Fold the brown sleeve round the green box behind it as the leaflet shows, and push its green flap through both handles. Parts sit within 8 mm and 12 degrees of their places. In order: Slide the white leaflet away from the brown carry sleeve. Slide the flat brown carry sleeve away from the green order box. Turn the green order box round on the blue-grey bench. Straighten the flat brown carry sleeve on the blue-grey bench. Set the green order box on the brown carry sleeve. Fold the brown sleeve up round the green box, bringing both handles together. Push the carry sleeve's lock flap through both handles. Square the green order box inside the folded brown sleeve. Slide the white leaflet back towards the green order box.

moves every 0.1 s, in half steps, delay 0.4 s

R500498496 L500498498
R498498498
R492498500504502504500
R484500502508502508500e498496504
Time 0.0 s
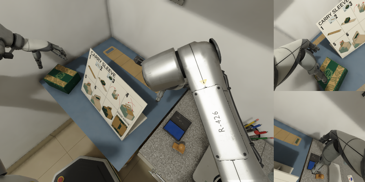C560 R534606313500600500580500561104t509490633i525612635m507613635r489613631e541569214 L395630365500600500421500439103t509510633i525388635m506387635r489387631e312625310

R474500506510504514500e498492500
R464500509514506520500e498494500
R454502513518510528500e500494496
R446500515521514536500e500490496
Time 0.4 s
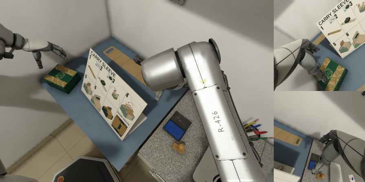C560 R533606313498600502580501560104t509490633i525612635m507613635r489613631e541569214 L395630365500600500421500439103t509510633i525388635m506387635r489387631e312625310

R438494515521518544500e500488494 L500496496
R430490513523522552500e500486492
R426486513521528560500e500486490
R424480513519534568500e500484490
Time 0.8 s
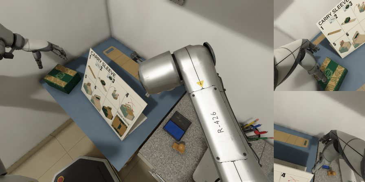C560 R524606317481597514583508555104t509490633i525612635m507613635r489613631e541567213 L395630365500600500421500439103t509510633i525388635m506387635r489387631e312625310

R428472513517540576500e502482486
R436466511513548584500e502482484
R448460511508556594500e502484484
R464454515504562600500e502482482
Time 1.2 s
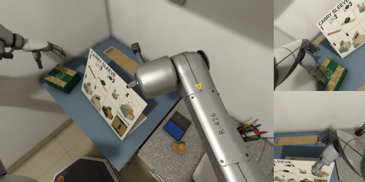C560 R507604321450579534584535542104t509490633i525612635m507613635r489613631e541564211 L395630365500600500421500439103t509510633i525388635m506387635r489387631e312625310

R484450516500568604500e502482482
R508442518496574612500e504482478
R536428519496580624500e508486474
R566414521498584632500e509492470
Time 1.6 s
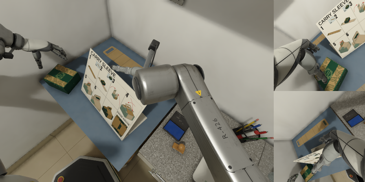C560 R493595326431534564557580518104t509490633i525612635m507613635r489613631e541559208 L395630365500600500421500439103t509510633i525388635m506387635r489387631e312625310

R598416514500586636500e511496468
R624430506502586638500e513498466
R642454492502588638500
R656482475504590638500
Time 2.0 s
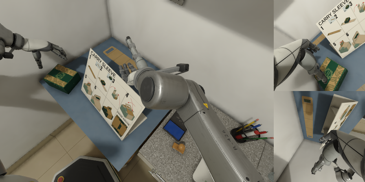C560 R498579333472490595477597504104t509490633i525612635m506613635r489613631e541553202 L395630365500600500421500439103t509510633i525388635m506387635r489387631e312625310

R659506459508590632500
R655532443510590626500
R647550428510592618500
R633564414512594608500e505496470
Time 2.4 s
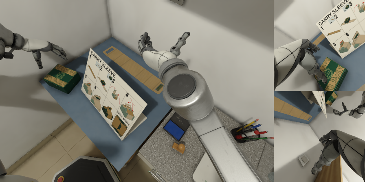C560 R529567334547501588416533544104t509490633i525612635m506613635r489613631e543550195 L395630365500600500421500439103t509510633i525388635m506387635r489387631e312625310

R612574402512594598500e504494472
R594578394511592586500e502494474
R576580391509590574500e502494476
R558578391507584564500e500492480
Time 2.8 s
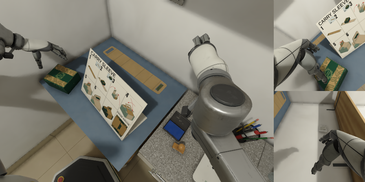C560 R564577320567557547467466588104t509490633i525612635m506613635r489613631e545550187 L395630365500600500421500439103t509510633i525388635m506387635r489387631e312625310

R542570393505578554500e500492482
R528562400501572546500e500496486
R516554410499566538500e498496492
R509546422498556528500e498496494
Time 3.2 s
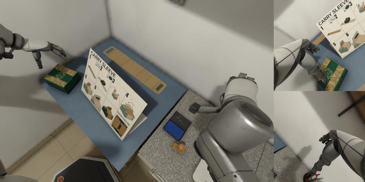C560 R582596296540590516551464578104t509490633i525612635m506613635r489613631e546549179 L395630365500600500421500439103t509510633i525388635m506387635r489387631e312625310

R503536434496544522500e500496496
R501526448496534516500e500498498
R499516462496524510500
R500508478496512506500
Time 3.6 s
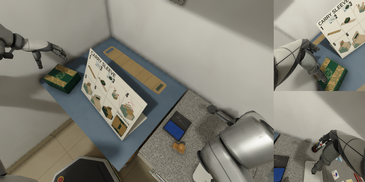C560 R586611275512599504591487539104t509490633i525612635m506613635r489613631e546548174 L395630365500600500421500439103t509510633i525388635m506387635r489387631e312625310

hold
hold
hold
hold
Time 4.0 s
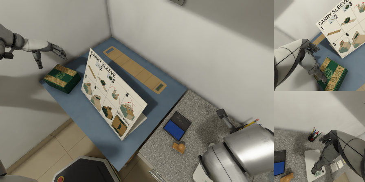C560 R586616265502600501598498517104t509490633i525612635m506613635r489613631e546547172 L395630365500600500421500439103t509510633i525388635m506387635r489387631e312625310

hold
R498498494
hold
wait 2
R500492498 L500492498
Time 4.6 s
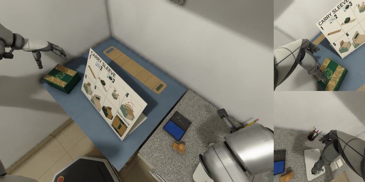C560 R586616265502600500599498517104t509490633i525612635m506613635r489613631e546547173 L395630365500600500421500439103t509510633i525388635m506387635r489387631e312625310

R500480498e500482504 L498480498e500482502
R500464496e500464504 L498464496e500464500
R498452496e500456504 L500452496e502454502
R498446496e500456502 L500446496e502450506
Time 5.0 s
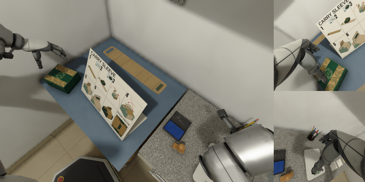C560 R586616265502600500599498517104t509490633i525612635m506613635r489613631e546547172 L395630365500600500421500439103t509510633i525388635m506387635r489387631e312625310

R500448498e500456504 L500448498e502452506
R500454498e500458504 L500454498e502454502
R500458496e500458504 L500456498e500456502
R500464496e502462504 L498462496e500460500
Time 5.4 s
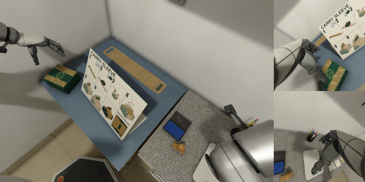C560 R586607265502600500599498517104t509490633i525612635m506613635r489613631e546540172 L395622365500600500421500439103t509510633i525388635m506387635r489387631e312619310

R500478496e502474506 L498476496e500472498
hold
hold
R500498498
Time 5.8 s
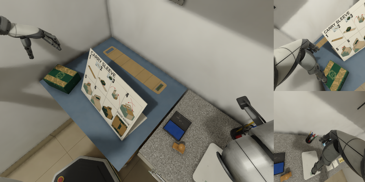C560 R586598265502600500599498517104t509490633i525612635m506613635r489613631e546531172 L395612365500600500421500439103t509510633i525388635m506387635r489387631e312608310

hold
hold
L500498496
L506498496
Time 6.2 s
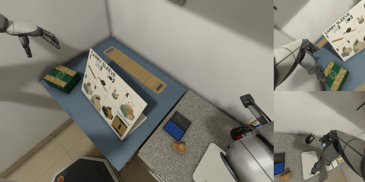C560 R586596265502600500599498517104t509490633i525612635m506613635r489613631e546527172 L395610365500600500421500439103t509510633i525388635m506387635r489387631e311605310

L512500494498502498500
L520502492496502496500e516510514
L530504491494502494500e520516518
L540506489492504492500e528518524
L548506485490506492500e532520527
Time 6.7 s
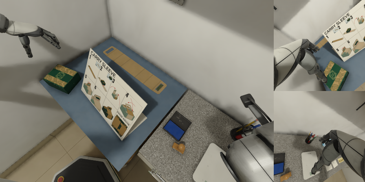C560 R586596265502600500599498517104t509490633i525612635m506613635r489613631e546527172 L396611365500600499420500439103t509510633i525388635m506387635r489387631e312605310

L556504481488508490500e539520531
L564502477486508490500e541520533
L572500473486508490500e551522537
L579498467486512490500e559522541
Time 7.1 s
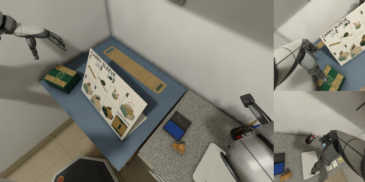C560 R586596265502600500599498517104t509490633i525612635m506613635r489613631e546527172 L404612363504600494419500442103t509510633i525388635m506387635r489387631e316608313

L585494463484514490500e565518545
L589490459484514492500e571514547
L591484452484514494500e579508549
L593478444484516494500e585506549
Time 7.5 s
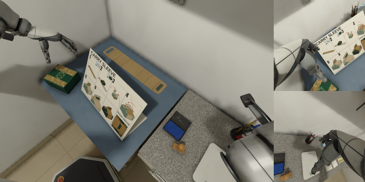C560 R586596265502600500599498517104t509490633i525612635m506613635r489613631e546527172 L419613358510598483415499447103t509510633i525388635m506387635r489387631e325612321

L593474438486518496500e589500547
L593468434486518498500e593490546
L589464429488520500500e595482544
L585462425490520502500e599474542
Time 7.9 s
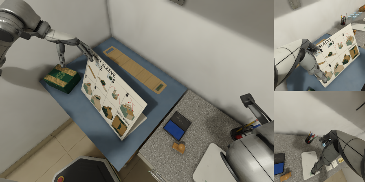C560 R586596265502600500599498517104t509490633i525612635m506613635r489613631e546527172 L439611348511594469410497457103t509510633i525388635m506387635r489387631e340615331

L577460423492518506500
L569458419496518508500
L563458419498516510500e596448528
L555458419500514512500e590436524
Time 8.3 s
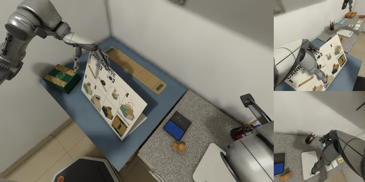C560 R586596265502600500599498517104t509490633i525612635m506613635r489613631e546527172 L459604333505591459404492472103t509510633i525388635m506387635r489387631e360612342

L545458421504514512500e584430519
L537460425506512512500e582426511
L531464429508508514500e572424507
L523466434510506514500e566418501
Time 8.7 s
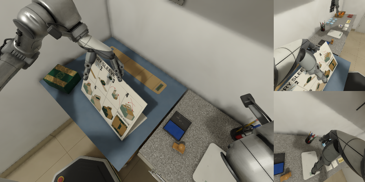C560 R586596265502600500599498517104t509490633i525612635m506613635r489613631e546527172 L474596316491590457403483485103t509510633i525388635m506387635r489387631e381602349

L517468440512504514500e562420497
L513472448514502514500e556422491
L509474454514502514500e548420487
L505476460514500512500e538424485
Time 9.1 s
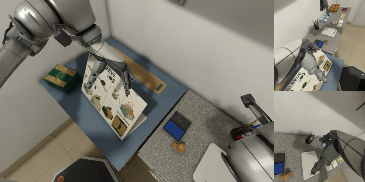C560 R586596265502600500599498517104t509490633i525612635m506613635r489613631e546527172 L481588301477590464404473492103t509510633i525388635m506387635r489387631e399585352

L501478466514496510500e532432483
L500480472514496508500e526440484
L498482476514496508500e522442482
L498482482512496506500e518448482
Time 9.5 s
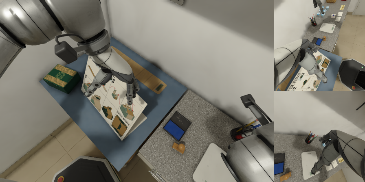C560 R586596265502600500599498517104t509490633i525612635m506613635r489613631e546527172 L484583291466590474408463490103t509510633i525388635m506387635r489387631e411566351

L498484484510496506500e514456484
L496488486510496504500e512464486
L496490490508496502500e508470488
L496492494506496502500e506478490
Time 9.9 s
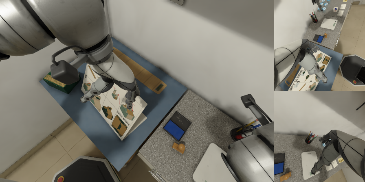C560 R586596265502600500599498517104t509490633i525612635m506613635r489613631e546527172 L484579285460590483411458483103t509510633i525388635m506387635r489387631e417551347

L498494496e504488494
hold
hold
hold
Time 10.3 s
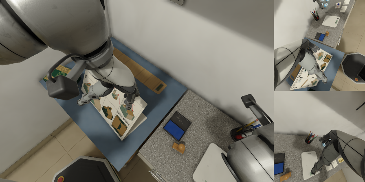C560 R586596265502600500599498517104t509490633i525612635m506613635r489613631e546527172 L483577283458590487413456477103t509510633i525388635m506387635r489387631e418542344

L496498498
hold
L494498496
hold
L496496498
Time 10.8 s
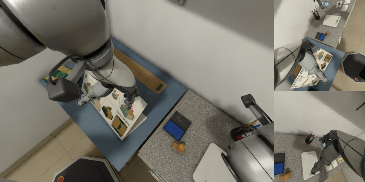C560 R586596265502600500599498517104t509490633i525612635m506613635r489613631e546527172 L483576283458590488413456476103t509510633i525388635m506387635r489387631e419540343

hold
hold
hold
B500499504
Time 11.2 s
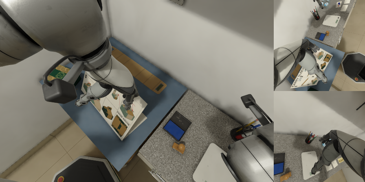C560 R586596265502600500599498517104t509490633i525612635m506613635r489613631e546527172 L483576283458590488413456477103t509510633i525388635m506387635r489387631e418540343

B501497515
B501495528
L498500500 B502493540
B502491551
B503489561
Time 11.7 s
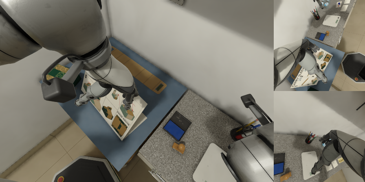C560 R586596265502600500598498517104t509490633i525612635m506613635r489613631e546527172 L482576283458590488413456476103t509510633i525388635m506387635r489387631e418540343

B503488567
B504487572
B504487574
B504487573
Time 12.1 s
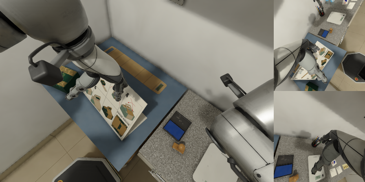C560 R580596284502600501596498529104t509490633i525612635m506613635r489613631e550527187 L474576289460590483417456466103t509510633i525388635m506387635r489387631e403540341

B503487570
B503488565
L500498496502500501500 B503490557
L499498497 B502492546
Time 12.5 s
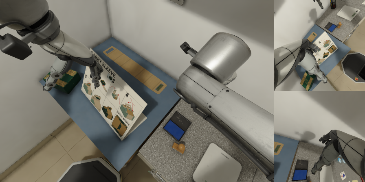C560 R562596315501600501587498549104t509490633i525612635m506613635r489613631e554527214 L458576298464590475426456449103t509510633i525388635m506387635r489387631e377540333

B501494535
B501496522
B501498509
hold
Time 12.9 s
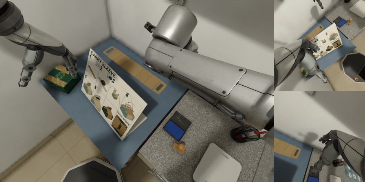C560 R539596340501600501576498565104t509490633i525612635m506613635r489613631e552527240 L441576302470590468438456435103t509510633i525388635m506387635r489387631e355540321

hold
hold
hold
E498500
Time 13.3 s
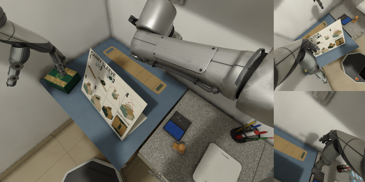C560 R530596348501600501571498570104t509490633i525612635m506613635r489613631e550527249 L434576303472590466443456431103t509510633i525388635m506387635r489387631e348540316

E483503
E454507
E420513
E392518
E376520
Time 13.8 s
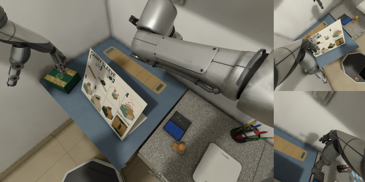C560 R530596348501600501571498570104t509490633i525612635m506613635r489613631e550527249 L435576303472590466443456431103t509510633i525388635m506387635r489387631e348540316

E376520
E392517
E423512
hold
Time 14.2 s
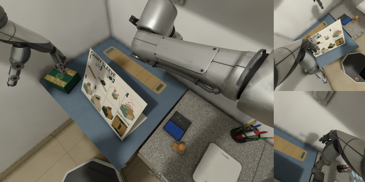C560 R530596348501600501571498570104t509490633i525612635m506613635r489613631e550527249 L435576303472590467443456431103t509510633i525388635m506387635r489387631e348540316

hold
hold
hold
hold
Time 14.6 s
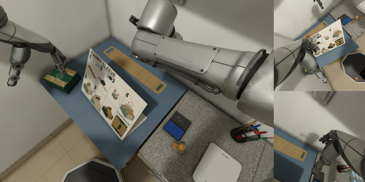C560 R530596348501600501571498570104t509490633i525612635m506613635r489613631e550527249 L435576303472590467443456431103t509510633i525388635m506387635r489387631e348540316

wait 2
L531520525500502500500t500497501i500503501m500503500r500503500
L560540553500506500500t501494501i500507501m500507500r500507500
L573548564500506500500t501491500i500509500m500510500r500510500
L573550564502506500500t502490500i500510500m500511500r500510500
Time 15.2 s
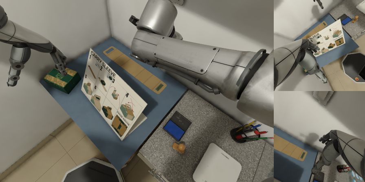C560 R530596348501600501571498570104t509490633i525612635m506613635r489613631e550527249 L435576303472590467443456431103t509510633i525388635m506387635r489387631e348540316

L571548561502506500500t502491499i500509499m500510500r500510500
L570548559501506498500t502491500i500510500m500510500r500510500
L571546561501506498500t502490500i500510500m500511500r500511500
L571548563504506499500t502489500i500511500m500511500r500511500
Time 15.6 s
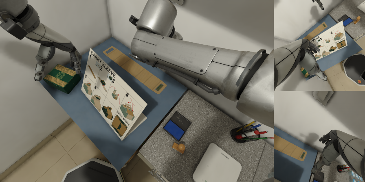C560 R530596348501600501571498570104t509490633i525612635m506613635r489613631e550527249 L445583313471590467441455433093t510504634i525395636m506394635r489394631e358546320

L571552561504506499500t501495500i500505500m500506500r500506500
L568556559501508498500t500490500i500505500r500505500
L563560557501506498500t500501500i500501500m500501500r500501500
L558558552503506497500t500498500i500504500m500504500r500503500
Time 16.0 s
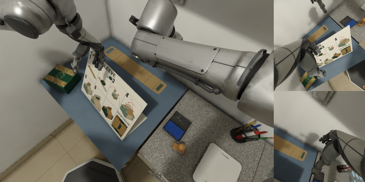C560 R530596348501600501571498570104t509490633i525612635m506613635r489613631e550527249 L461593327469589467437455436068t512492634i525407636m506407635r489407631e373554324

L534536531t500496500m500502500
L508512508t501479497i499511498m500505499
L496500499t500499500i500501500m500501500
hold
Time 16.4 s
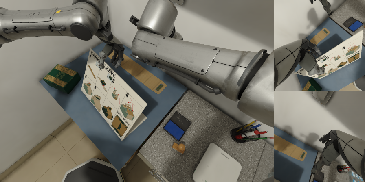C560 R531596348501600501571498570104t509490633i525612635m506613635r489613631e550527249 L477606341467589469435455440052t513482634i525415636m506414635r489414631e389562324

Lt498510501i501495501
hold
Li500499500
hold
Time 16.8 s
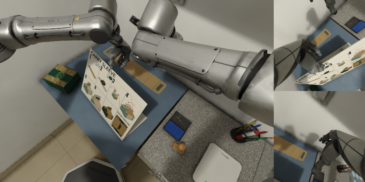C560 R531596348501600501571498570104t509490633i525612635m506613635r489613631e550527249 L481611345467590470433456440035t515472633i524422635m506418635r489416631e394565324

L498498499
L496498501
hold
hold
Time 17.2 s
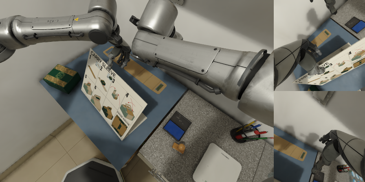C560 R531596348501600501571498570104t509490633i525612635m506613635r489613631e550527249 L481611345468590471433456440048t513482634i525417635m506417635r489416631e394565324

hold
L491518490500498500500t501497500i500504500m500503500r500504500e494506501
L483540481t501495500i500505500m500505500r500505500
L479548481500498500500i500505500m500505500r500505500
L480544484t501496500i500504500m500504500r500504500
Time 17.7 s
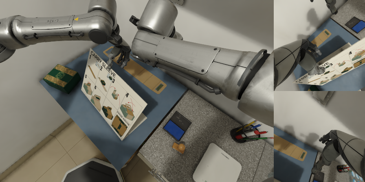C560 R531596348501600501571498570104t509490633i525612635m506613635r489613631e550527249 L481611345468590471433456440048t513482634i525417635m506417635r489416631e394565324

L487528489500498500500t499500500i500501500m500501500
Lt500491499i500506499m500503499
Lt500501500i500501500m500501500
Lt500498500i500502500m500502500r500502500
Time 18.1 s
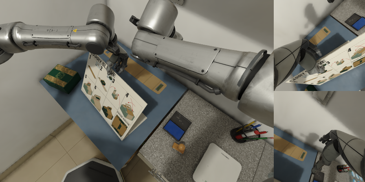C560 R531596348501600501571498570104t509490633i525612635m506613635r489613631e550527249 L478619342468590470434456439039t514477634i525422635m506422635r489421631e390568325

Lt500498501i500503501m500504501r500505500
Lt500497500i500505500r500505500
Lt501496500i500505500m500505500r500505500
Lt501496500i500506500m500506500r500505500
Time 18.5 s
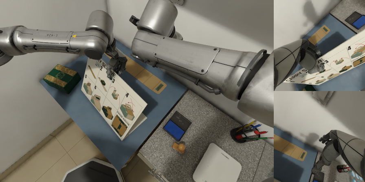C560 R531596348501600501571498570104t509490633i525612635m506613635r489613631e550527249 L477622341468590470434456439032t515474634i525426635m506425635r489423631e388570325

Li500505500m500506500r500505500
Lt501497501i500506500m500505500r500505500
Lt501496501i500506500m500506500r500505500
Lt501495500i500506500m500506500r500505500
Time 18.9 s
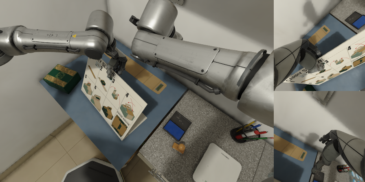C560 R531596348501600501571498570104t509490633i525612635m506613635r489613631e550527249 L477622341468590470434456439024t515471634i525431636m506430636r489429631e388570325

Lt501494500i500506500m500506500r500505500
Lt501494500i500506500m500506500r500505500
Lt501495500m500505500r500505500
L497498495t501494499i500503499r500505500
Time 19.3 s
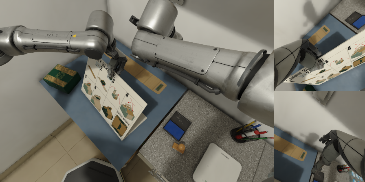C560 R531596348501600501571498570104t509490633i525612635m506613635r489613631e550527249 L477622341468590470434456439012t516466635i525438636m506437636r489436631e388570325

L493494481500496500500t501493498i499506498m500503499r500505500
L491492465500492500500t502478491i497513494m500507496r500506500
L488492450500488500500t504466483i495520490m499511493r500506497
L485494440500486500500t505462479i495521489m499512493r500508496
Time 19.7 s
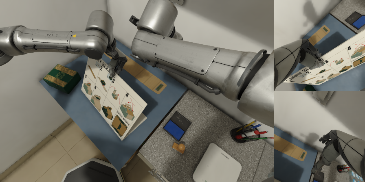C560 R531596348501600501571498570104t509490633i525612635m506613635r489613631e550527249 L477622341468590470434456439001t517460635i525443636m506443636r489442632e388570325

L485496438500486500500t505462480i495521490r500509496
L485498438498486500500t505463480r500507497
L484498436498484500500t504463481
L484498436498484500500t504463481i495522489r500507496e492492500
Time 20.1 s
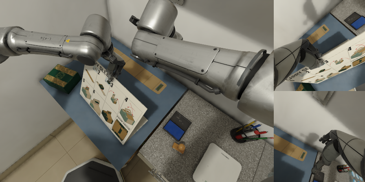C560 R531596348501600501571498570104t509490633i525612635m506613635r489613631e550527249 L475621333470590468439456434000t517458634i525446635m506445635r489444632e386570325

L483498438500486502500t504463481e500494500
L484498436500486502500t504463480e498496500
L486498435498486500500t504463480r501507497
L484500436499486502500t504463480
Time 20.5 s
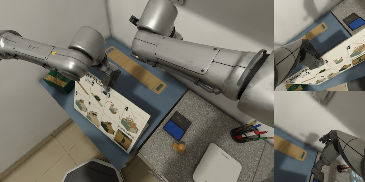C560 R531596348501600501571498570104t509490633i525612635m506613635r489613631e550527249 L473621319475590465446457427000t517458634i524445636m506445635r488445632e382570326

L484496436500486502500t504463481
L485498438500486502500t504463481
L487500448499488502500t504463481
L489504457498490500500t502471487i496517492m500508496r500505497
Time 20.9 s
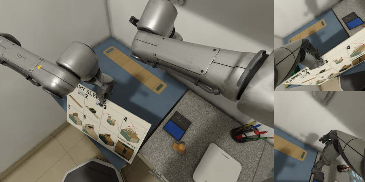C560 R531596348501600501571498570104t509490633i525612635m506613635r489613631e550527249 L470621306479590462455457422000t517458634i525445636m506445635r488445632e381569326

L492504475t501490497i499506498m500503499r500502499
Lt500501500i500499500m500499500r500499500
hold
L498498499500500502500i500499500r500499500
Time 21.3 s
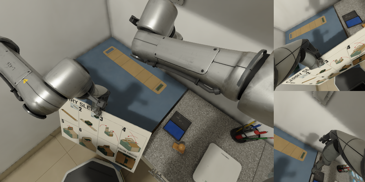C560 R531596348501600501571498570104t509490633i525612635m506613635r489613631e550527249 L467621293482590460463457418000t517458634i525445636m506445635r489445632e383568326

L498498499t500500499i500499500m500499500r500499500
Lt500502499i500497499m500497499r500497500
Lt499506500i499491499m500492500r500492500
Lt499509500i500487500m500489500r500488500
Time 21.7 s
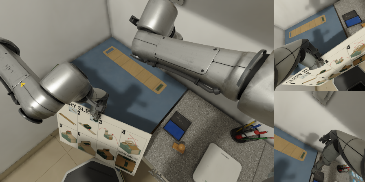C560 R531596348501600501571498570104t509490633i525612635m506613635r489613631e550527249 L467622291483590460464456417001t517461634i525444636m506443636r489444632e383568326

Lt498510500i500488500m500488500r500489499
Lt499506500r500492499
Lt500501500m501496500r500496500
L500494500t500500501i500499500r500497500
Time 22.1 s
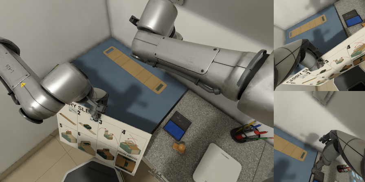C560 R531596348501600501571498570104t509490633i525612635m506613635r489613631e550527249 L466622291482590460465456417010t516464634i525438635m506438635r489438632e383568326

L505470511t499503500i500496500m500496500r500495500
L510446522t499507500i500492500m500492500r500492500
L511434526t498510499i500490500m500490500r500490500
L508436525t498511500i500489500m500489500r500489500
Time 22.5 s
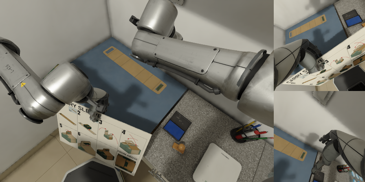C560 R531596348501600501571498570104t509490633i525612635m506613635r489613631e550527249 L467622292482590460465456417026t515471634i525429635m506428635r489428631e383568326

L504460516t498511500i500489500m500489500r500489500
L501486504t499509500i500491500m500491500r500491500
Lr500495500
hold
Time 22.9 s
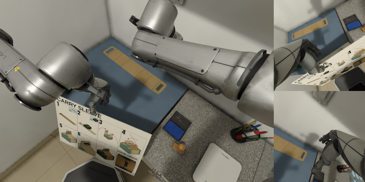C560 R531596348501600501571498570104t509490633i525612635m506613635r489613631e550527249 L469610296482590460465456417043t514479634i525420635m506419635r489419631e384562325

hold
hold
R502538518t500501500i500498500m500498500r500498500 L461494524504484501500t500501500i500499500m500499500r500499500
R510578539t501505501i500495501m500495500r500495500 L424490550509470502500t499504500i500496500m500496500r500496500
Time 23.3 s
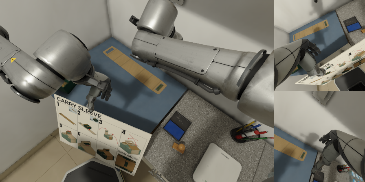C560 R531596348501600501571498570104t509490633i525612635m506613635r489613631e550527249 L470607298482590460465456417064t512489634i525409635m507409635r489408631e384559324

R508596551t501508501i500492500m500492500r500492500e485560557 L410488561509464504500t499507500i500492500m500492500r500492500
R508596550t502510500i500491500m500490500r500490500e483562556 L410488561509464504500t498510500i500490500m500490500r500490500
R510598541t502510500i500490500m500489500r500489500e485566549 L411488559512464505500t498511500i500489500m500489500r500489500e418458483
R511598534t502510500i500490500m500489500r500489500e486570545 L415488556512464505500t498511500i500492501m500489500r500490500e422456478
R511598528t501505500i500495500m500495500r500495500e485574541 L419492555510464506500t498510499i500490500m500489500r500489500e434480483
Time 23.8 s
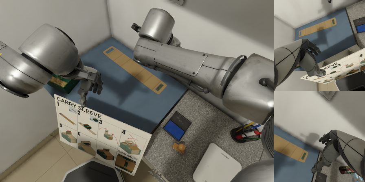C560 R532607353501600501571499570100t509493634i525609636m506609635r489610631e550532253 L460606305487591461478459411068t512492634i525407635m507406635r489406631e376557325

R508602525t501505500i500496500m500495500r500495500e485576539 L422502558510464506500m500493500r500493500e441498486
R505606521t500504500m500499500e484578535 L425510562512464505500i500496499
R504608516t501516500i500491500m500495500e483580531 L427518563512464505500
R503606514t500501500i500498500m500498500e483584525 L433522562512466505500
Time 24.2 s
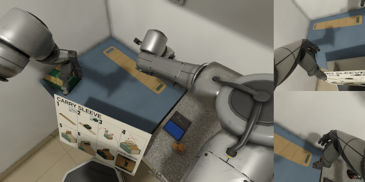C560 R534628363501600500571499570074t511506634i525595636m506596635r489596631e546545264 L441604319495594466504466406096t509506634i525393636m507392635r488392631e357550321

R503606514m500499500e479588524 L437526563512466505500
R505606513e473588523 L437530563511464503500e475500490
R505600511e470584520 L437530563511464503500e477496489
R501560506 L439532562512464505500e484512496
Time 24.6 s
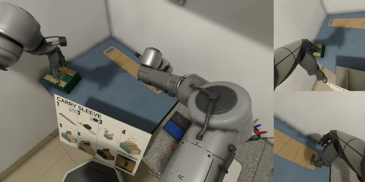C560 R536652368501600500571499570059t513516634i525589636m506592635r489593631e543560270 L425607333500596472531474409103t509510633i525388635m507387635r488387632e344550318

R500520500 L440540558512466505500e488526501
L445548553511468503500e488532503
L448560550511468503500e498538507
L454574546509470504500
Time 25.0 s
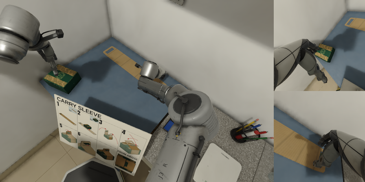C560 R536674371501600500571499570066t512510634i525591636m506592635r489593631e538578275 L411614348504598480555481419103t509510633i525388635m507387635r488387632e337551315

L459584541509472504500
L462588536509474504500
R499498496 L461590534511474503500
L461590534511474503500e517552512
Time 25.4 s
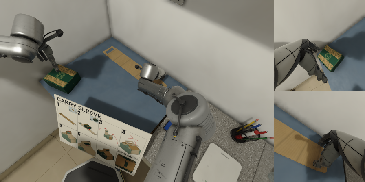C560 R536674371501600501571498570066t512510634i525591636m506592635r489593631e538580275 L399626360505599488574488434103t509510633i525388635m507387635r488387632e334557315

L463582534509476504500
L480550519507484502500
L495518503
L501500498502500500500
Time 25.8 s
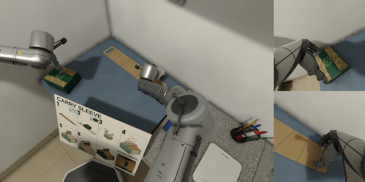C560 R536674371501600501571498570066t512510634i525591636m506592635r489593631e538580275 L390645369504600495586494450103t509510633i525388635m507387635r488387632e334568317

hold
hold
hold
hold
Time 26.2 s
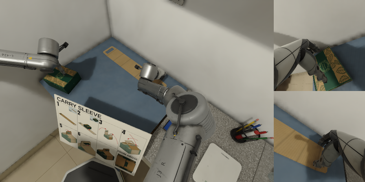C560 R536675371501600501571498570066t512510634i525591636m506592635r489593631e538580275 L386655373503600498591497459103t509510633i525388635m507387635r488387632e336574318

hold
L503498497
R500498498 L505498497
R500498498
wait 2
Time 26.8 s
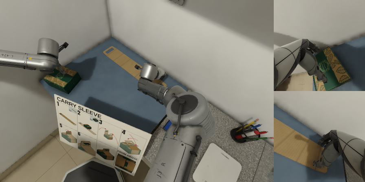C560 R536674371501600501571498570066t512510634i525591636m506592635r489593631e538580275 L386655373503600498591497458103t509510633i525388635m507387635r488387632e336574318

Lt500501500i500498500
Lt499508497i500489495m500494497r500497499
Lt498518491i500481489m500484491r500491495
Lt497524485i500476482m500476483r500483488
Lt498520486i500480482m500478482r500475481
Lt499512490i500489488r500482485
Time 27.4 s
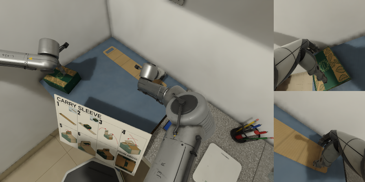C560 R536674371501600501571498570066t512510634i525591636m506592635r489593631e537580276 L386655373503600498591497458103t509511633i525386634m507387635r488387631e336574318

Li500494493m500493493
Lr500495494
Lt500501499m500498498
R503506495
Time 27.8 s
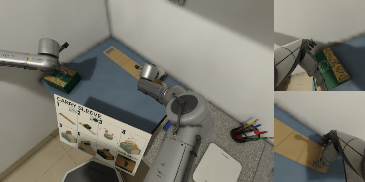C560 R536674371501600501571498570066t512510634i525591636m506592635r489593631e537580276 L386655373503600498591497458103t506536618i525361616m507362617r488365616e336574318

R508522492
R508528492500498500500
R505520495
R501514498
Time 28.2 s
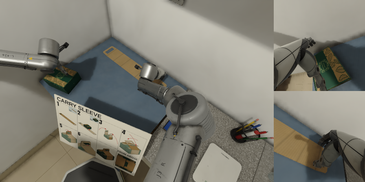C560 R536675371501600501571498570066t512510634i525591636m506592635r489593631e537580276 L386655373503600498591497458103t506539615i525358612m507357612r488358608e336574318

R500510498
R502510491
R510512483502496500500
R523512470502492500500
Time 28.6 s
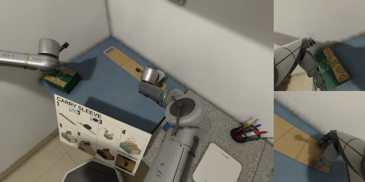C560 R538680370501600501571498571066t512510634i525591636m506592635r489593631e538584275 L386655373503600498591497458103t506539615i525358612m507357612r488357608e336574318

R535512450500486500500
R545512440500482500500e556492460
R546512435502482500500t500498500e555488456
R546512435501480498500
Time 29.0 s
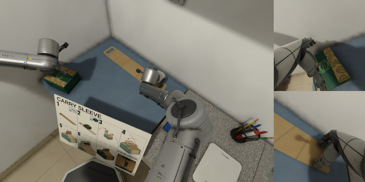C560 R538680369501600501569498572065t512511634i525592636m506592635r489593631e539584274 L386655373503600498591496458103t506539615i525358612m507357612r488357608e336574318

R546512435500480498500t499497501
R541512442500482500500
R530510456502488500500t499497501
R520504470501492498500 L501498498
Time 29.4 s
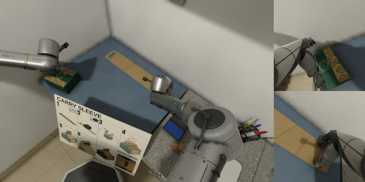C560 R547680358500600502560498580064t512512634i525592636m506592635r489593631e550580266 L386655373503600498591496458103t506539615i525358612m507357612r488357608e336574318

R511492485t499496500
R504470493
R501440498t500500499e503454495
R499442496t500502499
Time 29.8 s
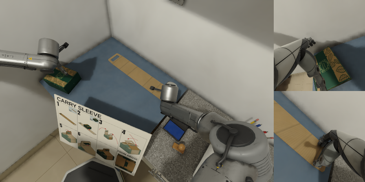C560 R553680348500600502551498586065t512511635i525592636m506592635r489593631e560578256 L386654373503600499591496458103t506539615i525358612m507357612r488357608e336574318

R499470496
Rt500501500
hold
hold
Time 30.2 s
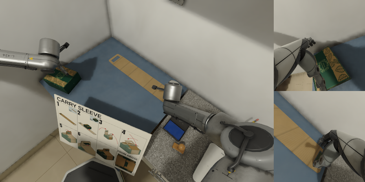C560 R555672347501600502550497587068t512508634i525592636m506592635r489593631e562572253 L387654373503600498591497458103t506539615i525358612m507357612r488357608e336574318

hold
hold
hold
L503520495
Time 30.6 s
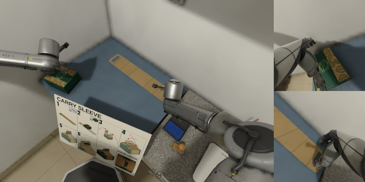C560 R555670347501600502550498587066t512510634i525592636m506592635r489593631e563569252 L387655373503600498591497458103t506539615i525358612m507357612r488357608e336574318

L506540492
L506548492500498500500
L503548495
L501548496
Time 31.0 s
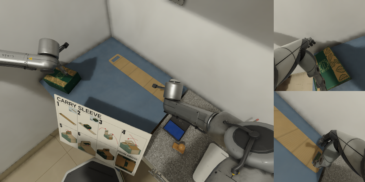C560 R555670347501600502550498587066t512510634i525592636m506592635r489593631e563569252 L387655373503600499591497458103t506539615i525358612m507357612r488357608e336574318

L500544498e516524504
L500526498
R500498498 L500506498
Lt500498502i500503504m500504504r500503504
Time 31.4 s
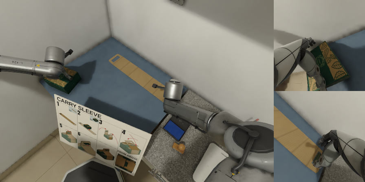C560 R555670347501600502550498587066t512510634i525592636m506592635r489593631e563569252 L388666372503600498591497459103t506539615i525358612m507357612r488357608e339581319

Lt501494504i500507507m500507507r500507507
Lt501492507i500510509m500510509r500510509
Lt501491509i500501500m500505505r500505505
Lt500498502i500502501m500500499r501500500
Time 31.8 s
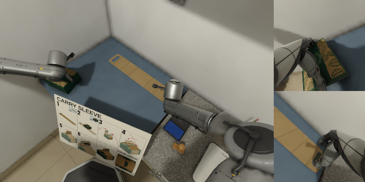C560 R555670347501600502550498587066t512510634i525592636m506592635r489593631e563569252 L388670372504600498591496459103t506540614i525358612m507357612r488357608e340583319

Li500502501r500501500
L503506497500508502500t499500499i500504503r500502501
L516504496502524501500m500501500r500501501
L525504494502534501500
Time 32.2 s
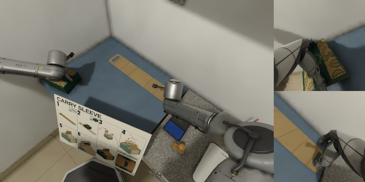C560 R555670347501600502550498587066t512510634i525592636m506592635r489593631e562569252 L388670372504600498591496459103t506538617i525361616m507363619r488363615e340583319

L527504493500536502500
L527504493500536502500
L528504495502538501500t500497502i500502501r500502501
L527504493502538501500e500498500
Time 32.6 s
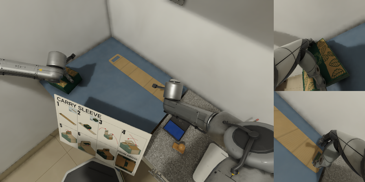C560 R555670347501600502550498587066t512510634i525592636m506592635r489593631e562569252 L390670372504600498586496449103t506539615i525362616m507362617r488363614e339583319

L527504493502538501500e502496501
L527504493502538501500e500500500
L525504494502536500500e498502499
L523504494502536500500e498502499
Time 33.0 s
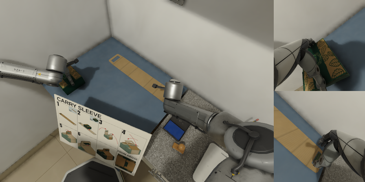C560 R555670347501600502550498587066t512510634i525592636m506592635r489593631e563569252 L397670371503600497569496428103t506540614i525361616m507362617r488363615e339583319

L525504494502538501500e498502499
L525504494502538501500e498502499
L525504494502538500500e500502500
L526504496502538500500
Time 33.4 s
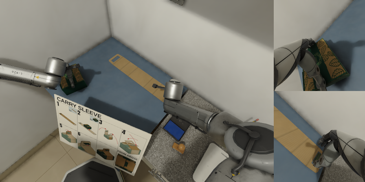C560 R555670347501600502550498587066t512510634i525592636m506592635r489593631e563569252 L403670371502600496547495412103t506540614i525362616m507362617r488363615e338581319

L525502494504538499500
L523502494504538499500
L523504494502538500500
L526504496502538500500
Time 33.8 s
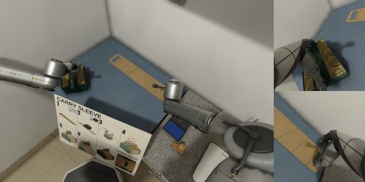C560 R555670347501600502550498587066t512510634i525592636m506592635r489593631e562569252 L409670370501600495521495402103t506540614i524361616m507362617r488363615e337580318

L526502496504538499500
L525502494503538497500e502498501
L523504494501538498500
L517502496502528500500t500497502m500500499r501500500
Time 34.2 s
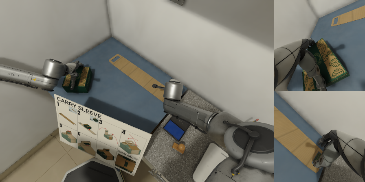C560 R555670347501600502550498587066t512510634i525592636m506592635r489593631e562569252 L414670369499600495494495400103t506540614i524361616m507362617r488363615e337579318

L507502496504514499500t500498501i500500499m500498497r500497497
Lt500499501i500497497m500496496r500496496
Lt500499500i500496496m500495496r500494494
L500490498t500499500
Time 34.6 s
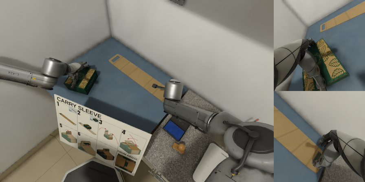C560 R555670347501600502550498587066t512510634i525592636m506592635r489593631e562569252 L420670369498600495467495406103t506540614i525361616m507362617r488363615e337578318

L500468498t500499500
L500450498t500501500
L498442499
L500454498
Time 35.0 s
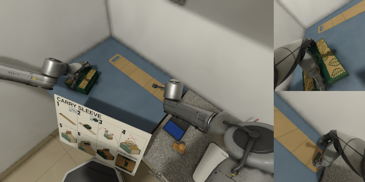C560 R555670347501600502550498587066t512510634i525592636m506592635r489593631e562569252 L420670368498600496464496407103t506539614i525358612m507358613r488358610e337577318

L500478498
hold
hold
hold
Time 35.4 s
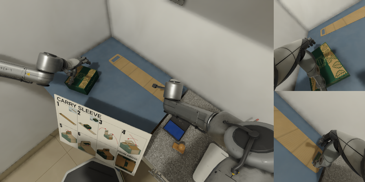C560 R555670347501600502550498587066t512510634i525592636m506592635r489593631e563569252 L420660368499600497464497407103t506538616i525357611m507357612r489356608e335572317

hold
hold
hold
hold
L498498499e507496502
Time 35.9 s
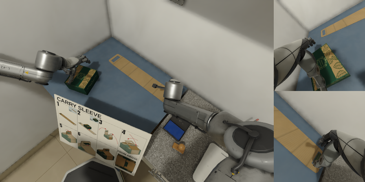C560 R555670347501600502550498587066t512510634i525592636m506592635r489593631e563569252 L420659368499600497464497407103t506538616i525357611m507357612r489356608e335571317

hold
hold
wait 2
R498502500500508500500 L535496524501508498500
R495508503500514500500 L572492550505516497500
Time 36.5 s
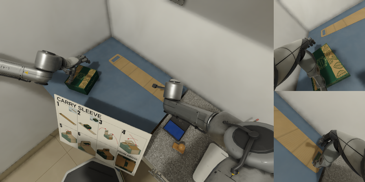C560 R555670347501600502550498587066t512510634i525592636m506592635r489593631e563569252 L420659368499600497464497407103t506538616i525357611m507357612r489356608e335570317

R496512507500516502500 L587492559507520496500e577508528
R498510507500516500500 L584492558509520496500
R495508503500516500500 L582488558509520496500
R493508504500516500500 L582490556509520494500
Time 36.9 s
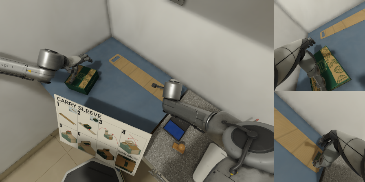C560 R554670347501600502553498585066t512510634i525592636m506592635r489593631e562570253 L425658372500600498460498408103t506538616i525357611m507357612r489356608e337570318

R495508505500516500500 L579500555509518494500
R495508505500514498500 L575514554507514496500e595528510
R496504501500508498500 L567536547505508497500e598540505
R498500499500504500500 L559556541505504497500e598560498
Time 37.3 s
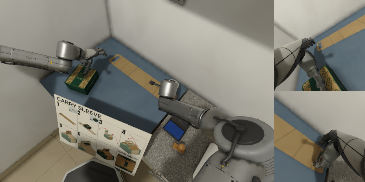C560 R553673349500600502563498578066t512510634i525592636m506592635r489593631e560572256 L444657386502600502446503416103t506538616i525357611m507357612r489356608e354572324

L553572539
L548568536
L529546518
R498498499
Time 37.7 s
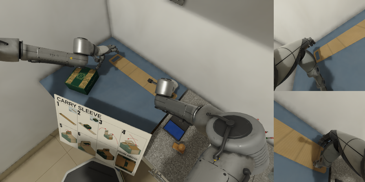C560 R553675350501600501569498572066t512510634i525592636m506592635r489593631e557574259 L460663397505600505439507421103t506538616i525357611m507357612r489356608e374577326

hold
L495498497
hold
hold
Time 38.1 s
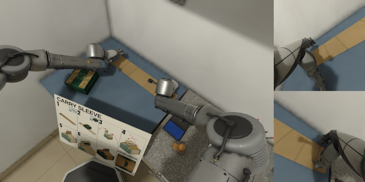C560 R553675350501600501570498572066t512510634i525592636m506592635r489593631e557574259 L469675404505600506439508421103t506538616i525357611m507357612r489356608e392589323

hold
hold
L494496493
R498496499 L494496491
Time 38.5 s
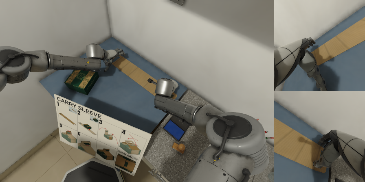C560 R553675350501600501570498572066t512510634i525592636m506592635r489593631e557574259 L469675404505600507439508421103t506538616i525357611m507357612r489356608e393590323

hold
hold
R498498499
hold
Lt500501499i500501501m500501500
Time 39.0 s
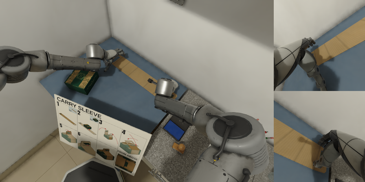C560 R553675350501600501570498572066t512510634i525592636m506592635r489593631e557574259 L469675404505600507439509421103t506538616i525357611m507357612r489356608e392590323

Lt500497503i498506507m499515507r500506504
Lt501487510i495516516m498552508r498539514
Lt502477515i493522518m499582487r498582498
Lt502478513i494525516m501575463r500587471
Lt502484508m500543463r503557452
Lm501513482
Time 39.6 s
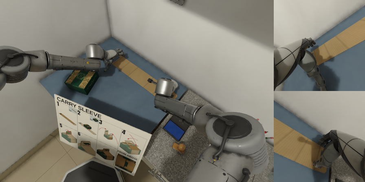C560 R553675350501600501570498572066t512510634i525592636m506592635r489593631e557574259 L468675404505600507439509421103t506537617i523360616m506366616r489360611e392590323

Lm501502494
Lm501501496r500501495
hold
Lm500501498
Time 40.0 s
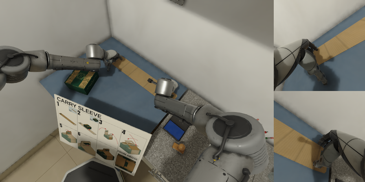C560 R553675350501600501570498572066t512510634i525592636m506592635r489593631e557574259 L468675404505600507439509421077t508512632i517387634m506451585r488455581e392590323

hold
hold
hold
hold
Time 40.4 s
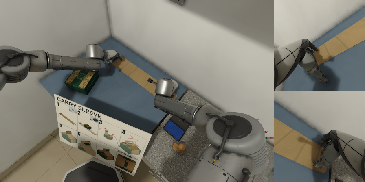C560 R553675350501600501570498572066t512510634i525592636m506592635r489593631e557574259 L468675404505600507439509421074t509510633i516388634m507453580r489457572e392590323

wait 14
R498506499 L495502481488498509500
R498516499 L494506467478494518500
R499518496 L498510466482496517500
R499514496 L497512478488498511500
R498512499 L495514487
R498512499 L494512491
R497506497500496500500e492506510 L494508485500498500500
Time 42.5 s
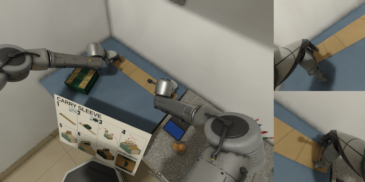C560 R553677350501600501570498572066t512510634i525592636m506592635r489593631e557576260 L468676400499600498440498420074t509510633i516388634m507453580r489457572e396587323

R499506494500494500500 L492504475500494500500
R502506493501490498500 L487502462500490500500e480472509
R503506489501486498500 L481502449500486500500
R505506486500484500500 L479502441498484500500i501504501
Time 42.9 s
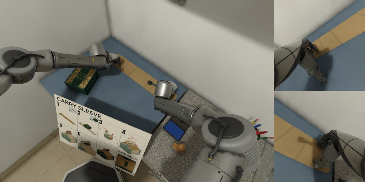C560 R553680350501600501570498572067t512509634i525592636m506592635r489593631e556578260 L467680398495600493441491420074t509510633i516388634m507453580r489457572e399589322

R507508488500484500500 L479502439498484500500
R506506490501484498500 L481502439498486500500i501504501
R504506491501484498500 L483502440498486500500i500503501
R504506491502486500500 L485502446496486501500e482496502
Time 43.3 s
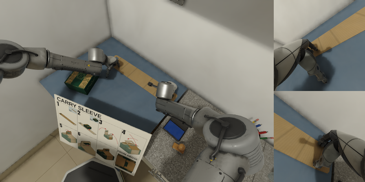C560 R553680349501600501564498577066t512510634i525592636m506592635r489593631e557577259 L465680391496600494447492415075t509510633i516386633m507453580r489457572e393583324

R504506491502488500500 L488500458496488501500i500503501e490492500
R502500493 L491492473i500504501e496490501
R501488496 L495480487498498500500i500505501e498482500
R500460498502498500500 L499456494i500502501
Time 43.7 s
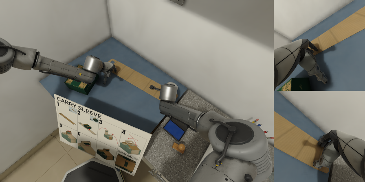C560 R554680348501600501555499584066t512510634i525592636m506592635r489593631e560577256 L462680379496600494457493410074t509510633i517388634m507453580r489457572e383581326

R498438499 L499438496i500497500
R497454497 L497452497
hold
Li500499500
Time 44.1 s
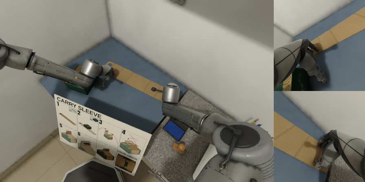C560 R555680347500600501550499586066t512510634i525592636m506592635r489593631e561576254 L460678373497600493462492408072t509510633i516391635m507453580r489457572e380578326

R498500500
hold
hold
hold
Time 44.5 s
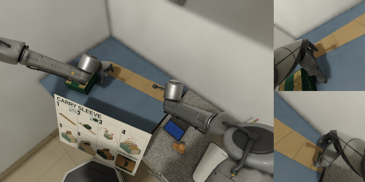C560 R555671347500600502550498587066t512510634i525592636m506592635r489593631e563570252 L460669372497600492462492408073t509510633i516388634m507453580r489457572e379571326

hold
L498500500
L499500502
hold
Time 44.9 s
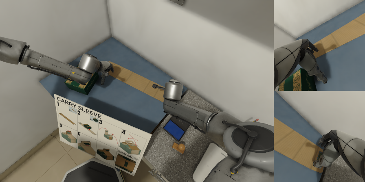C560 R555671347500600502550498587066t512510634i525592636m506592635r489593631e563570252 L460670372497600492462491408073t509510633i516389635m507453580r489457572e379571326

hold
R469466501499500502500e485472516 L477464499499498496500t501496501i500502501
R440438507498498507500e480450519 L453432503497496495500t501493501i500505501
R424428508498498509500e478450520 L435426504496496493500t502490501i500508501
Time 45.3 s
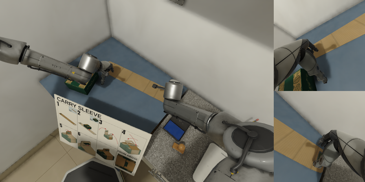C560 R555671347500600502550498587066t512510634i525592636m506592635r489593631e563570253 L460670373497600492462491408073t509510633i516389635m507453580r489457572e379571326

R421436507498498509500e476456520 L427442504494496493500t502490500i500510500
R420454509496498509500e471466526 L419464505494496493500t502490500i500510500
R414472511497498511500e467482533 L411484507494496493500t500492501i500508501m500500499r500500499
R406486513496498509500 L405494509495496495500t500500499i500499500m500500501
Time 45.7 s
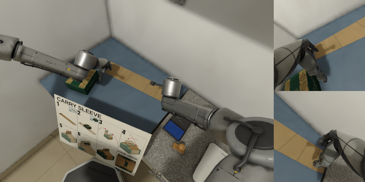C560 R549665348498600501549500587066t512510634i525592636m506592635r489593631e561564254 L456663373499600491464491407068t509507634i516392635m507453580r489457572e373566326

R402492512498498509500 L403496507495496495500t500499500i500500499m500500501e429490480
R401496510499498511500 L402498505494496493500t500491500i500508500m500500499e433490477
R403496509499498511500 L404498505494496493500t501473498i501526498m500500496r500500497e434494475
R403498509498498509500 L403496507496496493500t500501500i500499500m500500499r500500501e440492474
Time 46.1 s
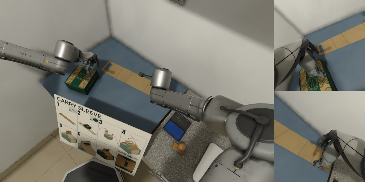C560 R531655350490600500548505588066t512510634i525592636m506592635r489593631e556557258 L439654375505599488466490406049t511494634i517404636m507453580r489457572e356559323

R404498511498498509500 L405496507496496493500m500500501
R404498511499498511500e450512541 L405498507495496495500
R404498511499498511500e448510540 L413496505495496495500
R404498511498498509500e446512538 L447496503m500500501
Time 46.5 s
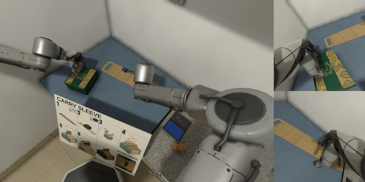C560 R509654353483599498546510588066t512510634i525592636m506592635r489593631e548557266 L418654376510598485468488406035t513484634i517414636m507453579r489457570e339557317

R405498509498498509500e445516536 L484498500
R406496511499498511500e445518534 L501498498
R408498510499498511500e442518533
R403498509499498511500e438518532
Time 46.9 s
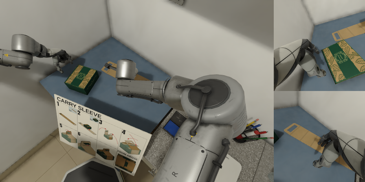C560 R487654356476597496544515588066t512510634i525592636m506592635r489593631e538558274 L397654378515597482470487405048t511493634i517405636m507453580r489457572e326554311

R403496509499498511500e441518527
R404496511500498510500e438520525
R412498509500500508500
R447498503
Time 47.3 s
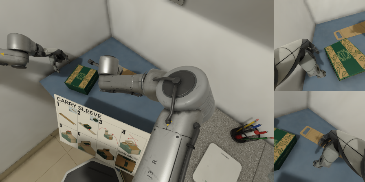C560 R465654359470595493542520589066t512510634i525592636m506592635r489593631e526561281 L395654379515597481471487405048t511494634i517405636m507453580r489457572e326554310

R485498499500500502500
R501496498
hold
hold
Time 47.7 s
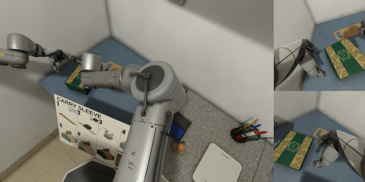C560 R444654361463593491539524589066t512510634i525592636m506592635r489593631e513564286 L395654379515597481471486405048t511494634i517405636m507453580r489457572e326554310

hold
R503500497
L503498495
hold
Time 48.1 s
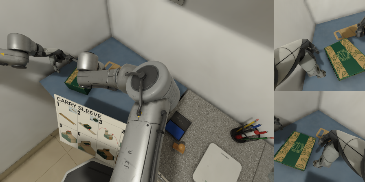C560 R441654361462592491539524589066t512510634i525592636m506592635r489593631e512565287 L395654379515597481471486405048t511494634i517405636m507453580r489457572e326553310

R501498496
R501498496
hold
Rt500499500i500502500m500499500
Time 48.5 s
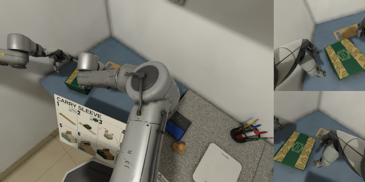C560 R442654362462592491539524589066t512510634i525592636m506592635r489593631e512565287 L395654378515597481471486405048t511494634i517405636m507453580r489457572e326554310

Rt499495501i498507501m499488497r500493499
Rt498488501i495514501m499464478r499471488
Rt497484499i493516499m500458458r500453463
Rt498486498i494512497m501471453r500461447
Rm501490468r502482455
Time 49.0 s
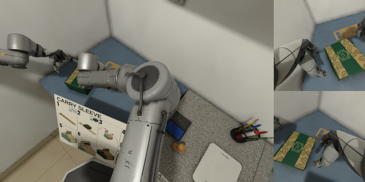C560 R442654361462592491539524589067t512509634i525593636m506592635r489593631e512565287 L395654378515597481471486405048t511494634i517405636m507453580r489457572e326554310

Rm501499488
Rm500500495r501500492
Rr500500498
R498512499t501506501i499500500 L505514495
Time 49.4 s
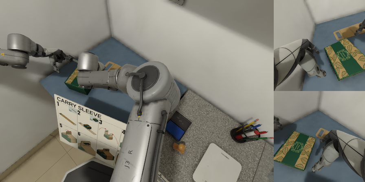C560 R442654361462592491539524589070t509492633i517608636m506548589r489543586e512565287 L395654378515597481471486405048t511494634i517405636m507453580r489457572e326554310

R492538502500498500500t501510501i499496500 L512540491
R490556502t502512501i500493500 L515554492
R494558501t502511500i500491499e481546507 L509556496502498500500
R496550499t499500500i500499500e483540504 L507550494e504534507
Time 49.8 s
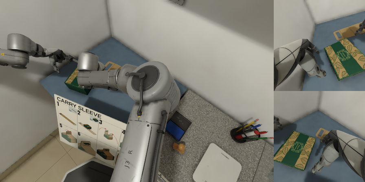C560 R442654361462592492539524589071t509490633i517608636m506547580r489543572e512565287 L395654378515597481471487405049t511494634i517405636m507453580r489457572e326554310

R496538499t500511500i500491501m500500499r500500498e486536503 L507540494e511534512
R494524499t500501500i500499500m500499500r500500499e484526502 L511524495e508534508
R490512500t500502499r500500501 L514512490e508522506
R484500504t500498500i500501499m500500501r500500501 L517498492e510506506
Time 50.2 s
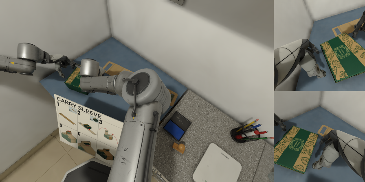C560 R440666362463592491538525589053t511504634i516598636m506547580r489543572e509573288 L397666377515597482472486405048t511494634i517405636m507453580r489457572e327563312

R482498502t500511500i500491500m500500499r500500499 L518496491e512508507
R488496503t502527498i502476499m500500497r500500497 L515498492
Rt500499500i500500499m501500500r500500501 Li500501500
R496492499t499502500i500501500m501500500r500501500 L509492494t500493500i501510500m500500498r500500498
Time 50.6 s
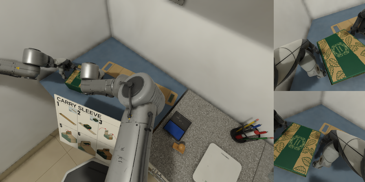C560 R438671363462592491538525589050t511506634i516597636m506547580r489543571e506578288 L400671376515597482472487405048t511494634i517405636m507453580r489457572e328568314

R495482497t499500500i500504500m500500497r500500497 L509482494t500486499i502517500m500500496r500500497
R495474497t499502499i500499500r500500497 L507474494t501482499i502518499
R495470497t499500500i500501500r500500497 L507470494t500490500i501507500m500500497r500500497
R495478495500500502500t499497500i501502500m500500497r500501497 L507476494t499497500i500497500m500500497r500500497
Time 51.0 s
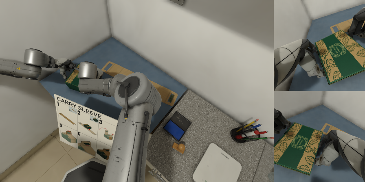C560 R436671364463592491538524589036t513514634i517585635m507547579r489543570e504578289 L401671376515597482472487405048t511493634i515404635m507453580r489457572e328569314

R495488495t499496500i501502500r500501498 L509486496t499502500i500492501m500500497r500500497
Rt499495500i501502500m500501500 Lt499504500i500491501m500500497r500499497
Ri501503500m500500502r500500502 Lt499503500i500493500m500500497
Rt499495500m500500503 Lt499503500i500495500m500500499r500499499
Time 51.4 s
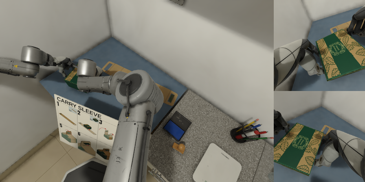C560 R436666364463592491538524589038t513514634i515590635m507547575r489544567e505575289 L401666376515597482471487405031t513484634i517420635m507453576r489457568e327566313

Rr500499502 Li500496500m500500501r500500501
Rm500500502r500499502 Lt500501500i500497500m500500503r500500502
R506496499 L517496496t500501500i500497500m500500504r500500503
R526494498500502502500i500502500 L539494499500500500500
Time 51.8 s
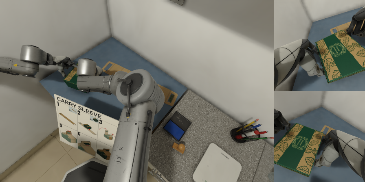C560 R436666364463592491538524589041t512512634i516591635m507547575r489545566e505575289 L401666376515597482471487405041t512489634i517411636m507453572r489456565e327565313

R551494498500504502500m500500501r500500501e532494494 L564494501500502500500m500500503r500500502
R574494498500504500500e545490489 L587494501500504500500t500498500i500500499
R584494498500504500500m500500501e552492485 L597494501500504500500t500494500i500504500m500500499
R588496497500506502500e553492483 L599492500500504498500t500491500i501507500m500500497r500500497
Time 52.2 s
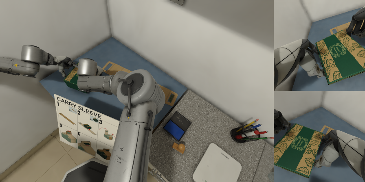C560 R438665364463592491538524589043t512510634i516592635m507547577r489544569e506575289 L403665376515597482471487405045t512492634i516408636m507453575r489456567e328565313

R588496497500506502500 L599492502t500494500i501505501
R586496497500506500500i501501500 L599494502502502500500t500497500i501500500m500500497
R586496497500506500500 L601496502502504500500t499500500i500497500r500499498e590510521
R586496497r500500501e540496480 L601494500500504500500i500496500m500500499r500499500
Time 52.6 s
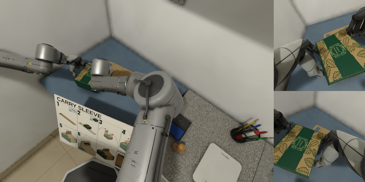C560 R454665364462592492540524588044t512510634i515593635m507547578r489544569e516572286 L420665377514597481468486406045t512492634i516409635m507453577r489456568e339566319

R588496497498504500500e536496481 L601494500500504500500t500501500m500500501r500500501
R588496499500506500500e536496479 L601494502502504500500i500497500m500500502r500501502
R586500499500506502500e532498480 L599498502t500501500m500500503r500501502
R586502497500506502500 L599500500502502500500i500497500m500500503r500501502
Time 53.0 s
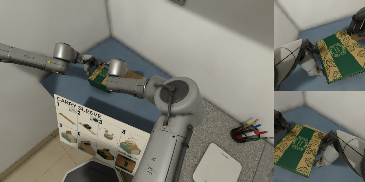C560 R474665364462592494544524587044t512510634i515593635m507547578r489544570e529571281 L440665379514597480465486407042t512490634i516410636m507453573r489455565e355567324

R586500499500506500500 L599500500501504498500r500500502
R586502497500506500500 L599500500501504498500t500499500i500499500
R584500500e518502487 L597500501502504500500t500494500i501504500
R582502498500504500500 L595500501502504500500t500490500i501509500m500500497r500499497
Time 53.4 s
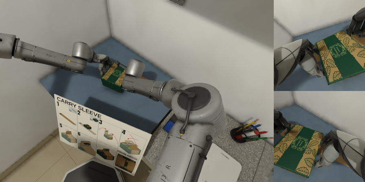C560 R494665365461592495547524585044t512510634i516593635m507547578r489544570e538569275 L461665380513597480462486409045t512492634i516408636m507453576r489456567e374569326

R570502499500506500500 L582500500t500488499i501510499
R553504499 L565502498502502500500t500493500i501505500m500500497
R529502499 L543502498t499498500i500498500m500500497r500499497
R508500498 L519500495t499501500i500494500m500500497
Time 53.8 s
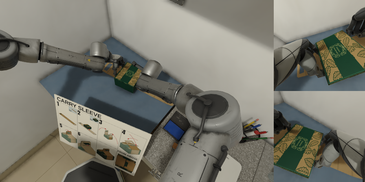C560 R514665365461592496549524584045t512510634i515593635m507547578r489544570e545569270 L481666381512597479458486410045t512492634i516408636m507453577r489456568e393574324

L505498495t499502500i500494500m500500498r500500499
Li500495500m500500501r500501501
Lt500501500i500496500m500500503r500501503
Lt500501500m500500504
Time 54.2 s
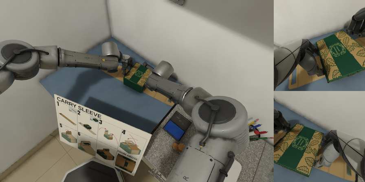C560 R525667365461592497551525582045t512510634i515595635m507547578r489544570e548570268 L493667382512597479456486411038t512488634i517414636m507453573r489454564e407581320

Lm500500503r500501503
R490498500 L501498496i500498500m500500503r500501503
R488504503 L500504498
R488510503 L500510498m500500502
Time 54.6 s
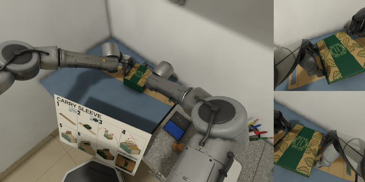C560 R525667365461592497551525582045t512509634i515594635m507547578r489544570e548571268 L493667382512597479456487411044t512491634i516408636m507453574r489455565e408581320

R490514500 L501514496e516518490
R492510500502502500500 L501510494t500498500i501500500e515514492
Li500501500m500500499e513512495
R495498495t500498500i501501500m500500501 L497498495i501500500
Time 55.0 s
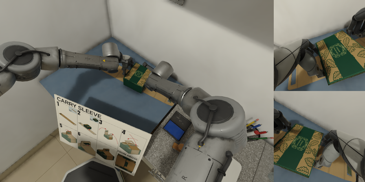C560 R525668365461592497551525582045t512509634i515594635m507547578r489544570e548571268 L493668383512597480456487411046t512492634i516407636m507453577r489456569e408582320

R504498491t500496500i501503500 L490498500t499501500i500497500m500500501r500500501
R512498489t499494500i500505500m500500501r500500501 L483498504t499504500i500494500m500500503r500500502
R516496488t499495500i500505500m500500501 L477496508t499506500i500494500r500500502
R524496482t501503498i500494496e508496492 L468496512t501498498i500505497
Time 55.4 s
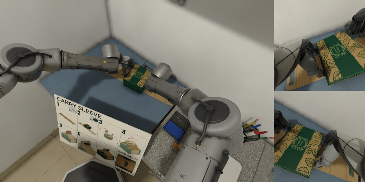C560 R525670366461592497551524582046t512509634i516594635m507547578r489544570e547573268 L493670383512597480456487411046t512492634i516407636m507453577r489456569e409583319

R540496470t502508495i500489493e519494483 L451496518t502492494i500510493
R546498462501500496500t502511492i500487490e527498475 L441496521504500501500t502490493i500511491
R543502458504498493500t502510491i500490492e530500470 L442502514507502502500t502491491i500509491
R537506456506498490500t502510493i501490496 L445506509509504504500t502491493i500509495
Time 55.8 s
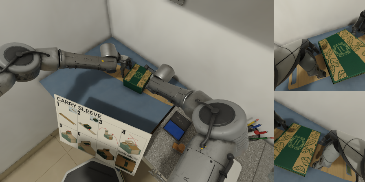C560 R528670364461592498552524582053t511503634i516599635m507547580r489544571e549573267 L489670385512597480457487411052t511496634i516402636m507453580r489456571e407583320

R530512455505498488500t502510496i501490499 L448510505509504504500t502490495i501510497
R528514456506498490500i501494499 L448512505509504504500t501492498i501508499e468498506
R529512458508498490500t501505499i501496499 L448512505511504503500e471500507
R528512456508498490500t500503500 L448512505511502503500t500497500
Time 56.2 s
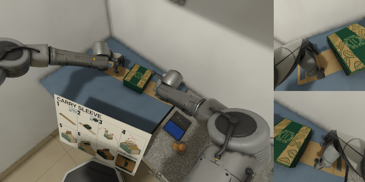C560 R538670356465594499552520583032t514517625i516582624m507547580r489544571e556571260 L477671390510598483456489411032t514484625i516417625m507453580r489456571e398581323

R530512455508498490500t499495502i500499500 L448512505509502504500t500497500
R529512458508498490500t500502499i501492498m500500499r500500499 L448512505509504504500t499499499i501507498m500500499
R529514458505498488500t500502499i499500500m500500501r500499500 L448514505509504504500t500499500i500501500m500500501
R530514455505496488500t501507498i500497499m500501500r500500499 L448514505509504504500t500497500i500502500m500500501
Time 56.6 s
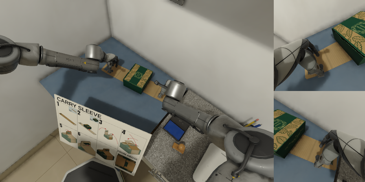C560 R546674347474596504552511585019t516525622i518574623m507547580r489544571e564574251 L466673392507599491454495411019t515475622i517426623m507453580r489456571e389580325

R530512455508498490500t500502500i499504501m500500501r500500501 L446514507509504504500t500499500i499497501m500500501
R522510466506498492500 L458508504509502502500t500499500
R508504484
L496500499
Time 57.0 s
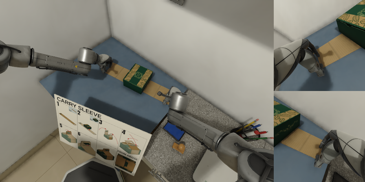C560 R553677338482598508551502586017t516526622i518571623m507547580r489543571e571579240 L455676394503600498452500412016t516473622i518429623m507453580r489456571e379582326

hold
hold
hold
hold
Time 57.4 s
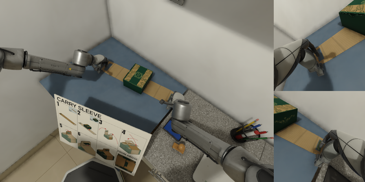C560 R557678333486598511550497587016t516528622i517573623m507547581r489543572e574583232 L449678395502600503450504413015t516472622i517427623m507453580r489456571e371585325

hold
hold
R496498501 L496498499
hold
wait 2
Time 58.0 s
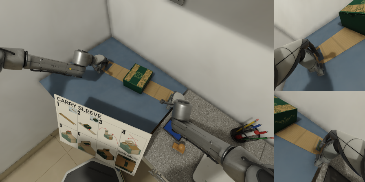C560 R557679333486598511550497587016t516528622i517573623m507547581r489543572e574582232 L449678395502600503450503413015t516472622i517427623m507453580r489456571e372585326

hold
Le500518498
Le491536496
Le488548495
Le490548492
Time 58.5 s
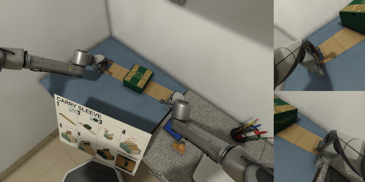C560 R557679333486598511550497587016t516528622i517573623m507547581r489543572e574583233 L449678395502600503450503413015t516472622i517427623m507453580r489456571e372585325

Le494536493
hold
hold
hold
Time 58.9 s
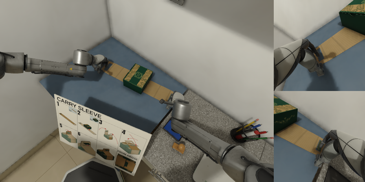C560 R557679333486598511550497587016t516528622i517573623m507547581r489543572e574583233 L449678395502600503450503413015t516472622i517427623m507453580r489456571e369591325

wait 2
Re501526494
Re502542485
R500498498e502550481
Re500552482
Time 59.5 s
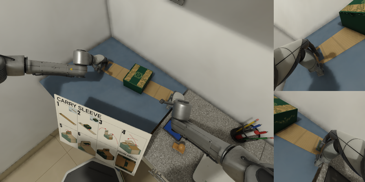C560 R557679333486598511550497587016t516528622i517573623m507547581r489543572e574583233 L449678395502600503450503413015t516472622i517427623m507453580r489456571e367595324

Re498554482
Re496554483
L498498499
hold
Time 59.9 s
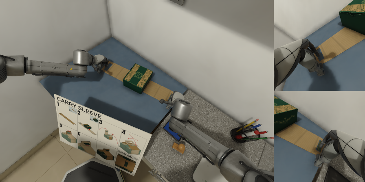C560 R557678333486598511550497587016t516528622i517573623m507547581r489543572e575589229 L449678395502600503450503413015t516472622i517427623m507453580r489456571e367595324

hold
R496510499 L498512499
R496522499 L496522499500502500500
R498520499 L496520501
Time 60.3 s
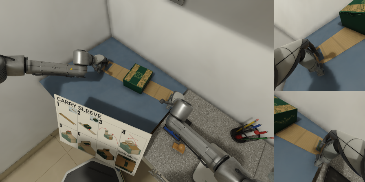C560 R557679333486598511550497587016t516528622i517573623m507547581r489543572e575598224 L449678395502600503450503413015t516472622i517427623m507453580r489456571e367595324

R500512500 L498514500500500500500
R498510499 L500512498
R498508499 L499510496
R498506499
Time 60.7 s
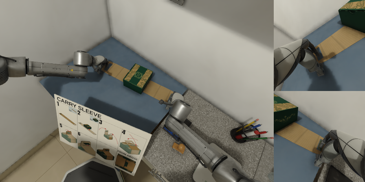C560 R556681333486598511550497587016t516528622i517573623m507547581r489543572e574600225 L448681395502600503450503414015t516472622i517427623m507453580r489456571e367597323

hold
Ri500500501 Lt500501501
Rt500501500i500499501 Lt500499501i500501501
Rt501504501i501496501 Lt501496501i501504501
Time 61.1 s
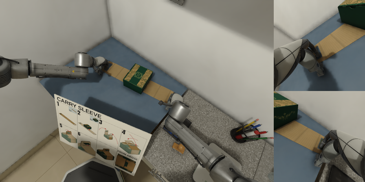C560 R557683333486598512550497587016t516528622i518573623m507547581r489543572e574602225 L448684396502600503450503414015t516472622i517427623m507453580r489456571e369599323

Li501505500
Rt501505500i501496500 Lt501495500i501506500
R497506497t501505500i500496500 Lt501495500i500505500
Rt501505500i500496501 Li500505500
Rt501505500i500496501 Lt500496500i500505500
Rt500501500i500496501 Lt501496500
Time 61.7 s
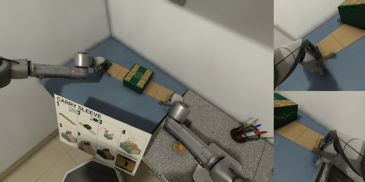C560 R557683334486598512550496587013t516530622i518571623m507547580r489543572e574602225 L448683396502600503450503414012t516469622i518429624m507453580r489456571e369599323

Rt500500499i500495500 Lt501496500i501505500
Ri500495500 Lt501496500
Rt500499500i500496500 Lt500501500i500500501
Lt500497499i500503499m500500499
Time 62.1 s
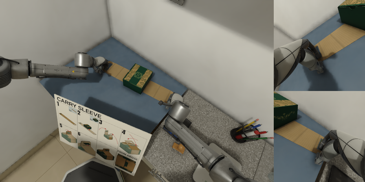C560 R557683334486598512550496587008t517534623i518568623m507547580r489543572e574602225 L449684396502600503450503414004t517464622i518434623m507453580r489456571e369599323

Ri500501500 Lt501494498i501505497m500500496r500500497
Rt500503499i500498499m500500499r500500499
Rt500505499i501496498m500500496r500500497 Li501506498m500500496r500500497
Rt500505499 Lt500495498m500500497r500500497
Rt500505499m500500496r500500497 Lt500495498m500500497r500500497
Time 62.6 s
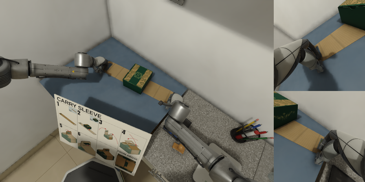C560 R557684334486598512550497587005t517534622i519563623m507547580r489543572e574603225 L449684396502600503450504414001t518462622i519435624m507453580r489456571e369599323

R498502499t500504499m500500497r500500497 Lm500500497r500499497
R498500499 L497502497
Rm500500497r500500497 Lm500500497r500499497
R498498499 L497500497
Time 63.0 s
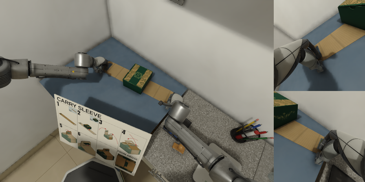C560 R557684333486598512550497587004t517535622i519563623m507547577r489543569e574603225 L448684396502600503450503414001t518461622i519435623m507453575r489456567e369599323

Rm500500497r500501497 Lm500500497r500499497
R500496498m500500497r500501497 L497498497
Rt500502500i500498500m500501498 Lm500499498r500499498
R498494499m500501500r500501500 L497496497
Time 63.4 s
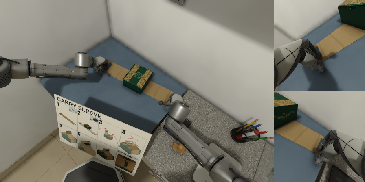C560 R557684333486598512550497587004t517535622i519563623m507547574r489543566e574602225 L448684396502600503450503414001t518462622i519435623m507453572r489455564e369599323

Rm500501502
Ri500497499r500500502
hold
hold
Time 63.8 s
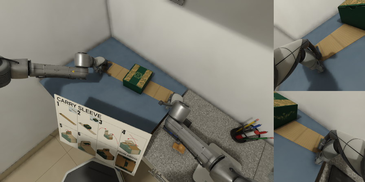C560 R557683333486598511550497587005t517535622i519563623m507547570r489544562e574602225 L448683396502600503450503414001t518462622i519435624m507453569r489454561e368599323

R498490499499502496500t501504499i501496498 L500490498500500502500t501491497i501508496
R496480499496502493500 L500480498503500505500t501490497i502509496
R494472499493500489500i501495498r500501499 L501472496504500509500t501490497m500499499
R492466502490500484500t501505499m500500499 L505466495507500513500t501490496
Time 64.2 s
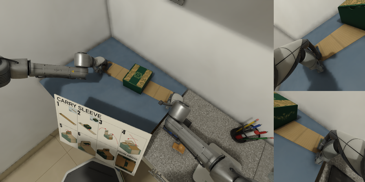C560 R557683333486598511550497587005t517535622i519563624m507548572r489545564e574602225 L448683395502600503450503414002t518462622i519436624m507452568r489454560e368598323

R489460505486500477500t501506498i501494497m500500498r500501498 L508458492510500516500t501490496i501510495
R483454508483500471500t501507498i501493497m500500497r500501498 L510454489512500522500t501490496
R478448512482498469500t500508497i501492496r500501498 L516450488514500523500e541462508
R474446513482498469500t501509497i502491496m500501498r500501498 L521448485514500523500
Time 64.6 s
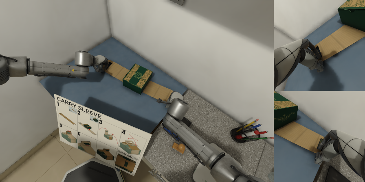C560 R556679333493599508551497586005t517535622i519563624m507548572r489545564e574600226 L449679395496600505450503414001t518461623i519435624m507451568r489454560e368596324

R470444513482500469500t501510497i502490495 L525444484513500526500t500495499i501504499
R468444514480500468500t501510497 L526444481513500526500t499504502i499496503m500502513r501503511
R464442519482500467500t501510497 L534442477512500524500t500500502i500500503
R456444523482500469500t501510497 L537444474512500524500t500499502
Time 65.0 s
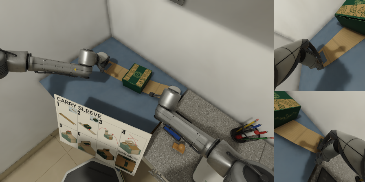C560 R554669335514599496549497587005t517535622i519563624m507548569r489547561e571593235 L451669394481597515450504414000t519455620i520442620m507451567r489454560e372589325

R453446526483500473500e444474575 L543446473512500522500i500504501e566468494
R467466516490500484500 L528466481507500513500t500499500i500501500
L510486491t501495498i501506497m500500499r500500499
Rt501509497 Lt501496498i501504498m500500496r500500497
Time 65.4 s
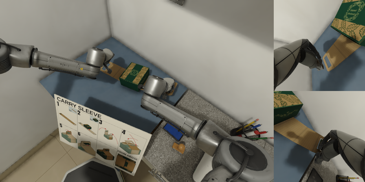C560 R548657338536592484549497587005t517535622i519563624m507549568r489547560e565587248 L457656390464590524449503414000t519456622i520440624m507453579r490457570e382580326

R498496499t501506498i501493497m500500499
R498498499t500504498i500495498m500499500 Lr500500497
Rm500499501r500499501 L486510503496500493500t500499499i500501499r500500499
Rm500499502 L472526511492500485500t499508500i499493500m500500502r500500501
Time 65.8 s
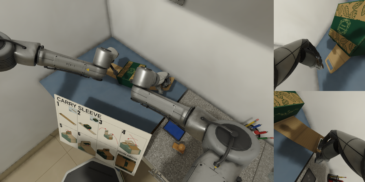C560 R543652341544587478548497587005t517535623i519563624m507549568r489547560e558584258 L462651388457586528449502414000t519455622i520442624m507453580r490457570e390575325

Rm500500502r500499502 L463538515489500480500t498515501i498486500r500500504
L461540516488500478500t498516500i498486500m500500502
L463538515488500478500m500500502
L462540513489500480500
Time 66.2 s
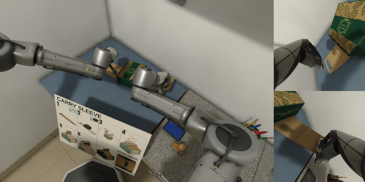C560 R543652341544587478548497587005t517534622i519563624m507548568r489546561e558584258 L461652388460588526449502414000t519455622i520442624m507453576r490457567e389576325

L463538515489500480500
L463540515488500478500e464528496
L463540515488500478500
L463538515488500478500
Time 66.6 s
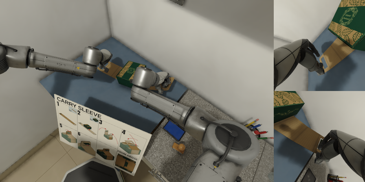C560 R543652341544587478548497588005t517534622i519563624m507548570r489546562e558584258 L453662392474595518450503414014t516471622i518427624m507453579r490457571e377582326

L465538515488498478500
L463540515489498480500
L474528511494500485500
hold
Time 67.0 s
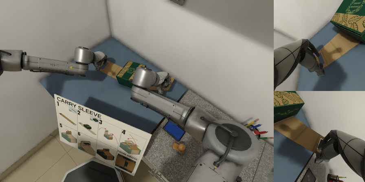C560 R543652341544587478548497588005t517534622i519563624m507548570r489546563e558584258 L446671395489599509450502414015t516472622i518427624m507453580r490457571e368588325

hold
L499498496500500500500
hold
hold
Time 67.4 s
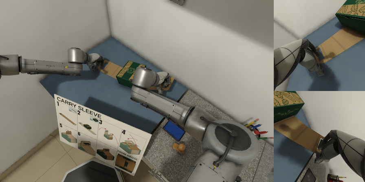C560 R543652341544587478548497588005t517534622i519563624m507548570r489546563e558584258 L441678398501600503451503413015t516472622i518427624m507453580r490457571e362594323

hold
hold
L501498496
L503498495
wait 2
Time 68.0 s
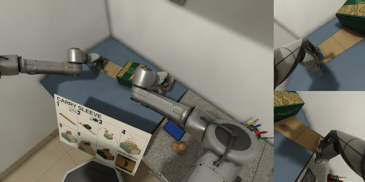C560 R543652341544587478548497587005t517534622i519563624m507548570r489546563e558584258 L440678398502600503451503413015t516472622i518427624m507453580r490457571e362594323

L500510498
L500520500
L500520500
L500514498
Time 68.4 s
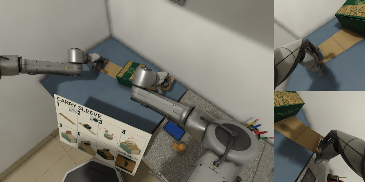C560 R543652341544587478548497588005t517534622i519563624m507548570r489546563e558584258 L441678398502600503451503413015t516472622i518427624m507453580r490457571e362595323

L500510498
L500508498
hold
hold
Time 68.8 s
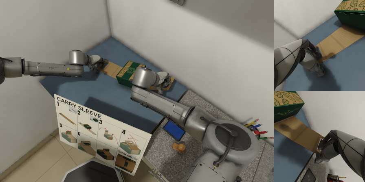C560 R543652341544587478548497588005t517534622i519563624m507548570r489546563e558584258 L441683398502600502451503413015t516472622i518427624m507453580r490457571e363597323

Lt500499500i500501500
R500498498 Lt500496500i500505500
hold
Lt501496501
Lt501496501i501504501
Lt501496500i501504500
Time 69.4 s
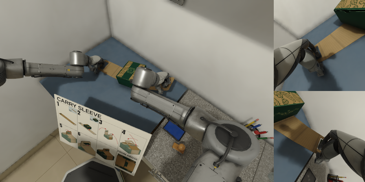C560 R543651341544587478548497587005t517534622i519563624m507548570r489546563e558584258 L441684398502600503451503413015t516472622i518427623m507453580r490457571e364599323

Lt501496500i501505500
L499504496t501495500i500505500
Li500504500
Lt501496500i500504500
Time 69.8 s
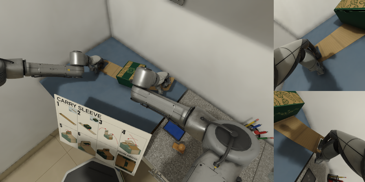C560 R543651341544587478548497588005t517534622i519563624m507548570r489546563e558584258 L441684398502600503451503413009t517468622i518432624m507453580r490457571e364599323

Lt500499500i500501500
Lt500496499i500504499m500500499r500500499
Lt500494498i501506497m500500496r500500497
Lt500494498
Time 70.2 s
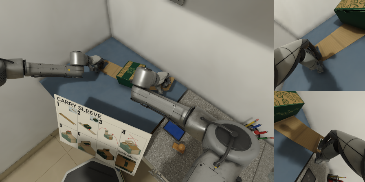C560 R543651341544587478548497587005t517534622i519563624m507548570r489546563e558584258 L441683398502600503451503413001t517463622i519436624m507453580r490457571e364599323

L499502496m500500496r500500497
L499500496m500500497r500500497
Lt500494498m500500497r500500497
L499498496t500494498m500500497r500500497
L499496496
Lt500494498m500500497r500499497
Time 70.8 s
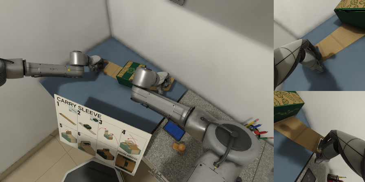C560 R543651341544587478548497587005t517534622i519563624m507548570r489546563e558584258 L441684398502600503451503413001t517463622i519436623m507453576r490457568e364599323

L497494497
Lt500494498m500499497r499499498
hold
L500498498t500494498r500499498
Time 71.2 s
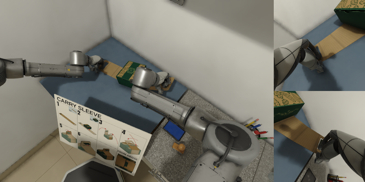C560 R543651341544587478548497588005t517534622i519563624m507548570r489546563e558584258 L441683398502600503451503413001t517463622i519436624m507453572r490457564e364598323

hold
Lt500493498i501508497r500498499
L499492496501500504500t501490497i502510496m500499500
L501488496503500505500t501490496
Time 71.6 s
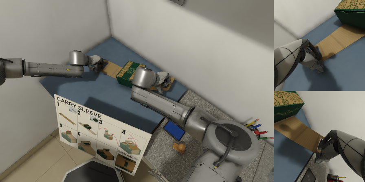C560 R543651341544587478548497588005t517534622i519563624m507548570r489546563e558584258 L441683398502600503451503413002t517463622i519436624m507452568r489455562e363598323

L501484498504500507500t501489496i502510495
L501482496504500509500t501489496i502511495m500500499e516486506
L503480495507500511500t501490496e516484504
L503480495507500511500t501490496
L505476495507500513500t501490496
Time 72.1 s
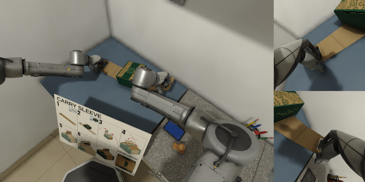C560 R543651341544587478548497588005t517534622i519563624m507548570r489546563e558584258 L441682398499600504450503413002t518462623i519436624m507451568r489453560e364597323

L504478493508500515500
L503484495505500511500
hold
hold
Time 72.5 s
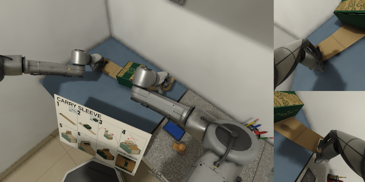C560 R543651341544587478548497587005t517535622i519563624m507548570r489546563e558584258 L442678398492599508450503413002t518462622i519436624m507451567r489453560e365594324

hold
Rt500503499i501496498 L503486495503500505500
R498498499t500501500i500499500 L508474492507500513500
R496496499t500499500i500501500 L514464488510500514500
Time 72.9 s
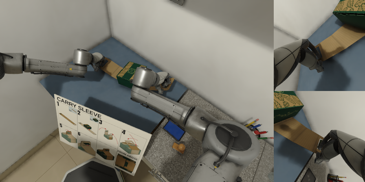C560 R543651341544587478548497587005t517535622i519563624m507548570r489546563e558584258 L442675398484598512450503413002t518462622i519436624m507451567r489453560e367591324

R494496501 L516460488510500514500
R492496502500500498500t500498500i500502500 L518460487508500517500e532472503
R490496500t499495500i499507500m500499505r500499504 L518458487508500517500e538472505
R490494500500500498500t499492500i499509500m500500506r500499506 L521458487508500515500e535472502
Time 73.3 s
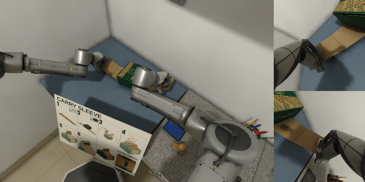C560 R543651341544587478548497587005t517535622i519563624m507548570r489546563e558584258 L443673397480597514450503413002t518462622i519437624m507451567r489453560e368590325

R486494503t498490500i498511499m500500507r500499506 L523460484507500513500
R484494504500500498500t498489500i498511499m500500505r500499505 L525460484505500513500
R484494504498500499500t498489504i499511501m500499504 L525462484505500513500
R485494506497500497500t497488506i499511504 L528464481507500511500
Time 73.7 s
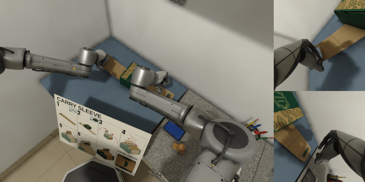C560 R542651342545586478548497587008t517532622i519566624m507548571r489545563e557584259 L446664395470593521450503414002t518462622i519437624m507451567r489453560e373584326

R483492506t497489509i500509507 L528466481507500511500
R481492505500500498500t497489508i500507509 L530468480505500511500
R484494504i500508508 L527472483504500507500
R504508493503500503500t499497502 L506496492500500500500
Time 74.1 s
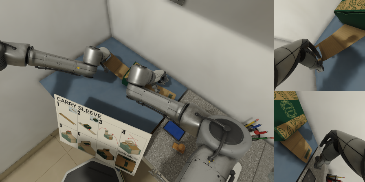C560 R539650343546586477548497588028t515520623i517580624m507547579r489544571e555584261 L451655392461588525449502414002t518462622i519437624m507451567r489453560e380578326

R526524481507500511500 L483520506496500493500
R537532476508500515500t500501500 L472532513493500489500
R541530475510500514500e538512456 L472534513493500487500e475520500
R539532474510500516500e538514452 L476534510492500485500
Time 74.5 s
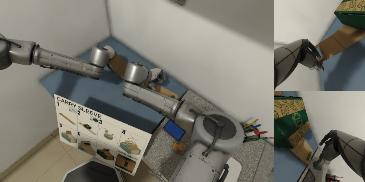C560 R536649344547585476548498588048t511506633i516592634m507547580r489544571e552584264 L458649389455584529449503414002t518462622i519437624m507451567r489453560e387575325

R537536474511500520500e536514452 L479536507492500485500
R536538477511500520500e533520449 L485538506492500483500
R534538479512500522500e530524447 L487538505492500483500
R534538479513500521500e527522450 L489538505492500483500
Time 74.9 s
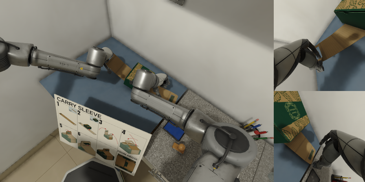C560 R542656340539590481549497587049t511506634i516595636m507547580r489544571e559586256 L454655391461588525450502414002t518462622i519437624m507451567r489453560e382578326

R532536480513500519500 L488538503492500483500
R519522487509500512500 L492522502493500489500
R506506492503500505500 L496506499
R500498498
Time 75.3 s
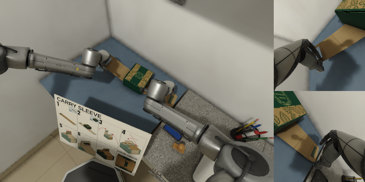C560 R550664336525596489549498587048t511507634i516595636m507547580r489544571e567590244 L451664392471594519450503413002t518462622i519437624m507451567r489453560e376584326

hold
hold
Rt500501500 Lt501492498i501509496
Rt501504496i500496496 Lt500497499i500503498
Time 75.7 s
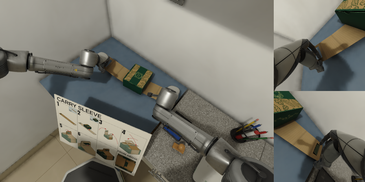C560 R554670334516599495549497587048t511507634i516595636m507547580r489544571e571593237 L450670393478596515450502413002t518462622i519437624m507451567r489453560e373588325

Rt502508493i500492493 Lt500501500i500499500
Rt502509490i500490490
Rt502510492i500491492 Li500498500
Rt502510495i501491495 Lt500503500i500497500m500501503r500501503
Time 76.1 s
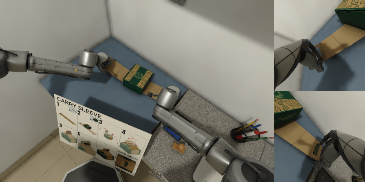C560 R554670334515599495549497587048t511507634i516595636m507547580r489544571e571593237 L450670393478596515450502413002t518462623i519437624m507451567r489453560e373588325

Rt501508498i501490498 Lt499506500i499494500m500501506r500502506
Rt501505499i501494499 Lt499507500i499493500m499500507r500503507
Ri501495500 Lm499500507r500502507
Rt500503500i500497500 Lm500500506
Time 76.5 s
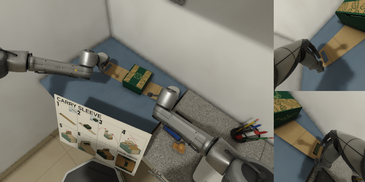C560 R554670334515599495549497587031t514518624i516583626m507547580r489544571e571593237 L450670393478596515450502413003t517463623i519436624m507451567r489453560e373588325

Rt501504500 Lm500501505r500500503
Rt499499500i500496499
Rt500502499i501494498m500500498r500500498
Rt500502500i500501500m500500501r500500501
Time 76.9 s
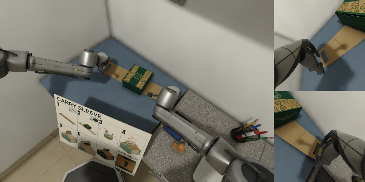C560 R554670334515599495549497587020t516525622i518574623m507547580r489544571e571593237 L450670393478596515450502413013t516470622i518428624m507452575r489456568e373588325

R498492499t500502500i500501500m500500501r500500501 L500492498500500498500t500501500i499499500
R494468499503500503500t499497505i499507505 L503470495499500496500t499505500i499496500
R488448501504500507500t497486510i498515510 L506448490499500494500t499508499i499493499
R489460499503500505500t496480511i499522511 L504460491t498510500i499490500
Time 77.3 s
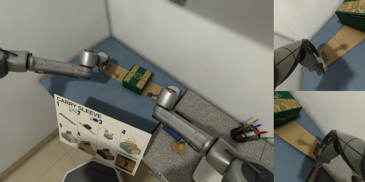C560 R554670334515599495549497587016t516527622i518570623m507547579r489544571e571593237 L450670393478596515450502413014t516471623i518428624m507453580r489457571e373588325

Rt496481507 L501484496498500499500t498511504i499489504
Rt498489502i500510502 Lt497513508i499489508
Lt497511510i500489510
Rt500499500 Lt498508507i500495507
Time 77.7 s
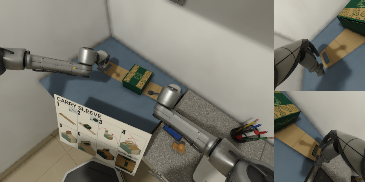C560 R553664334513599496549497587022t515524627i517577628m507547580r489544571e572590235 L451664392481597514450503413020t516475622i517424624m507453580r489456571e371585326

R498496499 Lt499505504i501496504
Li500498501
Rt500501500 Lt500499500
L496500501t500499500
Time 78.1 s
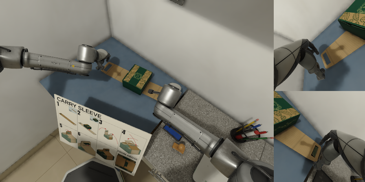C560 R553663334512599497549497587049t511506634i516595635m507547580r489544571e572589235 L451662392481597513450502413042t512490630i516409632m507453580r489456571e371584326

hold
Lt500501500
hold
hold
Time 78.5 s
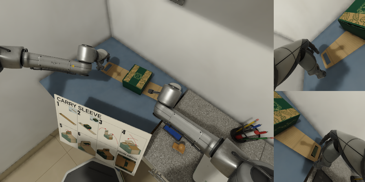C560 R553663334512599497549497587049t511506634i516596635m507547580r489544571e572589235 L451662392481597513450502413048t511494634i516405636m507453580r489456571e371584326

R485490516507500513500 L496508499499500496500t500498498i500503498
R472482536513502526500 L492518500496502491500t501494495i500507494
R467478543516504531500e493502514 L490522502496502491500t502492492i500509491
R467478543516504531500e494504510 L490522502496500491500t502490490i500509490
R467478541518502531500 L492522500496500491500t502490493i500509494
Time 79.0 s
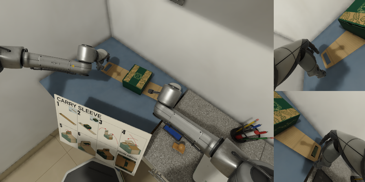C560 R552663335511599498549497587048t511507634i516596635m507547580r489544571e572589235 L451662392482597513450502413048t511493634i516404635m507453580r489456571e371584326

R468480539517502529500 L492520502496500491500t502490496i501510497
R466482539517504529500 L492522502496502491500i501509500
R464488540518504531500 L492522500496502491500t501496500i501504500e500516498
R458494539518502531500 L492522500496500491500t500497500i500503500
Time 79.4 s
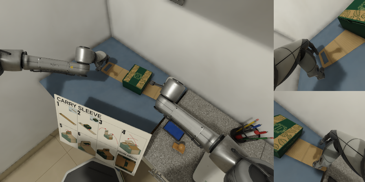C560 R545658345488599509552499585048t511507634i516596635m507547580r489544571e571590237 L450668393488599510450503414031t514483624i516417625m507453580r489456571e369588325

R453498536517502529500 L492522502496500491500t499503502
R448504533517502529500 L492522502496502491500t499502500i500505499
R444510532518500531500 L492520502496502491500t500499500i500501500
R442514531518500531500 L494512499t500495498i500502499
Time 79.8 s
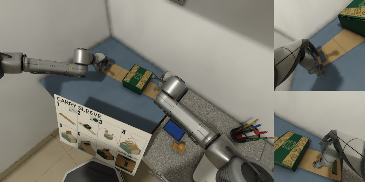C560 R536655355466592521554500584048t511507634i516596635m507547580r489544571e570595238 L449673393495600506449503414019t515475622i517425624m507453580r489456571e367591324

R445514528517500527500 Lt501496499i500498500
R465508515512502516500e478538510
R486502503e489512507
R496496499502500501500e495504505
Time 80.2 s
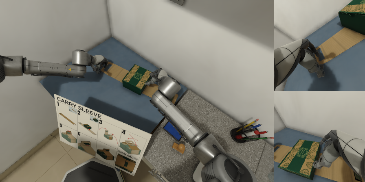C560 R524656363447579531554503584048t511507634i516596635m507547580r489544571e566605240 L448678394501600503449503414018t515475623i518428623m507453580r489456571e365595324

Re495504505
R500500498
hold
hold
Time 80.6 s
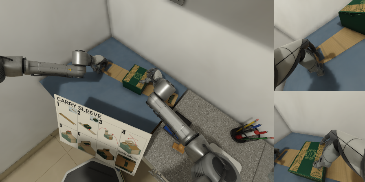C560 R518658366440571537554502584048t511507634i516596635m507547580r489544571e562613241 L448678394501600503449503414016t516472622i518427623m507453580r489456571e365595323

hold
R499498496 L499498496
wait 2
L500498498
hold
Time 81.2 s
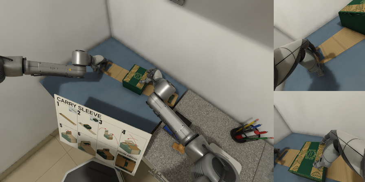C560 R518658366439570537554502584048t511507634i516596635m507547580r489544571e561614241 L448678394501600503449503414016t516472622i518427623m507453580r489456571e365595323

hold
L500512498
L500522498
R500498498 L500522498
L500514498
L500510498
L500508498
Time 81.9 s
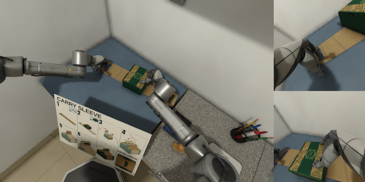C560 R518658366439571537554502584048t511507634i516596635m507547580r489544571e561614241 L448679394501600503449503414016t516472622i518427623m507453580r489456571e365596323

hold
L499504496
Lt500497500i500503499m500500499r500500499
Lt500495500i500506499m500500496r500500497
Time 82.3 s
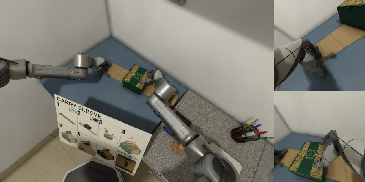C560 R518658366439571537554502584048t511507634i516596635m507547580r489544571e561614241 L448684394501600503449503414016t516472622i518427623m507453580r489456571e366599323

hold
Lt500495500i501504499m500500497r500500497
L500500498t500495500i500504499m500500497r500500497
Lt500496500m500500497r500500497
L498498499t500496500i500503500m500500497r500499497
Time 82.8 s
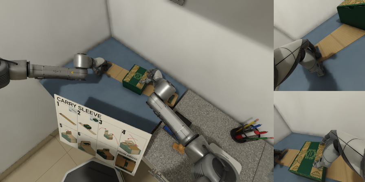C560 R518658366439571537554502584048t511507634i516596635m507547580r489544571e561614241 L448684394502600503449503414013t516471621i518429623m507453578r489456570e367600323

L497496497t500497500i500503500m500500497r500499497
Lt500497500m500500497r500499497
L499496496t500497500i501503500m500500497r500499497
L500496498t500496499i501503499m500499498
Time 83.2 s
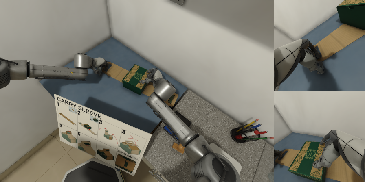C560 R518658366439571537554502584048t511507634i516596635m507547580r489544571e561614241 L448684394501600503449503414005t517465621i519434622m507453574r489456566e367600323

Lt500496499i501504499m500499498r500499498
Lt500496499m500499499r500499499
Lt500496499m500499499
L498496499t500496499i500505499r500499500
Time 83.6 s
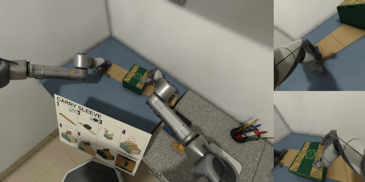C560 R518658366439571537554502584048t511507634i516596635m507547580r489544571e561614241 L448684394501600503449503414002t518463621i519436622m507453570r489455562e366600323

Lt500495499
L497496497
hold
Lt501494498i501506497
hold
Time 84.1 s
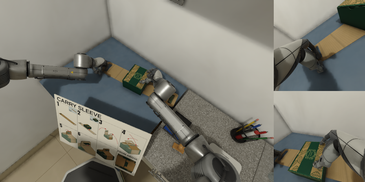C560 R518658366439571537554502584048t511507634i516596635m507547580r489544571e561614241 L448683394501600503449503414002t518463622i519436623m507452568r489454560e366599323

L500496498t501492498i502507497
R498504499 L501488498503500505500t501490497i502509496
R498510499 L501480498506500509500t501490496i502510495
R500512498 L503474495507498513500t501490496i501511495
R500510498 L504468493508500517500t501490496
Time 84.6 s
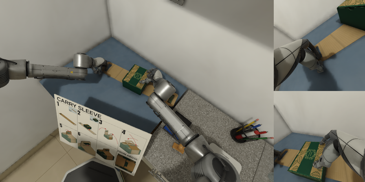C560 R518658366439571537554502584048t511507634i516596635m507547580r489544571e561614241 L448683394501600503449503414002t517463622i519437623m507451568r489453560e366599323

R500506498 L510462491512500524500t501490496
R500504498 L514456490517500529500t501489496
R500504498 L519454485518500531500
R500506498 L523450484518500531500e555464505
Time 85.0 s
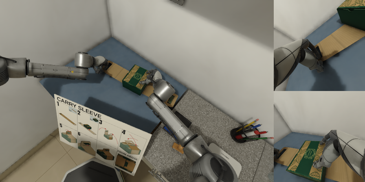C560 R518660366439571537554502584048t511507634i516596635m507547580r489544571e561615241 L448679394494600507449503414002t517462623i519437624m507451568r489453560e367597323

L527450483518500531500e563462503
L530448480518500531500
L536450477515500529500
L539452476514500525500
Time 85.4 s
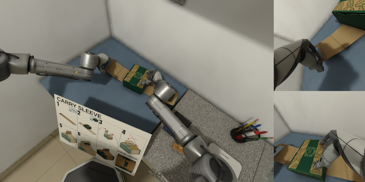C560 R518661366439570537554503584049t511507634i516596635m507547580r489544571e560616241 L450669392474594520448503415002t517462623i519437624m507451568r489453560e373591325

L541454473512500522500
L541456473511500520500
L542458471511500518500
Rt500500499 L546462470508500515500e564482484
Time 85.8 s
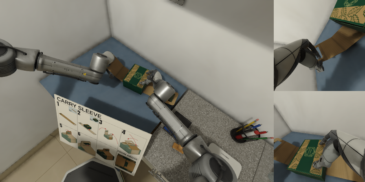C560 R518661366439570537554503584049t511507634i516596635m507547580r489544571e560615241 L457658389454583531447503415002t518462623i519437624m507451568r489453560e385583325

L546468470505500511500t501490496
L544472471506500509500t500493498i501506498
L544474471506498509500t500495499
Rt500500501 L539480474504498507500t500501502i500499503m500501513r500503511
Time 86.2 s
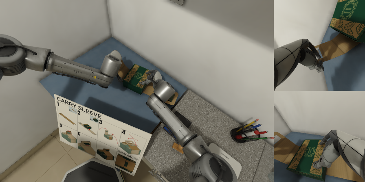C560 R518661366439570536554503584049t511506634i516596635m507547580r489544571e560615241 L466648383443573538447502415001t518462622i519437624m507451568r489453560e397579323

L523488484t500499502i500501502
R498504499 Lt500502501i500498501
Lt500496498i500504498m500500502r500500502
Lt501491496i501508496m500500496r500500497
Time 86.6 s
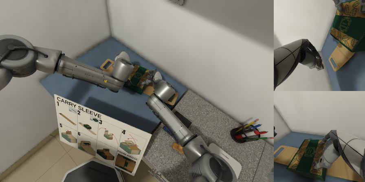C560 R518661366439570537554503584049t511506633i516596635m507547580r489544571e560616241 L476642377438568540447502415000t519456621i520444622m507452568r489453561e409576320

R498498499500500500500 Lt501489496i502510495m500500496
Lt501490497i502509496m500500496r500500497
Lt502492497i502508496m500500497r500500497
Rt500501500 Lm500500497r500500497
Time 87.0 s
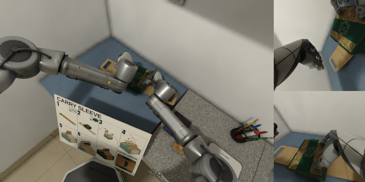C560 R518661366439570537554503584049t511506634i516596635m507547580r489544571e560616241 L478641376438567540447502415000t519456622i520443623m507453580r489456571e413576318

Lm500500497r500499497
Li500507495m500500497r500499497
R498494499 L487504514496498491500t500498499i499503498m500500499r500500499
R498486499 L472512538488498478500t497514508i498487507m500500503r500501503
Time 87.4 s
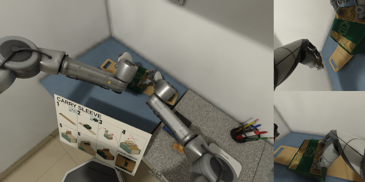C560 R518661366439570536554503584049t511506634i516596635m507547580r489544571e561615241 L478642376438567540447502415000t519455622i521444623m507453574r489456566e413576318

R498482499501500498500 L462516555485498471500t494530512i496466512m500500507r500501506
R500482498 L459518558484496467500t494533510i497466509m500500507r500501506
R512486491499500496500 L459518558484496467500t496525504i498475504m500500505r500500505
R529492483497500495500 L460520553484498467500t498515499i499490500
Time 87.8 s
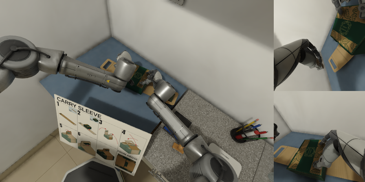C560 R518661366439570536554503584049t511507634i516596635m507547580r489544571e561615241 L476643378441571538448502414000t519455622i520443623m507453572r489456564e411576319

R540496478496498493500 L460520547484498469500t499508499r500500501e447518509
R542496477498498492500 L457522543485498471500t500502499i499500500e452518508
R546498476496500493500 L457522535487500474500i500501500e456522507
R555502472496498491500 L455522527488500476500
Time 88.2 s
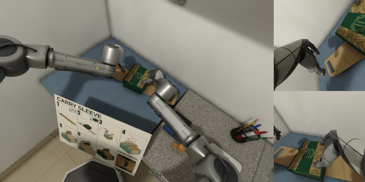C560 R520658365441572536554502584049t511507634i516596635m507547580r489544571e562613240 L469648391458587526451503413043t512489634i517407634m507453580r489457571e398580323

R568504465495498487500 L454524524488500478500t500499500i500501500
R580512458492498485500 L456526523488500478500
R588514456492498485500e523454478 L458524523488500478500
R590516455492498485500 L458524521488500478500
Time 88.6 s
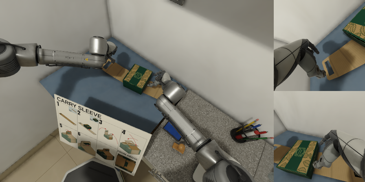C560 R531658360445576534554501584049t511507634i516596635m507547580r489544571e567608236 L461653399476596516453503412047t512493633i516406634m507453580r489457571e386583325

R587518458493498487500 L456524521488500478500
R581520462493498489500 L460526520486500477500
R575526469494500491500 L460530520486500477500
R570534475496500493500 L465530517486500475500
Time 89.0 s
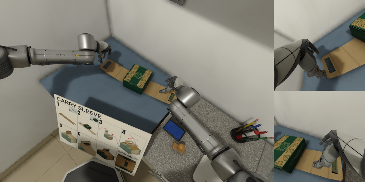C560 R550661351453583529552500585049t511507634i516596635m507547580r489544571e573600229 L453659404492599507453502412046t512492633i516406634m507453580r489457571e376587325

R560542483500498498500 L469534516483500473500
R550550494503500503500e488498534 L474534513482498469500
R533540500e486500534 L483526506488498476500
R515514501 L490512500
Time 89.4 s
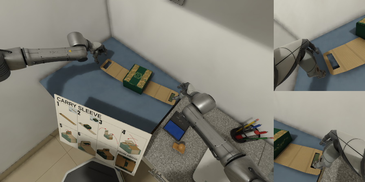C560 R568667344458587525551500586049t511507634i516596635m507547580r489544571e576593225 L445666408509600496453501412046t512492633i516406634m507453580r489457571e370592325

L497498497500500498500
hold
L499496494
hold
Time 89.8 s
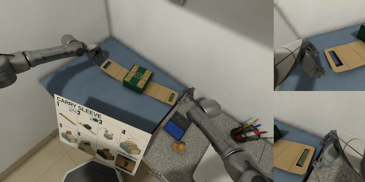C560 R578677343457586526551500586049t511507634i516596635m507547580r489544571e574593229 L442673411527595486454500411046t512492633i516406634m507453580r489457571e371599323

hold
hold
L497496495
R493496496
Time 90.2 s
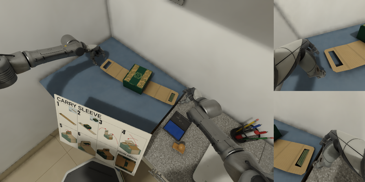C560 R578677343457587526551500586049t511507634i516596635m507547580r489544571e574593229 L442672411528595486454500411046t512492633i516406634m507453580r489457571e371599323

L497496495
hold
hold
R494498499 L499500494500500498500
R494506510502498501500 L502512491496498493500
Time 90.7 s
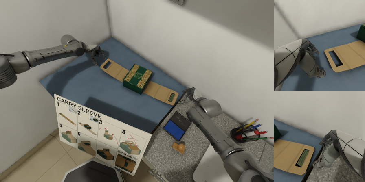C560 R578677343457587526551500586049t511507634i516596635m507547580r489544571e574593229 L442672411527595486454500411046t512492633i516406634m507453580r489457571e371599323

R496512517503496503500e480496546 L507524486493496487500
R497510519503496505500 L509526485493496487500
R489508515503496505500 L511518487495498489500
R489504505501498506500 L513510485496498491500
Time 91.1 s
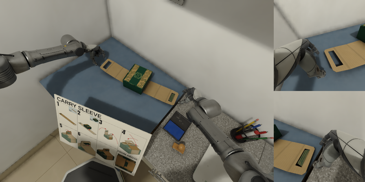C560 R578677343457587526551500586049t511507634i516596635m507547580r489544571e574593229 L442672411528595486454500411046t512492633i516406634m507453580r489457571e370599323

R490498500501500504500 L515502484496500493500
R490494500 L511498487497500495500
R488490503 L508496490499500496500
R489482505500500498500 L504488493e507492502
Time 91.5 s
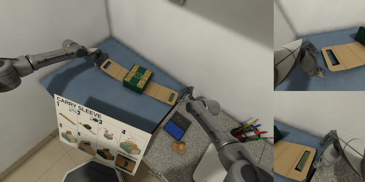C560 R577680347453584527549499587049t511507634i516596635m507547580r489544571e571595235 L444678409536591481456499410046t512492633i516406634m507453580r489457571e372604322

R490476502499500494500 L502482491
R490472500496500491500 L502472491
R484466502496500491500 L504468491
R481458505496502491500 L508460490
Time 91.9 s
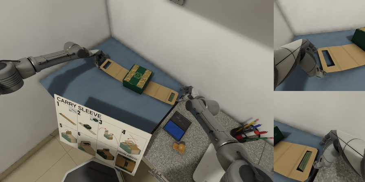C560 R575679348451583527548500587049t511507634i516596635m507547580r489544571e571596235 L448678406540589480456499410046t512492633i516406634m507453580r489457571e373606321

R479454505496502493500 L512454489
R477452506497500495500 L515452486
R477456506497498497500 L513458486
R486472501 L506474492
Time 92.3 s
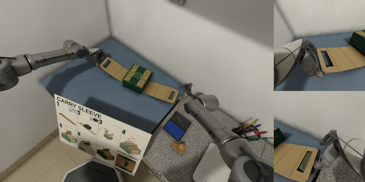C560 R574674349456586525548500588049t511507634i516596635m507547580r489544571e572588237 L449674406540589480456500410046t512492633i516406634m507453580r489457571e370602322

R494490499500500498500t500499500 L499490496
hold
R495498497
hold
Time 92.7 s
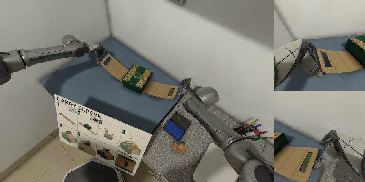C560 R570664351460589522549500587049t511507634i516596635m507547580r489544571e573584235 L452664404540589480456500410046t512492633i516406634m507453580r489457571e367596324

R494494499 L499492494
R483476506 L506476490
R468456512 L515458486e503472505
R459446516t500501500 L522446480
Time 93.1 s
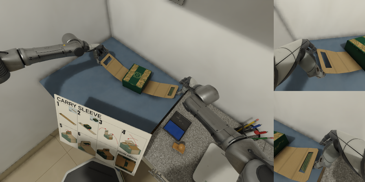C560 R570663351461589522549500587049t511506634i516596635m507547580r489544571e573584235 L452664404540589480456499410046t512492633i516406634m507453580r489457571e366595324

R453444520 L529440476500498500500
R448442525 L540440472
R443440528502498501500 L550442467
R439448529504498507500 L557446463
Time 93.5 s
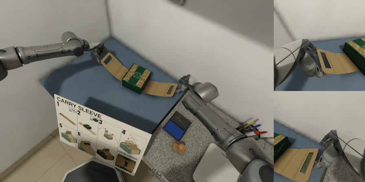C560 R567659353461589522549500587049t511506634i516596635m507547580r489544571e573582235 L454659402541589480456500410046t512492633i516406634m507453580r489457571e365592324

R438456532508500515500 L561456462
R432468533511500520500 L566466459500502502500e544482504
R429478536514500523500 L570476458503502505500e552482502
R429488536515500527500 L570486458504500507500
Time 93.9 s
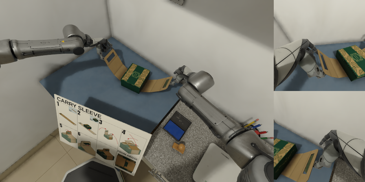C560 R556646358460589523548499588049t511507634i516596635m507547580r489544571e572578238 L463646397541589480457500410046t512492633i516406634m507453580r489457571e366584325

R429494536515500529500 L570494456504500509500
R432500533517500529500 L564504460506500509500
R438502532517500527500 L559508463506500509500
R448506525517502527500 L546512470504500507500
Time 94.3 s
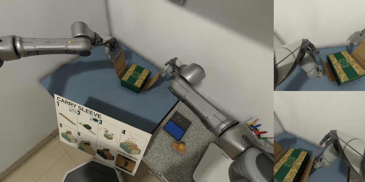C560 R541639367448581529548500588049t511507634i516596635m507547580r489544571e569580243 L478639389538590481456500410046t512492633i516406634m507453580r489457571e373580326

R459510518514502525500 L536514477504500507500
R468512514513500521500 L524514482506500507500e542504496
R474512511511500518500 L517510486505500505500
R479512507510502516500 L514510488503500503500
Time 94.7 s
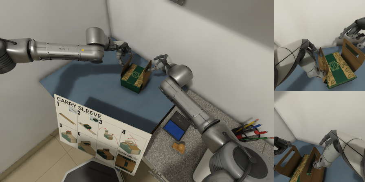C560 R526638375433564537548500588049t511507634i516596635m507547580r489544571e565593247 L492640381532593484456500410046t512492633i516406634m507453580r489457571e385580325

R483510506510500516500 L510510491503500505500
R490512502508500515500 L510512491503500505500
R492512500508500515500 L510512491503500503500
R492516500510502516500 L508514492503500505500
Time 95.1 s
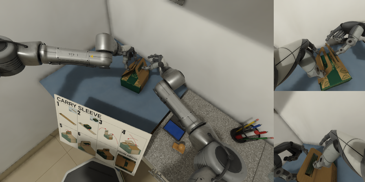C560 R519640379423549542548500588049t511507634i516596635m507547580r489544571e560605248 L499643377527595487456500410046t512492633i516406634m507453580r489457571e392581324

R490520500510502516500t500499500 L508516492503500505500
R492522502510500516500 L508516492503500505500
R494520501510500516500 L506516492503500505500
R492518500508502515500 L506514492503500505500
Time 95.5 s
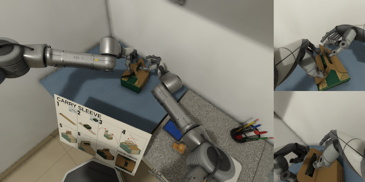C560 R516642380418536544548500588049t511507634i516596635m507547580r489544571e558611249 L501646376524597489456501410046t512492633i516406634m507453580r489457571e396582324

R491520498507502513500e478524512 L506512492503500505500
R492516500509500512500e475520514 L506512492504500507500
R492514500507500511500e477514516 L506512492506500507500
R494508499 L503506495503500505500i501501500
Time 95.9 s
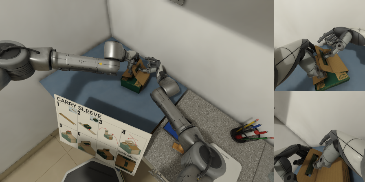C560 R515646381414522547548500588049t511506634i516596635m507547580r489544571e555615250 L503650375519598491456501410046t512492633i516406634m507453580r489457571e400584322

R492502500502502501500t500501500 Lt500499500
hold
Lt500498500
hold
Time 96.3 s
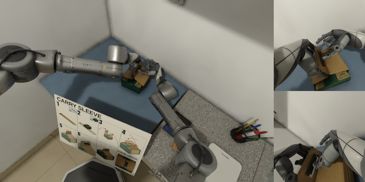C560 R515650381413512548548500588049t511506634i516596635m507547580r489544571e551619251 L505653374514599495456501410046t512493633i515407634m507453580r489457571e404585321

R490498500 Li502499500
R488498501 L497500497
R488498503 L495500497
R488496503 L495498497t500498501
R488496501 L495498497
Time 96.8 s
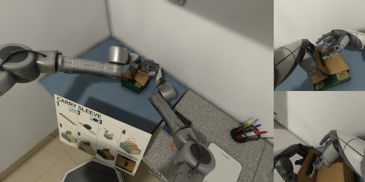C560 R515650381413510548548500588049t511506634i516596635m507547580r489544571e551620251 L505654374513599495456501410046t512492633i516407634m507453580r489457571e404585321

R488498501 Li501500501
L497498497
L499498496
hold
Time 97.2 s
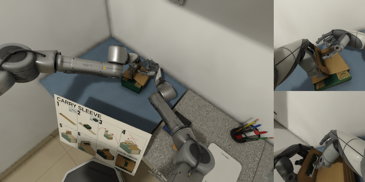C560 R514650381413510548548499588049t511506634i516596635m507547580r489544571e550620251 L504654375513599495456501410046t512492633i517406634m507453580r489457571e404585321

R492496500 Lt500499499i500502500
hold
L501494496
L499490494
L499486494t500498500
L501484496
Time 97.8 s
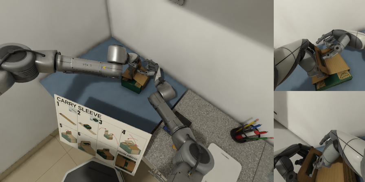C560 R514650382413510548548499588049t511506634i516596635m507547580r489544571e550620251 L503654375513599495456501410046t512492633i516406635m507453580r489457571e403585321

L501486496
L499486496
Rt500502501 Li501501500
hold
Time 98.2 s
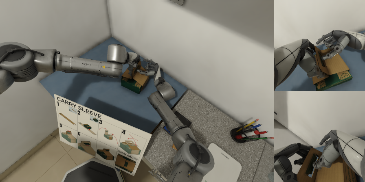C560 R514650382413510548548500588049t511506634i516596635m507547580r489544571e550620251 L503652375513599495456501410046t512492633i516406635m507453580r489457571e403584322

Lt500499500
R496498499 Li501501499
hold
hold
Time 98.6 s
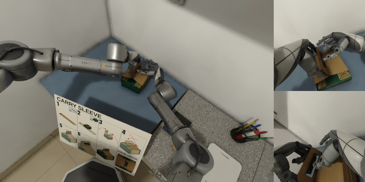C560 R513650382413510548548500588049t511506634i516596635m507547580r489544571e550621251 L503650374513599495456501410045t512491633i516406635m507453580r489457571e403583322

R496498499500500500500t500502499
Lt500500501
R494498499 Li500501501
R488498503503500503500 L500496498502500501500
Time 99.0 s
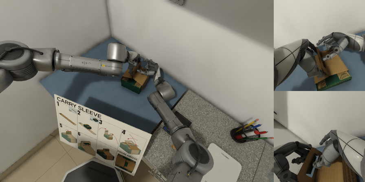C560 R513650382413510548548500588049t511506635i516596635m507547580r489544571e550621251 L503650374513599495456501410045t512491633i517407634m507453580r489457571e403583322

R484500504504500507500
R484502504504502507500t500501500 Lt500500499
R484502504504502507500 Lt500501499
R484502504506500507500 L499498496500500500500i501500500
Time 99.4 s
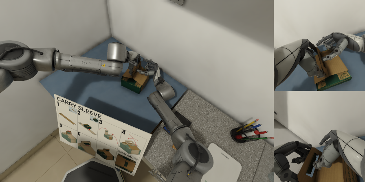C560 R513650382413510548548500588049t511507634i516596635m507547580r489544571e550620252 L503650374513599495456501410045t512491634i517407634m507453580r489457571e403583322

R485500506506500507500t500500501
R483500506504502509500 L501498494i501499500
R481498505504502509500
R483494504506502507500
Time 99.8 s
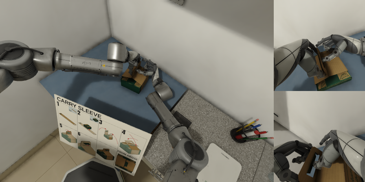C560 R511651383412503548548500588048t512507633i516596635m507547580r489544571e547622253 L503650375512599496456501410046t512492633i516407634m507453580r489457571e403583322

R483492504504502507500 L499500496497500497500
R483492504504502509500 L499500496497500495500t500500501e500502498
R484490504504502507500 L499500496493502487500i502499501e492506502
R486492503501502506500r500499500 L497502497489502480500t500499501
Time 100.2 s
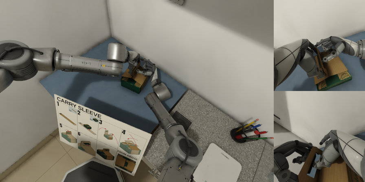C560 R510651384412497547547499588049t511506634i516596635m507547580r489544571e544623255 L503650375512599496456501410046t512492633i515407634m507453580r489457571e403583322

R486492501t500501500 L495502497486500475500t500499500i503499501
R488492501501500504500 L495502497485500473500i503500500
R490492500501500504500r500500501 L497502497486502475500
R492492500501502506500t500501499 L495502497488502476500
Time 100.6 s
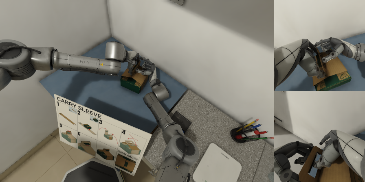C560 R508649385413492548548499588049t511507634i516596635m507547580r489544571e542625256 L503650375518598492457501410047t512493633i515406635m507453580r489457571e401583322

R493490498503502505500 L497502497488502478500
R491488498503500505500 L497502497489502480500i502502500
R491490498501500506500 L497502497492500483500i502502500
L499502494496500491500t500499499
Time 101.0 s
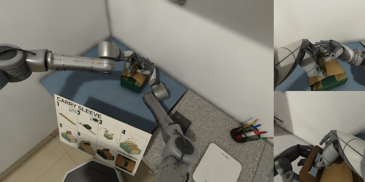C560 R508649385413490548548499588048t511507634i516596635m507547580r489543571e541625257 L503650375536592482457499410046t512492633i516405634m507453580r489457571e394588323

hold
Rt500501501 L501500494
Rt500502501 Lt500499500i500502500
R496498499500500500500r500501500 Li500502501
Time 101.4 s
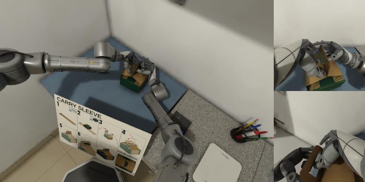C560 R508648385413487548548499588049t511507633i516596635m507547580r489543572e541625257 L502650375547585477457499410047t512493633i517406634m507453580r489457571e389592324

R497502497497500497500 L499504496
R504506493496502493500
R518506487494502491500 L499504494
R532504480493500489500 L499504496t500499501
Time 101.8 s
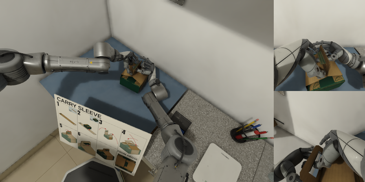C560 R508647385413487548548499588049t511507634i516596635m507547580r489543572e541625257 L503650375548585477457499410047t512492633i517406634m507453580r489457571e388593324

R545498473493500487500 Lt500500501i500500499
R557484463492500483500r500499500 L484490504501500504500i499499499
R568466457489500480500 L457476519504500509500e481466507
R568450457488500478500t499497500i500503501 L441454529507500513500t499504500i499495501e474448511
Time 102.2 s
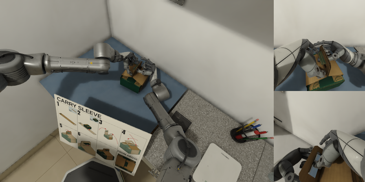C560 R510649383413494548548500588048t512508634i516596635m507547580r489544572e543625255 L503651375548585476456499410045t512492633i517407635m507453580r489457571e388593323

R560442460488498478500t499492500i500506501 L439432529508500517500t499507500i500492501e478436510
R553438466488498478500t498487499i500509500 L443420526509500518500t498510500i500490501e481428507
R550438467489500480500t498485499i500510500 L445416526511502518500t498511500i500490500
R537454474492500485500t498485497i500510498 L458432521507502513500t498511500i500490499
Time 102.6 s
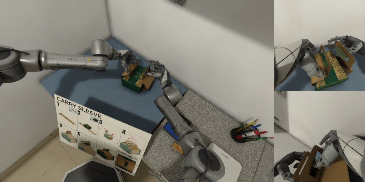C560 R524646376413509549549500587047t512508634i516596635m507547580r489543572e556618246 L497648378544587478457499410046t512492634i516406634m507453580r489457571e386590324

R516476488t498489497 L479464507501500506500t499508499i500493499
hold
Rt500498499
Rt500501500
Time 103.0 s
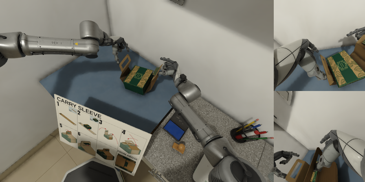C560 R537634369416526548549500587068t509493634i516608635m507547580r489543572e568602238 L485632385533593485456501410065t510504634i516393635m507453580r489457571e379575326

Rt500504501
Rt501505502
Rt501506502
Rt501506502
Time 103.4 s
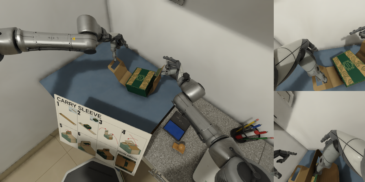C560 R538633369416527547549500587078t508485631i516612634m507547580r489543572e570597237 L483630386531594485457500410073t509510633i516388634m507453580r489457571e378572326

Rt501505501 L496500501
R496498499 L496500501
hold
hold
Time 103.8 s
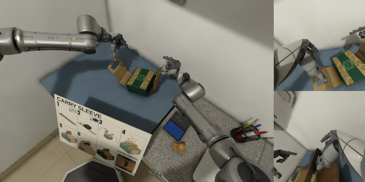C560 R538633368416527547549500587072t509491633i516612634m507547580r489543572e570597237 L483630385531594485456500410073t509510633i516388634m507453580r489457571e378572326

Rt500499500
hold
hold
hold
hold
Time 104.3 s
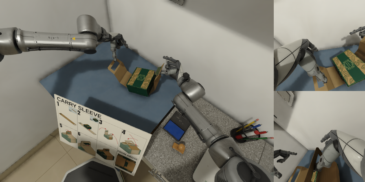C560 R538633369416527547548500587069t509494634i516612634m507547580r489543572e570597237 L483630386531594485456500410073t509510633i516388634m507453580r489457571e378572326

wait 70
R497498497t500501501i500499501 L493498498t500499501i500501500
R494504493500496502500t501505501i500491502 L469502499499498496500t501493501i500504501
R494510491501494506500t501508500i500487501 L443504504496494491500t502489501i500506501
R492510492503492505500t501509500i500486501 L429506505495492489500i500506500
R491512490503492505500t501508499i500497499 L429508505495492489500t501494499i500506499e437512497
R495512489504492507500t500502500i500497500 L437512503493494487500t501496499i500502498e448514496
R495512489504494507500t500503500i500498500 L447518503493496489500i500501498e457518494
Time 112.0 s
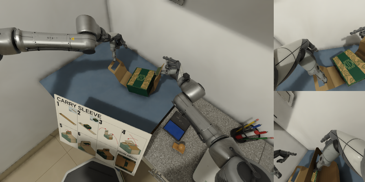C560 R538633368415526546547500588067t509495634i516610635m507547580r489543572e570596238 L481630386532594485457500410070t509509633i516393636m507453580r489457571e375573326

R494510493501496506500t500507500i501489500m500500499r500500499 L456526505493496489500t501495500e465526492
R497508495501498506500t501519499i501480499m500500497r500500497 L464530505495498487500i500503500e474528494
R497506497503500505500t502530496i502470496m500500496r500500497 L472538505494500485500t501496499i500504499
R495508497503500505500t499494499i499508500m500500501r500500501 L479544505492500485500
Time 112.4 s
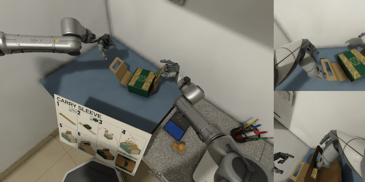C560 R537636366411521541542500591051t511505634i516598635m507547580r489543572e569596240 L467632387541590483462500407054t511498634i516403637m507453580r489457571e360575325

R495508497503500505500t497482500 L490540502495500487500t500495499i500503500
R497508497501500506500t496474500i499522501 L498538499495500487500t500500499i500501500
R497504497501500504500t497484499i500507500 L504536493495500487500t500501500
R496502499503500503500 L508532492495498487500
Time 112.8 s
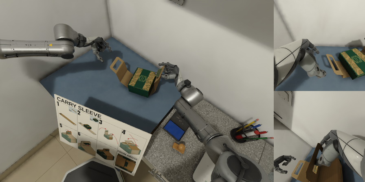C560 R536638365410516540541500591024t514522633i517577634m507547578r489543569e568599240 L460639389550585480464499407047t512493634i516405635m507453580r489457571e353581323

R494502499 L518528487495498489500
R494502499501500504500t500500501 L525526486495500489500
R494502499t500503501 L527522485495500489500
R496502499500502502500t501505501 L527522483495500489500
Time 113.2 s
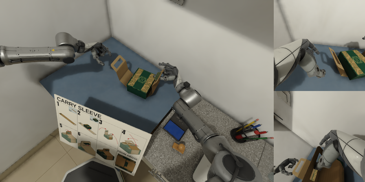C560 R536640365409513540540500591054t511501633i516595635m507547580r489543571e567601241 L459648389558578476463498407044t512491633i516407635m507453580r489457571e352588323

Rt501506500 L516512488
Rt501505500
Rt501504500 L497498497
Rt500503500
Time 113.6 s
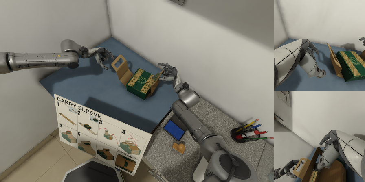C560 R535641366409510540540500592057t510498634i516596636m507547580r489543571e566603241 L465654387564572473463498407045t512492633i516407635m507453580r489457571e355595322

Rt500503500
hold
hold
Rt500501500
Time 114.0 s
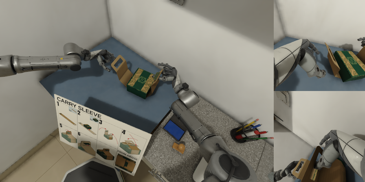C560 R535641366409509541541500591051t511505634i516596636m507547580r489543571e566604241 L467656385566570472463498407045t512492633i516407635m507453580r489457571e356597322

hold
L501496494
hold
hold
hold
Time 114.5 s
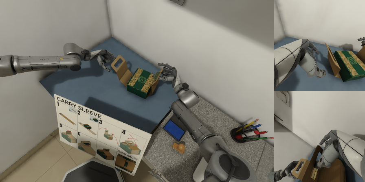C560 R535641366409509541541500591048t511507634i516596636m507547580r489543571e566604241 L467656386566570472463498407045t512492633i516407635m507453580r489457571e356597322

Le512486505
Le515470509
Rt500499500 Le517462510
Le519464510
L499498496
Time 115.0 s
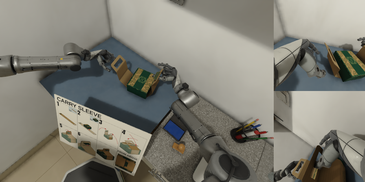C560 R535641366409509541541500591048t511507634i516596636m507547580r489543571e566604241 L467655385566570472463498407045t512492633i516407635m507453580r489457571e356598322

hold
R497496497
hold
hold
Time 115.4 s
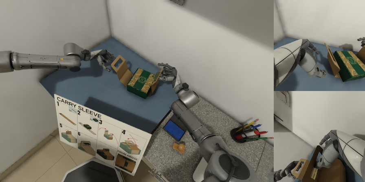C560 R535641366409509541541500591049t511507634i516596636m507547580r489543571e566603241 L467655385566570472463498407045t512492633i516407635m507453580r489457571e358591323

R499498496502506501500 L536492487500506500500
R499500494500510500500 L568486481500510500500e564494509
R501500494500508500500 L561478479503508503500
Rt500501500 L535478481503502505500
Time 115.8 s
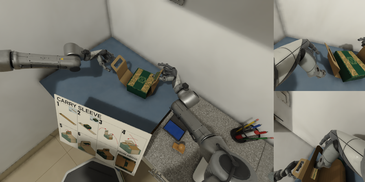C560 R535641366409509541541500591049t511506634i516596636m507547580r489543571e566603241 L467656386566570472463498407045t512492633i516407635m507453580r489457571e358590324

R493496498 L526476481506500509500
R490496500500500502500 L528476479508500515500
R492498500 L536476477509500518500
R492500500500500502500 L541476473511500520500
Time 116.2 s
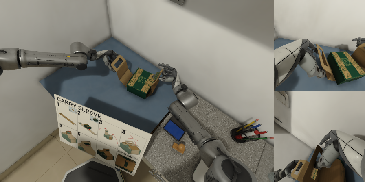C560 R535642365411509545545500589049t511506634i516596636m507547580r489543571e567606238 L477654383564570469459498409045t512492633i516407635m507453580r489457571e366589325

R486500503502500501500 L547478472512500524500
R479500507502500501500 L549482472512500524500e560472500
R476500510500500502500 L548486470514500523500e568472500
R474500511501500504500 L546488470514500523500
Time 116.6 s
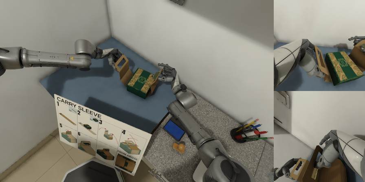C560 R534641366411508546546500589048t511507634i516596636m507547580r489543571e566607238 L484649380556578473459498409045t512492633i516407635m507453580r489457571e370587325

R468500512 L547494472512500524500
R465502515 L543500475511500520500
R466504514500500502500 L537502476508500517500
R470504512 L530502480508500515500
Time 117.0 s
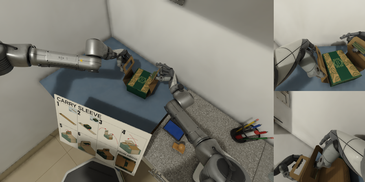C560 R531642367411506545546500589048t511507634i516596636m507547580r489543571e565609240 L494646374541589481459499409045t512492633i516407635m507453580r489457571e381582326

R473502509 L525502484507500511500
R479502505 L519504485504500507500
R486500503 L508500492503500503500
R492498500 L501498496
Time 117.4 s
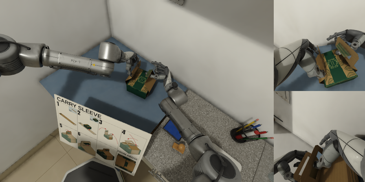C560 R525643371411504545545500589048t511507634i516596636m507547580r489543571e561613243 L503646369527596488459500409045t512492633i516407635m507453580r489457571e395579324

L498498499
L498498499500500500500
hold
hold
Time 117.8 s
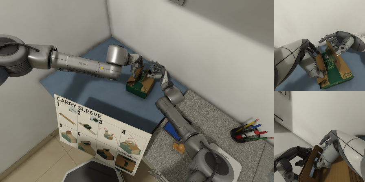C560 R521644373411504545545500589048t511507634i516596636m507547580r489543571e559615244 L508647367521597491459501409045t512492633i516407635m507453580r489457571e402578322

R494500499 L499500496500500502500
R488506501502500501500e488502517 L501502496
R484508504 L503504495503500503500
R484508504500502502500 L502506493503500503500
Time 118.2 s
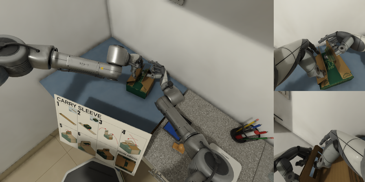C560 R521644373411504545545500589048t511507634i516596636m507547580r489543571e559615244 L508647367521597491459501409045t512492633i516407635m507453580r489457571e402578322

R486508503500502502500 L502508493503500503500e519498493
R488508501502500501500 L503510495503500503500e521502493
R490508500 L505508495503500503500
R490510502500500502500 L504510493501500504500
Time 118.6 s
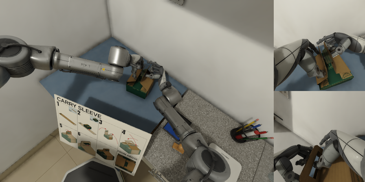C560 R519645374411503545545500589048t511507634i516596636m507547580r489543571e558615246 L509648366519598493459501409045t512492633i516407635m507453580r489457571e404578322

R490510502501500504500 L503508495501500504500
R490508500 L501508496503500503500
R490508500501500504500 L501508496
R490512500501500506500 L503510495500500502500i500499499
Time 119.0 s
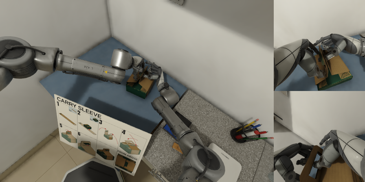C560 R517648374411501545545500589048t512507634i516596636m507547580r489543571e556618247 L510651366516599494459501409045t512492633i516407635m507453580r489457571e407578321

R492510500 L503508495
R493506498501500504500t500500501
Rr500501501 L500500498
hold
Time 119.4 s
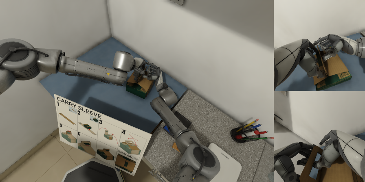C560 R516649375411499545545499589048t511507634i516596636m507547580r489543571e553619248 L511653365514599495459501409045t512492633i516407635m507453580r489457571e409579320

Rt500501500
Li501500501
L500500498
R492502500499500506500r500501502 L500500498502498500500i502500501
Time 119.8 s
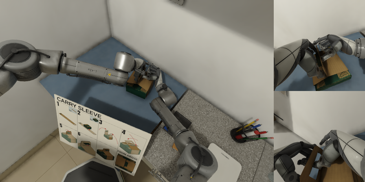C560 R515650375411498545545498589049t511506634i516596636m507547580r489543571e552620249 L511653365513599495459501409046t512492633i515407634m507453580r489457571e410580319

R490500500500498510500 L500502498
R490498500502496510500t500501499 L500502498500498500500
R488496501502496510500 L500504498499498496500
R488494501502498510500 L497504497494498485500i502499500
R488494501502498510500 L495504497490500478500
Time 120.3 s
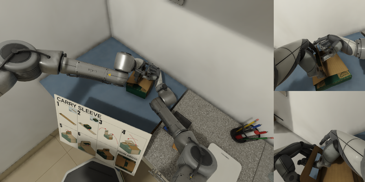C560 R515650375411497545545499589049t511506634i516596636m507547580r489543571e552620249 L511653365513599496460501408046t512492633i516407635m507453580r489457571e410580319

R488494501502498510500t500502500r500500502 L494504499489502474500
R488494501 L496504499489502474500
R490492500502500508500 L498504499490502476500t500498501
R490490500502500510500 L498502499490502476500
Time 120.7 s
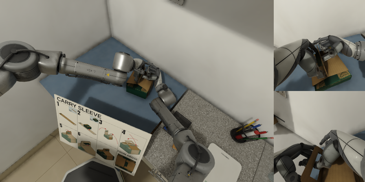C560 R515650375410492544544499590049t511506633i516596636m507547580r489544571e551621250 L511654365519598493462500407046t512493633i516407635m507453580r489457571e408581320

Rt500503501 L497502497490502476500t500498500
R489490499502500508500r500499501 L497502497491502480500i503498500e482524500
hold
R491492498499500504500
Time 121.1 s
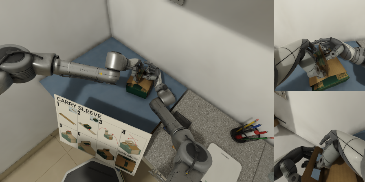C560 R515649376411489543544499590049t511506633i516596636m507547580r489544572e550621251 L510654365536592485462499407046t512493633i516407635m507453580r489457571e400587322

R492494500t500503500 Li502499500
Lt500498500
hold
Rr500500499 Li502500500m499500501
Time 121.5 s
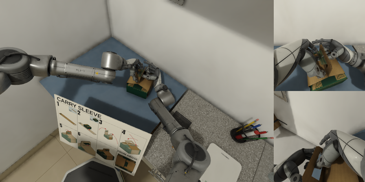C560 R514648376411485543544499590049t511507634i516596636m507547580r489543572e549622251 L510654366545587480462498408046t512492633i516406634m507453580r489457571e394591323

L501502496501502496500
R488494501499500504500 L501502496500502492500t500499500
R486494501 L501502496498500490500
R484494504499500506500 L501500496495500489500
R483494504 L503500495497502488500
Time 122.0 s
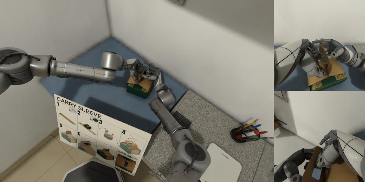C560 R515648376411485543543499590049t511507634i516596636m507547580r489543572e549622251 L510654365545587480462498408046t512492633i516406634m506453580r489457571e394591323

R482494502499500506500t501504500 L505502495497502488500m501500500
R482494502 L504502493497502488500i502501501
R484494502499500506500
R484496502 Lt500498500i503501501
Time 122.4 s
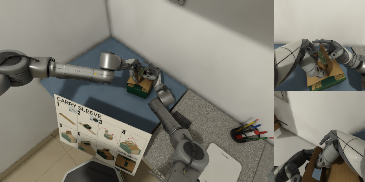C560 R514648376411484543543499590049t511506634i516596636m507547580r489543571e548622252 L510654366550583478462498407046t512492633i516406634m506453581r489457571e392593323

Rr500500502 Lm500500499
Rt501504500 Lt501497501
Li504501501
hold
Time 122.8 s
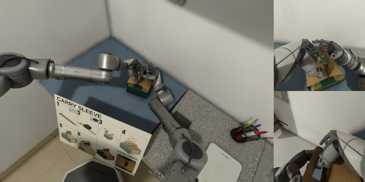C560 R514648376411482542543498590048t511507634i516596636m507547580r489543570e547622253 L510654366555580476462498407046t512492633i515406634m507453581r489457571e390596323

R486496501499500502500
R488498501496500499500r501500502
R491500498493500498500 L506502492502504501500
R495502497495500495500 L504500493i505501500m499500501
R497504497494500493500t500503501 L503498495502502501500t500498500
R499504496492502494500r500500501 L501498496502502501500
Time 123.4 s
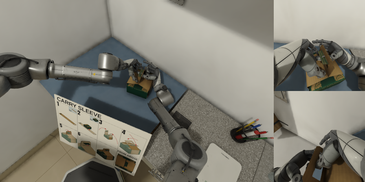C560 R514648376411483542543498590048t512507633i516596636m507547580r489543571e547622253 L510654366555580476463498407046t512492633i515406635m507453580r489457571e390596323

R501504494493502496500 Lt500500499
R501504494r499500500 Lt500501499i501501500m501500500
R499502496498500500500 Lt500502499i501501500
Rt500501500 Lt500502500
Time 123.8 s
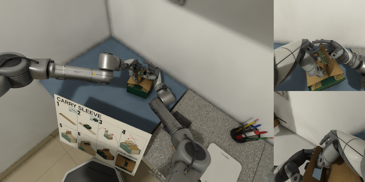C560 R514649376410490542543498590047t512508634i516596636m507547580r490543572e549621252 L510654366553582477462498407045t512490634i518406635m506453580r489457571e391596323

Rr500500499 Li500501500
Rt500499500
Lt500501500
R498500499498500500500 Lt500501500i499500500
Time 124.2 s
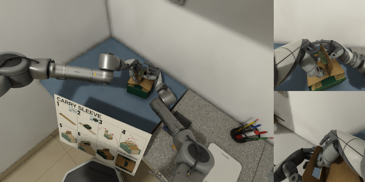C560 R515650375410494543543499590046t512509634i516596636m507547580r489543573e551620251 L510654365553582477462498408045t512491633i519406635m507453581r489457571e391595323

R499500496497500497500r501500499
R501500496497500495500t500500499 Li498500500
R505500495497500497500t500499499 Li498500500
R506498492 Lt500499500
R508498492498500499500
R508496492
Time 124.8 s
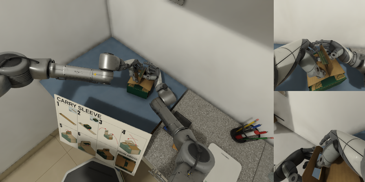C560 R515650375410495543543499590047t512508634i516596636m507547580r489544572e551620250 L510654365553582477461499408046t512492633i518407635m507453581r489457571e391595323

R506496492t500500501r499500500
R505496495
hold
hold
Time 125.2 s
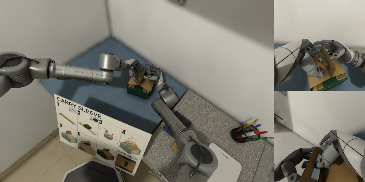C560 R516651375410498543543500590048t512507633i516596636m507547580r490543571e553619249 L511654365553582477461499408046t512492633i516407635m507453581r489457571e391595323

hold
R499498496499500496500
R499500496499500494500
R501500496
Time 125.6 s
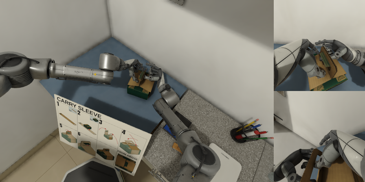C560 R518650374410498543543500590048t511507634i516596636m507547580r489543571e554618249 L510654365553582477461499408045t512492633i516407635m507453581r489457571e391595323

R505498495499502496500
R512498491497502497500
R519498487497500497500
R523496486
R526496487499500496500
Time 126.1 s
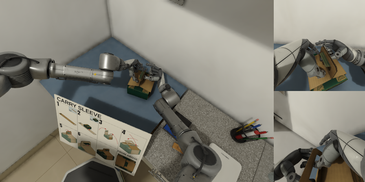C560 R519651374410500543543500590048t511507634i516596636m507547580r489543571e554617249 L510654365553582477461499408045t512492633i516407635m507453581r489457571e391595323

R528496487499500494500
R525492486499500494500
R516492490
hold
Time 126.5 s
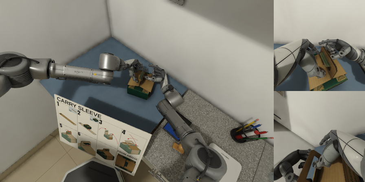C560 R523651372410503544544500590048t511507634i516596636m507547580r489543571e557616247 L510654365553582477461499408045t512492633i516407635m507453581r489457571e391595323

hold
hold
hold
R506498484487498491500 L482494500495496505500t500502501i500498501
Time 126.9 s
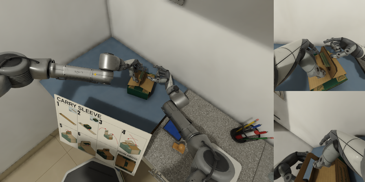C560 R529650370410507544544500590048t511507634i516596636m507547580r489543571e559613245 L511654365553582477461499408045t512492633i516407635m507453581r489457571e391595323

R513498470475496481500 L466490502490492509500
R518494465472496478500 L460486504488490509500e490466509
R518496463472496478500 L458488504488490509500e487466507
R518500463473498476500 L458496504488490511500e489472505
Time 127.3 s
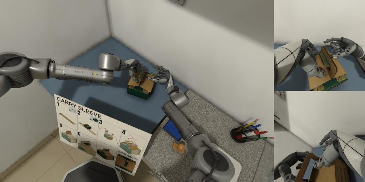C560 R529651370410507544544500590048t511507634i516596636m507547580r489543571e559613245 L510654365553582477461499408045t512492633i516407635m507453581r489457571e391595323

R516504463475500475500 L459502502488490511500e493478504
R513510460477502473500 L458510498488492511500
R510514458479504472500 L458516496486492512500
R505520460481506472500 L462524495486492512500
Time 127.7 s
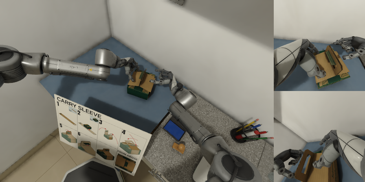C560 R533652363412527538542511590048t511507634i516596636m507547580r489543571e567599240 L503653366549583473469488406048t511494634i516405635m507453581r489457571e387589324

R502524465483506473500 L468530496488492509500
R495530472484504475500 L478540495488494509500
R491536480484504477500 L488546493490496509500
R486540487487506479500 L496552491489496507500e532524494
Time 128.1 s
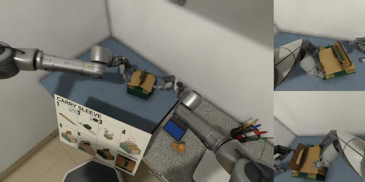C560 R537655354420550533547518586048t511507634i516596636m507547580r489543571e572589235 L494655366544584469477477405048t511494634i516405636m507453581r489457571e383585325

R485540491489506480500 L500552492491496506500e533524492
R488522495 L501530496
R493506498499500496500 L497508497499498502500
R495498497
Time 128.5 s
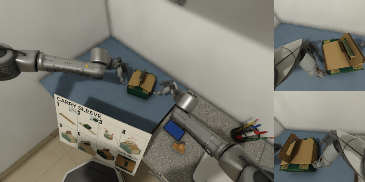C560 R537663348433568529555519582048t511507634i516596636m507547580r489543571e574589232 L489664365540584463483467407048t511494634i516405636m507453581r489457571e384588325

hold
hold
hold
hold
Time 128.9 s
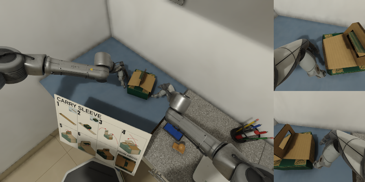C560 R536669347440575527558518579048t511507634i516596636m507547580r489543571e573592233 L489671364539583460486462408048t511494634i516405636m507453581r489457571e388591324

hold
L498498500
hold
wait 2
R488498503 L505496495
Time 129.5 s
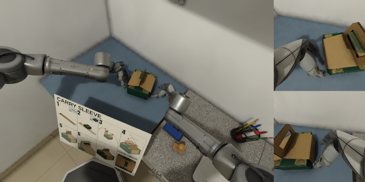C560 R536669347440575527558518579048t511507634i516596636m507547580r489543571e573592233 L489671364539583460487462408048t511494634i516405636m507453581r489457571e388591324

R479498505 L513496493
R481498505 L511496493
R488496503 L507498494500500498500
R492496500 L505498495
R492496500 L503498495
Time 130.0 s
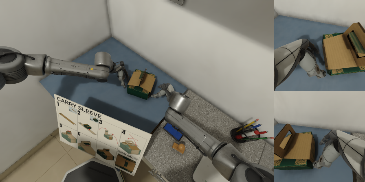C560 R535669347440575527558518579048t511507634i516596636m507547580r489543571e572593234 L490671364539583460487462408048t511494634i516405636m507453581r489457571e389591324

Rt500499500 L501496496
R491494498 L501494496
L501494494
R493496496 L500496492
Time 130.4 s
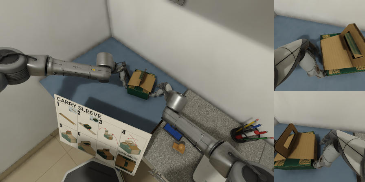C560 R533669348440575527558517579048t511507634i516596636m507547580r489543571e572593235 L492671364539583460486462409049t511494634i516405636m507453581r489457571e391592323

R493498496t500498499 L498498492
R493498496 L498498492
R493498496 L498498492
R493498496
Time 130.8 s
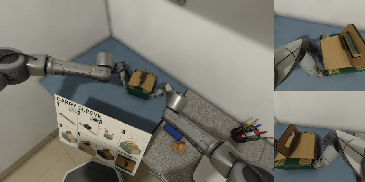C560 R532668348440576527558517580048t511507634i516596636m507547580r489543571e572593234 L492671363539583460486462409049t511494634i516405636m507453581r489457571e390591324

L501500494
R495500497 L501502494
R498500499t500499501 L497500497
R500500498 L495500497
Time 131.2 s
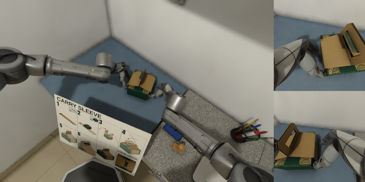C560 R532668347440575527558517580049t511506633i516596636m507547580r489543571e572593234 L492671362539583460486462409049t511494634i516405636m507453581r489457571e389591324

R503498497 L491498498
R507498494 L490498500
R513496493t500501500 L483496504
R518494489 L477494506
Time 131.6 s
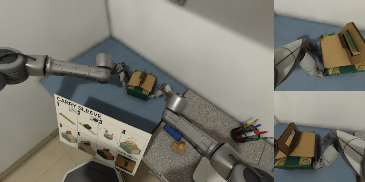C560 R532669347440575527558517580050t511506634i516596636m507547580r489543571e572594233 L492671362539583460486462409049t511494634i516405636m507453581r489457571e389592324

R513494493 L483496504
L492498500
hold
hold
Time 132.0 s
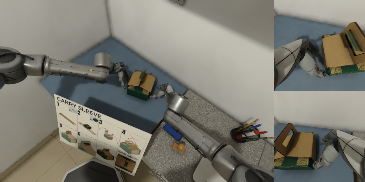C560 R535669346440575527558518579050t511506634i516596636m507547580r489543571e573593232 L489671363539583460486462408049t511494634i516405636m507453581r489457571e388591324

hold
R517462494 L484464500502502501500
R538428489498498499500t499497500i500503500 L472434503e478452510
R546412487498494492500t499494500i500506500 L472426503505506505500
R545414489497492488500t498491500i500509500 L477434499509510510500
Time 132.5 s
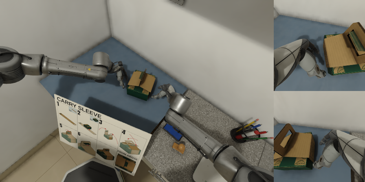C560 R536668345440575527558518579049t511506634i516596636m507547580r489543571e573592232 L488671364539583460486462409049t511494634i516405636m507453581r489457571e386591324

R546416495497492486500t498490500i500510500 L484440500509512512500
R545414497496490484500t498490499i500510499e484392512 L485442499510512514500
R544414495496488483500t499493499e478392512 L484444500510512514500
R544412493498488482500i500503499e477406508 L483442498510514514500
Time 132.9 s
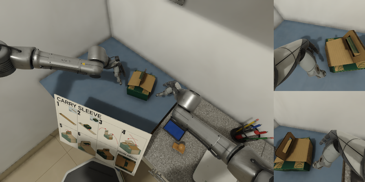C560 R543656344441577526557517580053t511504634i516598636m507547580r489543571e576579229 L484660364537584461485464408048t511494634i516405636m507453581r489457571e381583326

R544412493498490482500e482430500 L485442498510514514500
R538418495496490484500 L485446498509512512500
R519450495 L491468498506508509500
R504482499 L496488499503502503500
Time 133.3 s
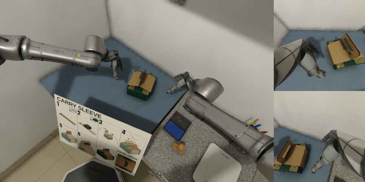C560 R554639343448583520553512584072t509491633i516611635m507547580r489543571e574557229 L480648365525590465480470407048t511494634i516405636m507453581r489457571e380572326

hold
R496500499500500498500
hold
hold
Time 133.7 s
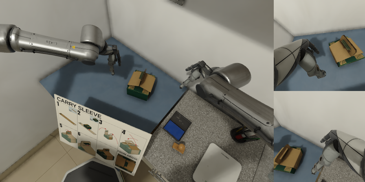C560 R563623342455588516548508587073t509490633i516610635m507547580r489543571e572545227 L477638365514594470475474407048t511494634i516405636m507453581r489457571e380564325

hold
Lt500502501i501497501m499500504r500500501
Lt499507501i503492501m499499521r500502514
Lt498512500i506487500m498477544r499489542
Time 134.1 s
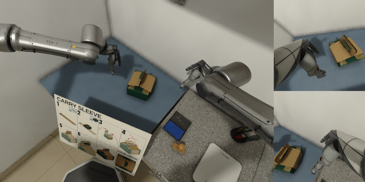C560 R563623342456588516548508587073t509490633i516610635m507547580r489543571e571545227 L477638365514594470475474407048t511494634i516405636m507453581r489457571e380564325

Lt498513499i507490499m500443548r498458557
L498498499t499510498i505492498m501439531r499431543
Lr501449519
Lm501483500r501474501
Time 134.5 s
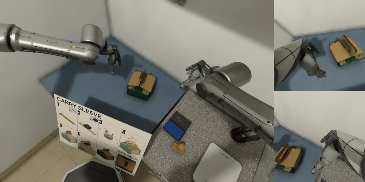C560 R563623342456588516548508587073t509490633i516610635m507547580r489543571e571545227 L477638365514594470475474407053t511496634i518401636m506454588r489458575e380564325

Lr501488498
hold
Lt500498501i500501501m500501500r500497499
L498472490499502502500t501493501i500507501m500504500r500505500
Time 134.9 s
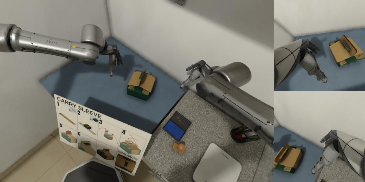C560 R563623342456588516548508587073t509490633i516610635m507547580r489543571e571545227 L477638365514594470475474407102t509510633i524389635m506393636r488398633e380564325

L497432480497504505500t502489501i500511501m500507500r500509500
L495406472498506507500t502488500i500512500m500510500r500510500e506440490
L495398470498506507500t502490500i501510500m500511500r500511500e507436488
L495398470496506507500t502490500i501510500m500511500r500511500e509442485
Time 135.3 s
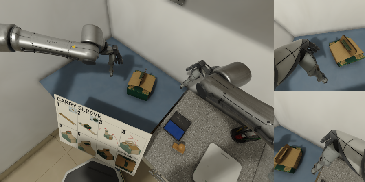C560 R563623342456588516548508587073t509490633i516610635m507547580r489543571e571545227 L477638365514594470475474407103t509510633i524388635m507388635r489388632e380564325

L495402470496506507500t502490500i500510500m500511500r500511500
L494414460496506509500t502489500i500511500m500511500r500511500
L492436442496506509500t501491500i500504500m500511500r500505500
L491462422496506507500t501497500i500505500m500505500r500505500
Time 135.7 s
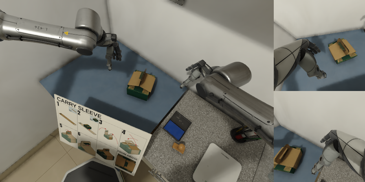C560 R563623342456588516548508587073t509490633i516610635m507547580r489543571e571545227 L477620360509594468473471408080t511497634i525402635m507399635r489400632e379552323

L490484408496506507500t500498500i500503500m500504500r500504500e496472491
L488496400496506509500t500497500i500504500m500501500e498474490
L487498398496506509500t501483498i499510499m500505499e500478492
L487500396494506508500t500499500i500501500m500501500e504480491
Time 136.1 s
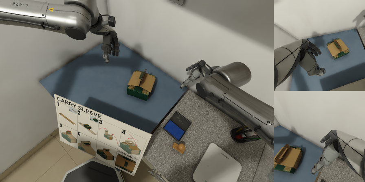C560 R563623342456588516548509587073t509490633i516610635m507547580r489543571e571545227 L476603351502594465471467410055t513484634i525414636m507413635r489413632e379541320

L487500396494506508500i500498500
L488508400496508507500
L488518402496508507500
L490534408494506510500
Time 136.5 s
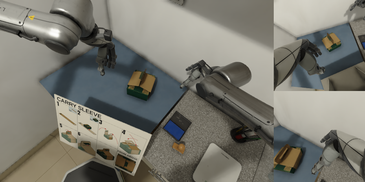C560 R563623342456588516548509587073t509490633i516610635m507547580r489543571e571545227 L474601330495593464469464412044t514478634i525419635m506417635r489416632e377535318

L491550412494506510500
L492542436
L493518473
hold
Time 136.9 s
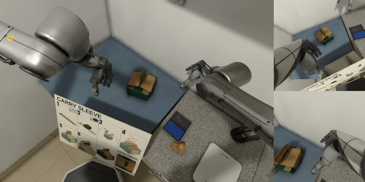C560 R563623342456588516548508587073t509490633i516610635m507547580r489543571e571545227 L471603308489592462466460415047t513481634i525417636m506417635r489417632e379531316

L496498499
hold
hold
L495520489t500498500i500502500m500502500r500503500e509506502
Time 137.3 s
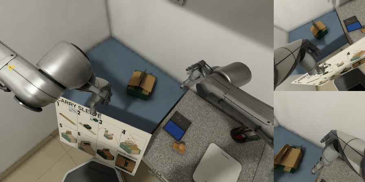C560 R563623342456588516548509587073t509490633i516610635m507547580r489543571e571545227 L470611295484590460466457416048t513481634i525417636m506417635r489417632e384533317

L489542480t501495500i500505500m500505500r500505500
L487550474500502500500i500505500m500505500r500505500
L488546476t501496500i500505500m500505500r500504500
L492528485500500500500t500497500i500502500m500501500
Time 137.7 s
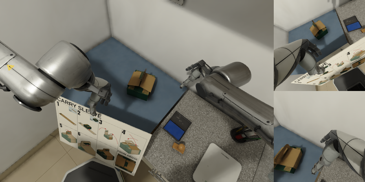C560 R563623342456588516548508587073t509490633i516610635m507547580r489543571e571545227 L470611295484590460466456417048t513481634i525417636m506417635r489417632e384533317

Lt501485497i499508498m500504499
Lt500499500i500501500m500501500
Lt500495499i500504499m500503499r500503500
Lt500487497i500509499m500506499r500507500
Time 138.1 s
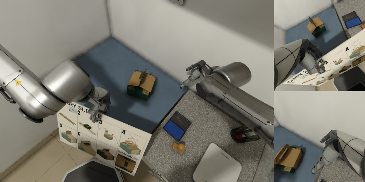C560 R563623342456588516548508587073t509490633i516610635m507547580r489543571e571545227 L468621291483590460465456417038t514477634i525422635m506422635r489422632e386537318

Lt500501501i500501500m500502500r500503500
Lt500502502i500501501m500503501r500504500
Lt499504502i500501501m500503501r500506500
Li500503501r500506500
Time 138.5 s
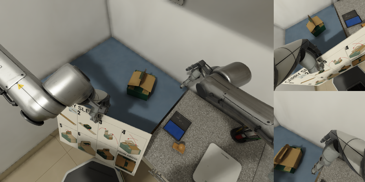C560 R563623342456588516548508587073t509490633i516610635m507547580r489543571e571545227 L468622290483590460466456417028t515471633i524426635m506425635r489424632e386538319

Lt501496500i500504500m500505500r500506500
Lt501496500i500505500m500505500r500506500
Li500506500m500505500r500506500
Lt501497500i500505500m500505500r500506500
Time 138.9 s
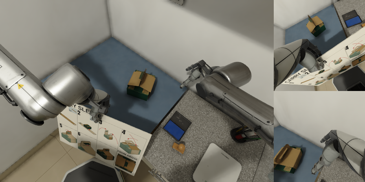C560 R563623342456588516548508587073t509490633i516610635m507547580r489543571e571545227 L468622290483590460466456417022t515468634i525430635m506429635r489430632e386538319

Lt500497500i500505500m500505500r500506500
Lt501497500i500506500m500505500r500505500
Lt501497501i500506500m500505500
Lt501496501m500505500r500501499
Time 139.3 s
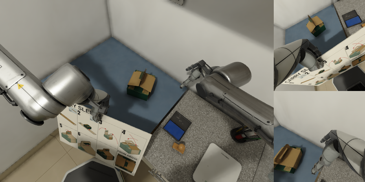C560 R563623342456588516548508587073t509490633i516610635m507547580r489543571e571545227 L468622290483590460466456417011t516464634i525437636m506436635r489438632e386538318

L496498501t500498500m500502500r500502499
L500494516500506500500t502484494i498510496m500504498r500504498
L504492534500512500500t503470486i496517492m499507495
L507492552500516500500t505463480i495522489m499510494r500505498
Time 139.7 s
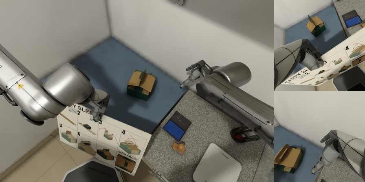C560 R563623342456588516548508587073t509490633i516610635m507547580r489543571e571545227 L468622290483590460466456417002t517461634i525443636m506442635r489443632e386538318

L507496562500518500500t504465480i497522488r500505498
L508496568500518500500t504465481i499525488m500511495
L510496567502520500500t504465482
L510496566501520498500t504465482
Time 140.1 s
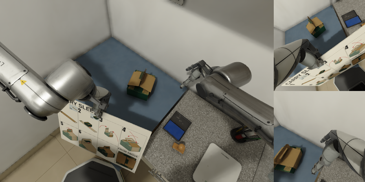C560 R563623342456588516548508587073t509490633i516610635m507547580r489543571e571545227 L468621294481590460462456419000t517458634i523444636m506444635r489445631e385539319

L509498564500520498500t504464481i495524488e503516505
L507498564500520500500t504464481i495523488
L509496564502520500500t504464481
L510496566501518498500t504464481
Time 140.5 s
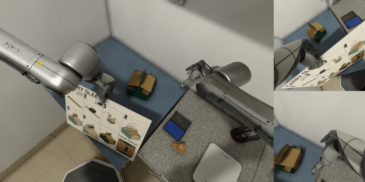C560 R563623342456588516548508587073t509490633i516610635m507547580r489543571e571545227 L471621309475590463451456425000t517458634i524445636m507445635r489446631e383542320

L509498562501518498500t504464481
L507502554502518500500t504464481
L504504542500514500500t502472487i496517492m499507496r500503499
L501502522t501490497i499506498m500502499r500501500
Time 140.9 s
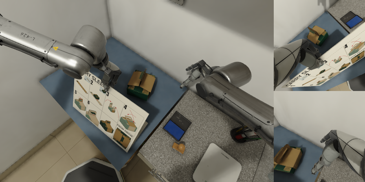C560 R563623342456588516548508587073t509490633i516610635m507547580r489543571e571545227 L473621324470590467440455434000t517458634i525445636m507445635r489446631e384545321

Lt500501500i501500500m500499500r500499500
Li503500500
Lt500501500i501500500m500499500r500499500
Li500500499r500499500
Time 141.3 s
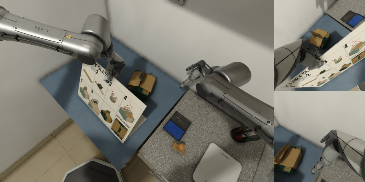C560 R563623342456588516548508587073t509490633i516610635m507547580r489543571e571545227 L475622336466589471432455442000t517458634i524445636m507445635r489446631e387550322

Lt500502500i500497500m500497500r500497500
Lt499506500i500489500m500492500r500491500
Lt499509500i500484499m500489500r500492499
Lt498510500i499488499m499488500r500491500
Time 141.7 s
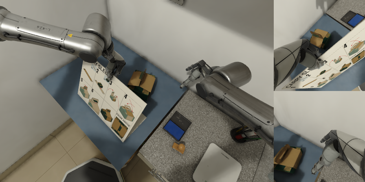C560 R563623342456588516548508587073t509490633i516610635m507547580r489543571e571545227 L475622337466590471431456442001t517460634i525443636m507444635r489445631e387550322

Lt499506500i499495499r500490500
Lt500502500r500492501
L498494500
L508470506t500503500i500497500m500496500r500495500
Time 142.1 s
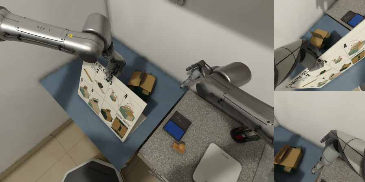C560 R563623342456588516548508587073t509490633i516610635m507547580r489543571e571545227 L475622337466590471431456442014t516466634i525433636m507436635r489438631e387550322

L518444514t499507500i500493500m500492500r500492500e528478489
L521434519t498510500i500490500m500490500r500490500e534472486
L521438518t498511500i500489500m500489500r500489500
L511460510t498511500i500489500m500489500r500489500
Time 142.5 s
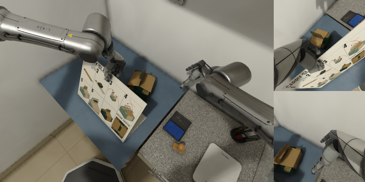C560 R563623342456588516548508587073t509490633i516610635m507547580r489543571e571545227 L475622337466590471431456442026t515471634i525428635m506429635r489428631e387550322

Lt499509500i500491500m500491500r500491500
L496498499
hold
hold
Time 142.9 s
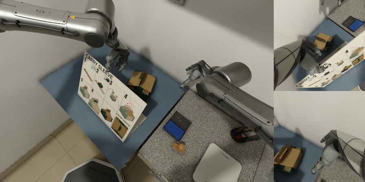C560 R563623342456588516548508587073t509490633i516610635m507547580r489543571e571545227 L480609341466590471431456442046t513480634i525418635m506418635r489418631e392545320

hold
L483480504t500501500i500499500m500499500r500499500
L466460511t499504500i500496500m500495500r500495500
L456450513t499508500i500492500m500492500r500492500
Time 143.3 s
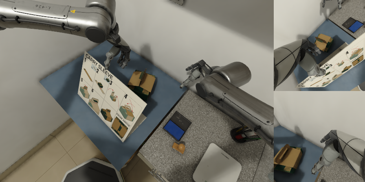C560 R563623342456588516548508587073t509490633i516610635m507547580r489543571e571545227 L480607342466590471431456442063t512489634i525409635m506409635r489409631e393544320

L458452512t498510499i500490500m500490500r500490500
L460452512t498511499i500489500m500489500r500489500
L464456513t498511500i500492501m500489500r500489500
L477472508t498511500i500490500m500489500r500491500
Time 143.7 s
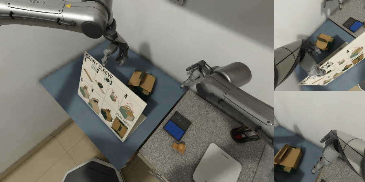C560 R563623342456588516548509587073t509490633i516610635m507547580r489543571e571545227 L477603343466590472431456442066t512490634i525408635m506408635r489407631e390542319

L490490500m500493500r500493500
Li500496499
hold
hold
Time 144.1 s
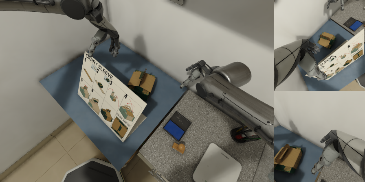C560 R563623342456588516548508587073t509490633i516610635m507547580r489543571e571545227 L469593346467590472431456442093t510504634i525394636m506394635r488394632e383538319

hold
hold
hold
hold
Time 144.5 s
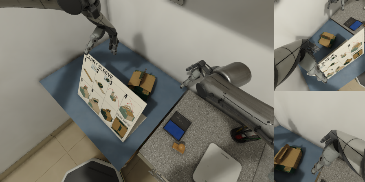C560 R563623342456588516548508587073t509490633i516610635m507547580r489543571e571545227 L468592346466590471431456442103t509510633i525388635m507387635r488387632e382538319

hold
hold
hold
hold
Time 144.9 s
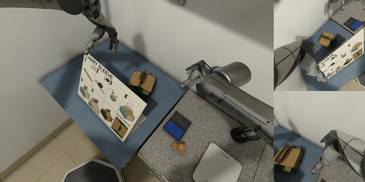C560 R563623342456588516548508587073t509490633i516610635m507547580r489543571e571545227 L468592346466590471431456442103t509510633i525388635m507387635r488387632e382538319

done
